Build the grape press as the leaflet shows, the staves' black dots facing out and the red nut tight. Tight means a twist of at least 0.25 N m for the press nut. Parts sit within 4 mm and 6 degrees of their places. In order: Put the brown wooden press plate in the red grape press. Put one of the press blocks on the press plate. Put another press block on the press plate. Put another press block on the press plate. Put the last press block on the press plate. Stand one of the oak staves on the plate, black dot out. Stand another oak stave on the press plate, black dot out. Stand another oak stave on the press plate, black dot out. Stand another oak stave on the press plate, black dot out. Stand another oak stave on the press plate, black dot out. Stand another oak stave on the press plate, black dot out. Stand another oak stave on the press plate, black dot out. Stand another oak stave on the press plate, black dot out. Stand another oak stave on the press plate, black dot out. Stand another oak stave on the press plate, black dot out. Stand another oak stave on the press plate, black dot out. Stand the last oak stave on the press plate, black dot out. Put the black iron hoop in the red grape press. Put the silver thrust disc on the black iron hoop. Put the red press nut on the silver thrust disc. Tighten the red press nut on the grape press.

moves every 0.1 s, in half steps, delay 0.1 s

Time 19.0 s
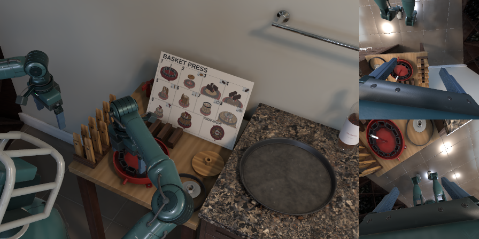C546 R461753455499600500572501430110e495712390 L398745491500600499428500569110e325701477

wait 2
L497500502
L493498504499498498500
L490496506501494497500
L483496507501492497500e483504491
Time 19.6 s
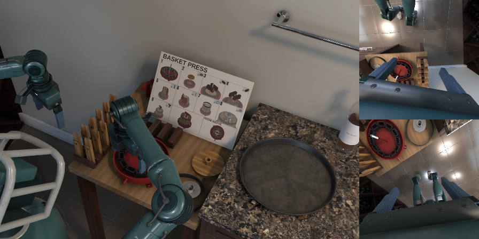C546 R461753455499600500572501430110e495712390 L397745492500600499427501568110e324702477

L480496509500492496500e480504489
L478496510500492496500e478510490
L473496513500490496500e475514489
L468498513497488495500e471518489
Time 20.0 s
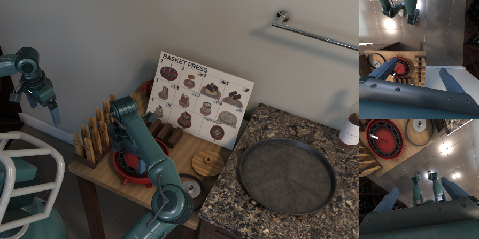C546 R461753455499600500572501430110e495712390 L392744494503600499423503564110e319703475

L467498512498486492500e468520488
L467500512498486492500e466524489
L466502513495486491500e466528489
L465504511494488490500e466534489
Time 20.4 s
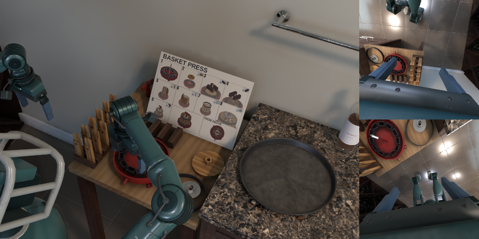C546 R461753455499600500572501430110e495712390 L385744497510600498417509555110e312708473

L466506510494488490500e467538491
L468510509492488491500e469540494
L472514507491490489500e470544496
L475516505491492489500e474548499
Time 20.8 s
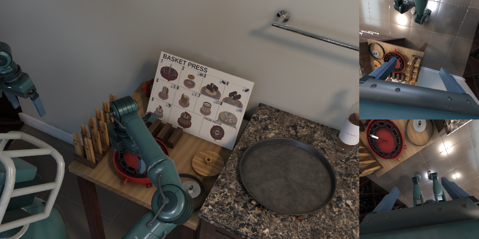C546 R461753455499600500572501430110e495712390 L378745499519598493414520546110e305717471

L481518504491494489500e480548502
L488520502489496488500e485550506
L496522500489498488500e491552512
L502522499490500490500e495554516
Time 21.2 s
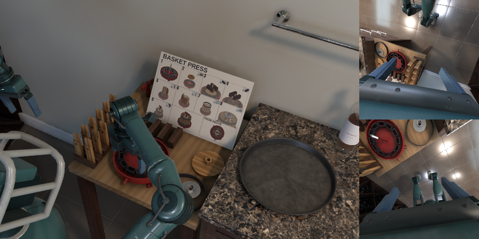C546 R461753455499600500572501430110e495712390 L374750500528595487414531540110e300728472

L508520498491502492500e502550520
L514520497492506493500e509546525
L520518495492508493500e514546529
L524514493493510495500e520536530
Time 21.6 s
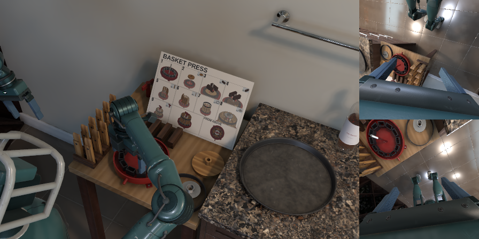C546 R461753455499600500572501430110e495712390 L376754499534592479418540540110e301739476

L527510491495512496500e523528533
L532508491497512499500
L534504490498514501500
Re500498500 L535502489499514503500e535508533
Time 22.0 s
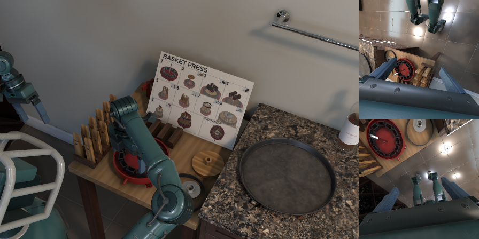C546 R461753455499600500572501430110e495712390 L383756497534590472422543546110e306746483

L534498487502514503500e535498529
Re501498497 L534494487506514506500e535488529
L533492488507514508500e535486526
L528488489509512508500e533482522
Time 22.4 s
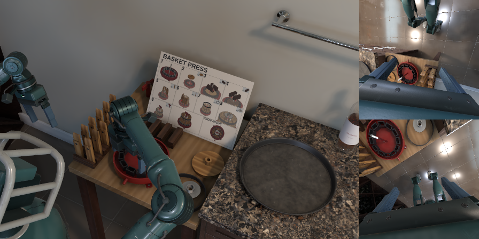C546 R461753455499600500572501430110e495712390 L390756494527592471426539555110e314746490

L525490491510510510500e531474519
L520488491510510510500e529470515
L518486492512508509500e528468512
L515486494513506511500e526464509
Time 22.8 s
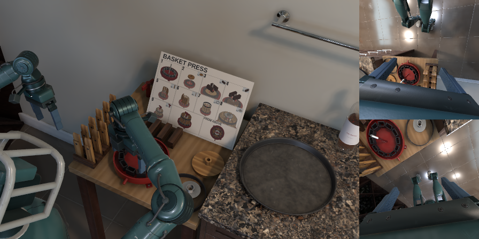C546 R461753455499600500572501430110e495712390 L395753492518595476428529563110e321741494

L513484495513506511500e525464507
L509484495513504511500e520464503
L505486497512502509500e516468500
L503486498512502509500e513470499
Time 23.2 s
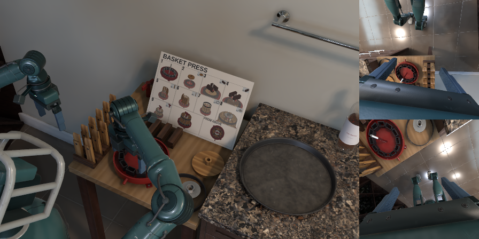C546 R461753455499600500572501430110e495712390 L398750491510599486429517568110e327733495

L503486498512502509500e512468498
L502488499509500508500e509470495
L500490500508498507500e506476494
L498490501508498507500e506478494
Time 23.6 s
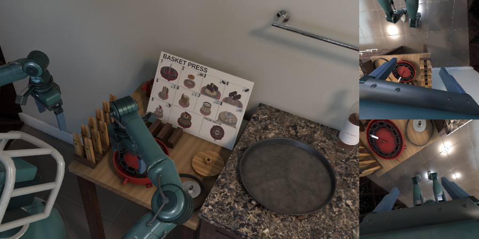C546 R461753455499600500572501430110e495712390 L398747491503600494429507570110e329726495

L498490501507500505500e504482495
L500492500506500503500e502488496
L500496500e503492498
L500498500501500502500e502496499
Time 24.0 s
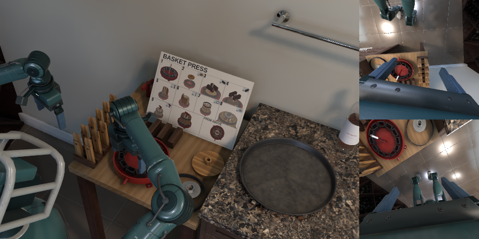C546 R461753455499600500572501430110e495712390 L398745491500600499428501570110e330722494

hold
hold
hold
B503501500
B513503502
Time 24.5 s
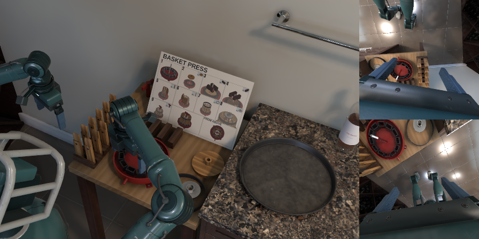C546 R461753455499600500572501430110e495712390 L398745491500600499428500570110e330722493

B527506504
B540510505
B550512506
B555513507
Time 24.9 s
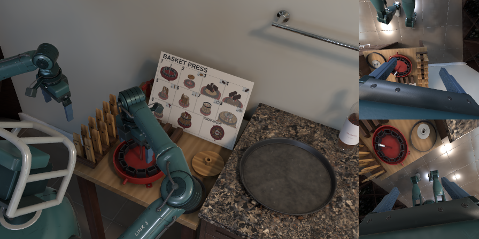C546 R467753468499600500572501431110e500712400 L404745502500600500427500569110e335722502

L501500502 B556514507
B552513507
B544511506
B532507504
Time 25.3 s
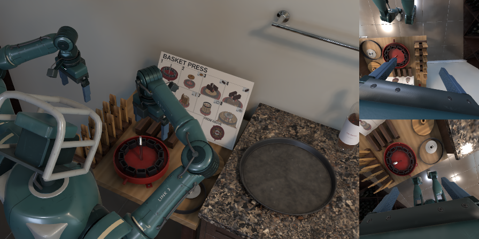C546 R477753491499600500574501433110e512712423 L414745524499600499426500567110e345722522

B518504502
hold
hold
hold
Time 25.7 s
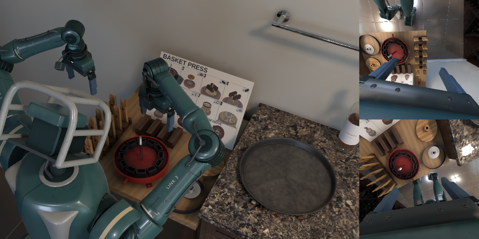C546 R480753497499600500574501433110e517712433 L416745530499600499426500567110e349722530

hold
hold
hold
hold
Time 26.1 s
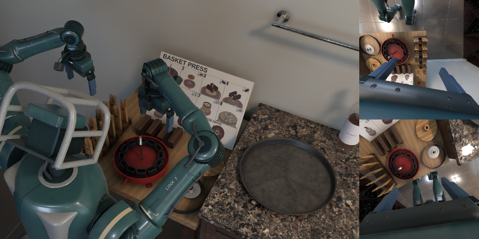C546 R480753497499600500574501433110e517712432 L416745530500600499426500567110e348722530

B501498502
B506492510
B512484520
B517477527
B517476528
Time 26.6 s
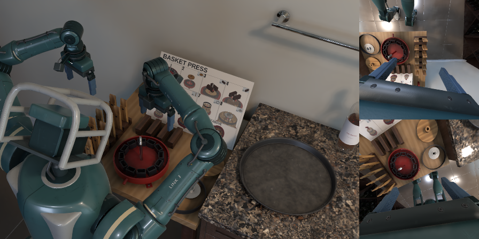C546 R481753498499600500576501435110e520712435 L416745529500600499424500565110e349722527

B514480523
B509488515
hold
hold
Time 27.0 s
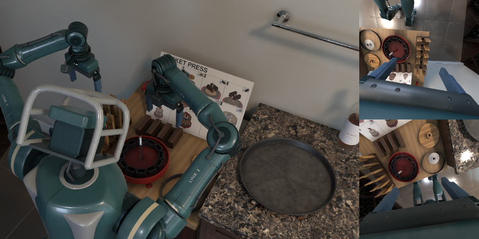C546 R487753502499600500580501441110e530712441 L420745528499600499419500559110e352722521

hold
hold
hold
hold
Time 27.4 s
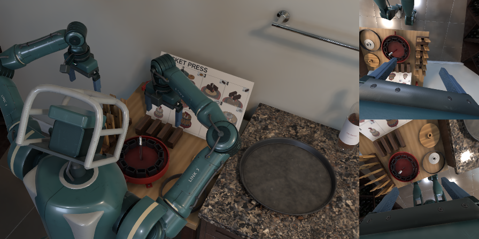C546 R486753502499600500580501441110e529712441 L419745528500600499419500559110e352722521

hold
L522516499499490498460
L547532498497480495460
L571548496496470493460
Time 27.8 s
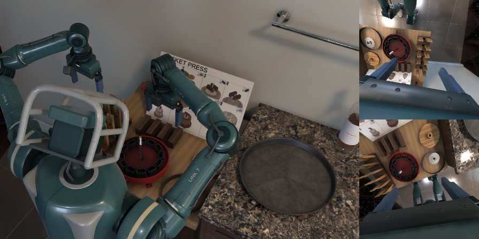C546 R486753502499600500581501441110e529712441 L423748528501600499416501555103e353721522

L587560495494462490460
L595566492491458489465
L597568493491458489500e556492521
L598568495491458492500
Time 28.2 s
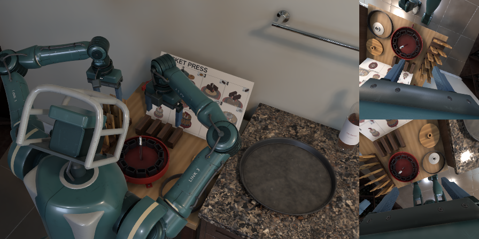C546 R486753502499600500580501441110e529712441 L441761526508600495405509529067e362721526

L597568493491458492500
L598568495490456490500
L598568495487456489500
L600568494488458491500e578512516
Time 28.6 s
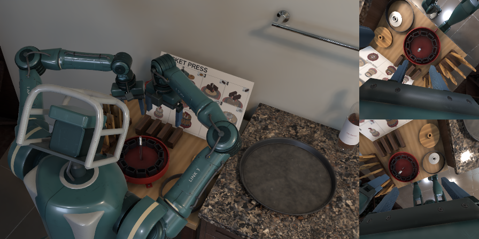C546 R486753502499600500580501441110e529712441 L463776525515598491401515496055e377720531

L600566494486458492500e580514512
L601568496484456493500e581522509
L604578501482450501500
L605586507477446513500
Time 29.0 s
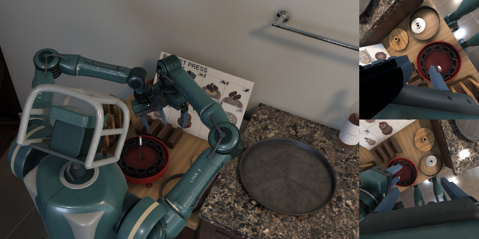C546 R493755503502600499574497433106e530713441 L483788521533594487409528470055e390724533

R497498499500498500500 L487494501502506503500
hold
R490492499503488505497 L452478497505520518500
hold
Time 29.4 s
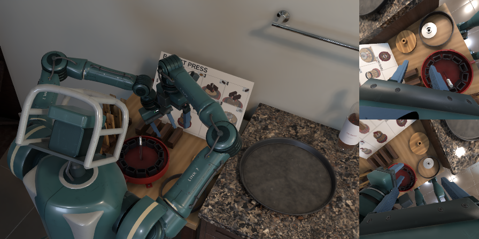C546 R495756504505600497570494429110e530712441 L489792521538592488413531462055e396728534

R494496497502490503500 L478484498
R502492499502494503510
R510470501
R506446499
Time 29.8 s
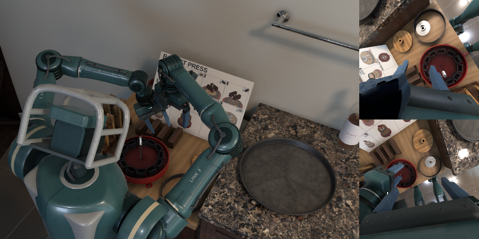C546 R494754503502600499574497433110e530712441 L485788521534593487409529469055e391726534

R507438496
R514446488e493472483
R522466469e507468464
R528484447e529478447
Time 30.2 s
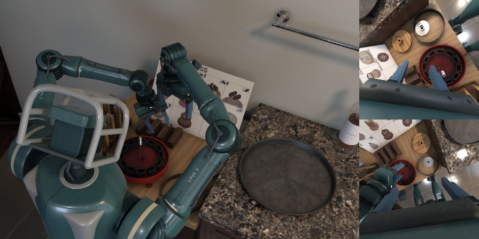C546 R496742501502600499574497433110e529708439 L484788521534593487409528469055e392726534

R535498425e552494434
R542508412501500502500e561506422
R543512406e560512415
R543510406499500503500e555518414
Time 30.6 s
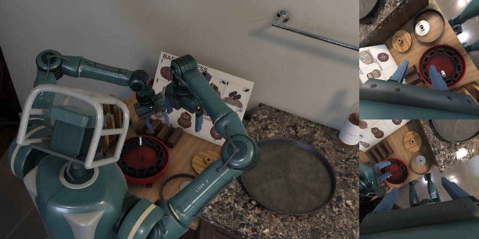C546 R504742484502600500574498433110e538705424 L484788521534593487409528469055e392726534

R543508406e548522411
R544510404e543526409
R544512404499500503500e537532408
R544510404e531536404
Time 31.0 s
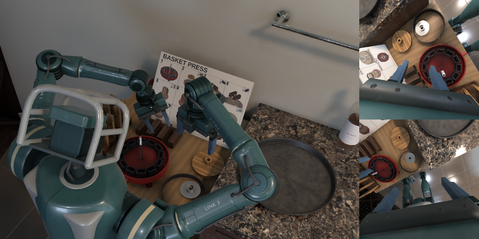C546 R513744463501600500574499433110e548710404 L484788521534593487409528469055e392726534

R545510405e524540404
R543510406498500501500e517546405
R543510406499500503500e510552405
R541510410e502552411
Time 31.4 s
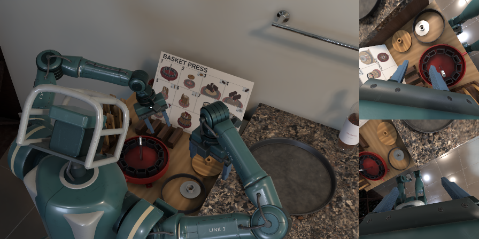C546 R522747443500600501574501433110e554719383 L484788521534593487409528469055e392726534

R535508425e498544428
R530506439e491530439
R527504446e482516436
R522504453e478508441
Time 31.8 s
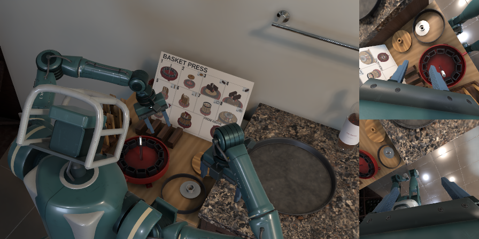C546 R529749427499600501574501433110e553729365 L484788521534593487409528469055e392726534

R518504460e478504448
R515504471499500503500e480502461
R508502486
R502500496500500500500
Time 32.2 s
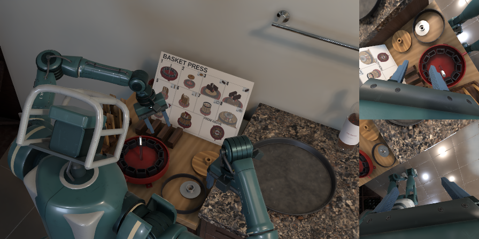C546 R533749419498600501574502433110e548730354 L484788521534593487409528469055e392726534

hold
hold
L522516499496490500500
L547534498490480499500
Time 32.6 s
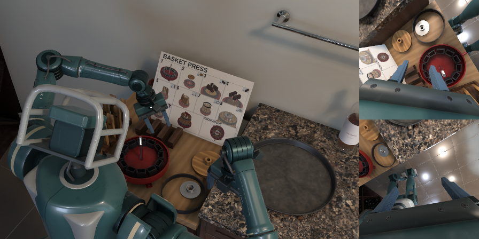C546 R533749419498600501574502433110e547730353 L485788521534593487410528468055e392726534

L570552497484470500500e567518501
L584562498480462502500
L593568498479460503500
L597570496478458501500
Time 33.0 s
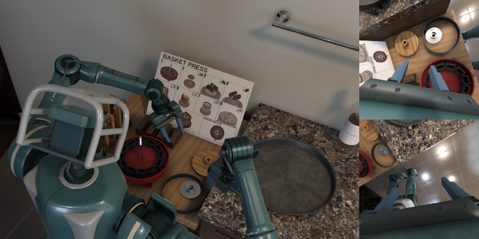C546 R533749419499600501574502433110e547730353 L500801520536592484420521444055e406730534

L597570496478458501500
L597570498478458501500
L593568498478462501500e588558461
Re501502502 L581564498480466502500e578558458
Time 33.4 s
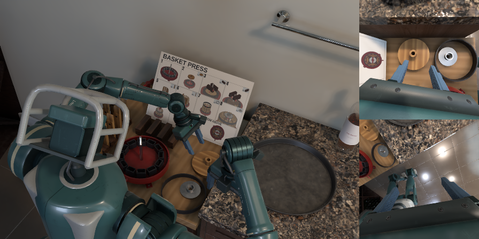C546 R533749419499600501574502433110e547730353 L521816519539590480441508420055e426743529

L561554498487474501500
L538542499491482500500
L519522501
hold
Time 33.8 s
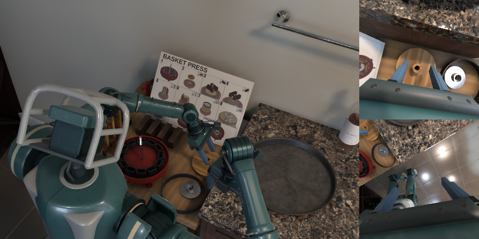C546 R533749419499600501574502433110e548730354 L533827518541589478455498411055e439755520

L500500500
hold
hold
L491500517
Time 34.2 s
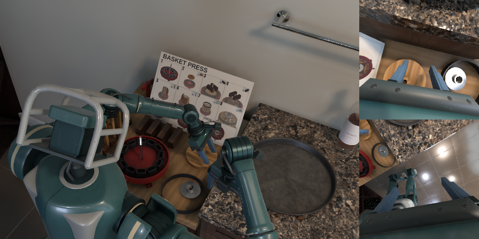C546 R533749419499600501574502433110e548731354 L533827518541588478455499411055e439755520

L480502530
L478502533
L483500526
L491500517
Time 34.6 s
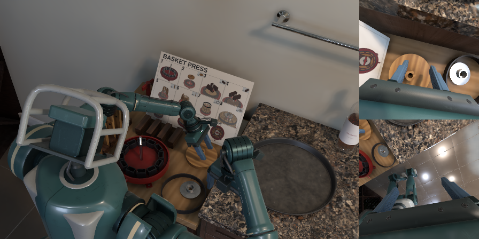C546 R533749419499600501574502433110e548731354 L529828524541588478455499411055e437756522

hold
hold
hold
hold
L493500508
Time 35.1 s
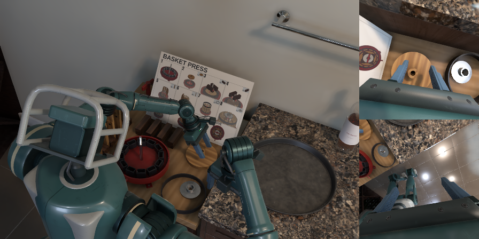C546 R533749419499600501574502433110e548731354 L528828526541588478455499411055e436756522

L488500519
L487500521
L490500519
L494500510
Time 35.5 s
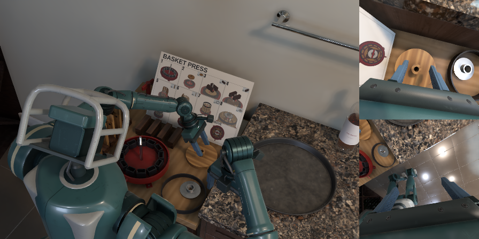C546 R533749419499600501574502433110e548731354 L526828529541589478455499411055e434757524

hold
hold
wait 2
L500518500497498499500
L501534502
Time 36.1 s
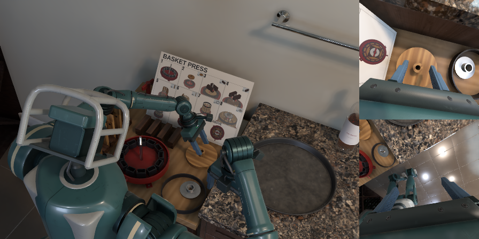C546 R533749419499600501574502433110e548731354 L526828530541588478455499411055e434757524

L501538502
L502530499
L502520499
L500512500500500500460
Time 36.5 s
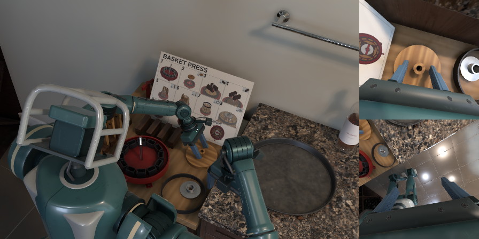C546 R533749419499600501574502433110e548731354 L526835530542588478456498410055e435762522

L498506501500500500460
L500502500500500500460
L499500498500500500460e503492501
hold
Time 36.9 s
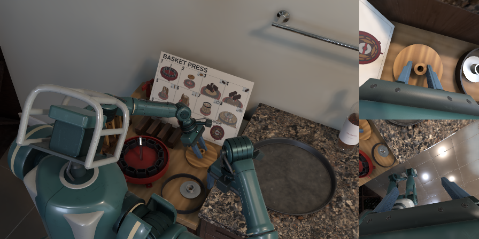C546 R533749419499600501574502433110e548731354 L526836530542588478456498410033e435763522

hold
L500498500
L497482502
L487462505
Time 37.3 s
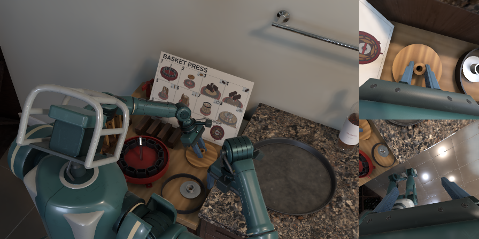C546 R533749419499600501574502433110e548730354 L526836530542588478456498410028e435762522

L468440513
L449426520
L431416528500500500500
L421412531e417438536
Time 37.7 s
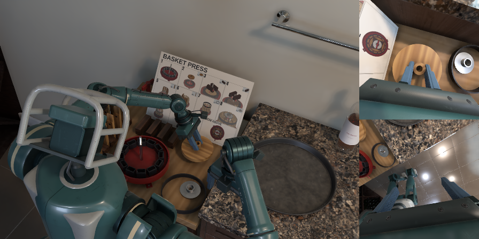C546 R533749419498600501574502433110e548730354 L519825533542588478456498410028e427754528

L418410533e416438527
L416412534
L419416532
L428422527
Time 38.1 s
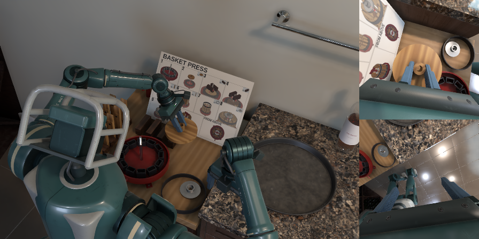C546 R533749419498600501574502433110e548731354 L502806540542588478456499410028e408741535

L446440522
L463458516
L480478509
hold
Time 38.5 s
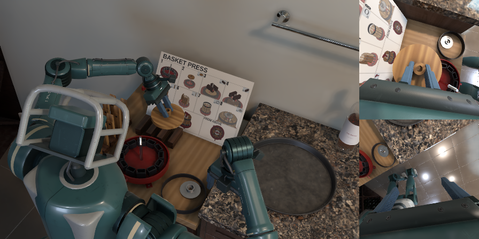C546 R533749419499600501574502433110e548731354 L490793545542588478456498410028e395736536

hold
hold
hold
L481500479e478488498
L464500456
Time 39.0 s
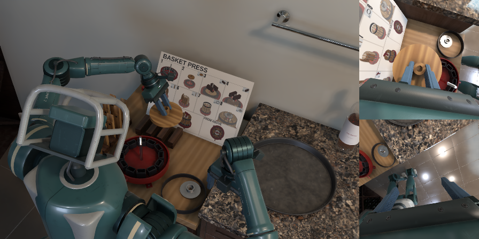C546 R533749419499600501574502433110e548731354 L489792546542588478456498410028e395735536

L451498445
L448500440501502502500
L447500438
L447500438500500500500
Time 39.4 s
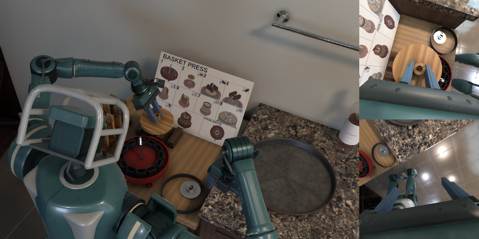C546 R533749419499600501574502433110e548731354 L479792535542588478456499410028e383733535

L448500440e446492487
L453502446
L468506463
L483514478
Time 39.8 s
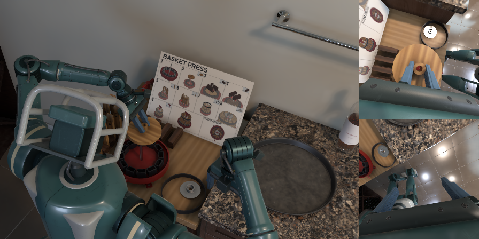C546 R533749419499600501574502433110e548730354 L468792522542588478456499410028e371732533

L492516491
L497520499
L500530500
L501542502
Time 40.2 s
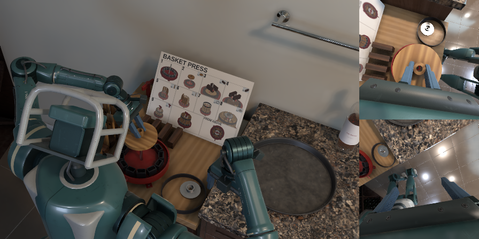C546 R533749419498600501574502433110e548731354 L466795519542588478456498410028e369733533

L500560500
L500576500e514524508
L500582500e518522508
L501582502
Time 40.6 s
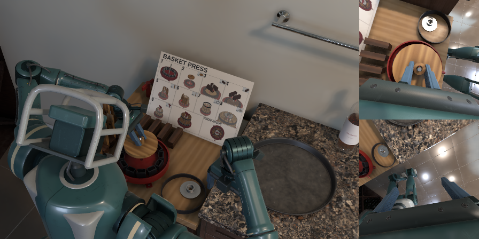C546 R533749419499600501574502433110e548730354 L466809519542588478456498410028e371738534

L500574500
L500562500
L500544500
L500526500
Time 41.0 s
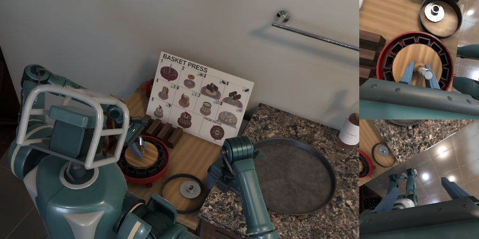C546 R533749419499600501574502433110e548731354 L466825519542588478456499410028e375744536

L500510500
hold
hold
L500500500500500500517
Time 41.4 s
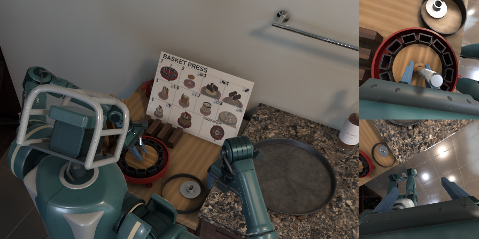C546 R533749419499600501574502433110e548731354 L466828519542588478456498410028e376746536

hold
hold
hold
L500484500
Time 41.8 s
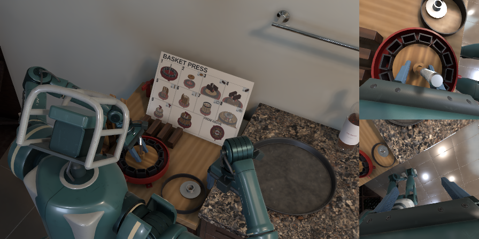C546 R533749419499600501574502433110e547731354 L466829519542588478456498410045e376746536

L500456500
L500428500e487466494
L499410498
L500404500
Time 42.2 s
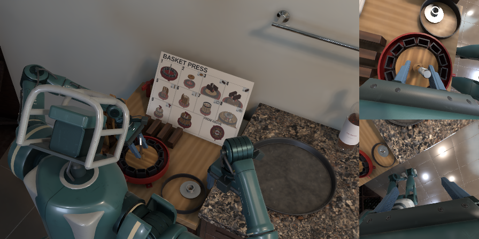C546 R533749419499600501574502433110e548731354 L466820519542588478456499410045e374742535

L499404498
L503412505503504501500
L508426514508512502500e509466495
R500500500 L517450530515526503500
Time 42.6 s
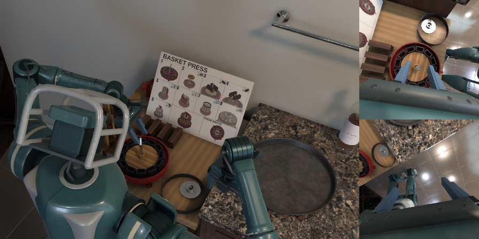C546 R533749419499600501574502433110e548731354 L466799520542588478455499411045e370735533

L526476545524542505500
L534506564529558507497
L542536578534572508500
L545556587535580510500e595518513
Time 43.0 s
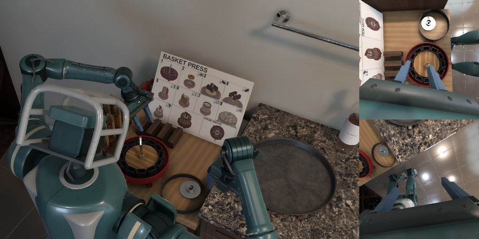C546 R533749419499600501574502433110e548731354 L471793529533593482430511429043e379731534

L547568591535582513500e605522507
L547572591531584514500
L547574591528586516500
L543572584523580517500
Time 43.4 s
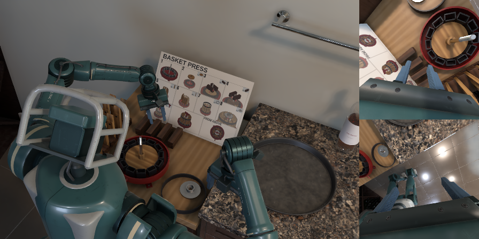C546 R533749419499600501574502433110e548730354 L481807548516598490402514487042e402737536

L537572573518570515500
L528568558511554512500
L517562534507532508500
L507548517505514504500
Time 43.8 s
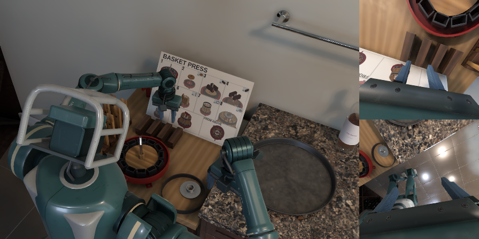C546 R533749419499600501574502433110e548731354 L489822563501600497408502539042e425750530

L502524508
hold
L498502501502500499500
hold
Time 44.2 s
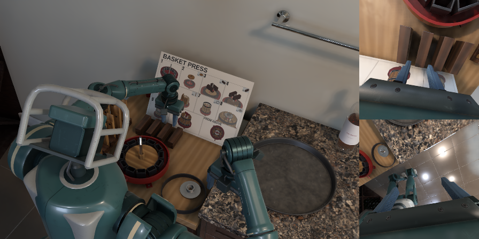C546 R533749419499600501574502433110e548731354 L490828565499600499411500545042e429755527

hold
hold
L499516503
L496532505
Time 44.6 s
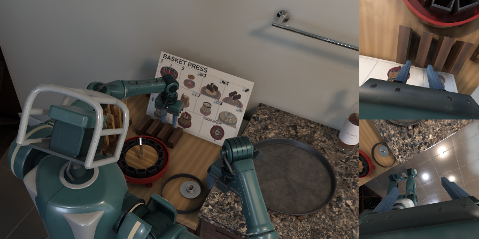C546 R533749419499600501574502433110e548731354 L490828565500600499411500545042e429755527

L497538502
L498532501
L500524500
L502512499500500500460
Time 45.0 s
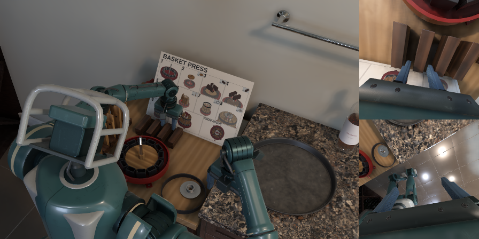C546 R533749419499600501574502433110e548731354 L489835566499600499411500545042e430759526

hold
L500502500
hold
hold
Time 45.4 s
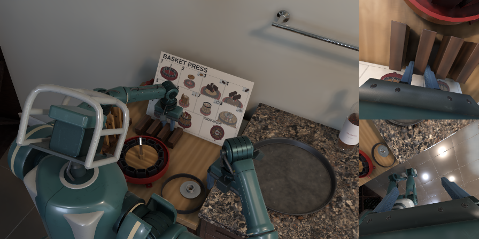C546 R533749419499600501574502433110e548731354 L489837566499600499411500545026e431760525

hold
L500496500
L499476498500502500500e491474508
L497448495500504500500
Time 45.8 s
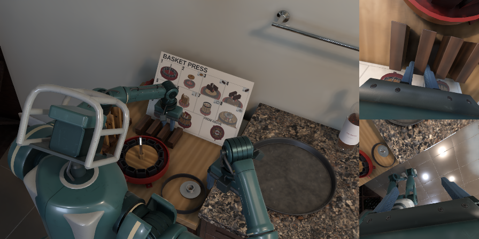C546 R533749419499600501574502433110e548731354 L489836565499600499411500545025e430760525

L495428487500514500500
L492422474500526500500
L487436461500540500500
L484458447500554500500
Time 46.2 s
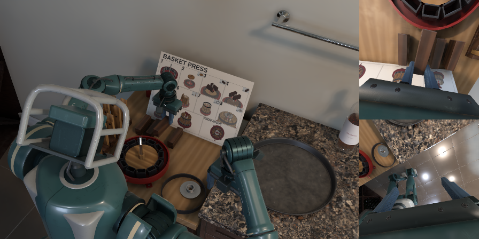C546 R533749419498600501574502433110e548731354 L488821562500600500418500558025e424749530

L480478436499568503500e457470513
L478490425499576503500e462472510
L476498422498580501500
L476500422498582501500
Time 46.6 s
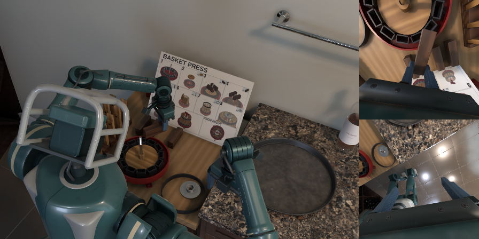C546 R533749419498600501574502433110e548731354 L484817547499600500458500591025e414742533

L476500422498582501500
L477502423498580501500e477492504
L480504433498570501500e485490502
L483510445498556501500
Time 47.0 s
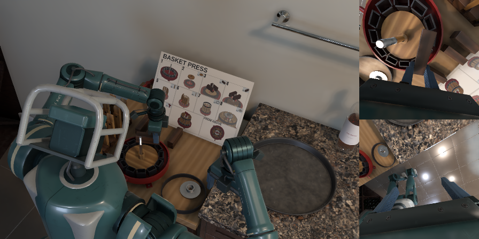C546 R533749419498600501574502433110e548731354 L478817530499600500518501598025e407741535

L487520461498540501500
L492528474500526500500
L498520488500512500500
L500508496500504500500
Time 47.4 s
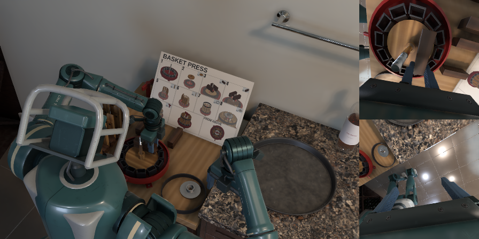C546 R533749419499600501574502433110e548731354 L476821523499600499544501590025e406742535

hold
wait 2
L500508500501500502500
L499516498
L499518498
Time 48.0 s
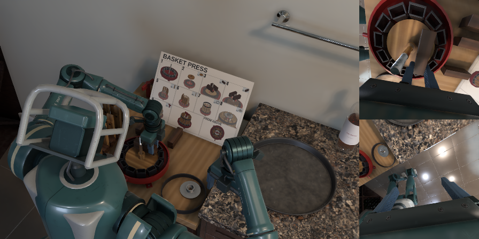C546 R533749419499600501574502433110e548731354 L476822522499600499545501589025e407743535

L500514500
L498508501
hold
hold
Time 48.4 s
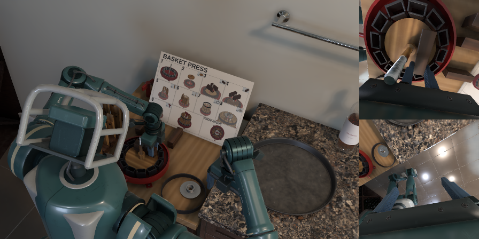C546 R533749419499600501574502433110e548731354 L476825522499600500545501589025e407744535

L500504500501500502510
L500504500501500502509
hold
hold
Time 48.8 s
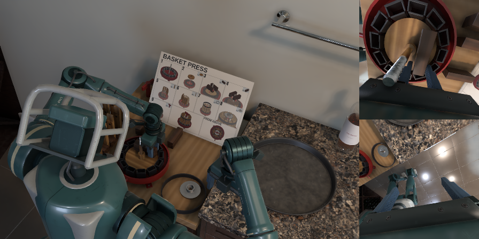C546 R533749419499600501574502433110e548731354 L476826522498600500545501589034e408744535

L498486501
L498466501
L502456503500506500508
L504464511500518500500e499480498
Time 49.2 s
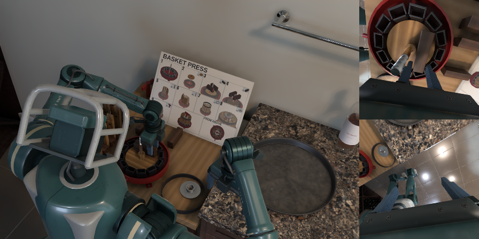C546 R533749419499600501574502433110e548731354 L476821522498600500545501589035e407743535

L507478528500536500500e497488499
L508490546498558501500e500500500
L503502558498576501500e497512502
L495510565500586500500e490516503
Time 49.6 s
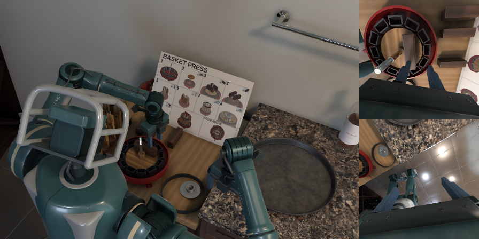C546 R533749419499600501574502433110e548730354 L477817530498600500572502569042e407740535

L486516568499590498500e484516504
L480520566499592498500e480518505
L478526563500592500500e486520503
L477528561500590500500e490524503
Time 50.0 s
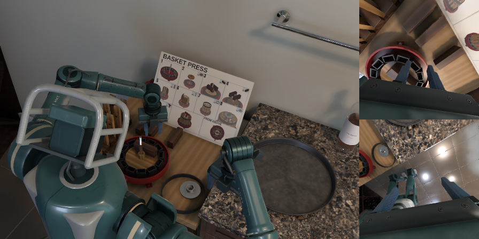C546 R533749419499600501574502433110e548730354 L474821544499600499600501508042e404744536

L482530554500576500500e494520501
L487532542500558500500
L493526525502536499500
L499512510502516499500
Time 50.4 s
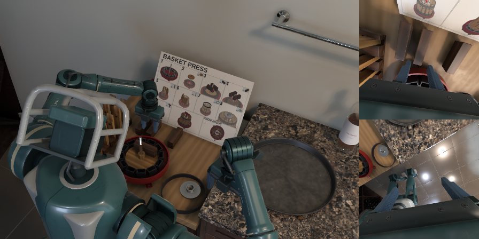C546 R533749419499600501574502433110e548731354 L470828555498600499591501458042e402749537

L499502503
hold
hold
hold
L500516500500496500500
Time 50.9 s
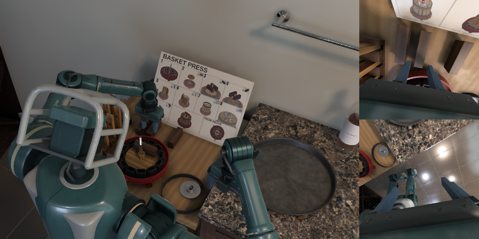C546 R533749419499600501574502433110e548731354 L470829555499600500589501455042e402750537

L500534500
L500538500498496501500
L500530500499496498500
L499520498499496498500
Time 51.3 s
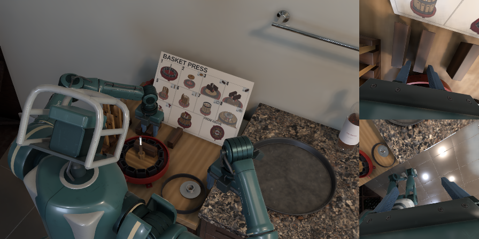C546 R533749419499600501574502433110e548731354 L470835556499600499590501457042e403753536

L500510500500498500460
L500504500500500500460
L500502500500500500462
hold
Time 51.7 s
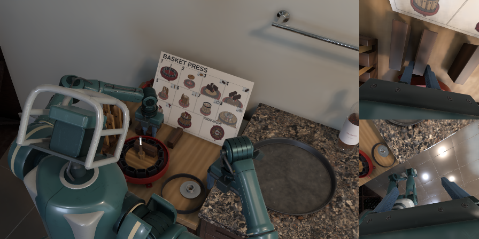C546 R533749419499600501574502433110e548731354 L470837555499600499591501458026e404755536

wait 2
L500496500
L498474497
L494448494500496500500
Re501500502 L486426487500488500500e472454504
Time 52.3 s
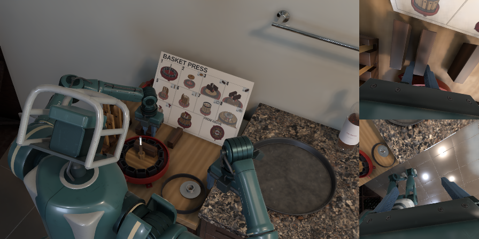C546 R533749419499600501574502433110e548731354 L470835555499600499591501458025e403754536

L476416474500480500500
L463420454501466502500
L451432434501454502500
L448450417498446501500e440466495
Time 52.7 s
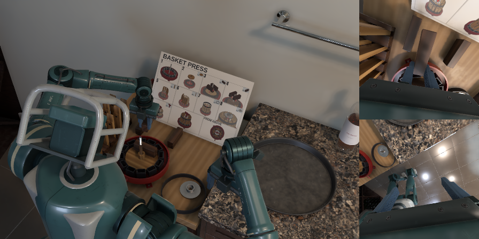C546 R533749419498600501574502433110e548731354 L465818549499600500596501474025e394744537

L451468406498442501500e448470493
L459488395498438501500
L468502392500432500500
L487512397500428500500
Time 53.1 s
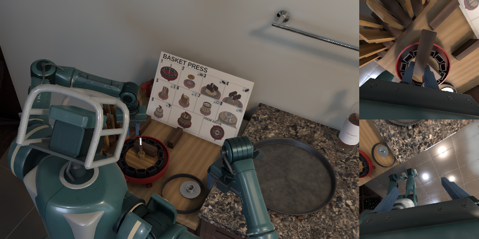C546 R533749419498600501574502433110e548731354 L455810530499600500599501516025e382738536

L505516407498428501500
L527520430498432501500e558498504
L546520455500436500500
L561522482500442500500
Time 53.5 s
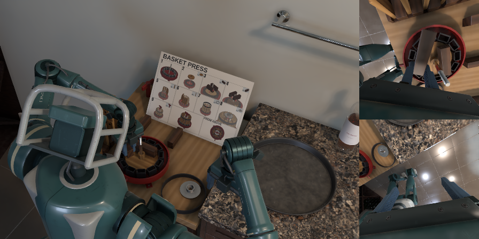C546 R533749419499600501574502433110e548731354 L455813510499600499577501564025e388738537

L564526498500450500500
L550532506500464500500
L532534507502480499500
L515522505502492499500
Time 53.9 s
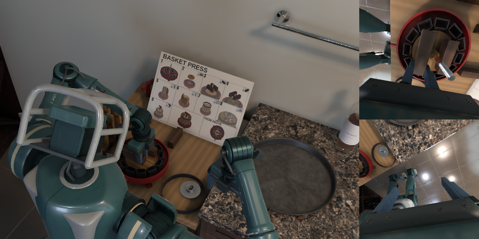C546 R533749419499600501574502433110e548731354 L467819508498600499548502588025e402741536

hold
hold
L500498500500500500500
hold
hold
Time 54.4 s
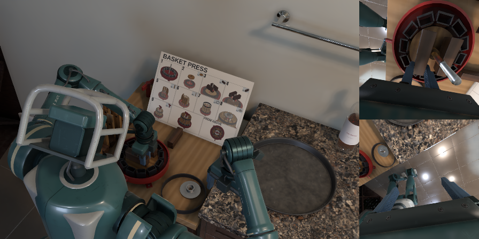C546 R533749419499600501574502433110e548731354 L469822509498600500545501589025e404743536

hold
L500508500
L499514503499498498500
L499516503
L498514501
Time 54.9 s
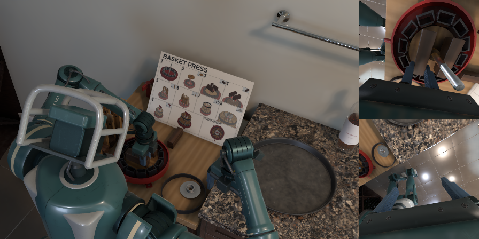C546 R533749419499600501574502433110e548731354 L469824509499600499544501590025e404744536

hold
L500502500
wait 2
L500502500500500500510
L500502500500500500509
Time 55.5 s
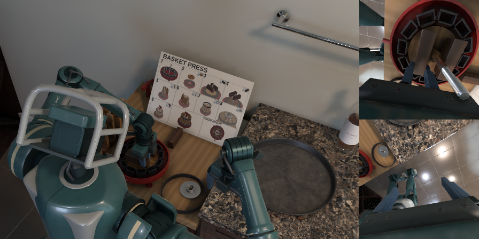C546 R533749419499600501574502433110e548731354 L469825509499600499544501590025e404745536

hold
hold
L500488500
L500468500
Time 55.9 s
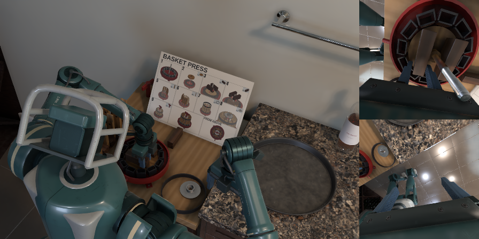C546 R533749419499600501574502433110e548731354 L469825509499600499544501590034e404745536

L502456503500504500508e496470498
L507456508500512500500
L516454521500528500500
L526448538500548500500
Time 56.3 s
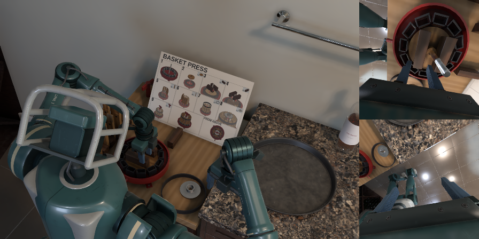C546 R533749419499600501574502433110e548731354 L470817510499600499548501588042e403740536

L535454549501562502500
L540470553501570502500
L542496557500576500500
L543522560500578500500e530522497
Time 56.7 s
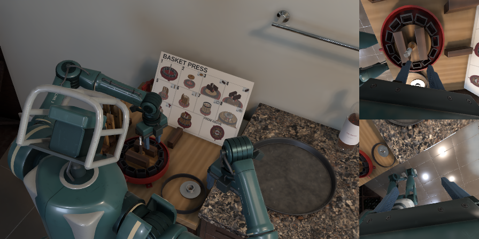C546 R533749419499600501574502433110e548731354 L477808520499600500580501560042e406738535

L544540562500580500500e538528494
L544550562500580500500e543532491
L543556560500578500500
L540556558502574499500
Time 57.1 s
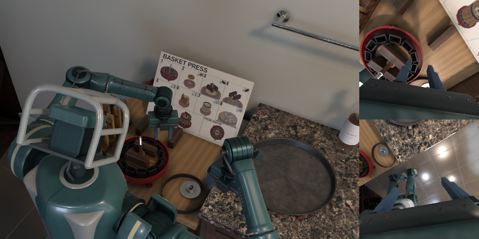C546 R533749419499600501574502433110e548731354 L486815533499600499600501504042e414744534

L532552548502562499500
L523546533502544499500
L515532519502526499500
L507514508
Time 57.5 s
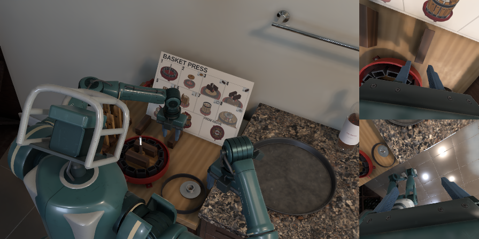C546 R533749419499600501574502433110e548731354 L493826543498600499592501460042e423753530

hold
hold
hold
hold
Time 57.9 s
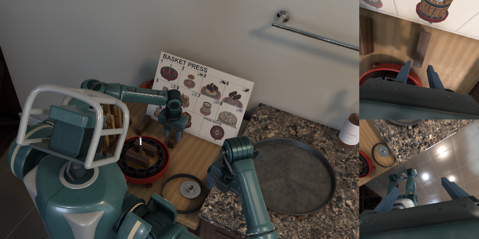C546 R533749419499600501574502433110e548731354 L494828544499600500590501456042e424754530

L496518500499502498500
L494534501499504498500
L496538500
L500532500
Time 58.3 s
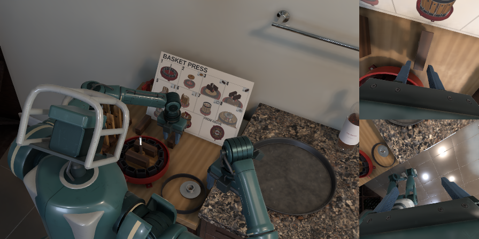C546 R533749419499600501574502433110e548731354 L493833544499600500589500454042e423756530

L502524499e507508496
L500514500499500498460e504502500
L500504500499500498460
L500500500500500500463
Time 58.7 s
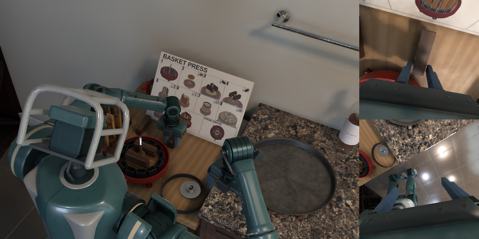C546 R533749419498600501574502433110e548731354 L493837544500600499589500454033e424758529

hold
hold
hold
L500496500
L498474497
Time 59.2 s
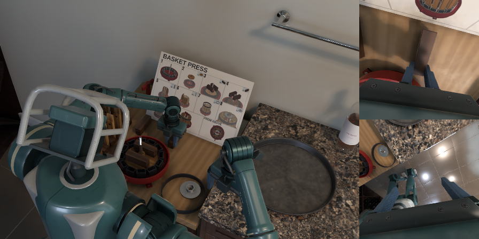C546 R533749419499600501574502433110e548731354 L493837544500600499589500454025e424758529

L497450490
L493434476
L488428459
L480430440e467452512
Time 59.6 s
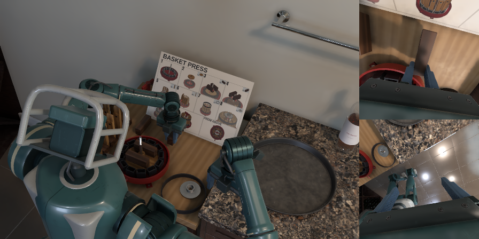C546 R533749419499600501574502433110e548731354 L493828541500600499589500454025e421753531

L469436425e469452511
L458444418e462458510
L446450418e455464510
L437458425e452472509
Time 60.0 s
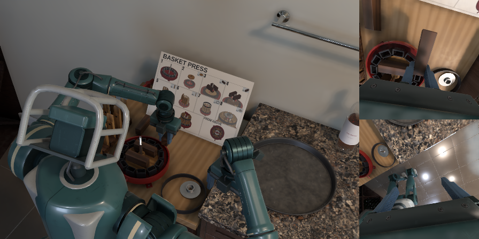C546 R533749419498600501574502433110e548731354 L486814526500600500589500454025e413743534

L433468435e451476507
L439488449498498501500
L449508462
L464524477
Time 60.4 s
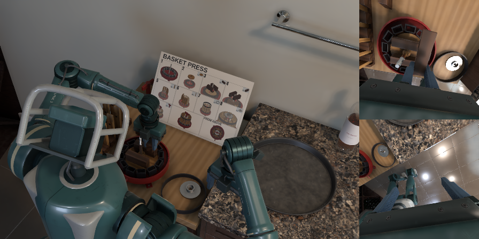C546 R533749419499600501574502433110e548731354 L473807512500600499589499455025e403738536

L478530485
L489520493
hold
hold
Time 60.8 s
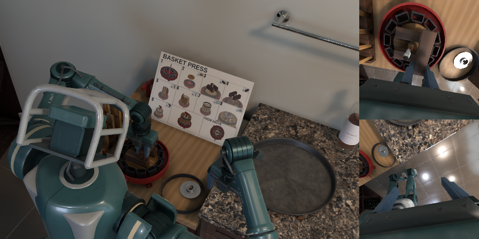C546 R533749419498600501574502433110e548731354 L467812509500600499589500455025e399740536

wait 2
L500508500
L502516499503500501500
L502518499
L502516499
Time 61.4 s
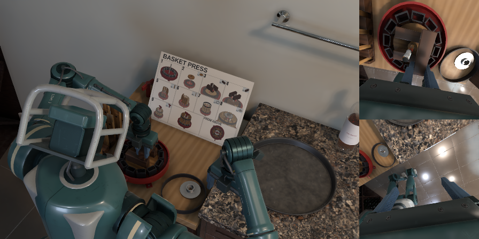C546 R533749419499600501574502433110e548731354 L467813509499600499589500455025e400741536

hold
L500502500
hold
hold
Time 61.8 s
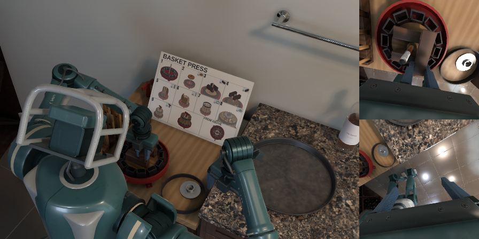C546 R533749419499600501574502433110e548731354 L467815508499600500589500455025e401742536

L500502500500500500510
L500502500500500500509
hold
hold
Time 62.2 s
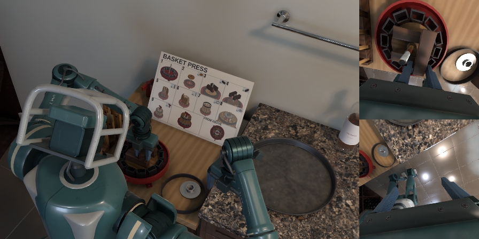C546 R533749419499600501574502433110e548731354 L467816508499600500589500455034e400742537

L500486500
L500464500
L498442501500500500508e489464497
L496430505
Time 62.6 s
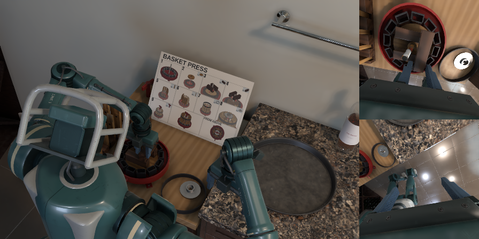C546 R533749419499600501574502433110e548731354 L467810508500600500589500455034e400741536

L497426515
L496434530
L493454548
L489476566
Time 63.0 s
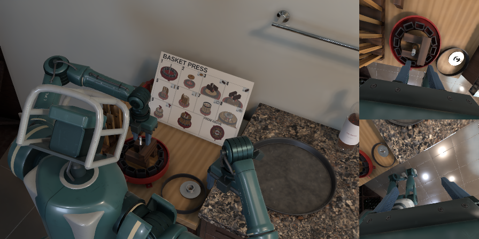C546 R533749419499600501574502433110e548731354 L467795513500600500589500455042e396733536

L486502584
L484528597e470518503
L483550599e477524504
L484562594500500500500e484532504
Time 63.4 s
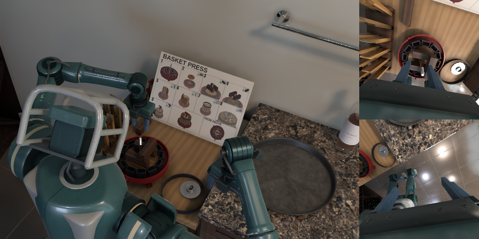C546 R533749419499600501574502433110e548731354 L464798532500600499589500455042e390735536

L484570590e496536505
L484574590e498538504
L486576581e509538504
L490578568e513536502
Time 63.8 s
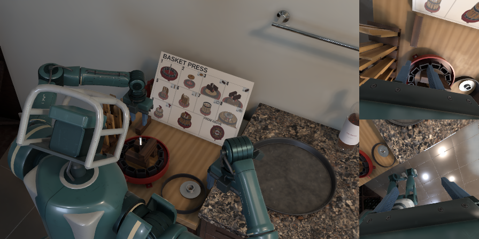C546 R533749419499600501574502433110e548731354 L460813552499600499589500455042e388743537

L494570547
L498556524
L499536510
L499516503
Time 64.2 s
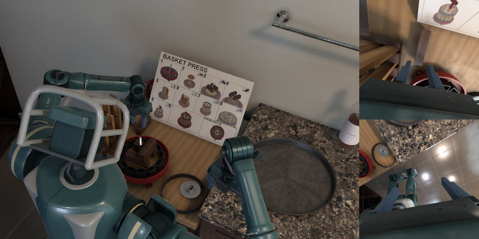C546 R533749419498600501574502433110e548731354 L458827561499600499589501455042e391750537

hold
L502500499
hold
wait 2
L500516500
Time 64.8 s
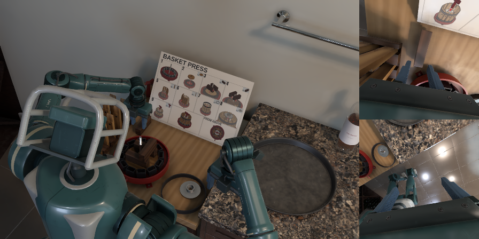C546 R533749419499600501574502433110e548731354 L459828561499600500589501455042e391751537

L501534502499500498500
L501538502
L501532502
L501520502500502500500
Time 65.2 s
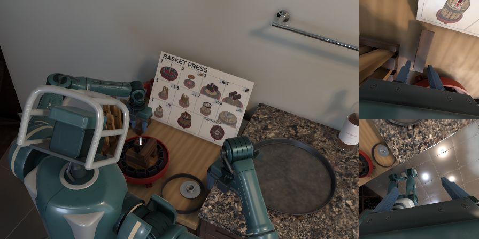C546 R533749419499600501574502433110e548731354 L459835561500600499589500455042e392754537

L500512500500502500460
L500506500500500500460
L500502500500500500460
L500500500500500500467
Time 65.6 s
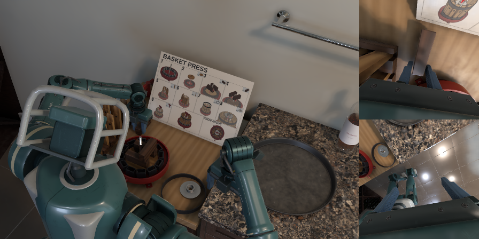C546 R533749419499600501574502433110e548731354 L459837561500600499589500454029e393756537

hold
hold
L499496498
L499478494
L497454483e485472502
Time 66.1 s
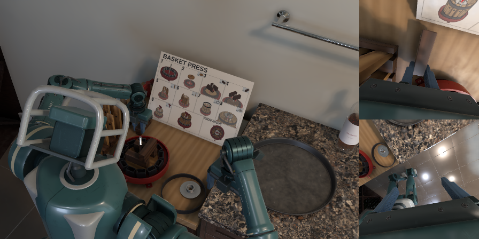C546 R533749419499600501574502433110e548731354 L458837561500600499589500454025e393756537

L492434461e473458501
L487424441
L481424419
L478434400498498501500
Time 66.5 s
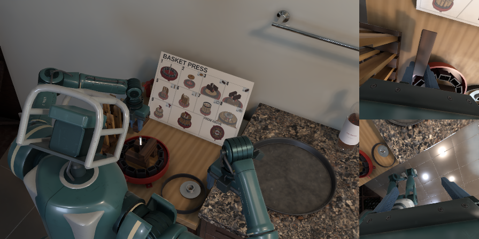C546 R533749419499600501574502433110e548731354 L457822551500600499589499454025e387748537

L480442392
L484448392e481472495
L494464400e501474497
L502484414
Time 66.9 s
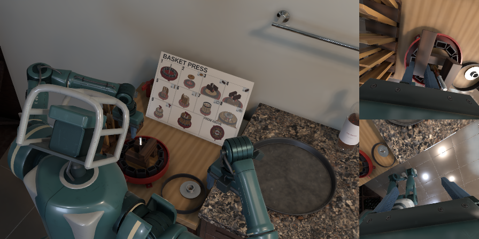C546 R533749419498600501574502433110e548731354 L453810528500600499589499455025e379742536

L506506434
L509522456
L507518475500498500500
L502506492
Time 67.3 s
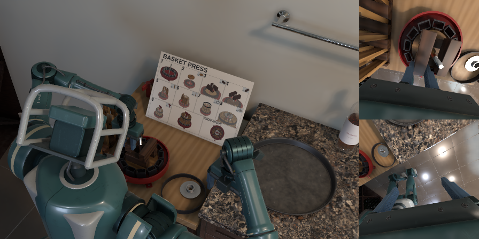C546 R533749419499600501574502433110e548731354 L454811516500600499590500455025e383741537

hold
hold
hold
L500508500
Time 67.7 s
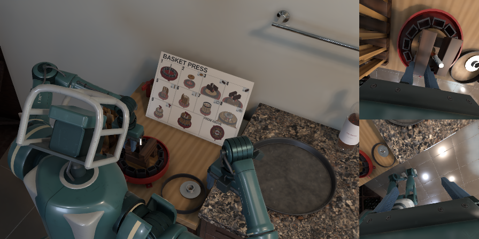C546 R533749419499600501574502433110e548731354 L454811515500600499590500456025e384741537

L500516500503502501500
L500518500
L500514500
L498508501
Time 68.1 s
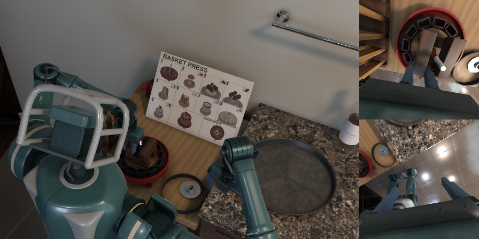C546 R533749419499600501574502433110e548731354 L454815515499600500589500455025e385742537

hold
hold
hold
L500500500500500500510
L500500500500500500509
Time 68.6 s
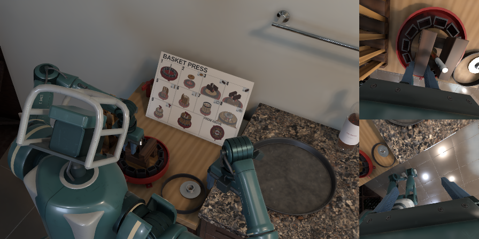C546 R533749419499600501574502433110e548731354 L454815515499600500589500455025e384743537

hold
hold
L500488500
L500468500
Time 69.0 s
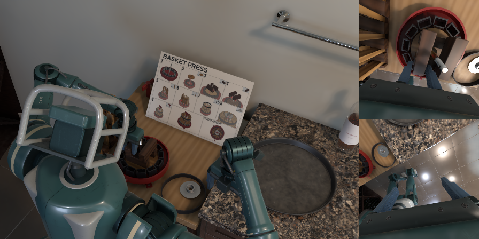C546 R533749419499600501574502433110e548731354 L454815515499600500589500455034e384743537

L495456503500494500500
L487458505500482500500
L472468511500462500500e464482493
L456478520499440498500e443488489
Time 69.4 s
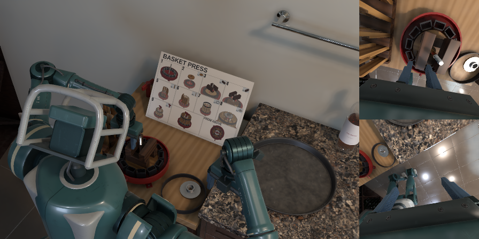C546 R533749419499600501574502433110e548731354 L452807516499600500592500461034e382740536

L443484525498424501492e434494485
L435486528498416501500
L433486529500410500500
L433488529500408500500
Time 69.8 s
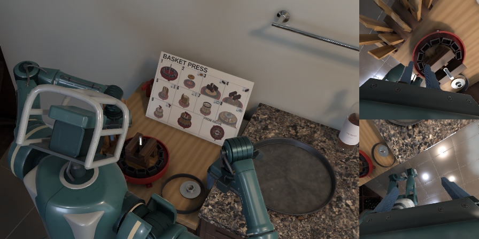C546 R533749419498600501574502433110e548731354 L441803521500600499599500514026e368738533

L433490529498412501500
L437490527498416501500
L445498524501426502500
L460510518501444502500e462508478
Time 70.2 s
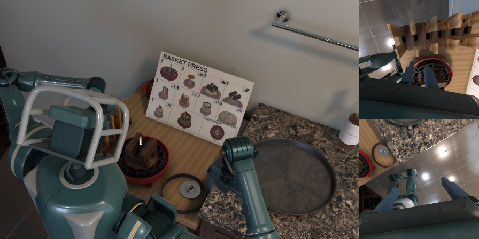C546 R533749419498600501574502433110e548731354 L427800528500600498569501573026e352741527

L474514510498466501500e480504486
L489506504500486500500
hold
hold
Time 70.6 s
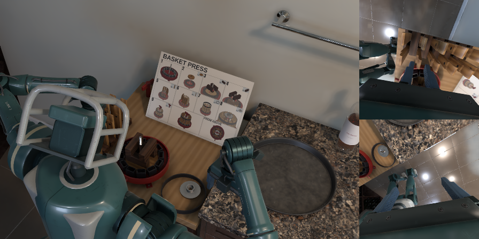C546 R533749419499600501574502433110e548731354 L420802530500600498545501589026e346743523

hold
hold
L503518501
L503536501
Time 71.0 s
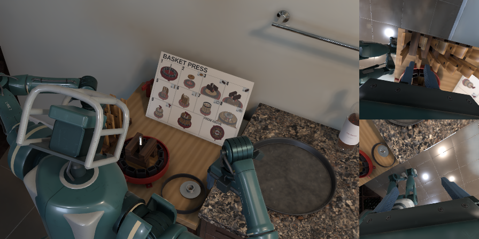C546 R533749419499600501574502433110e548731354 L420803530500600499545501589026e346743523

L500542500
L500536500
L500522500
L502510499501500502474
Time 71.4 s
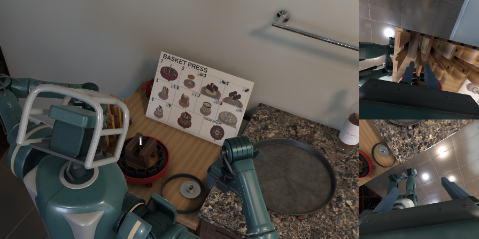C546 R533749419499600501574502433110e548731354 L420811530500600499545501589026e347745524

L500504500
L500502500
hold
hold
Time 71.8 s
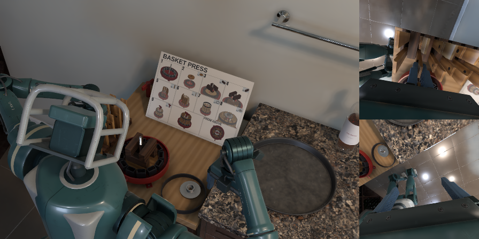C546 R533749419499600501574502433110e548731354 L421812530499600499545501589009e348745524

hold
L500496500
L500476500
L502450499
L508432498500494500500
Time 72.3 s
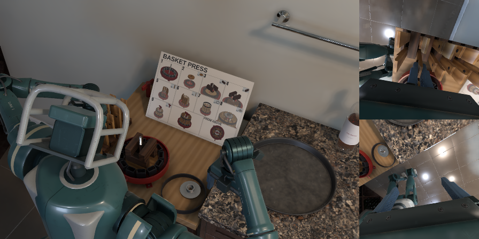C546 R533749419499600501574502433110e548731354 L421810530499600499545501589008e347745524

L518424495500486500500e513472506
L539420483500468500500e538458518
L562418472500452500500
L575420462500444500500
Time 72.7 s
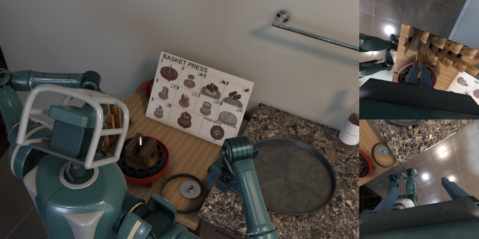C546 R533749419499600501574502433110e548731354 L425793529499600499534501594008e351739526

L580424455500438500500
L584438450500432500500
L590458449500426500500e596442512
L600478453499420498500e606446504
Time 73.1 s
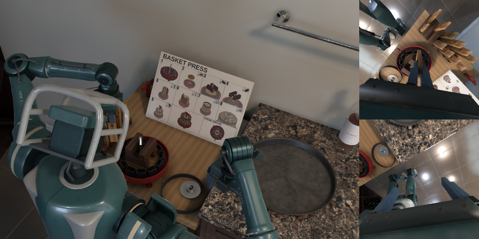C546 R533749419499600501574502433110e548731354 L443777519499600499488501599008e370727531

L610494458499416498500e614454498
L609504473501420497500
L604512489502426499500
L584532503501442497500
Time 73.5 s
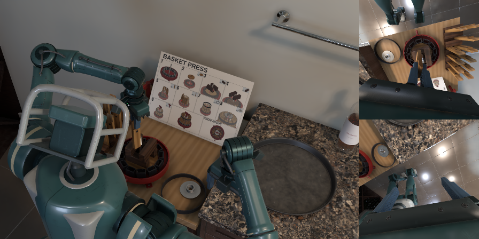C546 R533749419499600501574502433110e548731354 L465774510499600499434500575008e394716530

L561554511501458497500
L539576512499474498500
L524588509499484498500e529532507
L511578507
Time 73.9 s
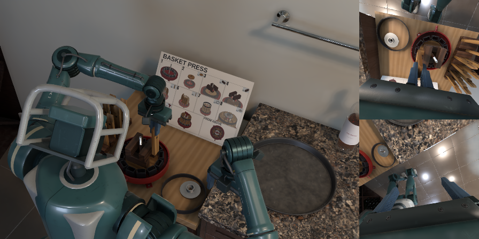C546 R533749419499600501574502433110e548731354 L480785510499600499413500548008e409719529

L505554504502496499500
L501528502
L498510501
hold
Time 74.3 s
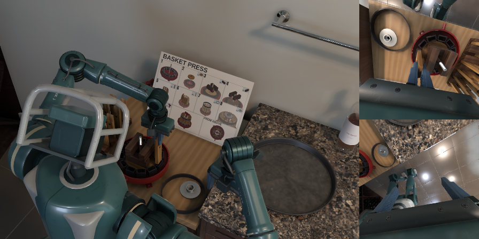C546 R533749419499600501574502433110e548731354 L482798511499600499410500545008e412724530

hold
hold
L500502500
L500506500
L502510499
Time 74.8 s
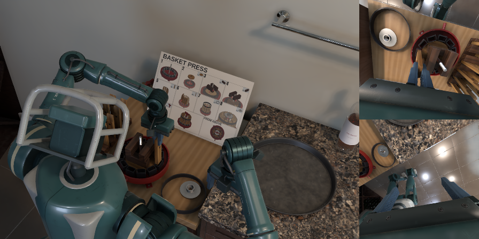C546 R533749419499600501574502433110e548731354 L481798511499600499411500545008e412724530

L502512499
L501512502
L500512500
L500512500
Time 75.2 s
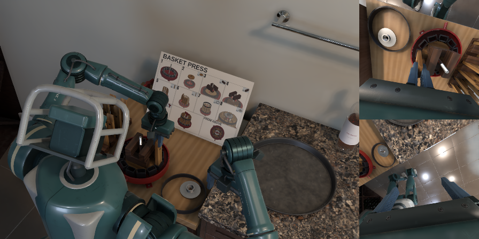C546 R533749419499600501574502433110e548731354 L482801511499600500411500545008e412725530

L500512500
L500510500
L500510500
L500510500
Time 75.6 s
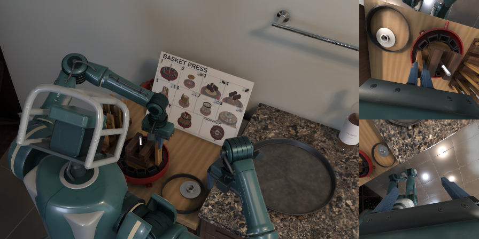C546 R533749419499600501574502433110e548731354 L482803511499600500411500545008e413727531

L500512500
L500512500
L500510500
L500506500
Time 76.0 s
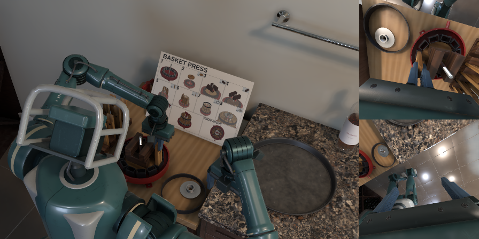C546 R533749419499600501574502433110e548731354 L482806511499600500411500545008e413728531

hold
hold
L500500500500500500514
hold
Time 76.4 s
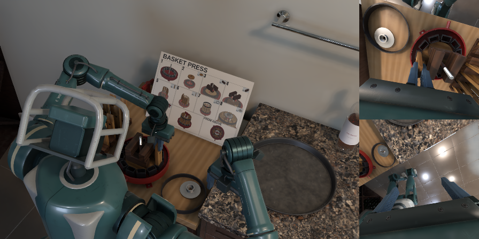C546 R533749419499600501574502433110e548731354 L482806511499600500411500545010e413728531

hold
hold
L500488500
L500466500
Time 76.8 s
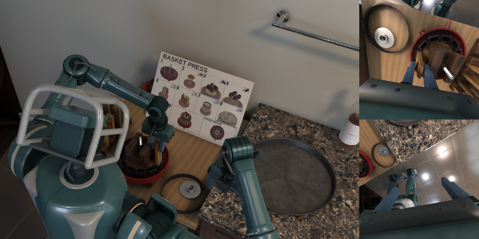C546 R533749419499600501574502433110e548731354 L482806511499600500411500545022e413728531

L496456500500502500504
L492462502498506501500e486478496
L477472513498518501500
L457482525500536500500
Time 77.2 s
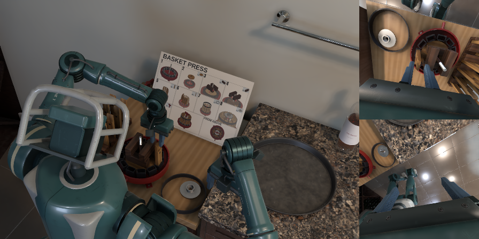C546 R533749419499600501574502433110e548731354 L480798512499600499412500548026e411725531

L433490536500554500500
L412500548500570500500
L402506554500580500500e390518509
L397508554500584500500e390520500
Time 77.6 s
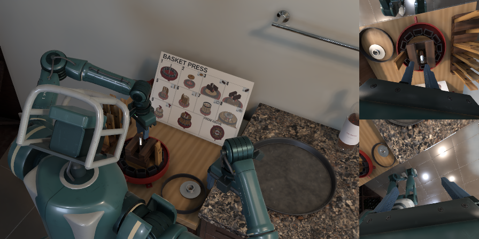C546 R533749419498600501574502433110e548731354 L464796521500600499442501581026e395726534

L399506553500584500500e392526492
L397508554499584503500e394530484
L400510555501582502500e402532477
L407512551500578500500e411530472
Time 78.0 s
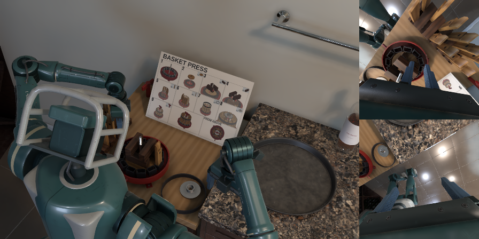C546 R533749419498600501574502433110e548731354 L442798533500600499501501600026e371732533

L421516540501566502500e432524474
L443520530501548502500
L469518518501528502500
L488510507
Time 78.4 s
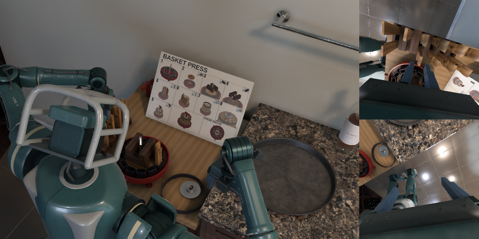C546 R533749419498600501574502433110e548731354 L427802541500600499543501590026e355738528

hold
L500498500500500500500
hold
hold
L500500500
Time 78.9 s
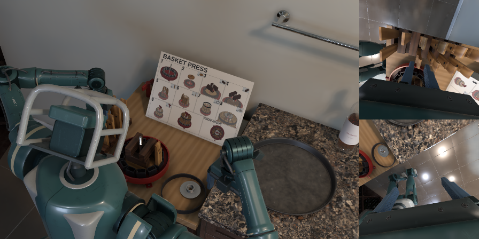C546 R533749419499600501574502433110e548731354 L426802542500600499545501589026e353739527

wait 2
L500518500
L500538500
L502542499
L500536500
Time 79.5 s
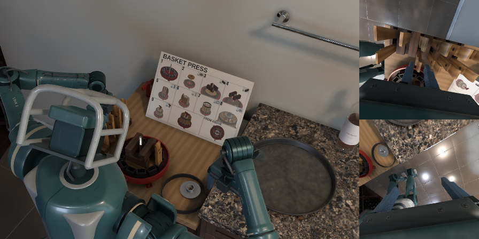C546 R533749419499600501574502433110e548731354 L426807542499600499545501589026e354740528

L500524500
L500512500500500500474
hold
hold
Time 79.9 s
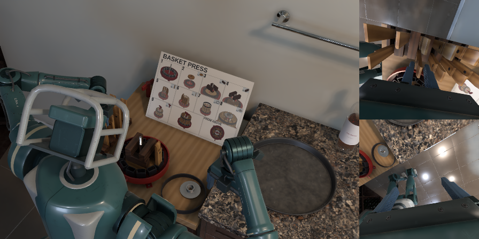C546 R533749419499600501574502433110e548731354 L426812541499600499545501589020e354741528

hold
hold
hold
L500496500
L500476500
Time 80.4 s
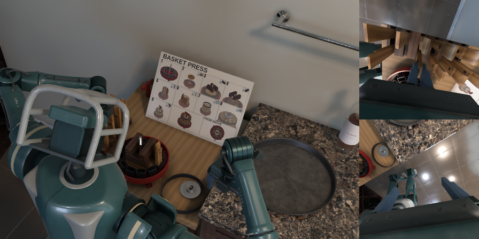C546 R533749419499600501574502433110e548731354 L426812541499600499545501589008e354741528

L500452500
L503434501500498500500
L509430504500494500500e509470500
L527436508501480502500e526466509
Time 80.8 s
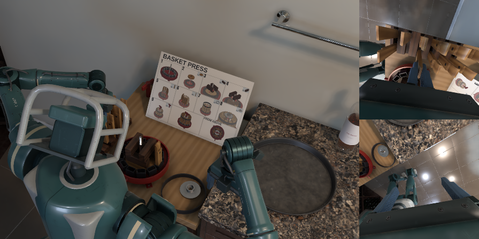C546 R533749419499600501574502433110e548731354 L426803542500600499545501589008e353739527

L547448510501464502500
L578462511500446500500
L600470510500432500500
L614482502500424500500e611468525
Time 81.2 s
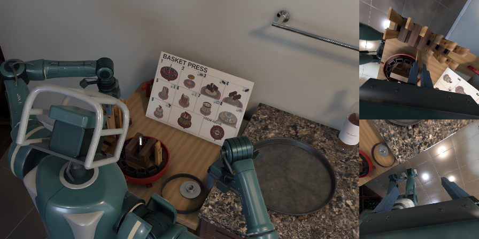C546 R533749419499600501574502433110e548731354 L437791544499600499520501598008e364732531

L620488492500422500500e612468515
L617492480502418499500e611474506
L615496472502416499500e609482498
L606498463502414499500e600482489
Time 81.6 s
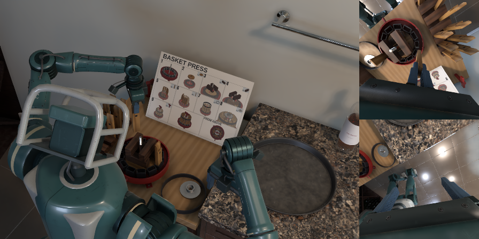C546 R533749419499600501574502433110e548731354 L462788542498600499462500592008e389726534

L592498455501414497500e587480483
L570498449501412497500
L548498447502414499500
L522500450500422500500
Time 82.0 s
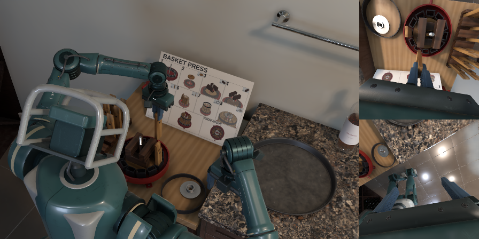C546 R533749419499600501574502433110e548731354 L482787532499600499413500550008e408722530

L503508457500434500500e510482490
L493524467500450500500e500488496
L488538479500466500500e497502502
L491546489500482500500e498512505
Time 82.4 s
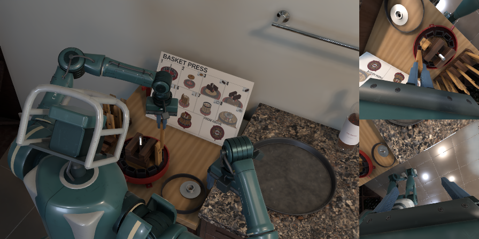C546 R533749419499600501574502433110e548731354 L485789522499600499400499502008e412719528

L495542496
L499526498500498500500
hold
L500500500
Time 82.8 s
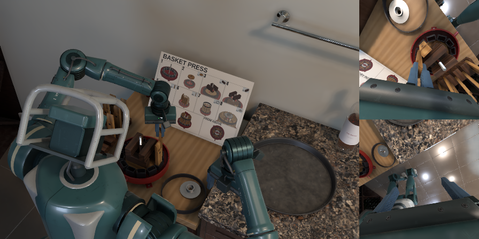C546 R533749419499600501574502433110e548731354 L483798521499600499400499494008e412721529

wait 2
L501502502
L501506502
L503510501
L503510501
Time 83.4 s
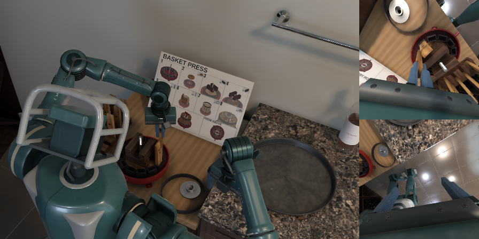C546 R533749419499600501574502433110e548731354 L484799521499600499400499494008e413722529

L501510502
L500510500
L500512500
L500512500
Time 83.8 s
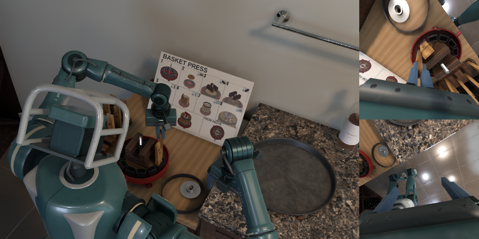C546 R533749419499600501574502433110e548731354 L484801521499600499400499494008e413723529

L500512500
L500512500
L500510500
L500510500
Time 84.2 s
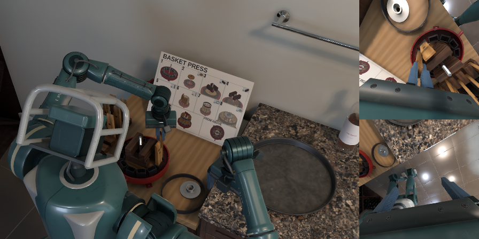C546 R533749419499600501574502433110e548731354 L484804521499600499400499494008e414724530

L500510500
L500512500
L500508500
L500504500
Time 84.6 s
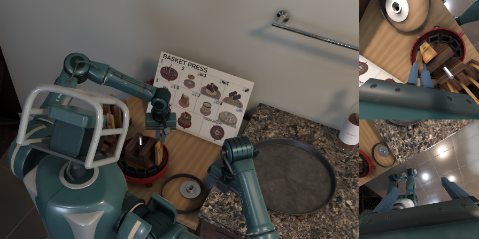C546 R533749419499600501574502433110e548731354 L484806521499600499400499494008e414725530

hold
hold
L500500500500500500514
hold
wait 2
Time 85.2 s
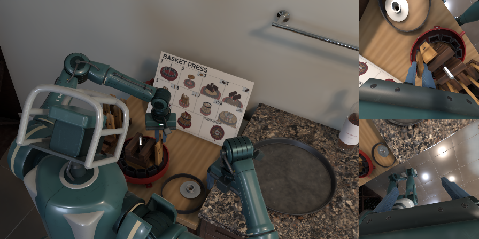C546 R533749419499600501574502433110e548731354 L484806521499600499400499494020e414726530

L500496500
L500474500
L498454501500502500504e490474494
L493456504500508500500
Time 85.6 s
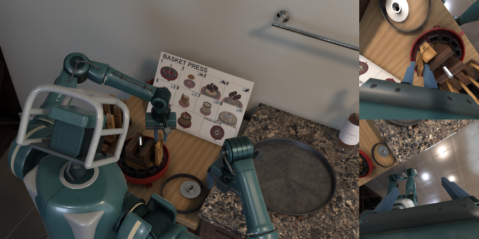C546 R533749419499600501574502433110e548731354 L484804521499600499400499494022e414725530

L484466509500516500500
L468478520499536498500
L452488529499558498500
L437498538498574501500e433512515
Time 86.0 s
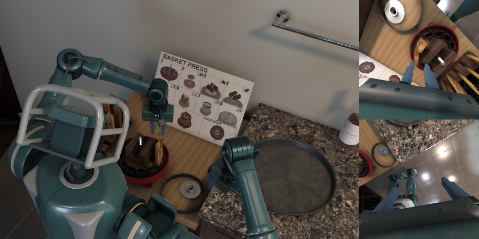C546 R533749419498600501574502433110e548731354 L480796523500600499400500509026e408722530

L427504541498584501500e426514512
L424506545500588500500e421520510
L423508546500590500500e421522506
L424508545500590500500e425522501
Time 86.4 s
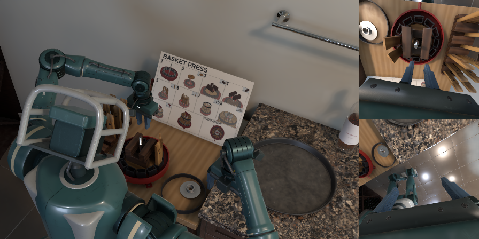C546 R533749419498600501574502433110e548731354 L465796533500600499423501564026e392725534

L424506545500588500500e427522498
L424506545501588502500e427522493
L424508545500588500500e432522490
L426508544500586500500e438522487
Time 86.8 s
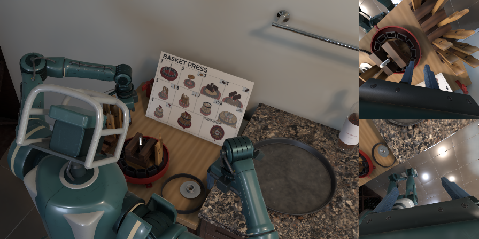C546 R533749419499600501574502433110e548731354 L448798543500600499480501598026e375730534

L433510540502580499500e446522487
L448518530502562499500e459520489
L465522520501542502500
L483514510501522502500
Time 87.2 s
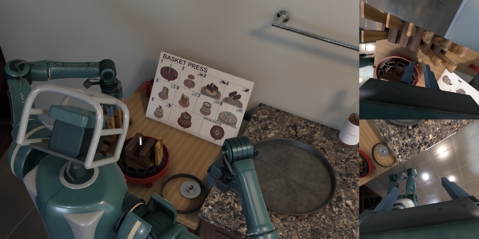C546 R533749419499600501574502433110e548731354 L434801551501600499536501593026e363735531

L496504505
hold
L500500500
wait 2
L500502500
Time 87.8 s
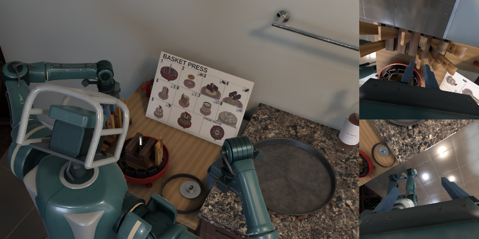C546 R533749419499600501574502433110e548731354 L432803553500600499545501589026e361736531

L500518500
L500534500
L502540499
L502534499
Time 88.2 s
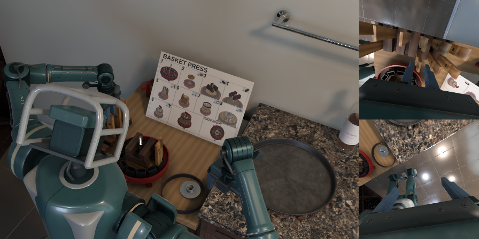C546 R533749419499600501574502433110e548731354 L432808553500600499545501589026e362737531

L499524498
L500512500500500500474
L500504500
hold
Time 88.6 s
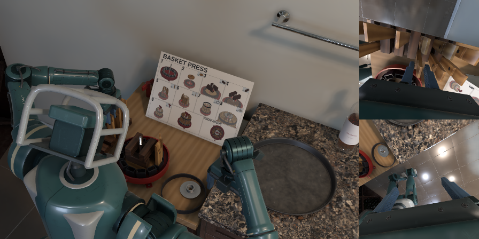C546 R533749419499600501574502433110e548731354 L432812553500600499545501589021e362739532

hold
hold
L500500500
L500496500
L500474500
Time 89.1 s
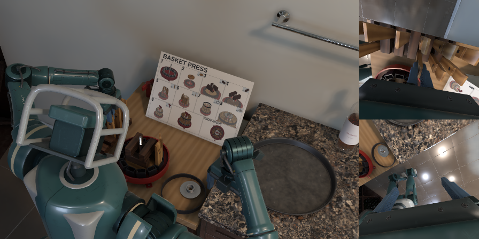C546 R533749419499600501574502433110e548731354 L432812553500600499545501589008e362739532

L500450500
L505438497501492502500e500474496
L512436493501480502500e508470498
L526450490500462500500e520474503
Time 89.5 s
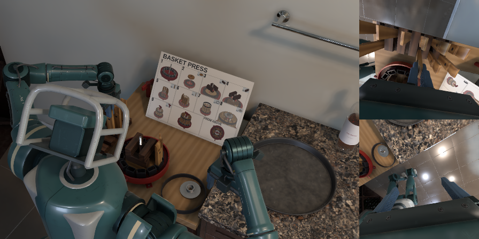C546 R533749419499600501574502433110e548731354 L432803552499600499543501590008e362736531

L539470487500444500500e532478507
L548480484500428500500e543480510
L558484481500416500500e550480511
L563484481499410498500e553476509
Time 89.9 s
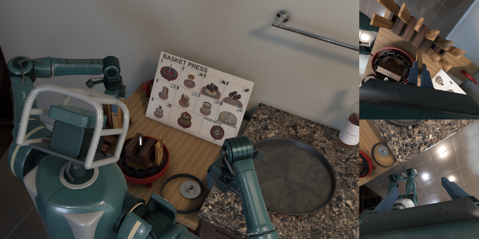C546 R533749419499600501574502433110e548731354 L440795550499600499504501600008e368731532

L563484481499408498500
L563488481500408500500
L562492479500408500500
L562494479500408500500e559478499
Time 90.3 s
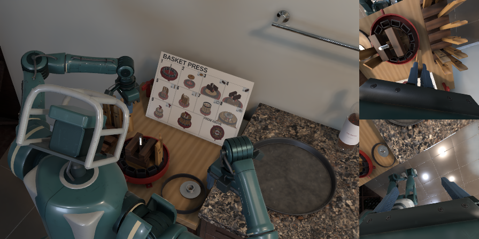C546 R533749419499600501574502433110e548731354 L454792545499600499440500580008e381726533

L561496477500408500500e560476496
L559496474502408499500e556480493
L557498470502408499500e555482492
L554498469500410500500e553482488
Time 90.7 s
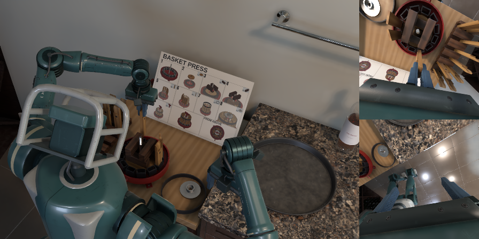C546 R533749419499600501574502433110e548731354 L467791540499600499403499522008e394722532

L550498467499414498500e550482487
L540508468502428499500
L529518474500444500500
L518530483500464500500
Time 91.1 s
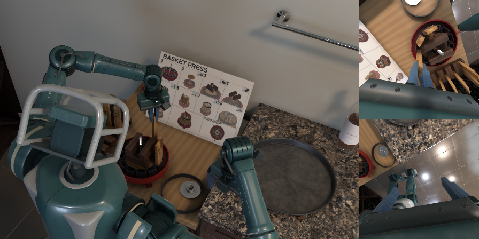C546 R533749419499600501574502433110e548731354 L478791533499600499408499461008e405718530

L510538490500482500500
L504526495499492498500
hold
hold
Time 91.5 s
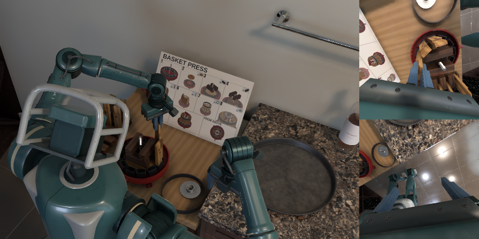C546 R533749419499600501574502433110e548731354 L480798530499600499417499445008e409720530

hold
L500500500
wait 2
L499502503
L498506505
L498508505
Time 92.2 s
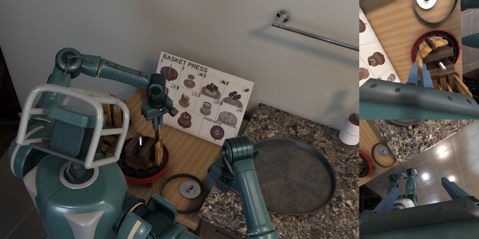C546 R533749419499600501574502433110e548731354 L480798530500600499417499445008e408721530

L499510503
L500510500
L500512500
L500512500
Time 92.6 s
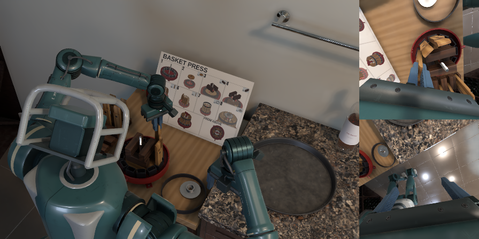C546 R533749419499600501574502433110e548731354 L480800531500600499417499445008e409722530

L500512500
L500510500
L500510500
L502510499e508500498
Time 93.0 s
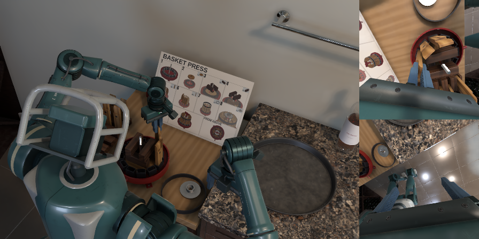C546 R533749419499600501574502433110e548731354 L480802531500600499417499445008e409723531

L502512499e507496496
L500510500e504502500
L498510501
L498510501
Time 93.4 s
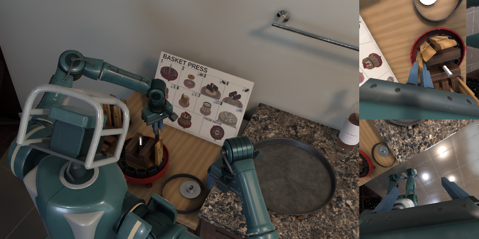C546 R533749419499600501574502433110e548731354 L480805531500600499417499445008e410723530

L500508500
hold
hold
L500500500500500500514
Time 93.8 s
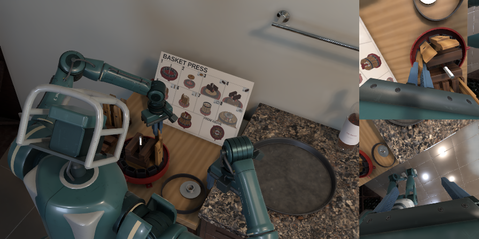C546 R533749419499600501574502433110e548731354 L480806531500600499417499445008e410724531

hold
hold
hold
L500498500
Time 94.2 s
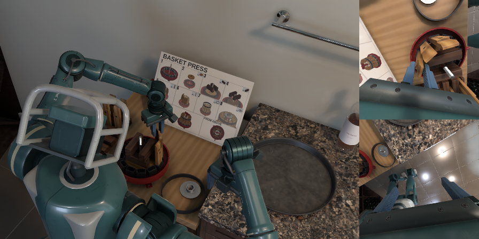C546 R533749419499600501574502433110e548731354 L480806531500600499417499445022e410724531

L500478500
L500458500500500500504
L495456503501498502500
L487466510501496502500
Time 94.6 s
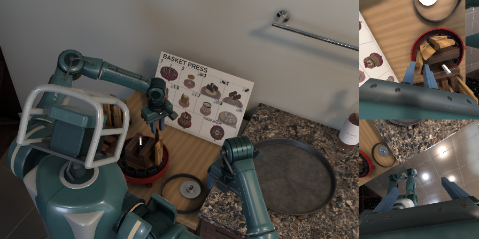C546 R533749419499600501574502433110e548731354 L480802531500600499417499445022e409722530

L468478525500488500500
L445486541500482500500e446490506
L424496557500474500500e428496506
L410504569500468500500e419506507
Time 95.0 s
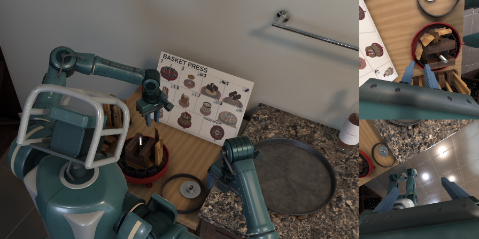C546 R533749419498600501574502433110e548731354 L473796536499600499421499438026e402720531

L405510572500468500500e414526510
L405508572500468500500e416530506
L406510569500468500500e423532502
L413512565501470502500e433536499
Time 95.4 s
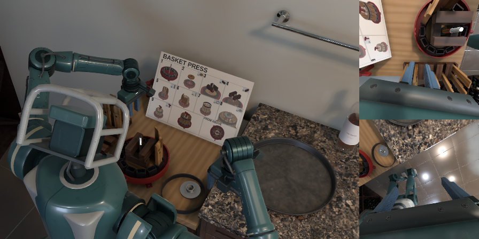C546 R533749419498600501574502433110e548731354 L453798552500600499439499421026e383724533

L433520552501476502500
L455522535500484500500
L478516517500492500500
hold
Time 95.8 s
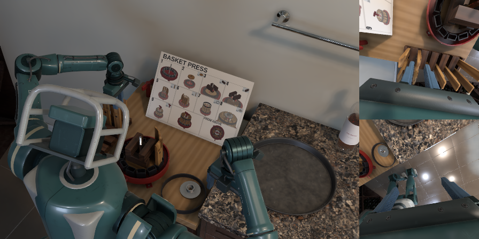C546 R533749419499600501574502433110e548731354 L438801563500600499454499411026e372730533

L500500500
hold
hold
L498516501
L498534501
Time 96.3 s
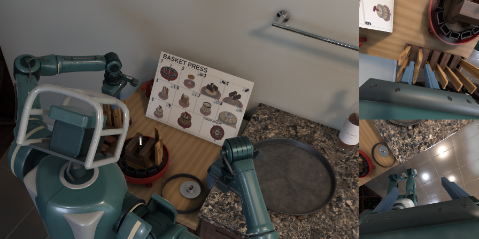C546 R533749419499600501574502433110e548731354 L437802564500600499455499411026e371730533

L498540501
L500538500
L500526500
L500514500500500500474
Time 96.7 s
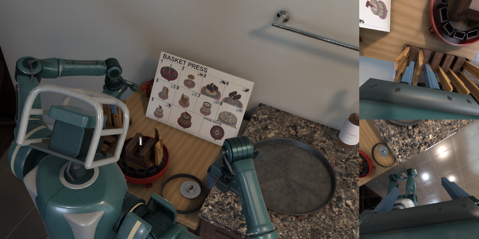C546 R533749419499600501574502433110e548731354 L437810564499600499455499411026e372734534

L500506500
hold
hold
hold
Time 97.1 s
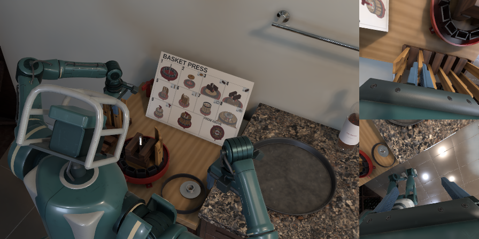C546 R533749419499600501574502433110e548731354 L437812564499600499455499411009e372734534

hold
L500496500
L500476500
L500450500e493474492
L501434497500504500500
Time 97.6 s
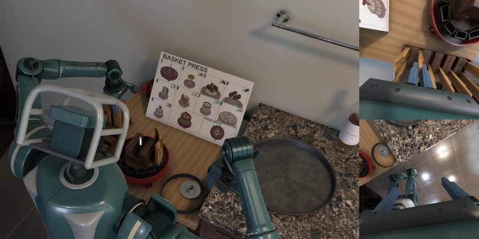C546 R533749419499600501574502433110e548731354 L437810564499600499455499411008e372734534

L502428496501508502500
L508442493501518502500
L513458490500534500500
L522476485500552500500
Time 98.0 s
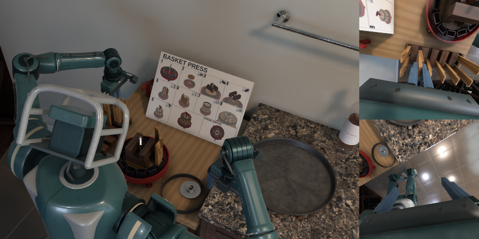C546 R533749419499600501574502433110e548731354 L438796563499600500448499414008e371728532

L528486480498568501500
L533492477498580501500e523494503
L536492475500584500500e523492503
L536490475500586500500e523496503
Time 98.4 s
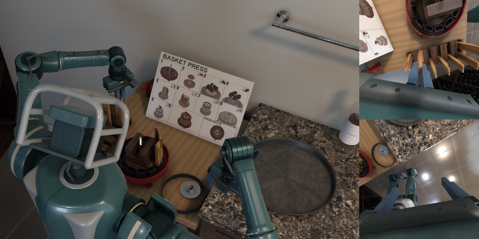C546 R533749419499600501574502433110e548731354 L443792559499600499414499449008e375727533

L535492473500586500500e524500505
L535494473499588498500e524500505
L535492473497588499500e525500504
L534492474498586501500e527500503
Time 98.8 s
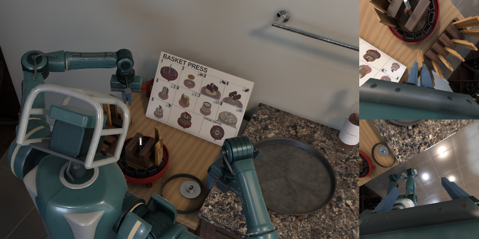C546 R533749419499600501574502433110e548731354 L451790553500600499401500512008e380726533

L535492476500586500500e527500503
L536492475500588500500e527500503
L536494475500588500500e530502504
L536496475500588500500e529502502
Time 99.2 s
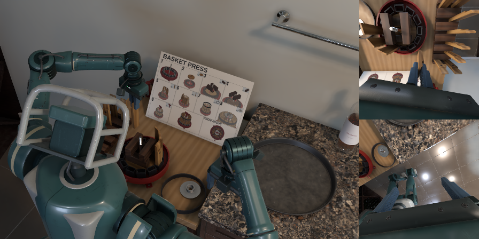C546 R533749419499600501574502433110e548731354 L459788547499600499429500571008e386727534

L534496474500588500500e529504502
L534496474500586500500e529506502
L534498474500584500500e531504501
L533500477500578500500e528504500
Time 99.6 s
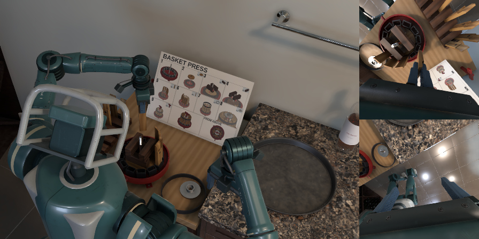C546 R533749419499600501574502433110e548731354 L467787542499600499488501599008e393727534

L528506480499566498500e523506501
L520522486499548498500
L511538491500532500500
L504546495500518500500
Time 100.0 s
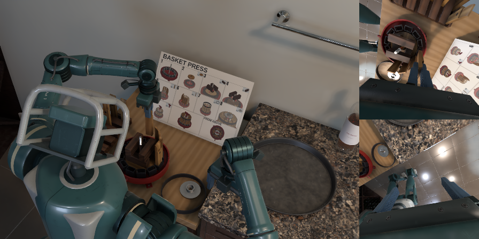C546 R533749419499600501574502433110e548731354 L472789537500600499537501593008e398729534

L503542498
L500526500
L500508500500500500500
hold
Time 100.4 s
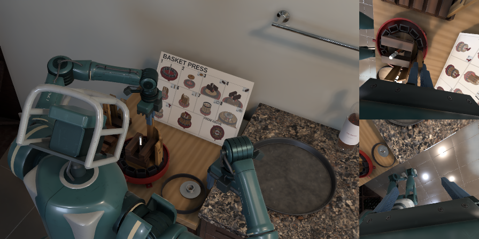C546 R533749419499600501574502433110e548731354 L473798537500600499544501590008e399733535

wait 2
L500502500
L500506500
L501510502
L501512502
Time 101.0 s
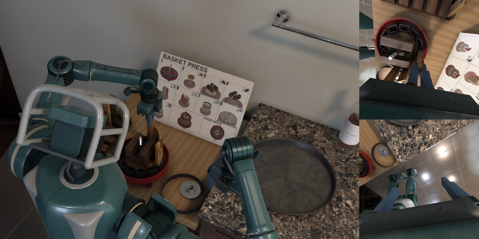C546 R533749419499600501574502433110e548731354 L473798537500600499544501590008e399734535

L500512500
L500510500
L500510500
L500512500
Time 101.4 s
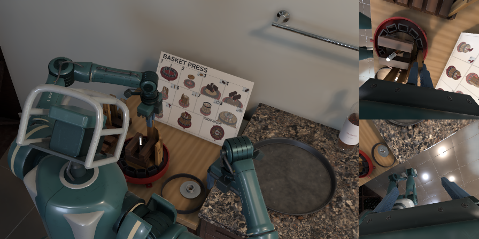C546 R533749419499600501574502433110e548731354 L473801537500600499544501590008e399735536

L500512500
L500510500
L500510500
L500510500
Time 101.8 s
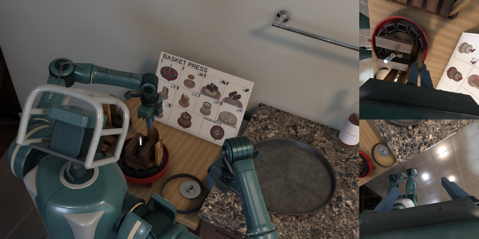C546 R533749419499600501574502433110e548731354 L473803537499600499544501590008e400736536

L500512500e502496499
L500512500e504500500
L500508500e504500500
Le500500500
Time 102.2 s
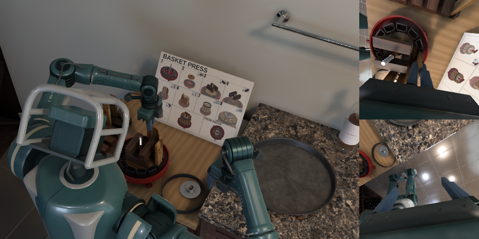C546 R533749419499600501574502433110e548731354 L473806537499600499544501590008e400736536

hold
hold
L500500500500500500514
hold
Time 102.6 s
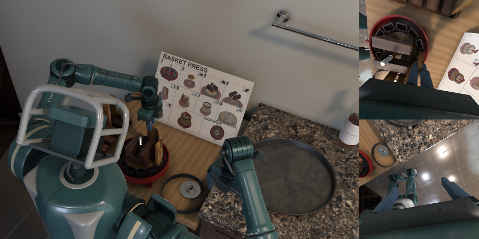C546 R533749419499600501574502433110e548731354 L473806537500600499544501590008e400736536

hold
hold
L500492500
L500470500
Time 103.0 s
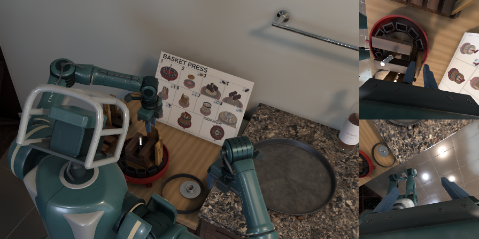C546 R533749419499600501574502433110e548731354 L473806537499600499544501590022e400736536

L498452501500498500504
L495454503500488500500
L486468508500474500500
L477482516500452500500
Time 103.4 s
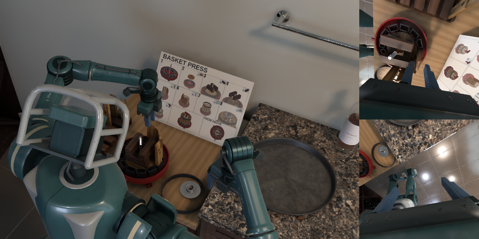C546 R533749419499600501574502433110e548731354 L472797537500600499538501592026e399733535

L469492522500434500500e474488499
L465498527500422500500
L464502530500414500500
L466504533500412500500
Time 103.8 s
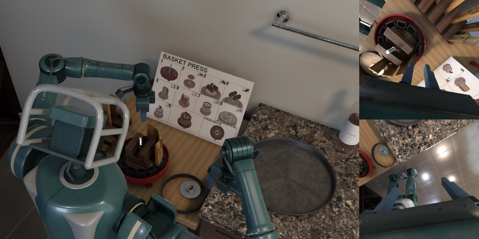C546 R533749419498600501574502433110e548731354 L466796542500600499488501599026e393731535

L468504537498412501500e478496498
L471504537498412501500e480494497
L472504536501412502500e483496498
L473504538501412502500e483500498
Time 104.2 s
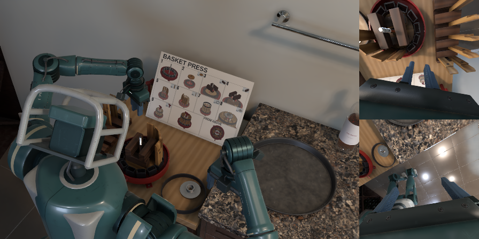C546 R533749419499600501574502433110e548731354 L459797550499600499428501570026e387731535

L474504540500412500500e486502499
L474504540500412500500e487500498
L475504542500412500500e490498499
L477504541502414499500e493498499
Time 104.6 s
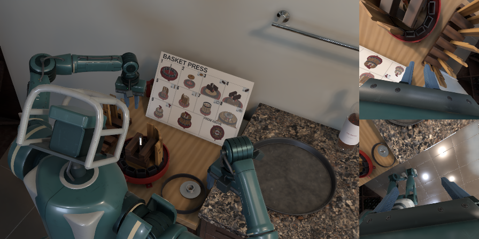C546 R533749419499600501574502433110e548731354 L453798559499600499401499510026e384731535

L477504541503414501500e493502499
L474504540501412502500e496504500
L474506540500414500500e497498499
L475506537500416500500
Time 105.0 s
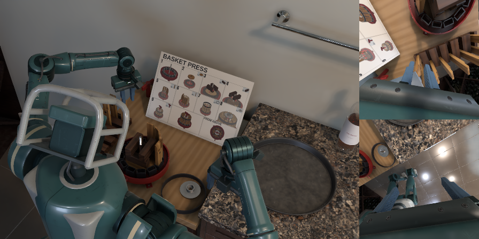C546 R533749419499600501574502433110e548731354 L448799568499600499415499447026e383731535

L478510533500426500500
L482518524500444500500
L488520516502462499500
L495510507
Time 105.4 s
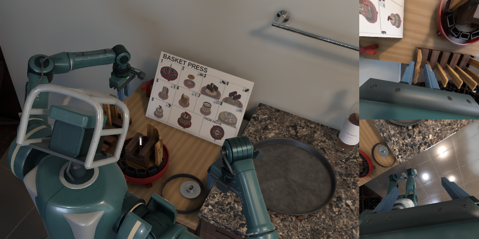C546 R533749419499600501574502433110e548731354 L443802575499600499451499413026e382732535

L499502503
L500500500500500500500
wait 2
L497516499
L496532500
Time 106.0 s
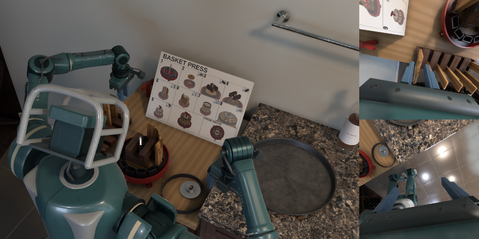C546 R533749419499600501574502433110e548731354 L443803575500600499455499411026e382733535

L496540500
L500536500
L500526500e505504502
L500514500500500500474
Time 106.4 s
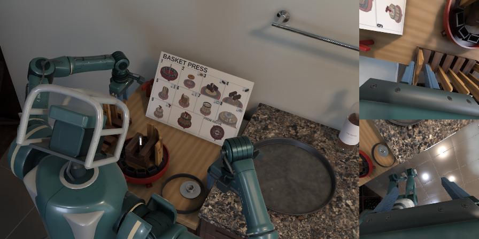C546 R533749419499600501574502433110e548731354 L442810575500600499455499411026e382736536

hold
hold
hold
hold
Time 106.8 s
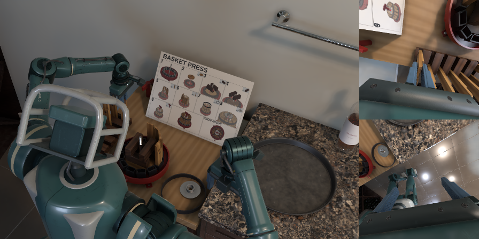C546 R533749419499600501574502433110e548731354 L442812575499600499455499411009e382736536

hold
L500496500
L500474500
L502450499
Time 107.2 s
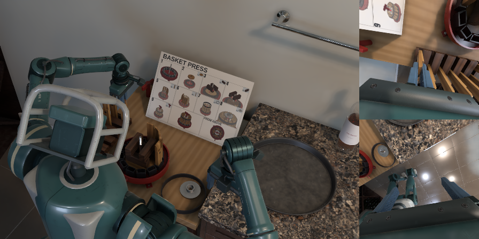C546 R533749419499600501574502433110e548731354 L442811575499600499455499411008e382736536

L502438495501508502500
L504438491501520502500
L511454482498538501500
L516474472498554501500e500486496
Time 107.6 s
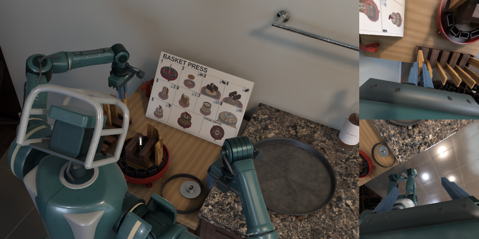C546 R533749419499600501574502433110e548731354 L443798574499600500446499416008e381731535

L521486465500572500500e501490497
L525490458500584500500e502494499
L525494456498590501500e504498500
L525494456498592501500e507498501
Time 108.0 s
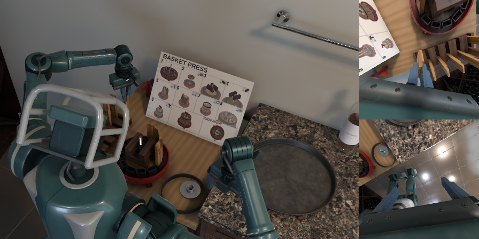C546 R533749419499600501574502433110e548731354 L448795566499600500409499459008e381729534

L526492457499592498500e508502502
L526492457499592498500e507498501
L525494456500592500500
L525492456500590500500
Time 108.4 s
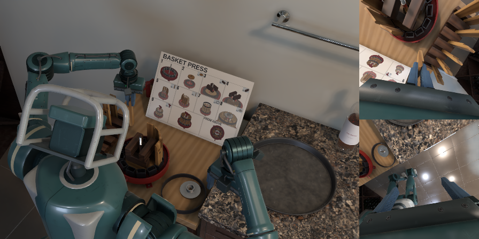C546 R533749419499600501574502433110e548731354 L454793556500600499404500527008e382729534

L525492456498592501500
L525492456498592501500e516496500
L525492456500590500500e516494500
L525494458500584500500e516496500
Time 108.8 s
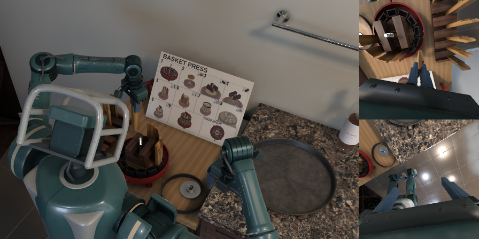C546 R533749419499600501574502433110e548731354 L459792546499600499443500582008e385729535

L520502466500570500500
L514514476500554500500
L510528485499534498500
L507538492499518498500
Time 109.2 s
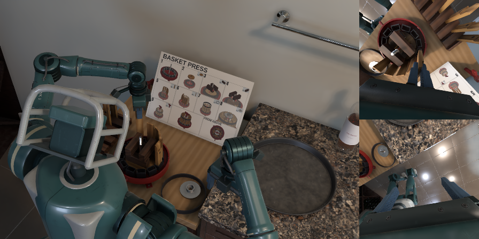C546 R533749419499600501574502433110e548731354 L463793539499600499488501599008e389730535

L502526496500508500500
hold
hold
hold
hold
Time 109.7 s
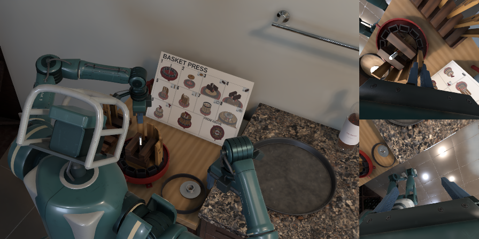C546 R533749419499600501574502433110e548731354 L463798538500600499494501600008e389732536

L500502500
L499508503
L499512503
L501512502
L500510500
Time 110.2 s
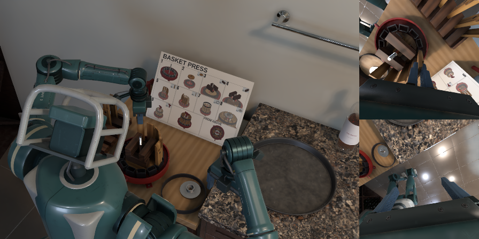C546 R533749419499600501574502433110e548731354 L463799539500600499494501600008e390733536

L500510500
L500512500
L500512500
L500510500
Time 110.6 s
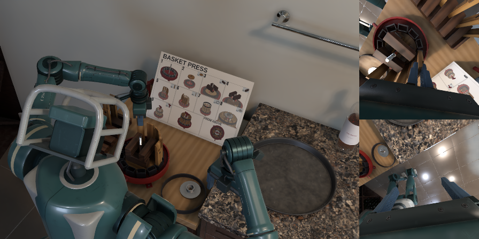C546 R533749419499600501574502433110e548731354 L463802539500600499494501600008e390734536

L500510500
L500512500
L500512500
L500512500e504498500
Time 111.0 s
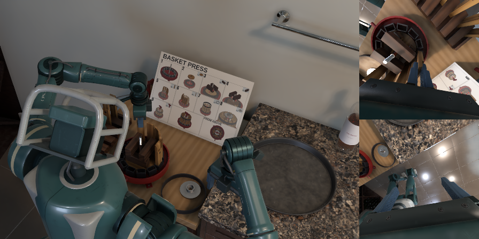C546 R533749419499600501574502433110e548731354 L463804539500600499494501600008e390735536

L500510500
L500506500
L500504500
L500502500
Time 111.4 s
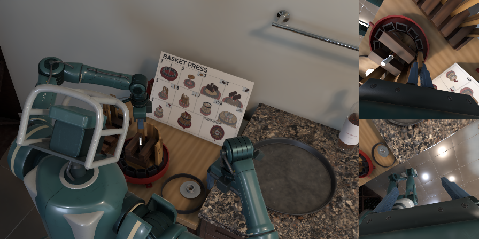C546 R533749419499600501574502433110e548731354 L463806539500600499494501600008e390735536

hold
hold
L500500500500500500514
hold
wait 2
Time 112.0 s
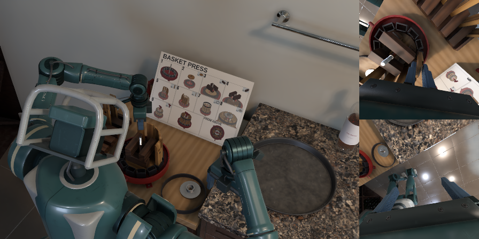C546 R533749419499600501574502433110e548731354 L463806539499600499494501600021e391735536

L500490500
L500470500
L498458501500502500504
L494460501
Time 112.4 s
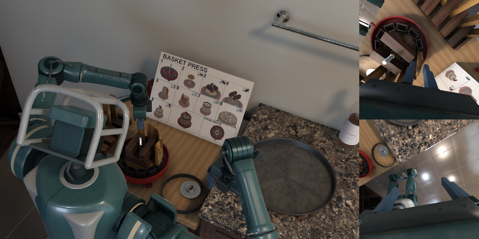C546 R533749419499600501574502433110e548731354 L463803539499600499494501600022e390734536

L482472508500506500500
L460482518500514500500
L436490529500522500500
L416498538500530500500e422506489
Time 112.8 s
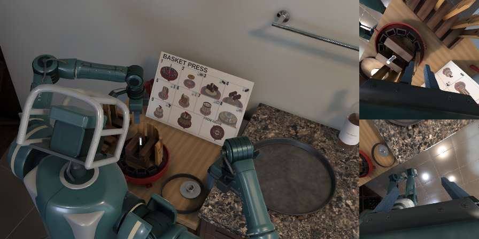C546 R533749419498600501574502433110e548731354 L459797541500600499499501600026e385732535

L403506544500534500500e415512484
L398510544500536500500e415520479
L399512546501534502500e422520475
L405514543501532502500e430520473
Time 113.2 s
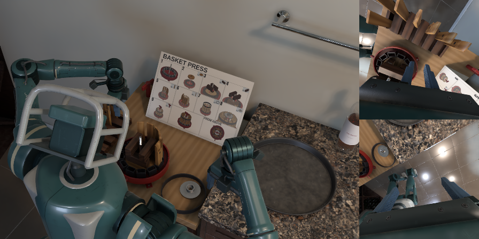C546 R533749419499600501574502433110e548731354 L439797550500600499524501597026e366735532

L420518536498528501500e446522478
L440522525498522501500e462516482
L465518515501514502500
L486508508
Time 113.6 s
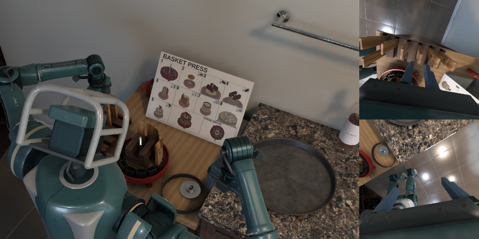C546 R533749419499600501574502433110e548731354 L421801558500600498544502590026e354740528

hold
hold
hold
hold
L502520499500498500500
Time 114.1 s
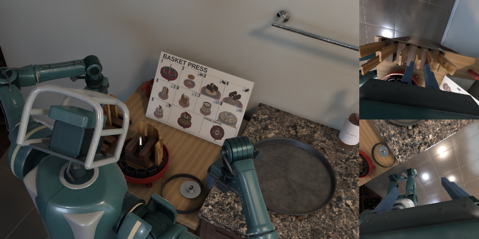C546 R533749419499600501574502433110e548731354 L420802559499600499546501589026e353740527

L501538497
L501542497
L500534500500498500500
L500524500
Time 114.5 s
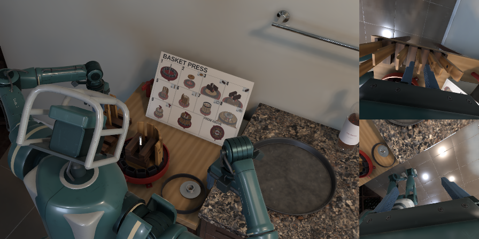C546 R533749419499600501574502433110e548731354 L420810559499600499545501589026e353742528

L500512500501500497474
hold
L500500500500500500500
hold
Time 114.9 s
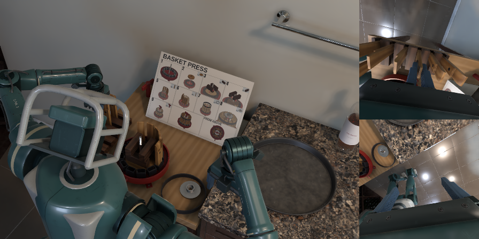C546 R533749419499600501574502433110e548731354 L419812559500600499544501590009e353743528

hold
L500500500
L500496500
L500476500
L500452500
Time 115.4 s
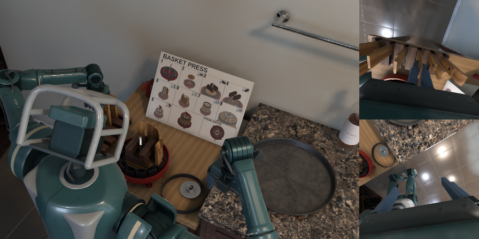C546 R533749419499600501574502433110e548731354 L420812559499600499544501590008e353743528

L502436499500502500500
L502430496500508500500
L509440492500518500500e504478500
L518458487501532502500e511476503
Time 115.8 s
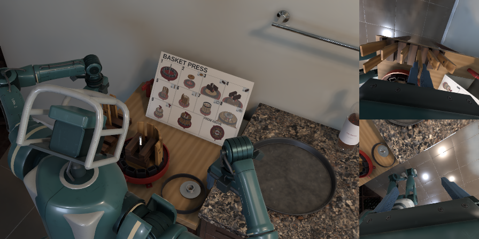C546 R533749419499600501574502433110e548731354 L420799558500600499547501588008e353740527

L530474480501552502500
L541484475498568501500
L548488471498578501500
L548490468500582500500
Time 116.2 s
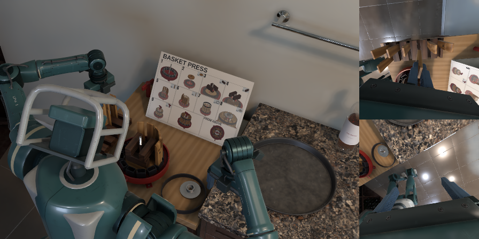C546 R533749419499600501574502433110e548731354 L426792554499600499576501565008e357736529

L548490468499584498500e532488512
L548490468499586498500e536484512
L550490467500586500500
L550490467500586500500
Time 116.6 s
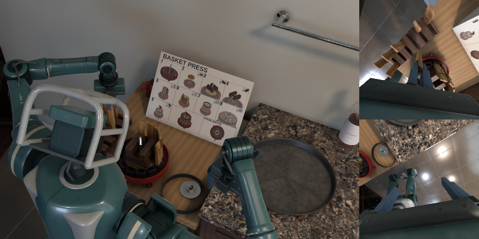C546 R533749419499600501574502433110e548731354 L437790547499600499600501507008e364734531

L548490468499586498500
L548492468499584498500
L544496473500576500500e542492509
L536502478500564500500e538492506
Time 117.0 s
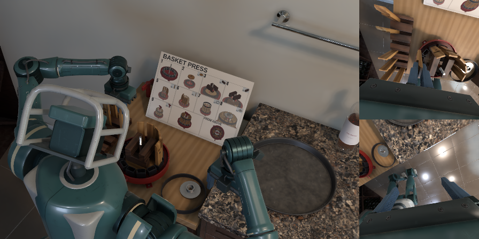C546 R533749419499600501574502433110e548731354 L448788540500600499584500445008e373733534

L525518483500546500500
L516536488500530500500
L509544495500516500500
L505542497499506498500
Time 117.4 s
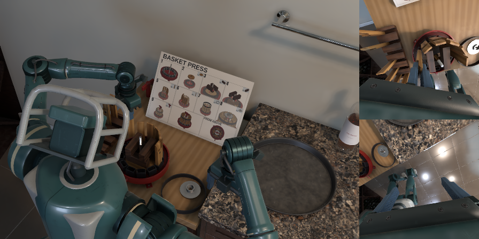C546 R533749419499600501574502433110e548731354 L454792536499600499558500419008e379734535

L502526499
L500508500500500500500
hold
hold
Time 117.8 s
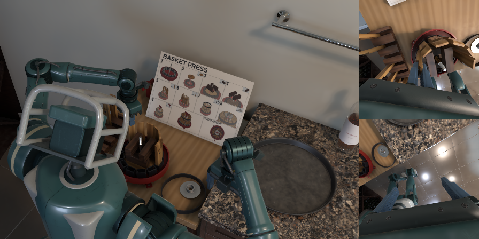C546 R533749419499600501574502433110e548731354 L454798535499600499556499417008e380736536

hold
L498502501
L497506499
L497510499
L498512501
L498512501
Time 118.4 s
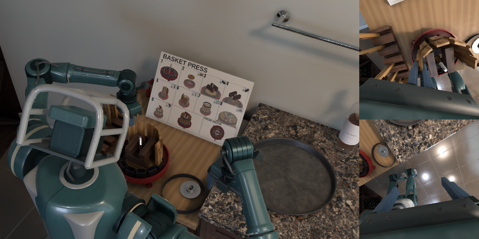C546 R533749419499600501574502433110e548731354 L454799535499600499556499417008e380737536

L500510500
L500510500
L500512500
L500512500
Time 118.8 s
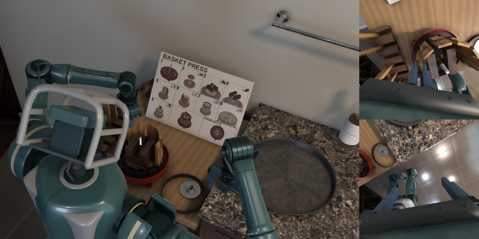C546 R533749419499600501574502433110e548731354 L454801536499600499556500417008e380738536

L500510500
L500510500
L500512500
L500512500
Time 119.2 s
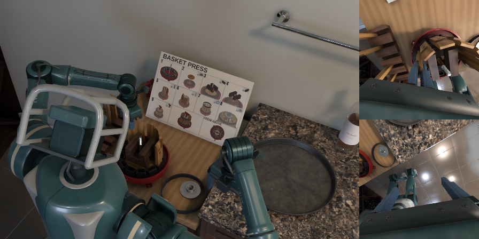C546 R533749419499600501574502433110e548731354 L454804536499600499556500417008e380739536

L500510500
L500510500e504494500
Le504496500
L500502500
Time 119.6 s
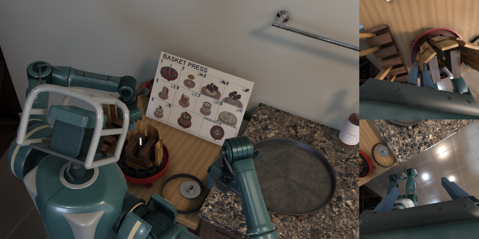C546 R533749419499600501574502433110e548731354 L454806536499600499556500417008e380739536

hold
hold
L500500500500500500514
hold
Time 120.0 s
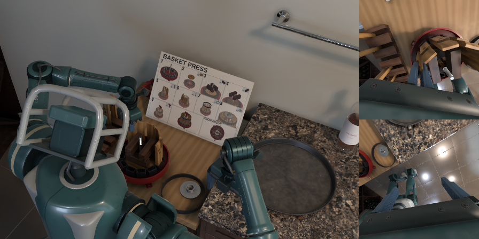C546 R533749419499600501574502433110e548731354 L454806536499600499556500417008e380740536

hold
hold
L500498500
L500478500
L500456500500500500504
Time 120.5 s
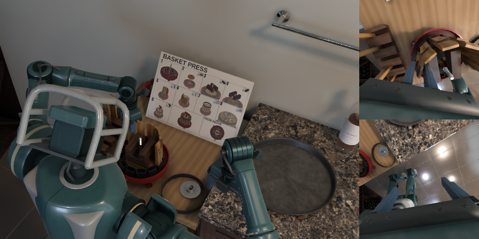C546 R533749419499600501574502433110e548731354 L454806536499600499556500417022e380740536

L496454498500494500500
L488462495500484500500
L476476491500464500500
L464486486500444500500e465488490
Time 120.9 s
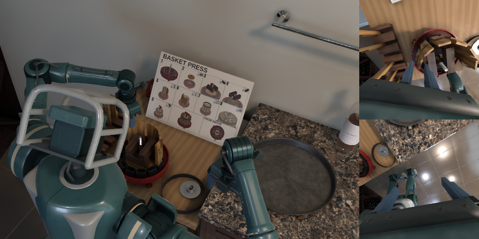C546 R533749419499600501574502433110e548731354 L453797535499600499560499420026e378736535

L454496480500428500500
L446502478500418500500
L443506477500414500500
L445506476498414501500
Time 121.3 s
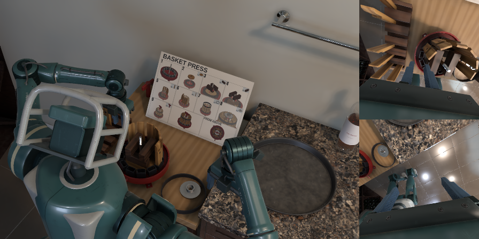C546 R533749419498600501574502433110e548731354 L443796531500600499592500460026e368736533

L445508476498412501500e446504478
L443508477501412502500
L442506475501412502500
L445506476500414500500
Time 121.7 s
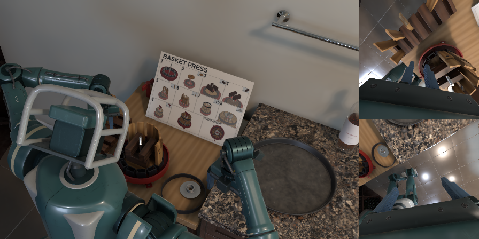C546 R533749419498600501574502433110e548731354 L431797526500600499597501525026e356738528

L448508477500418500500
L449510479498422501500
L458516483498436501500
L470522487500454500500
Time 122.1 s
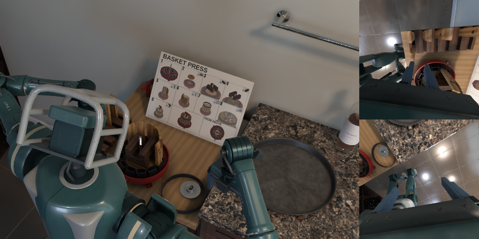C546 R533749419498600501574502433110e548731354 L419799521500600499564501577026e344742522

L484516493500476500500
hold
hold
hold
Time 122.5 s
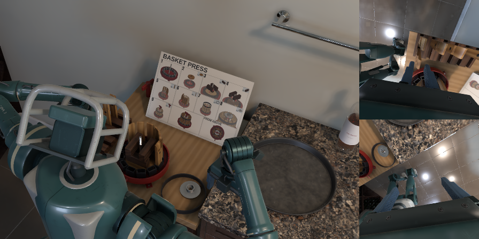C546 R533749419499600501574502433110e548731354 L414802519500600499545501589026e340745518

hold
L502518499
L502536499500498500500
L502540499
L502536499
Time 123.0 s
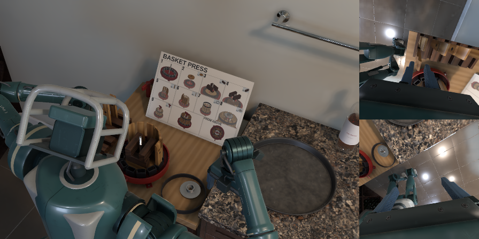C546 R533749419499600501574502433110e548731354 L415806519500600499545501589026e340745519

L502524499
L500514500500500500474
hold
hold
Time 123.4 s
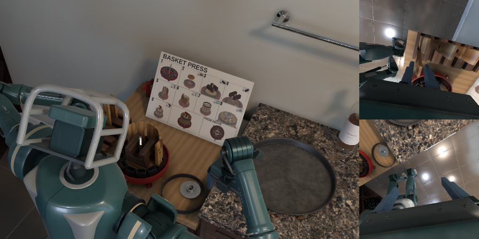C546 R533749419499600501574502433110e548731354 L415811519499600499545501589023e341747520

hold
hold
hold
L500496500
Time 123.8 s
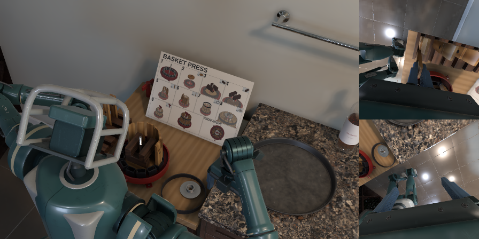C546 R533749419499600501574502433110e548731354 L415812519499600499545501589008e341747520

L500476500e501488497
L500454500
L502440499
L508438498501496502500
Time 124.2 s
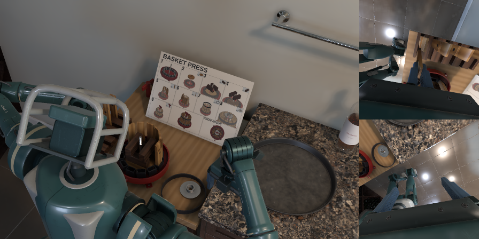C546 R533749419499600501574502433110e548731354 L415805519500600499545501589008e340745519

L522450490501488502500
L539464483500480500500
L562476467500468500500
L580482450498456501500e593450551
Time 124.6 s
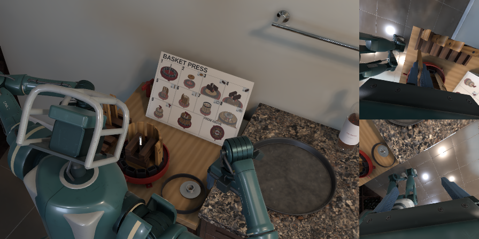C546 R533749419499600501574502433110e548731354 L421795516499600499534501594008e345740522

L591486437499450498500e612448547
L592488432499448498500e622448537
L597488436499446498500e632452526
L601488447499446498500e631458513
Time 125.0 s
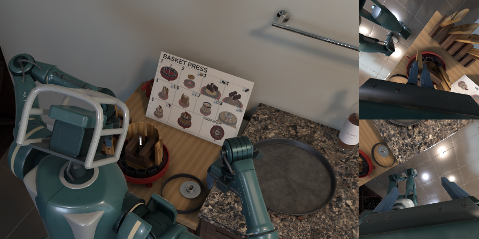C546 R533749419499600501574502433110e548731354 L441791502499600499497501600008e370729532

L607492469499446498500e623470502
L606494497499450498500e604480494
L598496523499456498500
L583500536499464498500
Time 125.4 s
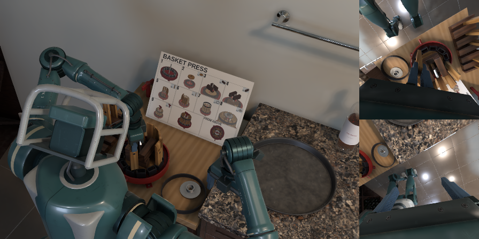C546 R533749419499600501574502433110e548731354 L463790497498600498460501591008e396722532

L559512535501476497500
L535526526502486499500
L516534516
L505538509499498498500
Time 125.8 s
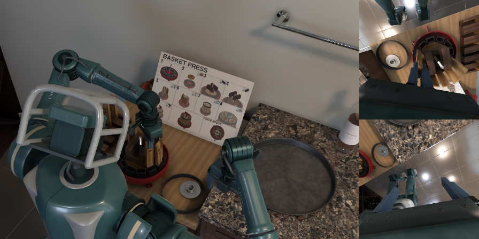C546 R533749419499600501574502433110e548731354 L475793503499600498445501584008e407724531

L502524503
hold
L500500500
hold
hold
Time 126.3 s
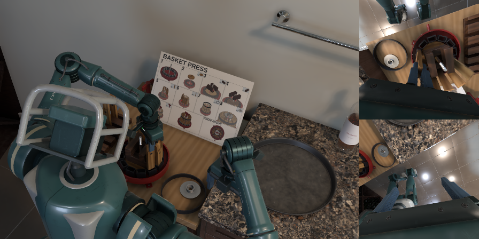C546 R533749419499600501574502433110e548731354 L475798504499600498445501584008e407727532

L500500500
L501504502
L503508501
L503510501
L501512502
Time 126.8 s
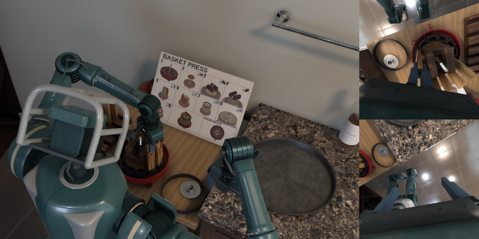C546 R533749419499600501574502433110e548731354 L475799504499600498445501584008e408727532

L500512500e503498498
L500512500
L500510500
L500510500
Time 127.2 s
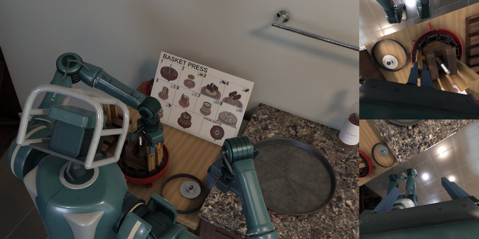C546 R533749419499600501574502433110e548731354 L475801504499600498445501584008e408727532

L500510500
L500512500
L500512500
L500510500
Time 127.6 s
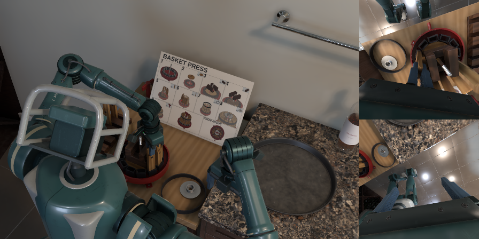C546 R533749419499600501574502433110e548731354 L475804504499600498445501584008e409729532

L500510500
L500510500
hold
hold
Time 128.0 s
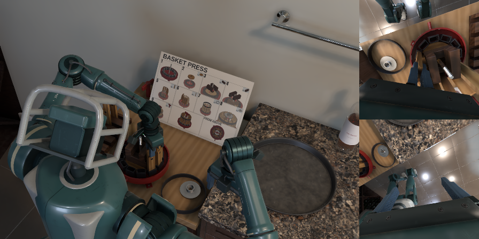C546 R533749419499600501574502433110e548731354 L475806504499600498445501584008e409730533

hold
L500500500500500500514
hold
hold
hold
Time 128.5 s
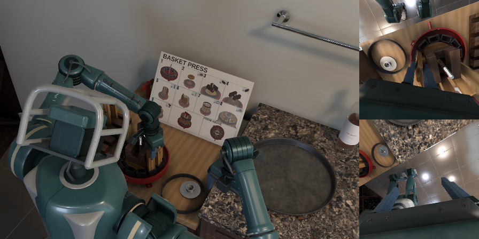C546 R533749419499600501574502433110e548731354 L475806504499600498445501584022e409730533

L500488500
L500468500
L497456499500500500504
L494462501
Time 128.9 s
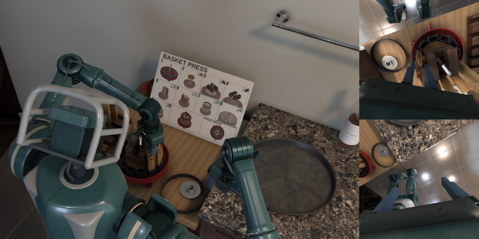C546 R533749419499600501574502433110e548731354 L475802504500600498445501584022e408729532

L482472508
L459480521
L434488530500502500500e428494506
L414496539500510500500e404502506
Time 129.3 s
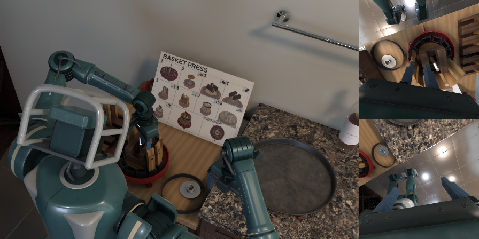C546 R533749419498600501574502433110e548731354 L469796507500600498445501584026e402726533

L402502546500524500500e388512501
L397506549501540502500
L397506549503554501500
L396506548501560502500
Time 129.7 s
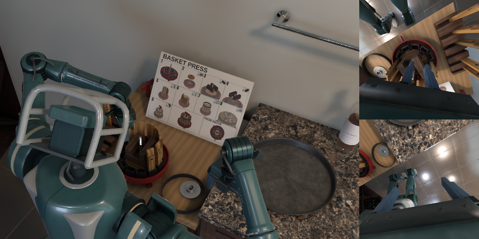C546 R533749419498600501574502433110e548731354 L448796518500600498465501594026e379729534

L396506548501562502500
L396508548501562502500
L399508548501560502500
L404510545501558502500
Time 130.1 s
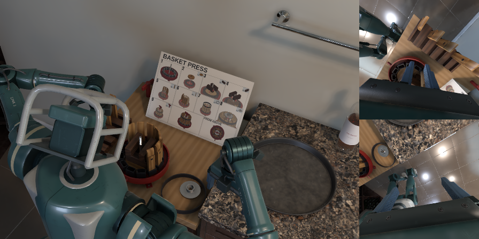C546 R533749419498600501574502433110e548731354 L425798528500600499511501599026e353737527

L419514539501550502500
L441518529501536502500
L464516518501522502500
L483510507
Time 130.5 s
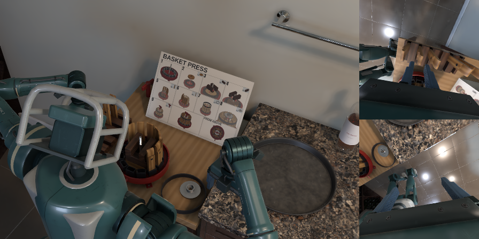C546 R533749419498600501574502433110e548731354 L409801536500600499543501591026e338745517

hold
L501500502500500500500
hold
hold
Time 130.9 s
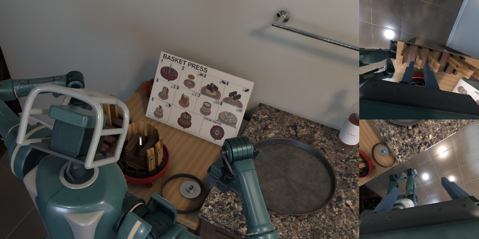C546 R533749419499600501574502433110e548731354 L408802536499600499545501589026e337746516

hold
L502518499
L503536501
L501542502
L501536502
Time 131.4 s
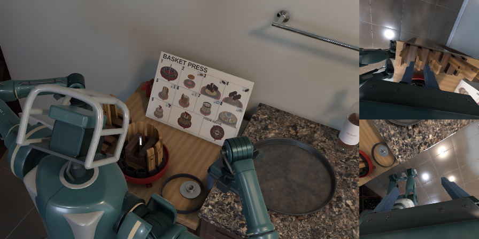C546 R533749419499600501574502433110e548731354 L408806536499600499545501590026e337746516

L503524501
L500512500500500500474
L500506500
hold
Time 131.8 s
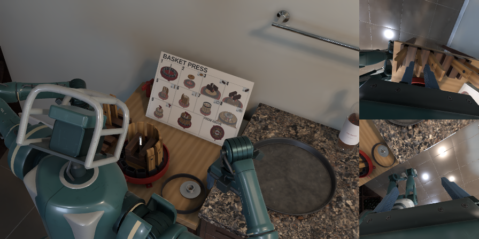C546 R533749419499600501574502433110e548731354 L408811537499600499545501590022e338747517

hold
hold
hold
L500496500
L500476500
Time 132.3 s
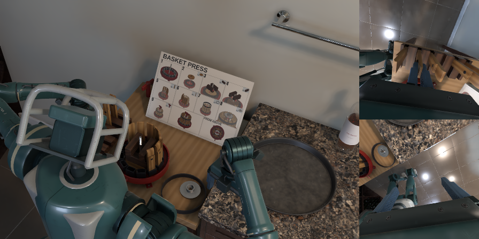C546 R533749419499600501574502433110e548731354 L408812536499600499545501590008e338747517

L500454500
L502438499
L507432496500498500500e503482501
L518440487500490500500e512476509
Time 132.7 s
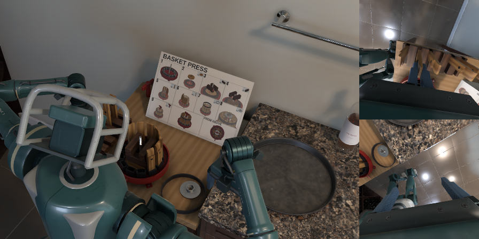C546 R533749419499600501574502433110e548731354 L409803536499600499545501590008e337746516

L533452477500480500500
L556466461500468500500
L575476446500460500500
L586482437499454498500
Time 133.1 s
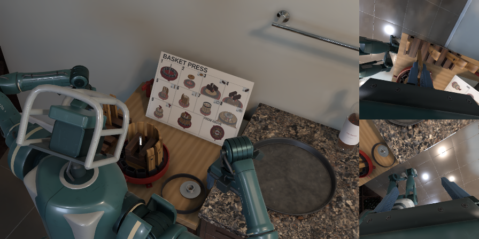C546 R533749419499600501574502433110e548731354 L416792531500600499531501595008e343740520

L590484433499454498500e591448543
L592486432497464499500e602446538
L594488435499474498500e612452531
L599492439499486498500e615460524
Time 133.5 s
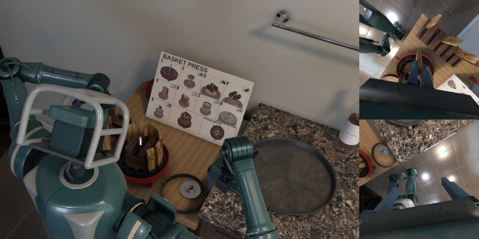C546 R533749419499600501574502433110e548731354 L436788517499600499500501600008e362729529

L599496444e621466514
L593500454e610476507
L582506467e595488501
L560524480e569502500
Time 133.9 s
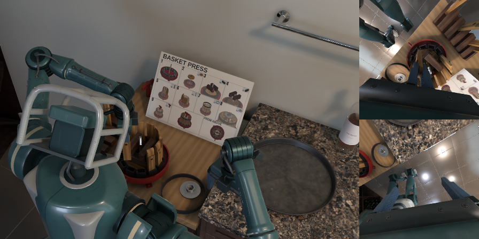C546 R533749419499600501574502433110e548731354 L456787504499600499494501600008e388721532

L538540490
L519544496
L508540498
L502524499
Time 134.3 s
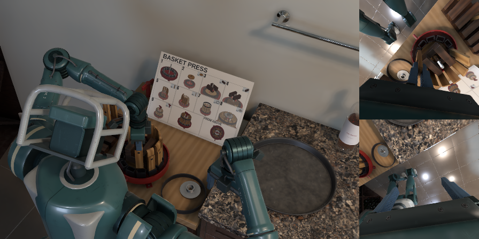C546 R533749419499600501574502433110e548731354 L465794501500600499494501600008e399723532

L500508500
hold
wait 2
L500502500
L503506501
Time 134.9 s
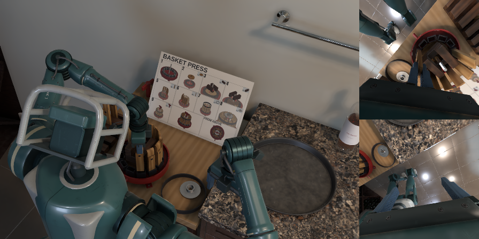C546 R533749419499600501574502433110e548731354 L466797501500600499494501600008e400725533

L503510501
L502512499
L500510500
L500510500
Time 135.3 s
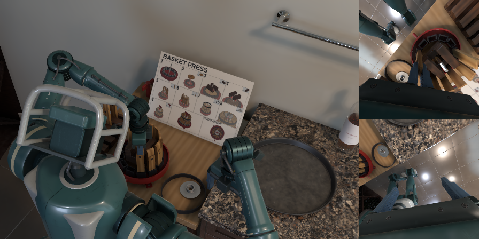C546 R533749419499600501574502433110e548731354 L466799501500600499494501600008e401726533

L500512500
L500512500
L500512500
L500510500
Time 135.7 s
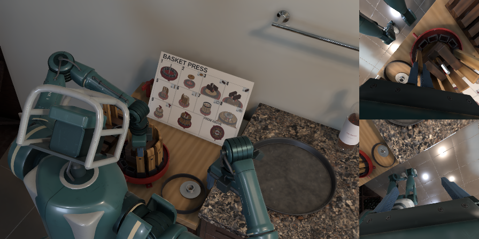C546 R533749419499600501574502433110e548731354 L466802501500600499494501600008e401727533

L500510500
L500510500
L500512500
L500512500
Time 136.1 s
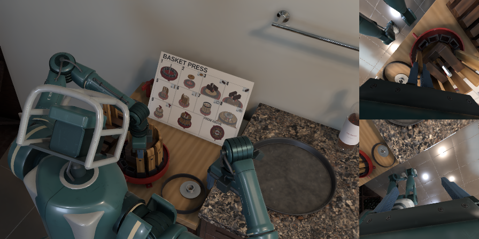C546 R533749419499600501574502433110e548731354 L466804501500600499494501600008e402729534

L500508500
hold
hold
L500500500500500500514
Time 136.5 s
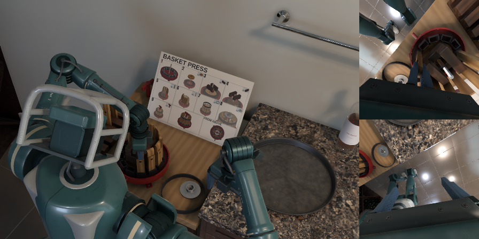C546 R533749419499600501574502433110e548731354 L466806501500600499494501600008e402729534

hold
hold
hold
hold
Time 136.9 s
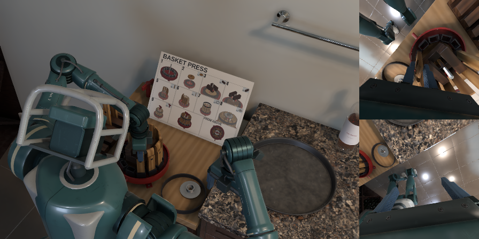C546 R533749419499600501574502433110e548731354 L466806501500600499494501600022e402729534

L500486500
L500462500500500500504e493476495
L496454500e487472494
L489462504501502502500
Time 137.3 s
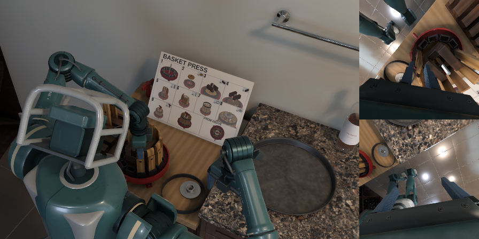C546 R533749419499600501574502433110e548731354 L466801501500600499494501600026e401727533

L467474512500508504500
L443484521501514506500
L418492533504520507500
L398500539504524507500e399508495
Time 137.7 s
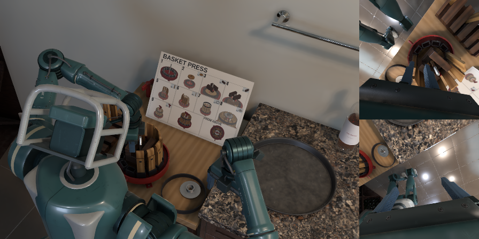C546 R533749419498600501574502433110e548731354 L457796504497600500502500600026e394725533

L388506543503526510500
L384506543502528512500
L384506543502528512500
L384508543502526512500
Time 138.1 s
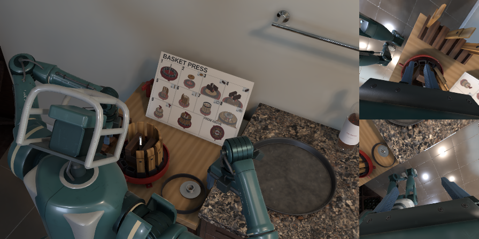C546 R533749419498600501574502433110e548731354 L432796514491600503522499598026e369729532

L387508544501526513500
L392510541501526513500
L410516532501520511500
L436520525500514509500
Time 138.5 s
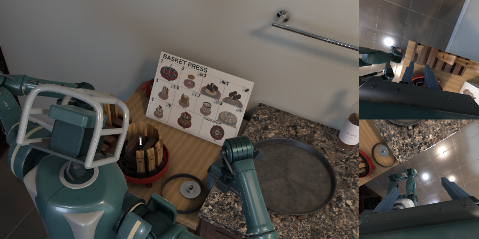C546 R533749419498600501574502433110e548731354 L409799523484599506540501592026e345739522

L465516515500508504500
L485508506501504502500
hold
hold
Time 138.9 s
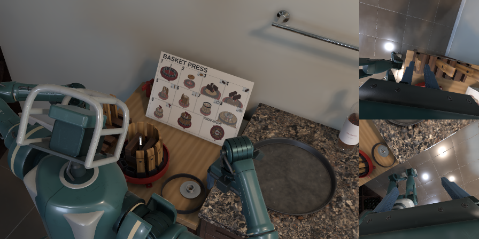C546 R533749419498600501574502433110e548731354 L402801526482598508545501589026e337745516

hold
hold
L500504500
L503520501
L503534501
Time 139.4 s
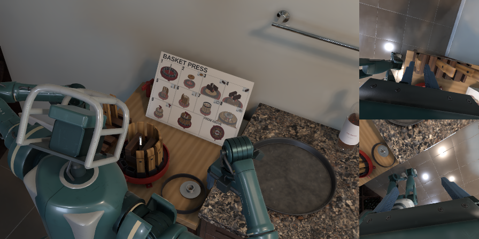C546 R533749419499600501574502433110e548731354 L402802526482598508545501589026e337745516

L503540501500498500500
L501536502
L500524500
L500512500500500500474
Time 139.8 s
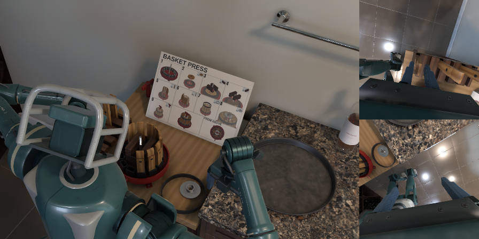C546 R533749419499600501574502433110e548731354 L402810526481598508544502590026e338745517

hold
hold
hold
hold
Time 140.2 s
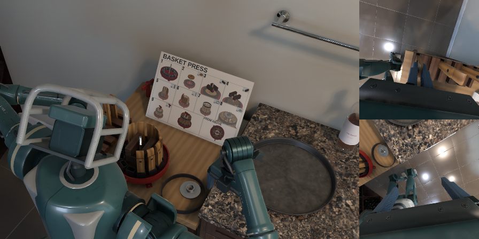C546 R533749419499600501574502433110e548731354 L402811526481598508544502590009e339746518

hold
L500496500
L500476500
L500452500
L503436498
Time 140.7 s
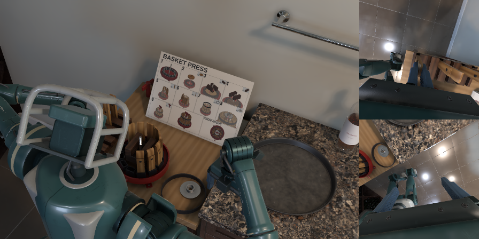C546 R533749419499600501574502433110e548731354 L402808526481598507544502590008e338745517

L510432497e509476504
L522442490501500502500
L541454483
L568468473
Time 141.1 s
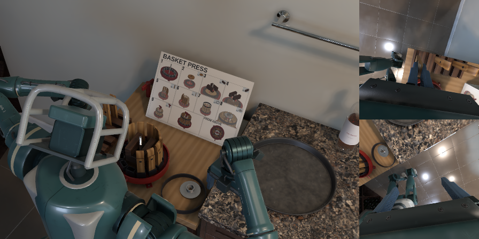C546 R533749419499600501574502433110e548731354 L406794524481598508544501590008e340741518

L590478465
L604482460e617434548
L609484457e627438538
L611486456497500499500e629450525
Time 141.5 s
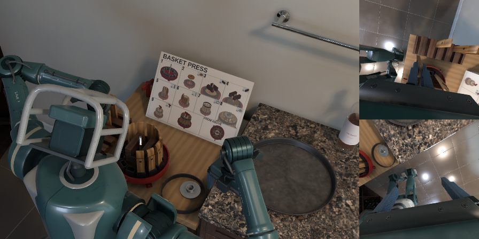C546 R533749419499600501574502433110e548731354 L426789516480598508544501590008e361728528

L611490456e626462516
L601496459
L586502465
L561520474
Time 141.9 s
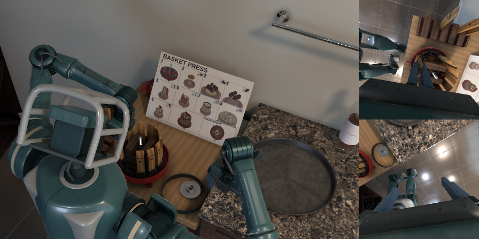C546 R533749419499600501574502433110e548731354 L448787506480598507544502590008e389719531

L540538486
L519546494
L508542498
L502526499
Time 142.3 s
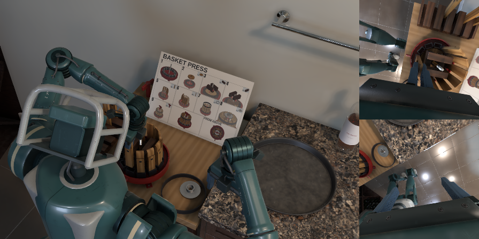C546 R533749419499600501574502433110e548731354 L456795503481598507544502590008e401722532

Le502498499
hold
hold
hold
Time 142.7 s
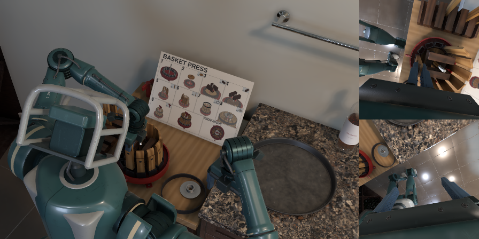C546 R533749419499600501574502433110e548731354 L456797503481598507544502590008e402723532

hold
L502504499
L502508499
L502512499
L502512499
L500510500
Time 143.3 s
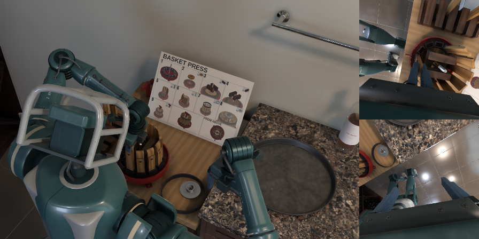C546 R533749419499600501574502433110e548731354 L456799503481598507544502590008e403723532

L500510500
L500512500
L500512500
L500510500
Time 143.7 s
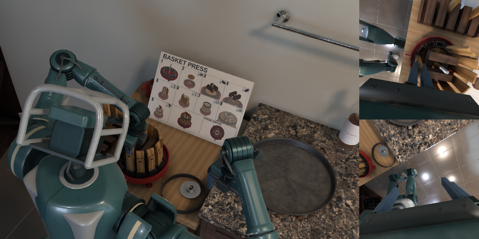C546 R533749419499600501574502433110e548731354 L456801503481598507544502590008e403725532

L500510500
L500512500
L500512500
L500510500
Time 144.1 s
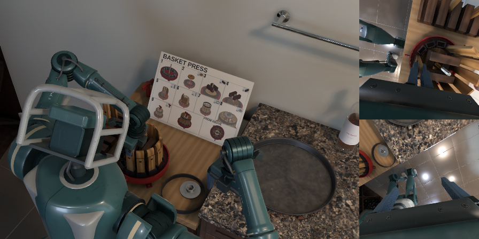C546 R533749419499600501574502433110e548731354 L456804503481598507544502590008e404726533

L500508500
hold
hold
L500500500500500500514
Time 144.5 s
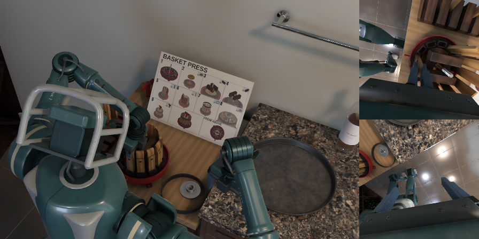C546 R533749419499600501574502433110e548731354 L456805503481598507544502590008e404727533

hold
hold
hold
hold
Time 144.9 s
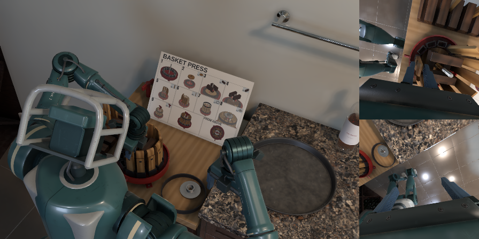C546 R533749419499600501574502433110e548731354 L456805503481598507544502590022e404727533

L500484500
L500462500500500500504
L497456502
L494464506e482480496
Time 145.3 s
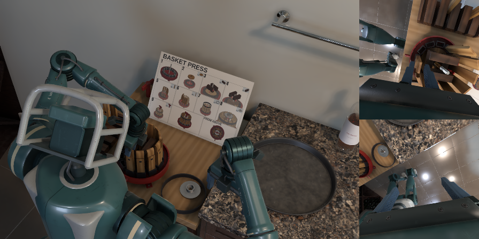C546 R533749419499600501574502433110e548731354 L456800503481598507544502590026e403725533

L481474520499500498500e465488499
L466482538497500495500e433496504
L447494556496500493500
L432502571498500492500
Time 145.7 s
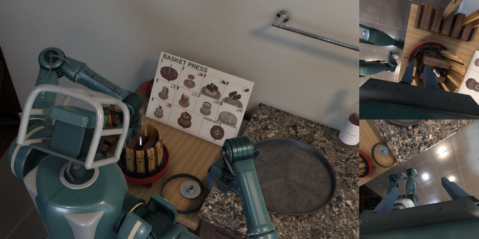C546 R533749419498600501574502433110e548731354 L451795509484598506544502590026e395723533

L425506579497500490500
L422508581497500490500
L422510581497500490500e387536472
L422510581495500491500e400534465
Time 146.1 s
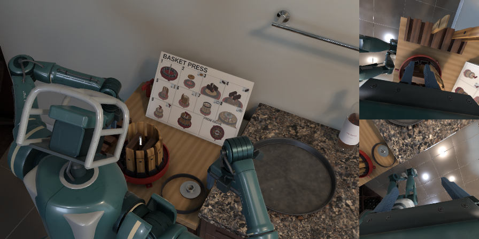C546 R533749419498600501574502433110e548731354 L434797527491600503544502590026e368730532

L424510577495502491500e415536463
L428512575498502492500e429532464
L441516561499500494500e449526471
L458520544
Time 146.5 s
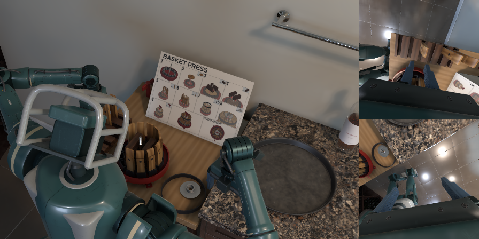C546 R533749419499600501574502433110e548731354 L418799543498600499545501589026e349738524

L477518524499500498500
hold
hold
hold
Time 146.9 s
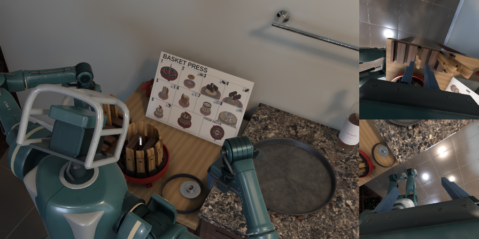C546 R533749419499600501574502433110e548731354 L414802548500600498545502589026e344741522

hold
L500502500
L500518500
L502536499
L502540499
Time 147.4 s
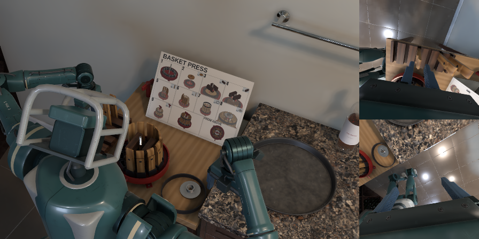C546 R533749419499600501574502433110e548731354 L414804548499600499545501589026e345741522

L502536499502500499500
L502524499
L500512500500500500474
hold
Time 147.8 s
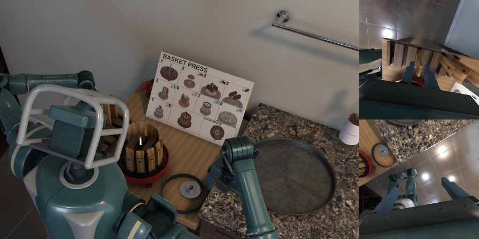C546 R533749419499600501574502433110e548731354 L414811547499600499545501589026e345743523

L500502500
hold
hold
hold
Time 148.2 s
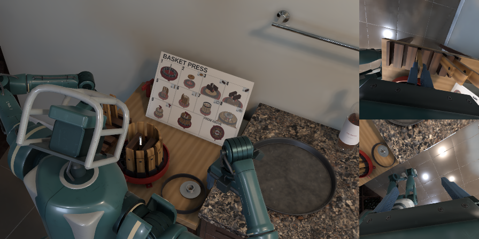C546 R533749419499600501574502433110e548731354 L414812548499600499545501589008e345743523

L500496500
L500474500
L500450500
L502432496500502500500
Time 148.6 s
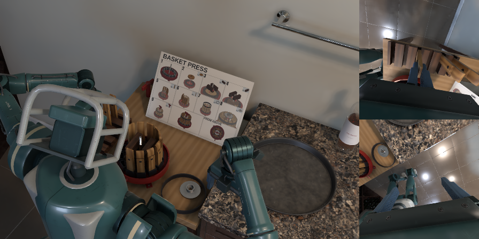C546 R533749419499600501574502433110e548731354 L414808548499600499545501589008e345742522

L508428491501506502500
L522438474501520502500
L538454458500534500500e522470510
L558468437500548500500
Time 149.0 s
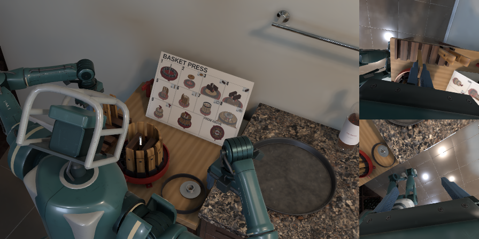C546 R533749419499600501574502433110e548731354 L418794544499600500555501584008e346739523

L576476420498556501500
L586482412498548501500
L585484410497532499500
L580490413499516498500e586460525
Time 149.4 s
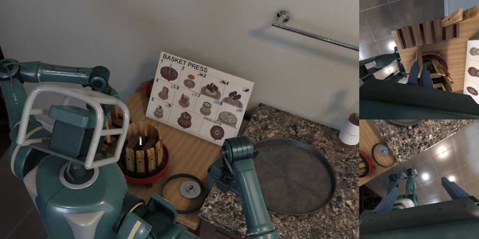C546 R533749419499600501574502433110e548731354 L434788526499600500581501559008e358732528

L571498423499506498500e584464519
L553516443e570482513
L535536464e550502511
L518546483e528512509
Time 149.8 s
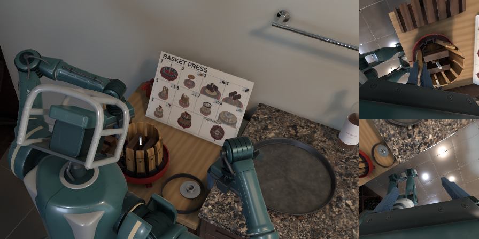C546 R533749419499600501574502433110e548731354 L447790511499600500584501555008e375725532

L507544492
L501526497
L500510500
hold
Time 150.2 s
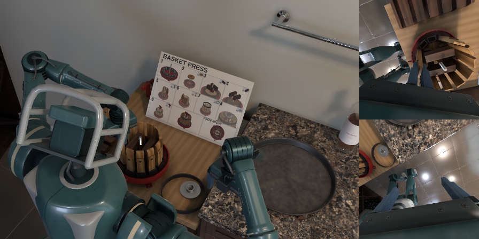C546 R533749419499600501574502433110e548731354 L449797509499600499583501555008e380727534

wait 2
L500502500
L502506499
L502510499
L502510499
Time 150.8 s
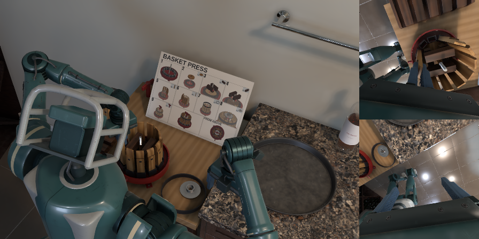C546 R533749419499600501574502433110e548731354 L449798509499600499583501555008e380728534

L499510498
L500514500
L500500500
hold
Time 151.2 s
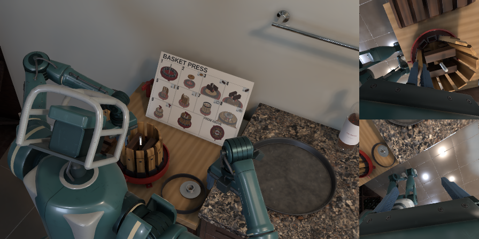C546 R533749419499600501574502433110e548731354 L449799509499600499583501555008e381728534

hold
hold
hold
hold
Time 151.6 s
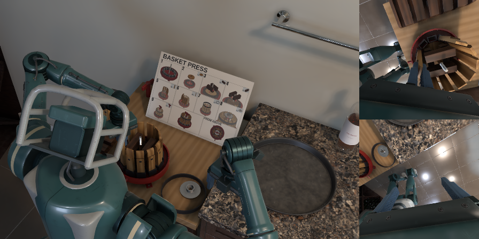C546 R533749419499600501574502433110e548731354 L449799509499600499583501555008e380728534

hold
L499496498
L499494498
L500498500
L500506500
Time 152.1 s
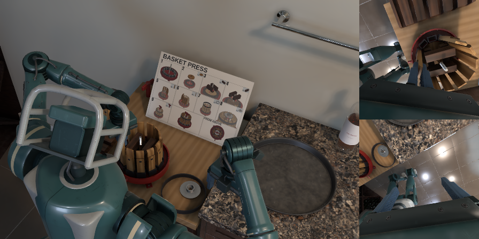C546 R533749419499600501574502433110e548731354 L449798509499600499583501555008e380728534

L500512500
L500512500
L500512500
L500512500
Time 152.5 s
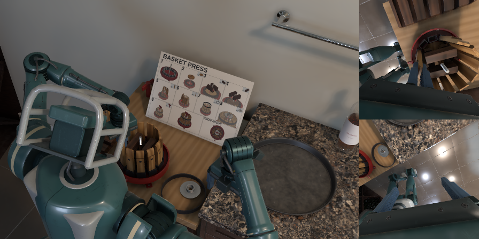C546 R533749419499600501574502433110e548731354 L449801509499600499583501555008e380729534

L500512500
L500510500
L500510500
L500510500
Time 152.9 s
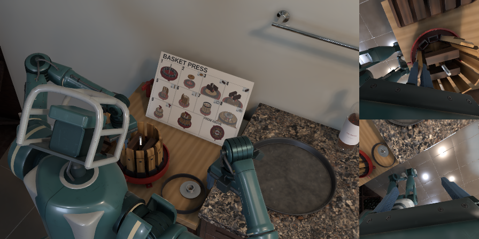C546 R533749419499600501574502433110e548731354 L449803509499600499583501555008e381730534

L500512500
L500512500
L500508500
L500504500
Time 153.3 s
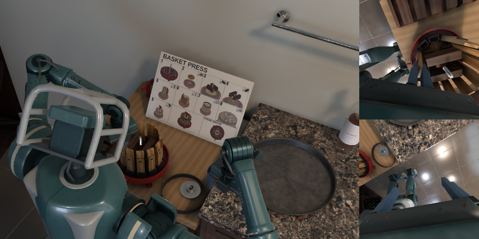C546 R533749419499600501574502433110e548731354 L449806509499600499583501555008e381731535

hold
hold
hold
L500500500500500500514
hold
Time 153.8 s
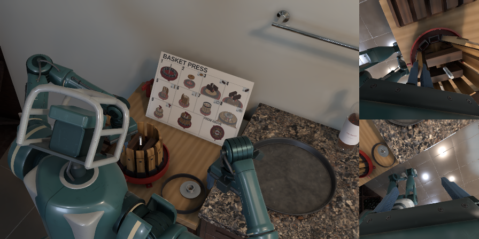C546 R533749419499600501574502433110e548731354 L449806509499600499583501555008e382732535

hold
hold
L500486500
L500464500
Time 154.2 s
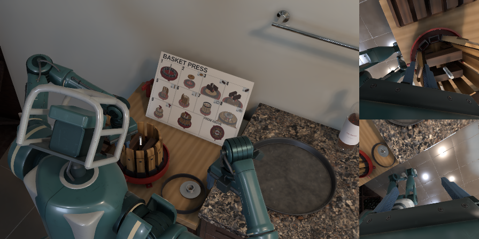C546 R533749419499600501574502433110e548731354 L449806509499600499583501555022e382732535

L498456504500498500504
L496462509
L490472527500494500500e477488492
L482482549500488500500e463496491
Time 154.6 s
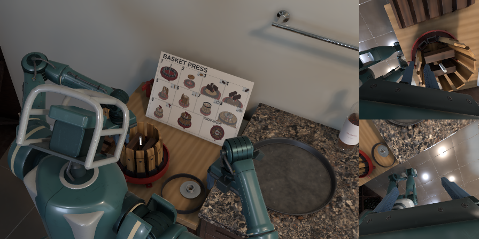C546 R533749419499600501574502433110e548731354 L448797510499600499583501556026e379729534

L471492574500482500500e451508491
L462500595500476500500
L457504607500474500500
L455508611501474502500
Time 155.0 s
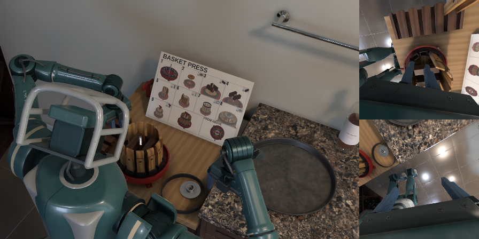C546 R533749419499600501574502433110e548731354 L442796528500600499573501568026e369730532

L457508610501474502500
L457508610502472499500e480510493
L457510607502474499500e488504495
L460510603502476499500
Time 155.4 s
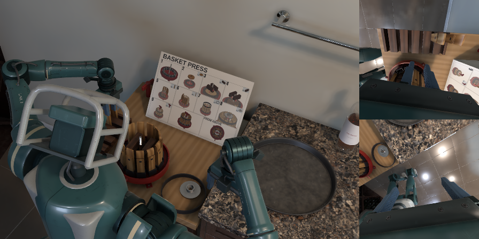C546 R533749419498600501574502433110e548731354 L432798553500600499558501582026e362734530

L466514586501478502500
L476520562501484502500
L488518536502492499500
L497508515
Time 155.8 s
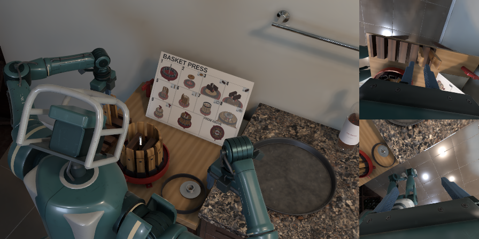C546 R533749419499600501574502433110e548731354 L425802569499600499546502589026e362736531

L499502503
L500500500501500502500
hold
hold
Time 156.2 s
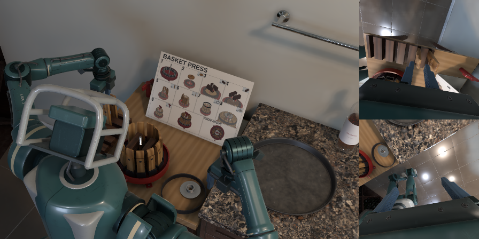C546 R533749419499600501574502433110e548731354 L425802570499600499545501589026e363737531

hold
L502520499
L502538499
L501544497
L501538497
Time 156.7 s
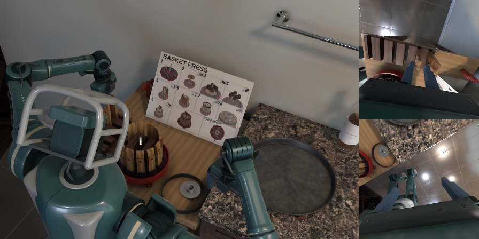C546 R533749419499600501574502433110e548731354 L425806570499600499545501589026e363738532

L502526499
L500514500502500499474
hold
hold
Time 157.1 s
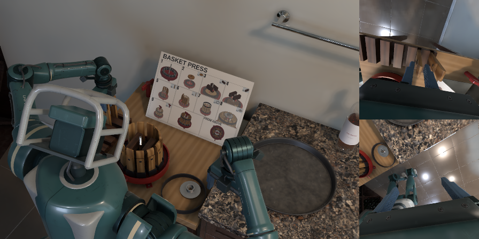C546 R533749419499600501574502433110e548731354 L425812570499600500545500589020e363740532

hold
hold
hold
L501496502
L500476500
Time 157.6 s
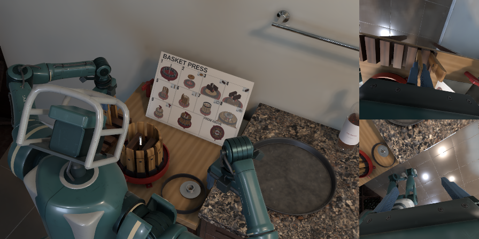C546 R533749419499600501574502433110e548731354 L425812570499600500545500589008e363740532

L500454500500502500500e498480497
L501438497e497474495
L502432492500506500500e494478494
L508440477500516500500e492484493
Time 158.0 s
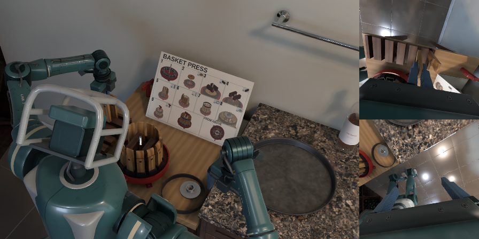C546 R533749419499600501574502433110e548731354 L426802569499600500546500589008e363737531

L515454462500530500500e494484494
L526466437500550500500
L535476416498566501500
L541482403498576501500
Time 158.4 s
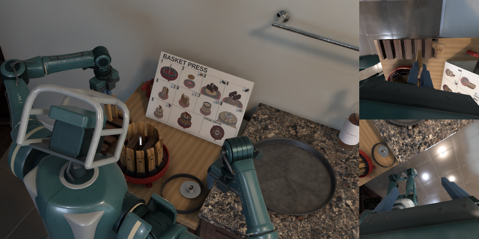C546 R533749419498600501574502433110e548731354 L430792559500600500570500571008e361733530

L545484396498580501500e515484503
L544486395498574501500e521480504
L544486395497564499500e529482507
L538492405499542498500e532484507
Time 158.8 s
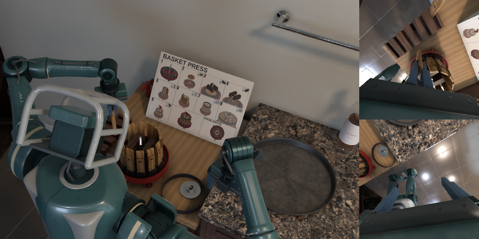C546 R533749419499600501574502433110e548731354 L439788536499600499598501522008e364730530

L532502419500522500500e534486508
L525520442e531498510
L514536464497502499500e523506508
L506544483
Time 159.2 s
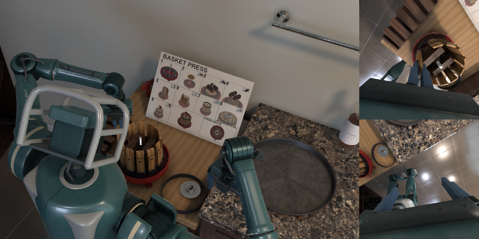C546 R533749419499600501574502433110e548731354 L445790520499600499600501506008e371728532

L503542494
L502524499
hold
L500500500
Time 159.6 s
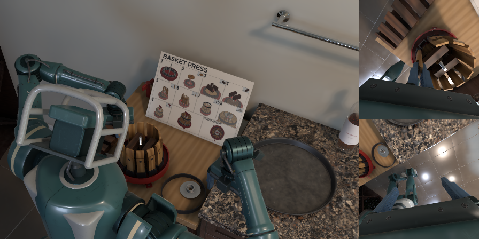C546 R533749419499600501574502433110e548731354 L446797519500600499600500506008e373730533

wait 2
L500502500
L500506500
L497510499
L497512499
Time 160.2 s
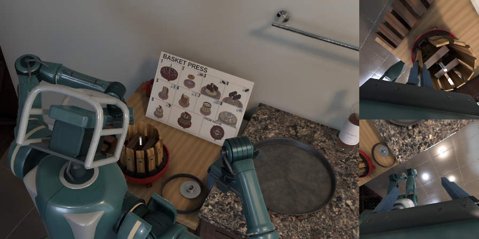C546 R533749419499600501574502433110e548731354 L446798519500600499600500506008e373731533

L500512500
L500510500
L500510500
L500510500
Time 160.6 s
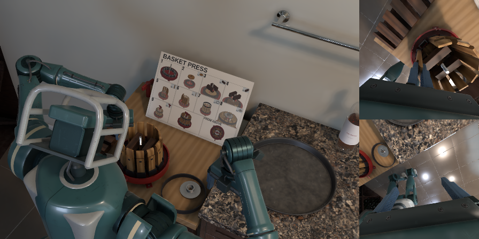C546 R533749419499600501574502433110e548731354 L446801518500600499600500506008e373732534

L501512502
L501512502
L500510500
L500510500
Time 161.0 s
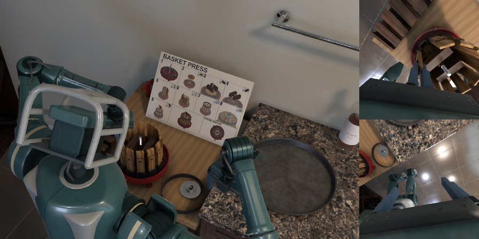C546 R533749419499600501574502433110e548731354 L446803518500600498600500506008e374733534

L500510500
L500512500
L500510500
hold
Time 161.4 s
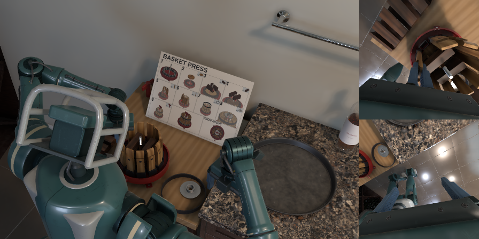C546 R533749419499600501574502433110e548731354 L446806518500600499600500506008e374734534

hold
L500500500500500500514
hold
hold
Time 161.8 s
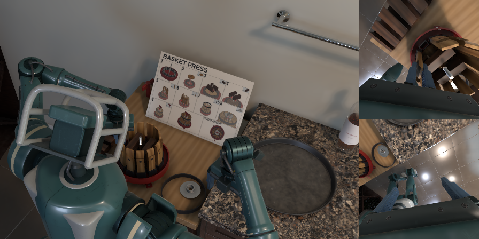C546 R533749419499600501574502433110e548731354 L446806518500600499600500506019e374734534

hold
L500498500
L500482500
L500460500500500500504
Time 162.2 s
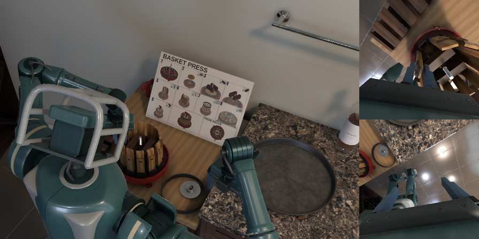C546 R533749419499600501574502433110e548731354 L446806518500600499600500506022e374734534

L498456505500498500500e493478492
L497464511500494500500
L491476533501484502500
L487484558500472500500
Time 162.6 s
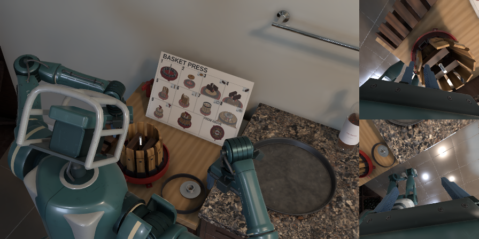C546 R533749419498600501574502433110e548731354 L445797520500600499600500510026e372731533

L480494583500460500500
L475502602500452500500
L472508613500448500500e485508497
L471508615501446502500e496506500
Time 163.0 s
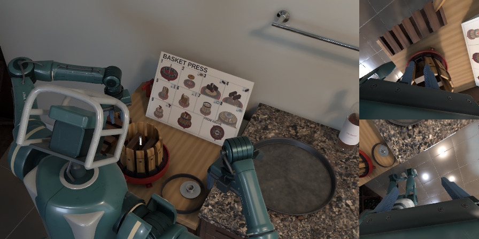C546 R533749419499600501574502433110e548731354 L441796540500600498591501540026e367733532

L473506614503444501500e504504502
L473508614503444501500e512506505
L473510610500448500500e521508509
L476512603500452500500e529508511
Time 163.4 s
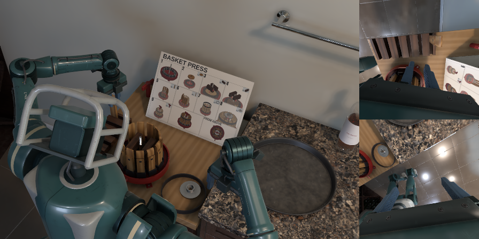C546 R533749419499600501574502433110e548731354 L435798565499600499567501574026e368734532

L482516582503462501500
L488520555503472501500
L493516529503484501500
L500506512
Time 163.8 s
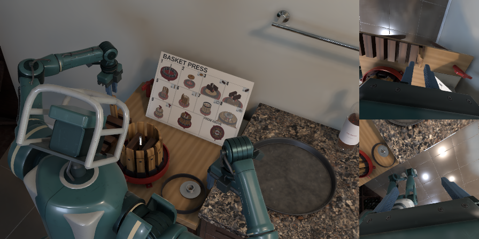C546 R533749419499600501574502433110e548731354 L431802581499600499545502589026e373736534

hold
hold
hold
hold
L502518499
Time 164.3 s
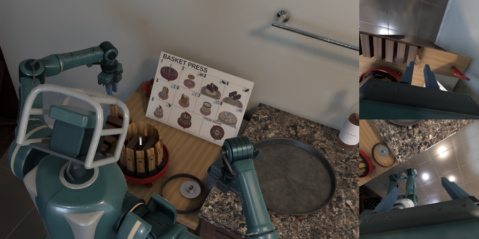C546 R533749419499600501574502433110e548731354 L431802581499600500545501589026e374736535

L502538499499502498500
L502544499
L502536499
L502524499502500499500
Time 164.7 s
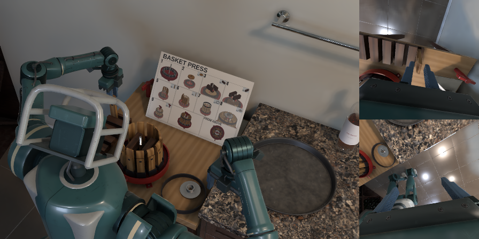C546 R533749419499600501574502433110e548731354 L431810581499600499545501589026e374739535

L500514500502500499474
hold
hold
hold
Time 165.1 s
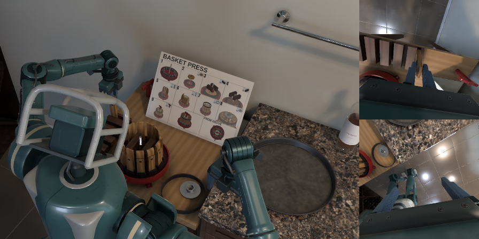C546 R533749419499600501574502433110e548731354 L431812581500600500545500589012e374741535

hold
hold
L500496500
L500474500
L500450500e498474497
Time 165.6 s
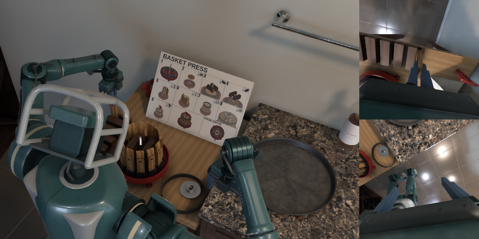C546 R533749419499600501574502433110e548731354 L431812581500600500545500589008e374741535

L501434497500504500500
L503430489501508502500
L506440474501522502500
L511454455500538500500
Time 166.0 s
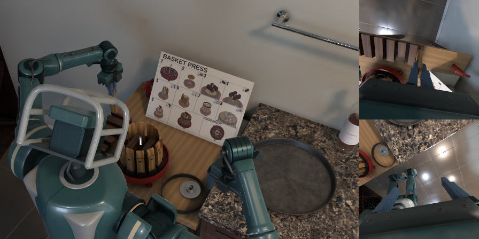C546 R533749419499600501574502433110e548731354 L431799580500600500548500588008e373735534

L517470428500558500500
L519480409498576501500e473492490
L521484399498586501500e478488490
L522488393498588501500e484492493
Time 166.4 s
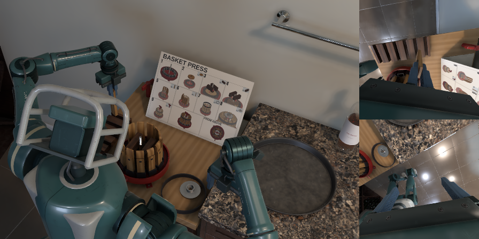C546 R533749419499600501574502433110e548731354 L435791566500600500580500560008e368733532

L527488393498588501500e496496498
L531488397498588501500e507490501
L536490406498582501500e521488504
L540498420497570499500e532490507
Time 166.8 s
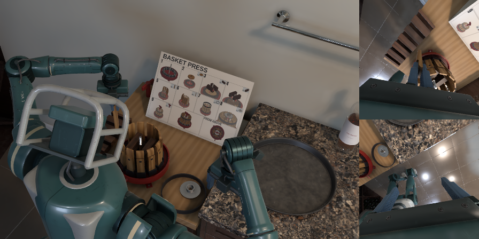C546 R533749419499600501574502433110e548731354 L440788543500600500600500498008e366731531

L534518442497552499500
L523534464499534498500
L512542481500518500500
L505542493
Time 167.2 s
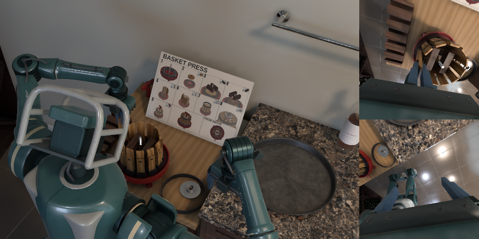C546 R533749419498600501574502433110e548731354 L447791529500600499591500458008e372730533

L502526499
L500510500
hold
hold
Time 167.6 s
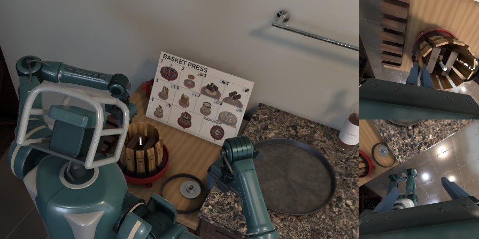C546 R533749419499600501574502433110e548731354 L448797528500600499590500455008e374732534

hold
L500502500
L500506500
L500510500
L500510500
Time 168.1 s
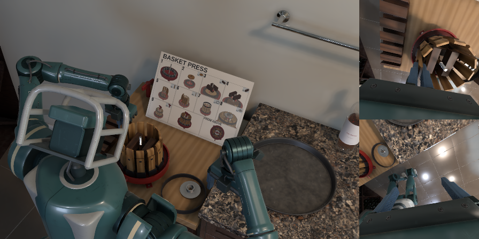C546 R533749419499600501574502433110e548731354 L448798528500600499590500456008e374733534

L500510500
L500510500
L500514500
L500500500
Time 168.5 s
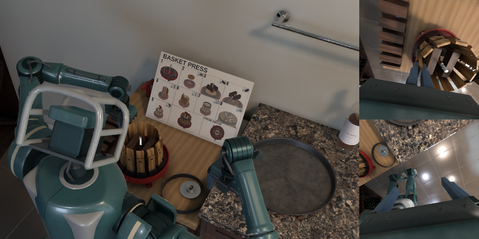C546 R533749419499600501574502433110e548731354 L448799528500600500590500456008e374733534

hold
hold
hold
hold
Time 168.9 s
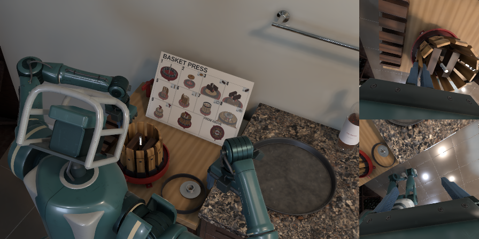C546 R533749419499600501574502433110e548731354 L448799528500600499590500456008e374734534

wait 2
L497496499
L497492499
L499498498
L500508500
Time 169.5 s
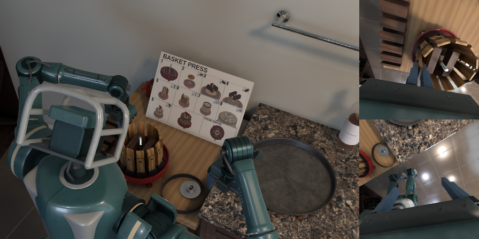C546 R533749419499600501574502433110e548731354 L447799528500600499590500456008e373733534

L500512500
L500510500
L500510500
L500512500
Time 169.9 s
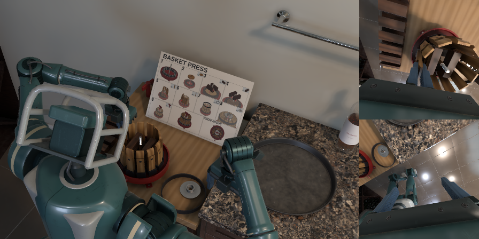C546 R533749419499600501574502433110e548731354 L447801528500600499590500456008e374734534

L500512500
L500512500
L500510500
L500510500
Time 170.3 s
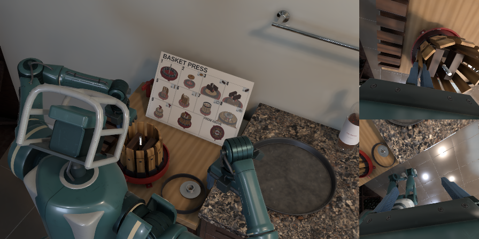C546 R533749419499600501574502433110e548731354 L447804528500600499590500456008e374735534

L500510500
L500512500
L500510500
hold
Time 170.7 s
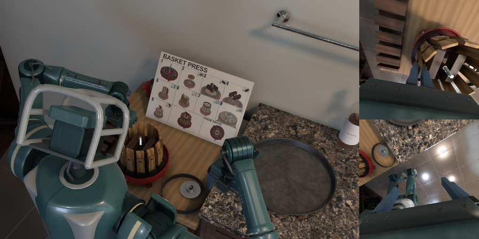C546 R533749419499600501574502433110e548731354 L447806528499600499590500456008e374736535

hold
L500500500499500498514
hold
hold
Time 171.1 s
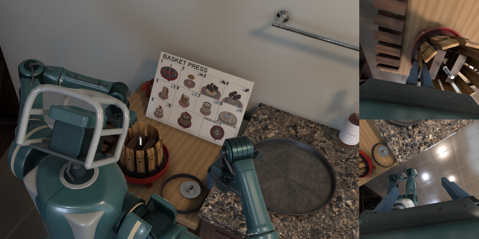C546 R533749419499600501574502433110e548731354 L447806528500600499590499456013e374737535

hold
L500498500
L500480500
L500458500
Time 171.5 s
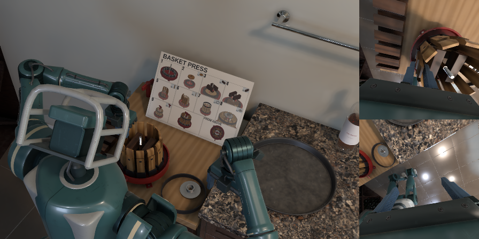C546 R533749419499600501574502433110e548731354 L447806528500600499590499456022e374737535

L504450495501498502500
L509454488501494502503e510472497
L523464471500484500500e525472500
L535476452500474500500e543476503
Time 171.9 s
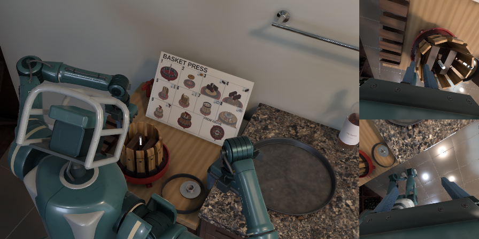C546 R533749419499600501574502433110e548731354 L449796526500600499591500459025e374733534

L553488431500464500500e565474505
L565496417500454500500e586474502
L570502409498450501500e599476497
L572506408497450499500e604478489
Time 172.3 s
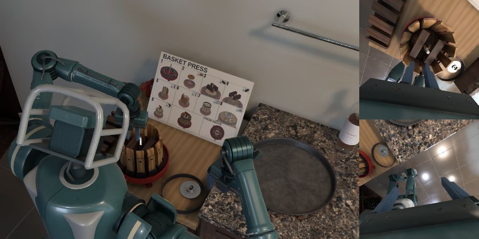C546 R533749419499600501574502433110e548731354 L461793510500600499599500487025e388727534

L564518415499452498500
L557534426500458500500
L552556434500462500500
L550576437499464498500
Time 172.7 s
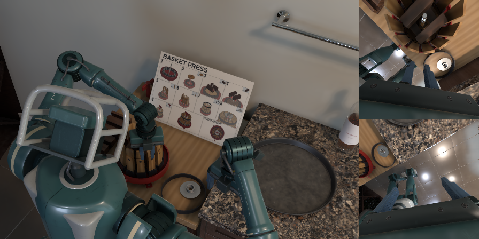C546 R533749419499600501574502433110e548731354 L474799492499600499598501521025e410724530

L548588438499466498500e589536475
L546590439499468498500e586542469
L542588444500470500500e578548467
L537586451500472500500e568550466
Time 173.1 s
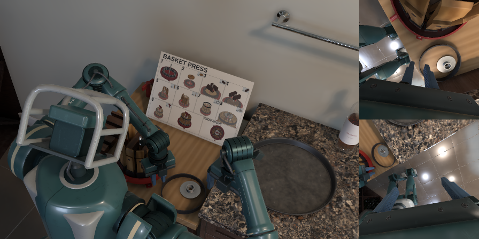C546 R533749419499600501574502433110e548731354 L484817478499600499589501545025e430732524

L525572467499480498500
L515556482499490498500
L508532493
L502512499
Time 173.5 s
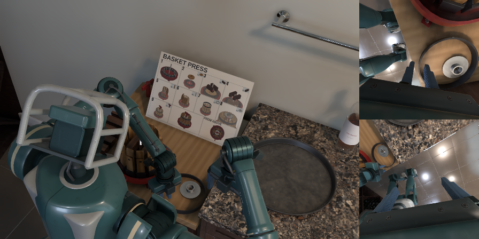C546 R533749419499600501574502433110e548731354 L489832471499600499583501556025e441742518

hold
hold
hold
L501518502502498499500
L502536503
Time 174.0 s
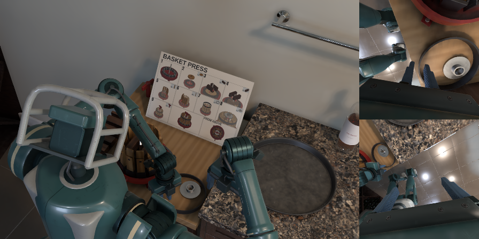C546 R533749419499600501574502433110e548731354 L489832471500600499583501556025e441743518

L501532502
L499518503502498499475
L500508500
L499502498500500500500
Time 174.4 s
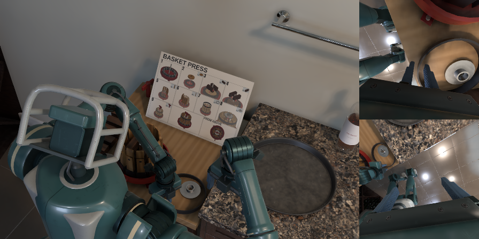C546 R533749419499600501574502433110e548731354 L489838472500600500582500557023e442746518

L500500500
hold
hold
L500496500
L500476500
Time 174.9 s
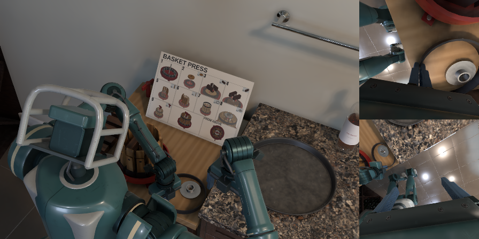C546 R533749419499600501574502433110e548731354 L489839472500600500582500557004e442747517

L498450501e490464506
L497426502e485448506
L494406506e477440508
L488392511e464434514
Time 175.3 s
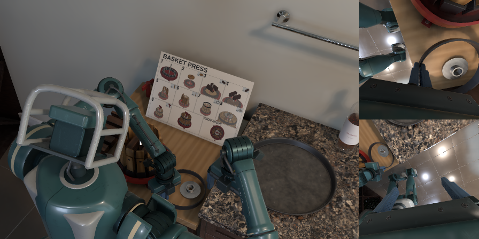C546 R533749419498600501574502433110e548731354 L489829472500600499582501557004e440740519

L483386514e457432513
L479386516e451434512
L477388520501500497500
L471404526
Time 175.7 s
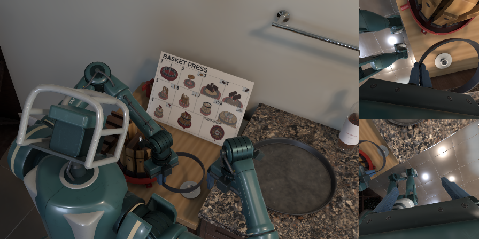C546 R533749419499600501574502433110e548731354 L485805475500600499582501557004e431726522

L464426530503500498500
L450452542
L437470554e412488527
L422482565502500496500e392496529
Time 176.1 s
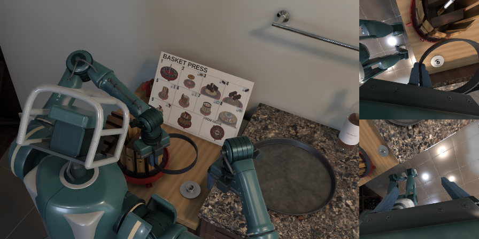C546 R533749419498600501574502433110e548731354 L477789482501600500582499557004e418719526

L414490572e379506525
L412494573502500496500e374514517
L417496568
L431504557503500498500
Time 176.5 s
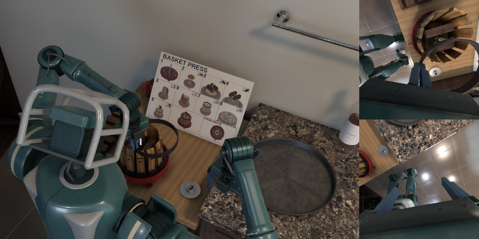C546 R533749419498600501574502433110e548731354 L459786497503600501582497557004e392720532

L450518542
L471530526
L486534515502500499500
L494522506
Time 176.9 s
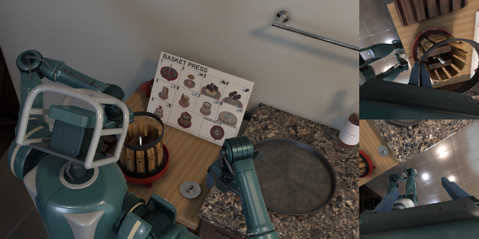C546 R533749419498600501574502433110e548731354 L448790507504600502582496557004e376726533

hold
hold
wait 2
L501500502
L501504502
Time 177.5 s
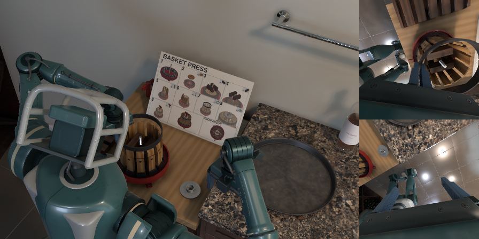C546 R533749419499600501574502433110e548731354 L447793508504600502582496557004e375728533

L503508501498500501500
L503510501
L501510502498500501500
L501508502
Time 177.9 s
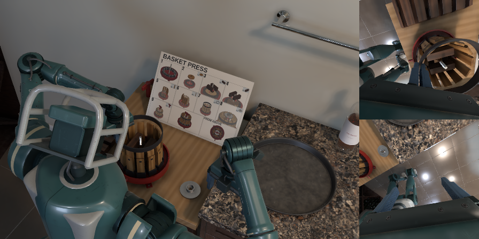C546 R533749419499600501574502433110e548731354 L447795508503600500582498557004e376729533

L501508502501500502500
L500508500499500503500
L502504499498500504500e507496501
L503500501498500504500e513496499
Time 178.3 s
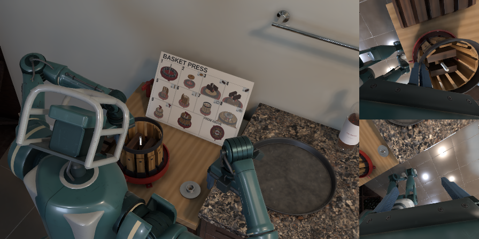C546 R533749419499600501574502433110e548731354 L447797508500600499582500557004e378730534

L503498501498500504500e512498500
L501500502496500505500e512500500
L501500502496500505500e512500500
L500498500496500505500e509496500
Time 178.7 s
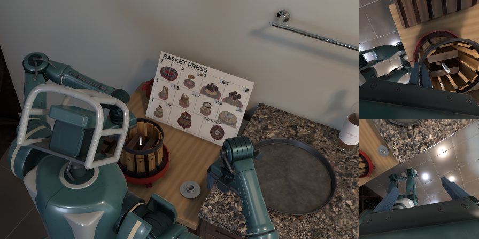C546 R533749419499600501574502433110e548731354 L448798508495600496582506557004e380729534

L500498500498500504500
L503498501498500504500
hold
L501498502500500500500
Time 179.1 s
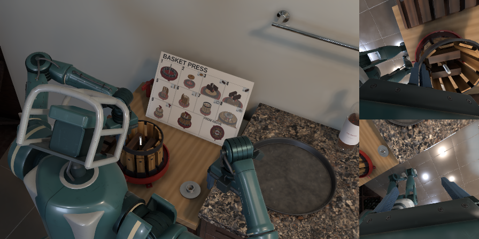C546 R533749419499600501574502433110e548731354 L448798508491599493582512556004e383729534

L500498500
hold
hold
L500500500500500500510
hold
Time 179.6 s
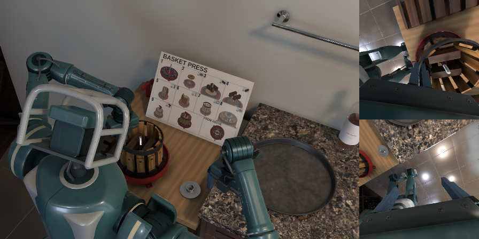C546 R533749419499600501574502433110e548731354 L448798508490599492582513556004e383729534

hold
L500500500
L500488500
L499470498
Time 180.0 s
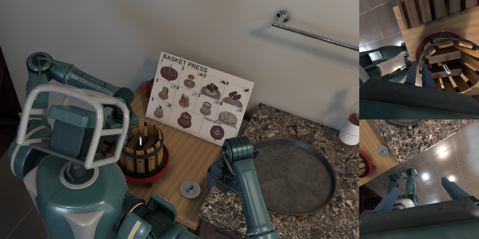C546 R533749419499600501574502433110e548731354 L448798508490599492582513556014e383729534

L507460496501500502536
L521462493
L543476487502500496500
L567496480503500494500
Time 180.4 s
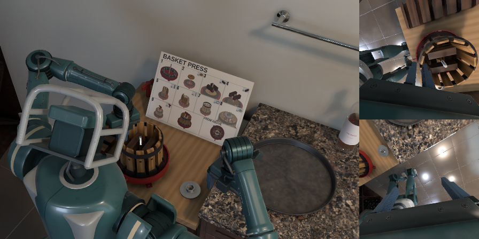C546 R533749419499600501574502433110e548731354 L450790508490599493582513556014e385726534

L589510475505498493500e589490495
L606520472507498492500e604492489
L611532469507498489500e608506484
L607548469506500490500e605516479
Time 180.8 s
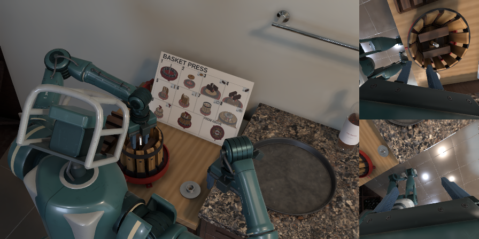C546 R533749419499600501574502433110e548731354 L468792502495600496582506557043e403724532

L599564472
L593576473501500497500
L588582473
L586586474
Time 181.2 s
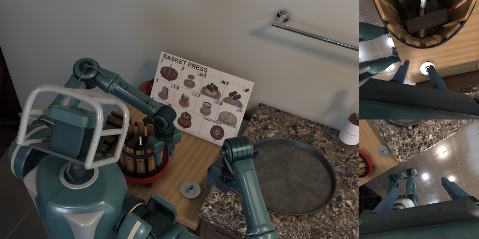C546 R533749419499600501574502433110e548731354 L490805495499600499582502557050e425730527

L583584476e581560456
L577584477e572558452
L557574484e552550459
L535562489
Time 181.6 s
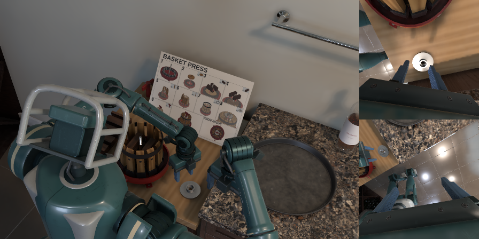C546 R533749419499600501574502433110e548731354 L508823489499600499582502557050e443743517

L519540496
L507518501
hold
hold
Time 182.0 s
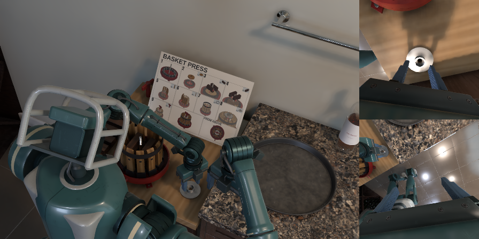C546 R533749419499600501574502433110e548731354 L513832487499600499582501557050e448750512

hold
hold
L499518503500498500500
L498536505
L500534504
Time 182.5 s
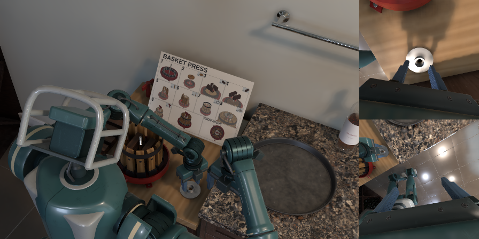C546 R533749419499600501574502433110e548731354 L513834488499600500582501558050e448751512

L501520502500500500460
L500510500500500500460
L500504500500500500460
L500500500500500500460
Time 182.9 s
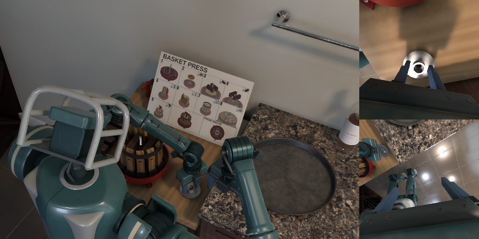C546 R533749419499600501574502433110e548731354 L513839488499600499581501558041e448754512

hold
hold
L500494500
L497472502
L491442505e487458517
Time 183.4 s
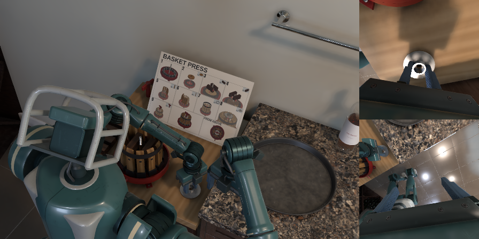C546 R533749419498600501574502433110e548731354 L513839488499600499581501558032e448754512

L477416516e474440526
L463398523e456432536
L452392529500500500500e444430539
L449388531e437432536
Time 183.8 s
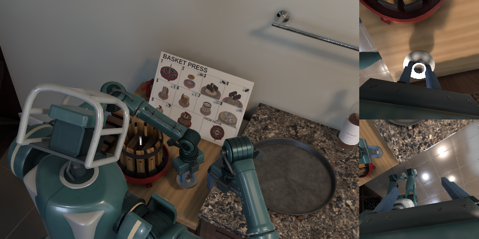C546 R533749419499600501574502433110e548731354 L508822492500600499581501558032e442743517

L447388532500500500500e434436530
L444396534e431442525
L436416541e425456526
L427438546e416466527
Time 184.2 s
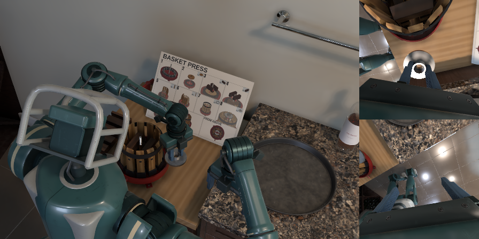C546 R533749419498600501574502433110e548731354 L497799499500600499581500558032e428729525

L413460554e404480529
L403478560e394494528
L406492558e397502522
L418500551e411506514
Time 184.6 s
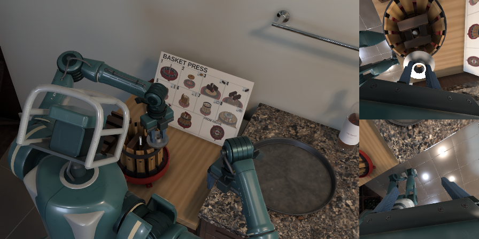C546 R533749419498600501574502433110e548731354 L479789511500600499581500558032e407724531

L441514538501502502500
L463524523
L483520510
hold
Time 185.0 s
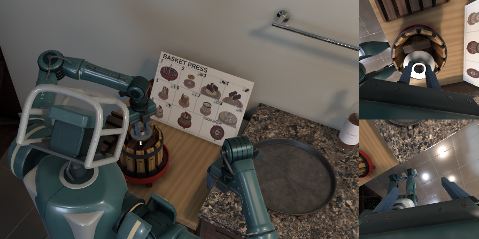C546 R533749419499600501574502433110e548731354 L465792519500600499582501557032e393727534

L500498500
hold
hold
L500504500
L500512500
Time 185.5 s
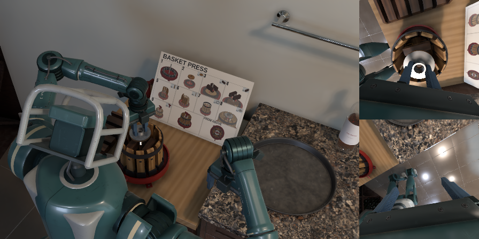C546 R533749419499600501574502433110e548731354 L465793520500600499582501557032e392727534

L500516500
L501516502499500498500
L502516499
L500516500
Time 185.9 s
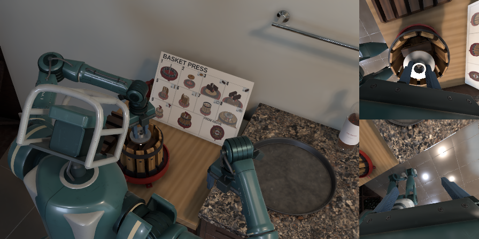C546 R533749419499600501574502433110e548731354 L465797520500600499582500557032e392729535

L500518500
L500522500
L502528499
L500532500e505508502
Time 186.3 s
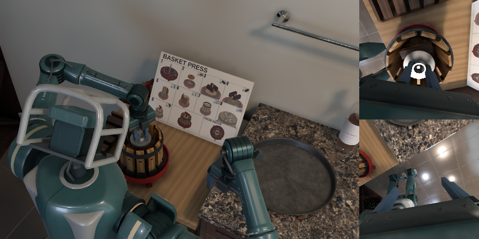C546 R533749419499600501574502433110e548731354 L465802520500600499582500557032e393732535

L500528500
L500516500
L500506500
hold
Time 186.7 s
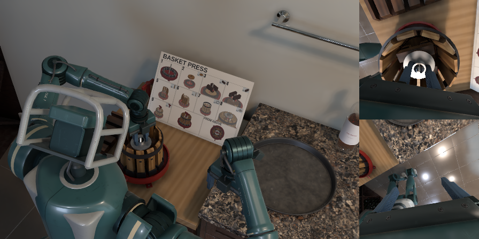C546 R533749419499600501574502433110e548731354 L465807520500600499582501557032e394734536

hold
L500504500500500500512
hold
L500502500
hold
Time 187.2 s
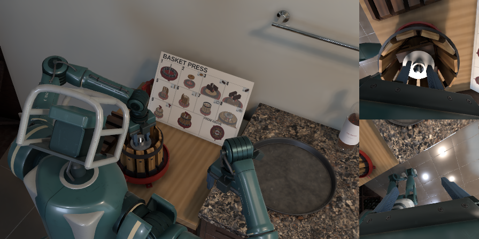C546 R533749419499600501574502433110e548731354 L465808520500600499582501557044e394734536

L499488498
L499464498
L498450501
L498454504
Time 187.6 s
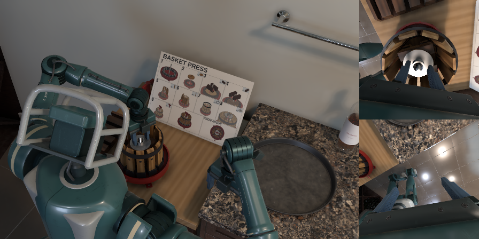C546 R533749419499600501574502433110e548731354 L465804520500600499582501557044e393732536

L496466518
L499476542
L494486570502500499494e486498499
L490498595502502499500e482504501
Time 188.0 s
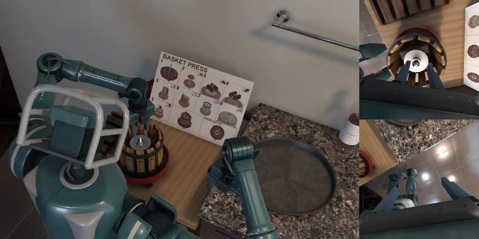C546 R533749419499600501574502433110e548731354 L464796524500600499582500557044e391730535

L484506613505510497500e480512502
L480514619514522492500e471518502
L481520621524536489500e464524502
L482526623532546487500e463522500
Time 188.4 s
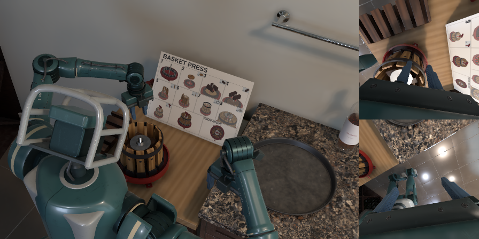C546 R533749419498600501574502433110e548731354 L461797548503600504586495550038e386732535

L485530623537552488500
L489530623542554490500
L494530623544552493500
L497528624545552495500
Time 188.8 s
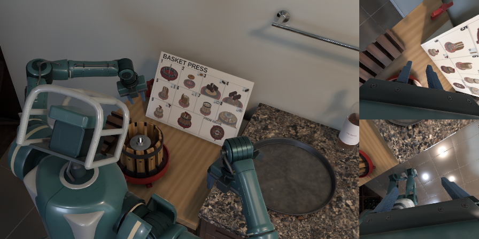C546 R533749419499600501574502433110e548731354 L458803575518595525597479512038e379738536

L506528623547550498500e504526502
L515528623551548501500
L525528617550544504500
L530530609550538506500
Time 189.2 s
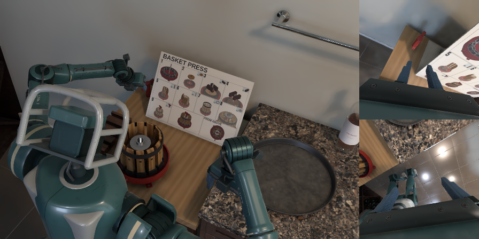C546 R533749419499600501574502433110e548731354 L459810602533582546593481468038e381745537

L532528590542532506500
L528528562530522504500
L518522536517512502500
L510512513
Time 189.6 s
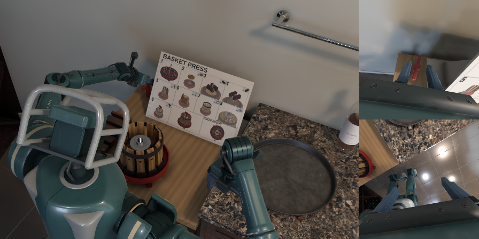C546 R533749419499600501574502433110e548731354 L465816621542569560583498444038e392755537

L505502502
L502500499502500499500
hold
hold
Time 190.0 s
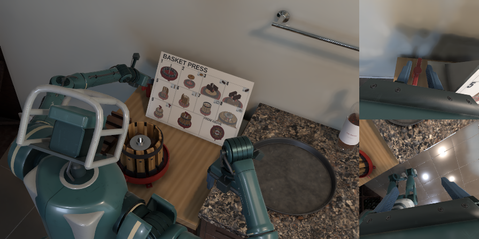C546 R533749419499600501574502433110e548731354 L466818623543566561582500442038e394756537

hold
L502518503
L503534505498502501500
L504538502
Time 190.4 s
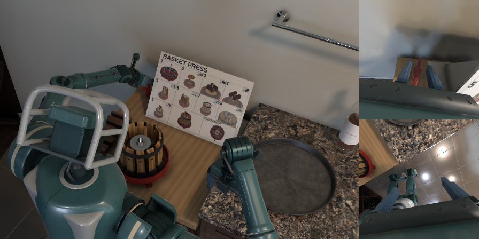C546 R533749419499600501574502433110e548731354 L466819623543566561582500442038e395757537

L503532501
L500522500
L500512500500500500462
L500504500
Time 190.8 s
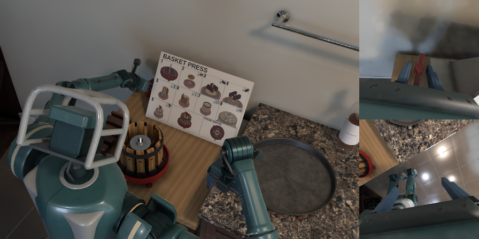C546 R533749419499600501574502433110e548731354 L466826623543567560581500442038e398762536

hold
hold
hold
hold
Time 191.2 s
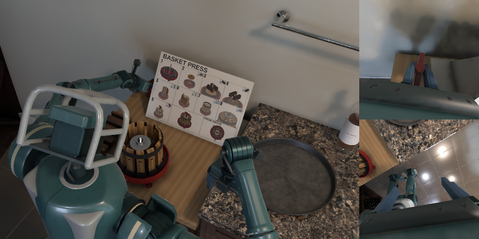C546 R533749419499600501574502433110e548731354 L466827623544567560581500442022e398763536

L500498500
L498486497500498500500e496478505
L497470490498496501500e485464506
L495456471497492502500
L489452449492484502500
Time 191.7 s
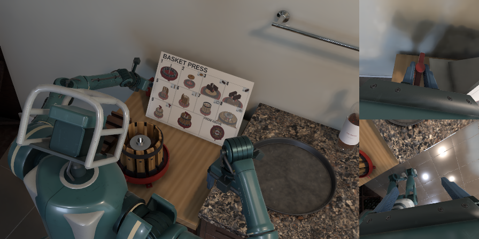C546 R533749419499600501574502433110e548731354 L466823621542568561582500443022e396759537

L485448426490476503500
L483444409489470504500
L485444400490466503500
L487444399490464503500
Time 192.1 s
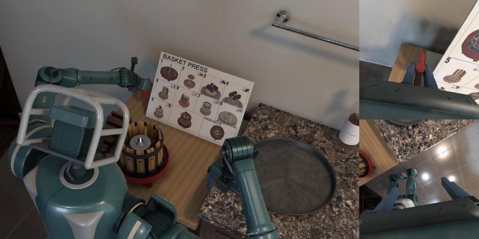C546 R533749419498600501574502433110e548731354 L462811605528573563592498460022e386746537

L488446399490464503500
L490444398493464504500
L494444396496464505500
L498444395498464504500e530460497
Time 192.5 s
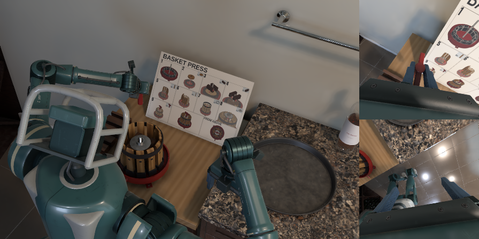C546 R533749419498600501574502433110e548731354 L460799583510576564599499486022e382739536

L499444397498464504500e545458495
L502446398500464504500
L505448396503462505500
L509450394505462504500e576454484
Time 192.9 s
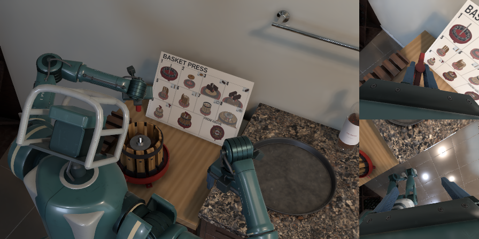C546 R533749419499600501574502433110e548731354 L460787560491576564599501513022e390731535

L511464390506462503500e590430468
L512480387509462504500e602416449
L515490388510464506500e609422433
L515498397510466506500e604438427
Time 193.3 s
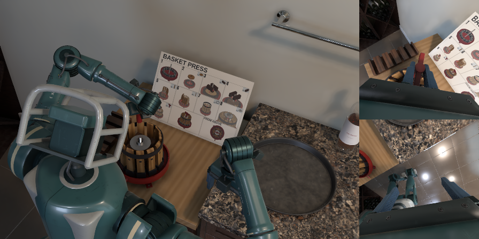C546 R533749419499600501574502433110e548731354 L462780537472571564592501540022e409717528

L513508421509474504500e584460436
L509514447505482502500e560478452
L503512473503490501500e531490473
hold
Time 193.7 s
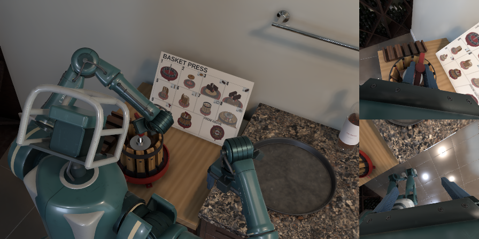C546 R533749419499600501574502433110e548731354 L464781522459566562584500555022e426707514

hold
hold
hold
L500502500
L498506501
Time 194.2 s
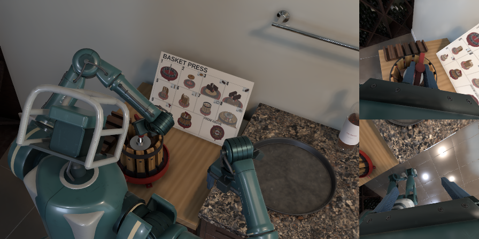C546 R533749419499600501574502433110e548731354 L464782521459566562583500555022e428707513

L497510502498500501500
L497510502
L498510501
L500510500
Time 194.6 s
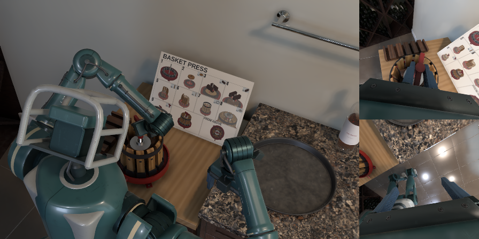C546 R533749419499600501574502433110e548731354 L464784522458567562583501555022e428708514

L500510500
L500510500
L500512500
L500512500
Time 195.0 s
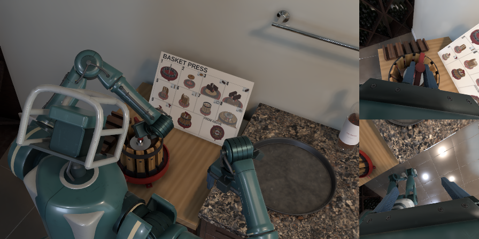C546 R533749419499600501574502433110e548731354 L464786522458567562583501555022e428709514

L500510500
L499510498
L499510498
L502506499
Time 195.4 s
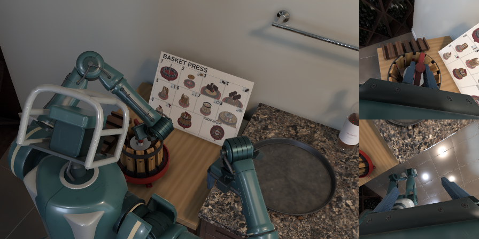C546 R533749419499600501574502433110e548731354 L463789522458567562583501555022e429711515

L502502499
L500500500
L502500499
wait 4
L502500499500500500518
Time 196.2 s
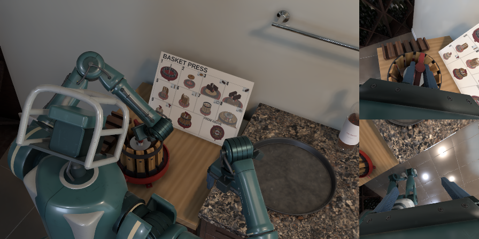C546 R533749419499600501574502433110e548731354 L463789522458567562583500555022e429711515

hold
hold
hold
hold
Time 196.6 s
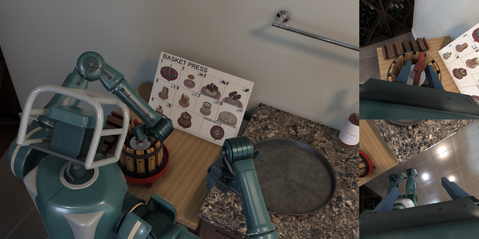C546 R533749419499600501574502433110e548731354 L464789522458567562583500555040e430711515

L500484500
L500460500
L500454500492500493500
L500462500479502487500
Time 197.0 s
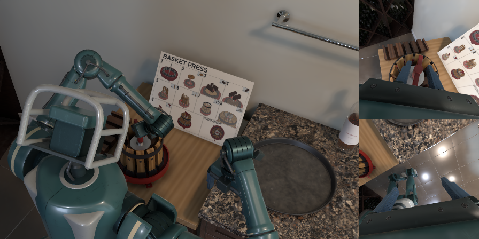C546 R533749419499600501574502433110e548731354 L464784522459567561583500555040e428709515

L500476500461502476500
L502488496446502466500
L504496495438502459500e388526550
L506500494437504458500
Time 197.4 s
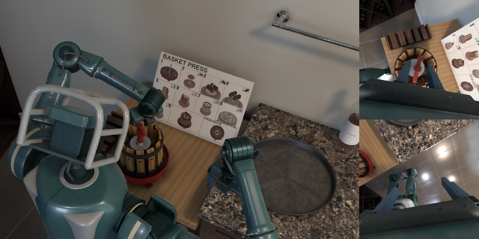C546 R533749419498600501574502433110e548731354 L464779521476590535584501554040e412708522

L504504495447504463500
L502512496462502473500
L502512496478500485500
hold
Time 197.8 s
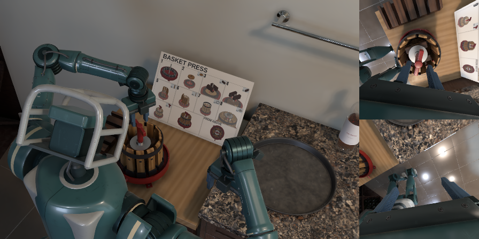C546 R533749419498600501574502433110e548731354 L465781520499600501585500552040e392718531

hold
hold
L500500500500500500500
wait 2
L500518500
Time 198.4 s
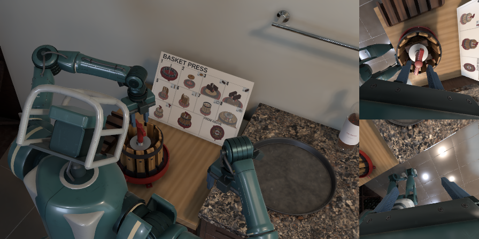C546 R533749419499600501574502433110e548731354 L465781520500600499585500552040e391719531

L500536500
L500540500e505510504
L499534498
L499522498
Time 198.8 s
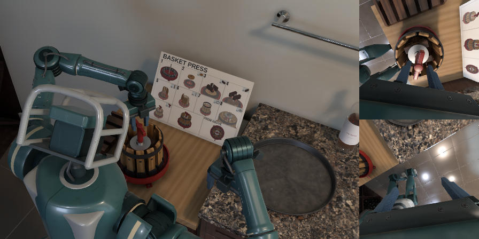C546 R533749419499600501574502433110e548731354 L465787520500600499585500553040e392721532

L500512500500500500460
hold
L500502500
hold
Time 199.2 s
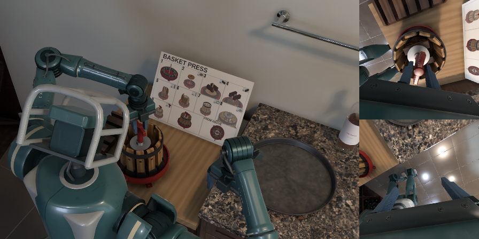C546 R533749419499600501574502433110e548731354 L465790520500600499585500553026e392722533

hold
hold
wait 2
L500502500500522500500
L500502500500558500500
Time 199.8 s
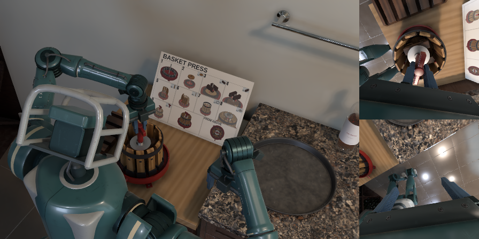C546 R533749419499600501574502433110e548731354 L465790520500600499586500551022e392722533

L500504500500582500500
L501504502500590500500
L501504502500592500500
L501502502500592500500
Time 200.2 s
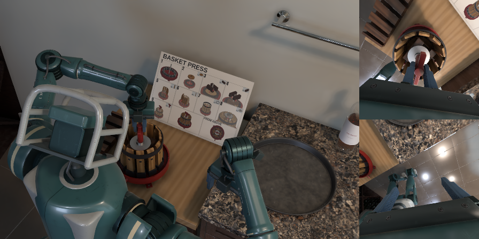C546 R533749419499600501574502433110e548731354 L465790520500600499600500493022e392726534

L501502502500592500500
L501502502500592500500
L503502501501592502500
L503504501501592502500
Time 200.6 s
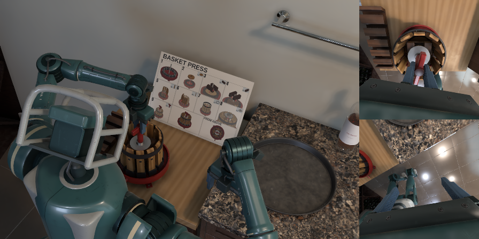C546 R533749419499600501574502433110e548731354 L465790520500600499572499431022e391730535

L503502501500592500500
L503502501500590500500
L503502501500570500500
L503502501500534500500
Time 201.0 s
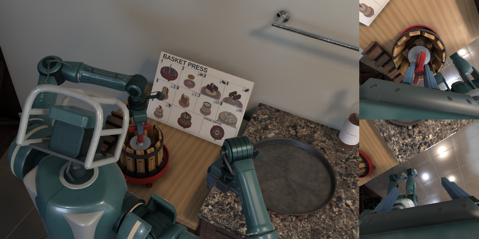C546 R533749419499600501574502433110e548731354 L464791520500600499514499401022e392734536

L503502501500510500500
hold
hold
L500500500
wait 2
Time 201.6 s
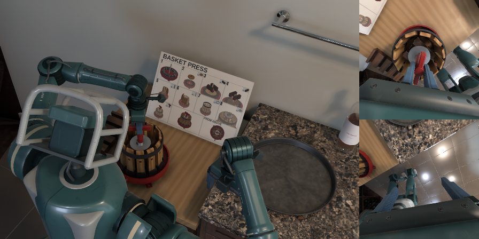C546 R533749419499600501574502433110e548731354 L464791520500600499505499400022e392735536

hold
L500500500500500500538
hold
hold
L500500500
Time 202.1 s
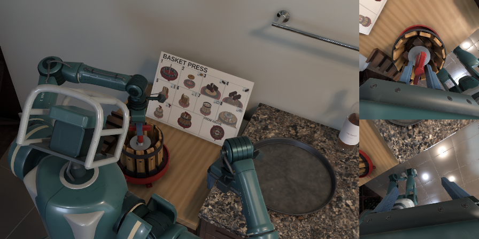C546 R533749419499600501574502433110e548731354 L465791520500600499505499400037e391734536

hold
hold
L497500506500498500520
L483502519500492500500
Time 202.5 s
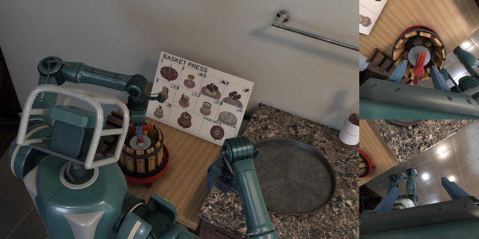C546 R533749419499600501574502433110e548731354 L464791520500600499505499400060e391734536

L468502529503486501500
L457502534503480501500
L457500538500476500500
L470500545500474500500
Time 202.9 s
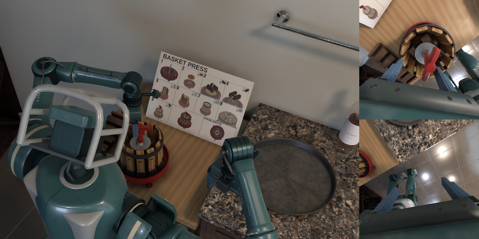C546 R533749419499600501574502433110e548731354 L458791525499600500515500401080e385736536

L488500548500472500500
L506500547500472500500
L525502536500474500500e524492502
L539502517500474500500
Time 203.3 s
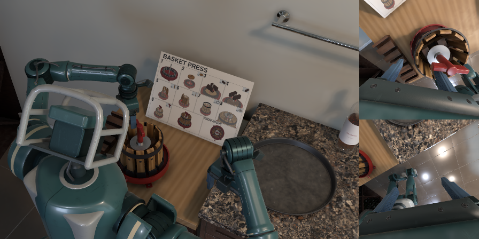C546 R533749419499600501574502433110e548731354 L455791535500600499535499406080e381737536

L543500499500474500500
L541500479502474499500
L531500462502472499500
L515502445500474500500
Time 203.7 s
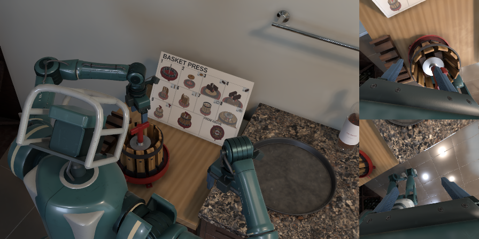C546 R533749419499600501574502433110e548731354 L464791535499600499552500415080e389735536

L496502440500474500500
L476502445500474500500
L460502454500474500500e466490496
L447502468500474500500
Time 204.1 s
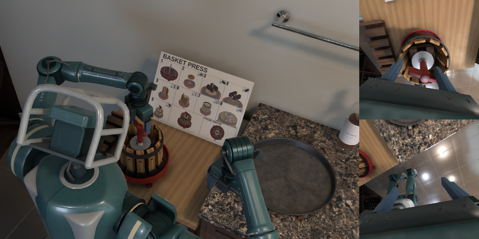C546 R533749419498600501574502433110e548731354 L463792524499600500569500427080e390735536

L441500485500474500500
L442500508498474501500
L454502524498474501500
L469502538498474501500
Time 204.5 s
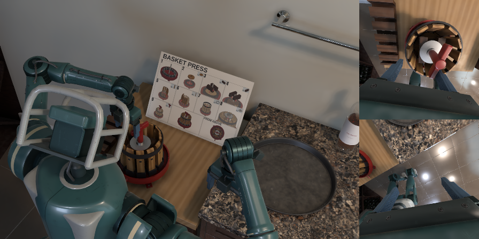C546 R533749419498600501574502433110e548731354 L452792520500600500582500442080e378734535

L488500544500474500500
L510500542500474500500
L529500532500474500500
L544500516500474500500
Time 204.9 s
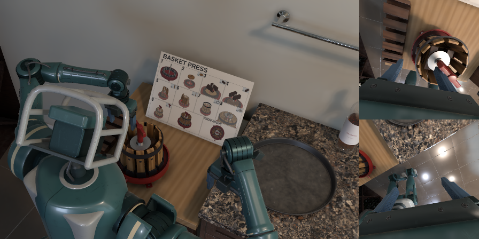C546 R533749419499600501574502433110e548731354 L449792529500600499592500460080e374736534

L549500497502472499500e551484505
L549502477502472499500
L541502458500474500500
L526502444500474500500
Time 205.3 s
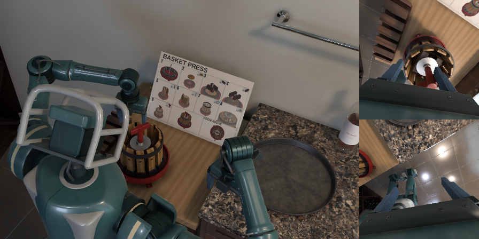C546 R533749419499600501574502433110e548731354 L458792529500600500598500480080e384733536

L507502439500474500500
L486500439500474500500
L469500446500474500500
L456502463499474498500
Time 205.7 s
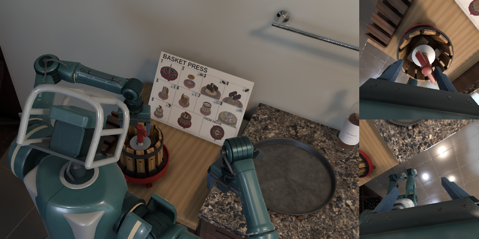C546 R533749419499600501574502433110e548731354 L460792516499600500600501500080e388732536

L456502479499478498500e462496494
L474502491
L492500498
hold
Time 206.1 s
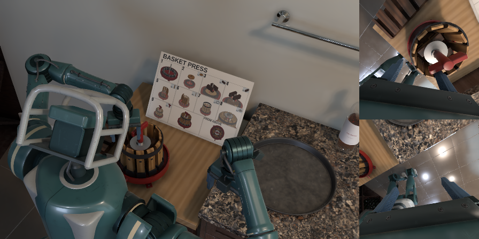C546 R533749419499600501574502433110e548731354 L452792510500600500599500515080e382731535

hold
L480500509500488500500
L465500520500478500500
L470500533500474500500
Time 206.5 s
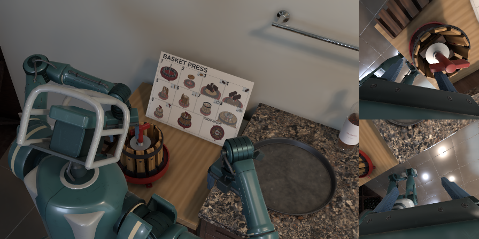C546 R533749419498600501574502433110e548731354 L450792512500600500598500520080e380732535

L486500540501472502500
L509502543501472502500
L529502539500472500500
L545500523500474500500
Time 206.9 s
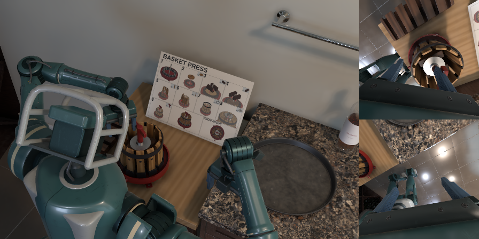C546 R533749419499600501574502433110e548731354 L449793520499600500592501539080e375733534

L555500508500474500500e554486506
L559500487502474499500e558484504
L554500469502472499500e558486501
L540502452499474498500
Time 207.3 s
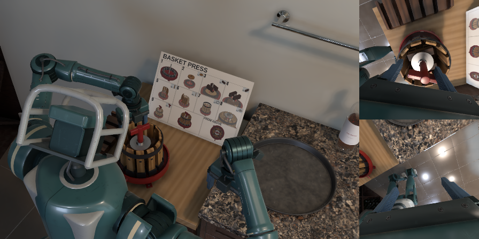C546 R533749419499600501574502433110e548731354 L460793520499600500582501557080e386731535

L524502441499474498500
L502502439500474500500
L485500444500474500500
L467500459500474500500
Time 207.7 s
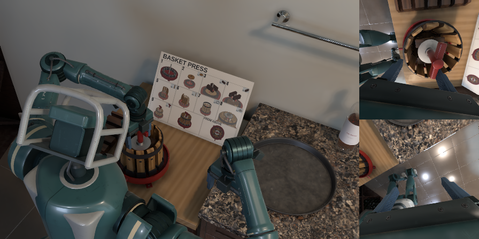C546 R533749419499600501574502433110e548731354 L464793508499600500569500573080e395729535

L458500475499474498500
L455502498499474498500e454492496
L459502517500474500500e454498496
L473500534499474503500e462504498
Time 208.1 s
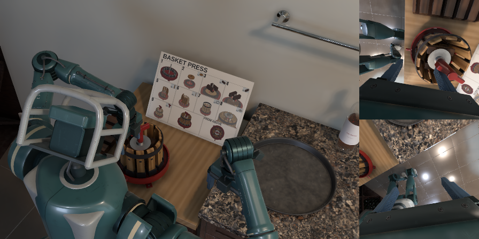C546 R533749419498600501574502433110e548731354 L455793504500600500553500585080e388727534

L491500544498474501500
L512500549500474500500
L530500545500474500500
L548500532500472500500
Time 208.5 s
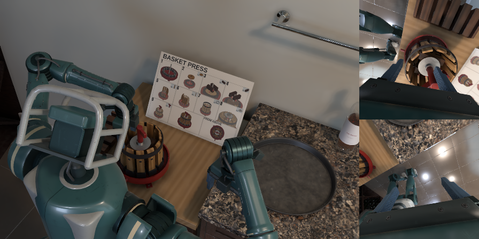C546 R533749419499600501574502433110e548731354 L455793513500600499535501594080e383729534

L560500517502472499500
L563500497502474499500
L558502481502476499500
L542502474500480500500e549486493
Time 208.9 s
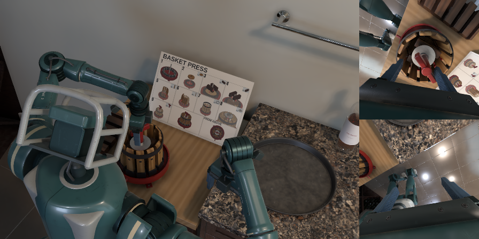C546 R533749419499600501574502433110e548731354 L467793515499600499515501599080e394728534

L524500477500486500500e529490495
L498500501e497498499
L478500526499498498480
L467500539
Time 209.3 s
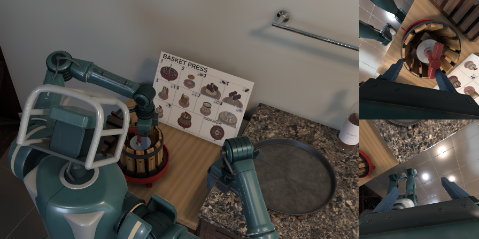C546 R533750419498600501574502433110e548731354 L470794513499600500506500600080e400727533

L469500538
L482500522
L495500507
hold
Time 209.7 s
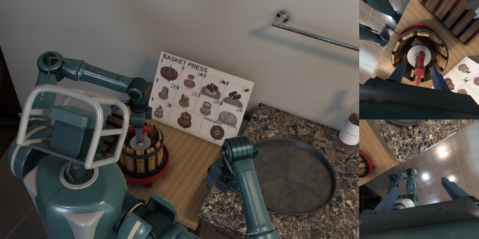C546 R533749419499600501574502433110e548731354 L465794520500600499506501600060e392728534

L498500501501500502460
L500500500501500502460
L500500500500500500460
L500500500500500500460
L500500500500500500461
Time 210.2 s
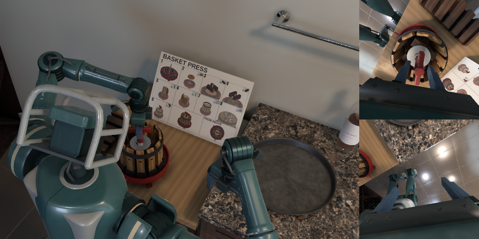C546 R533749419499600501574502433110e548731354 L465794520499600499506501600040e393728534

hold
hold
hold
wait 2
L501500502500544500500
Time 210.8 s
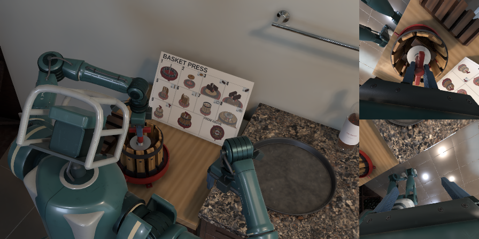C546 R533749419499600501574502433110e548731354 L465794520499600499506501600022e393728534

L501500502500590500500e499508503
L501498502500606500500
L501498502500606500500
L501498502500606500500e501508502
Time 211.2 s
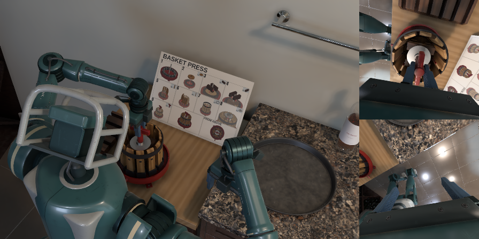C546 R533749419499600501574502433110e548731354 L465794520499600499555501583022e392730535

L502498503500608500500
L502498503500608500500
L502498503500602500500e503506501
L504498502500582500500
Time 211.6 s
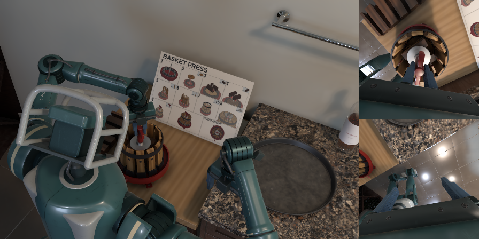C546 R533749419499600501574502433110e548731354 L465794519500600499598500519022e392733536

L504498502500562500500
L504498502500542500500
L504498502500526500500
L504498500502520499500
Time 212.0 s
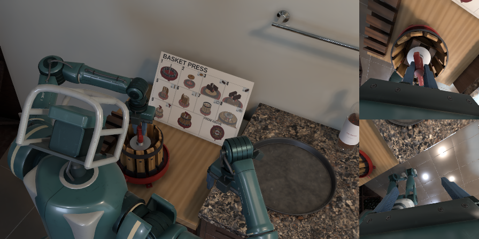C546 R533749419499600501574502433110e548731354 L465794520499600499596501473022e392734536

L504498500500520500500
L500500500500498500500
hold
hold
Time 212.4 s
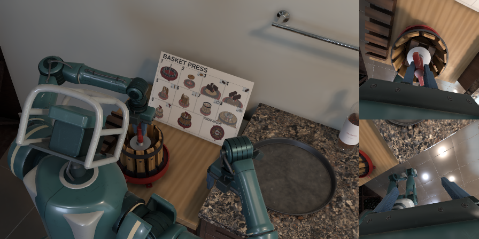C546 R533749419499600501574502433110e548731354 L465794520499600499594500467022e392734536

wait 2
L501500502500500500500
L500500500500504500500
L500500500500506500500
L500500500500508500500
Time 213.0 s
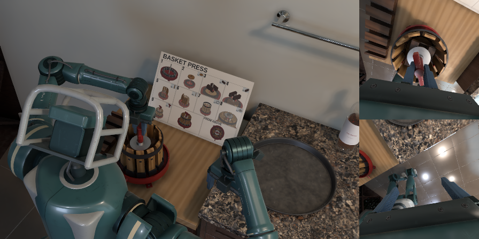C546 R533749419499600501574502433110e548731354 L465794520500600499595500467022e392734536

hold
hold
L500500500500506500526
hold
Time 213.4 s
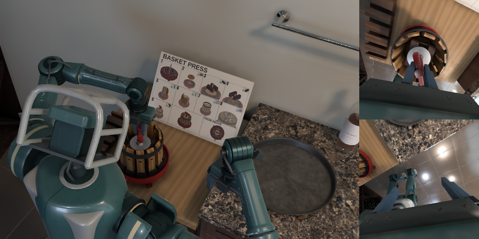C546 R533749419499600501574502433110e548731354 L465794520500600499594500466023e392734536

hold
hold
hold
hold
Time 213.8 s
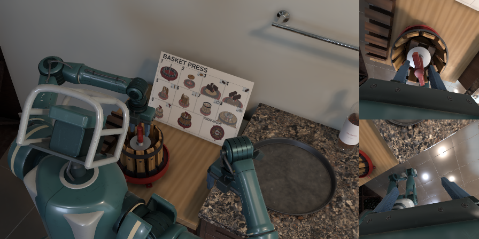C546 R533749419499600501574502433110e548731354 L465794520500600499593500464048e392734536

L500496500
L500474500
L499450498
L488438491
L477436483e483468491
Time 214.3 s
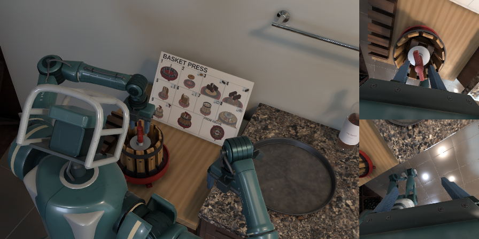C546 R533749419499600501574502433110e548731354 L465788520500600499593500464048e391732536

L465444474e473468490
L458452466
L459460468
L466470473
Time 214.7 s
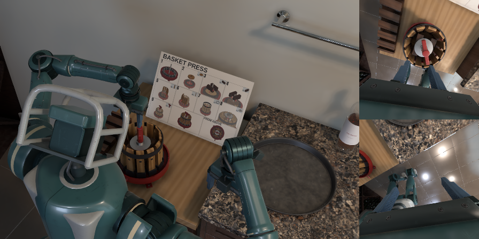C546 R533749419499600501574502433110e548731354 L458775514500600499593500464048e385726534

L482482485
L494494494
L500500500
hold
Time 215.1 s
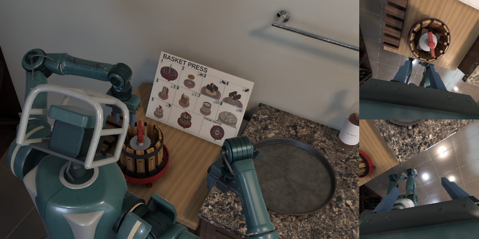C546 R533749419499600501574502433110e548731354 L453771511500600499593500464048e382725533

hold
hold
hold
hold
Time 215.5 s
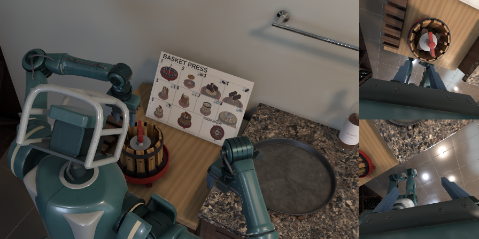C546 R533749419499600501574502433110e548731354 L453771511500600499593500464048e382725533

hold
hold
hold
hold
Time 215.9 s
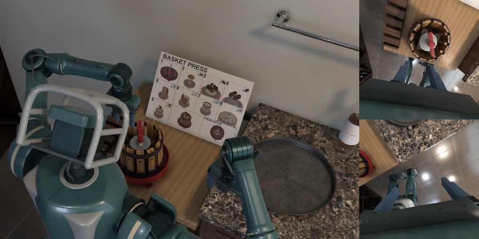C546 R533749419499600501574502433110e548731354 L453771511500600499593500464048e382725533

done
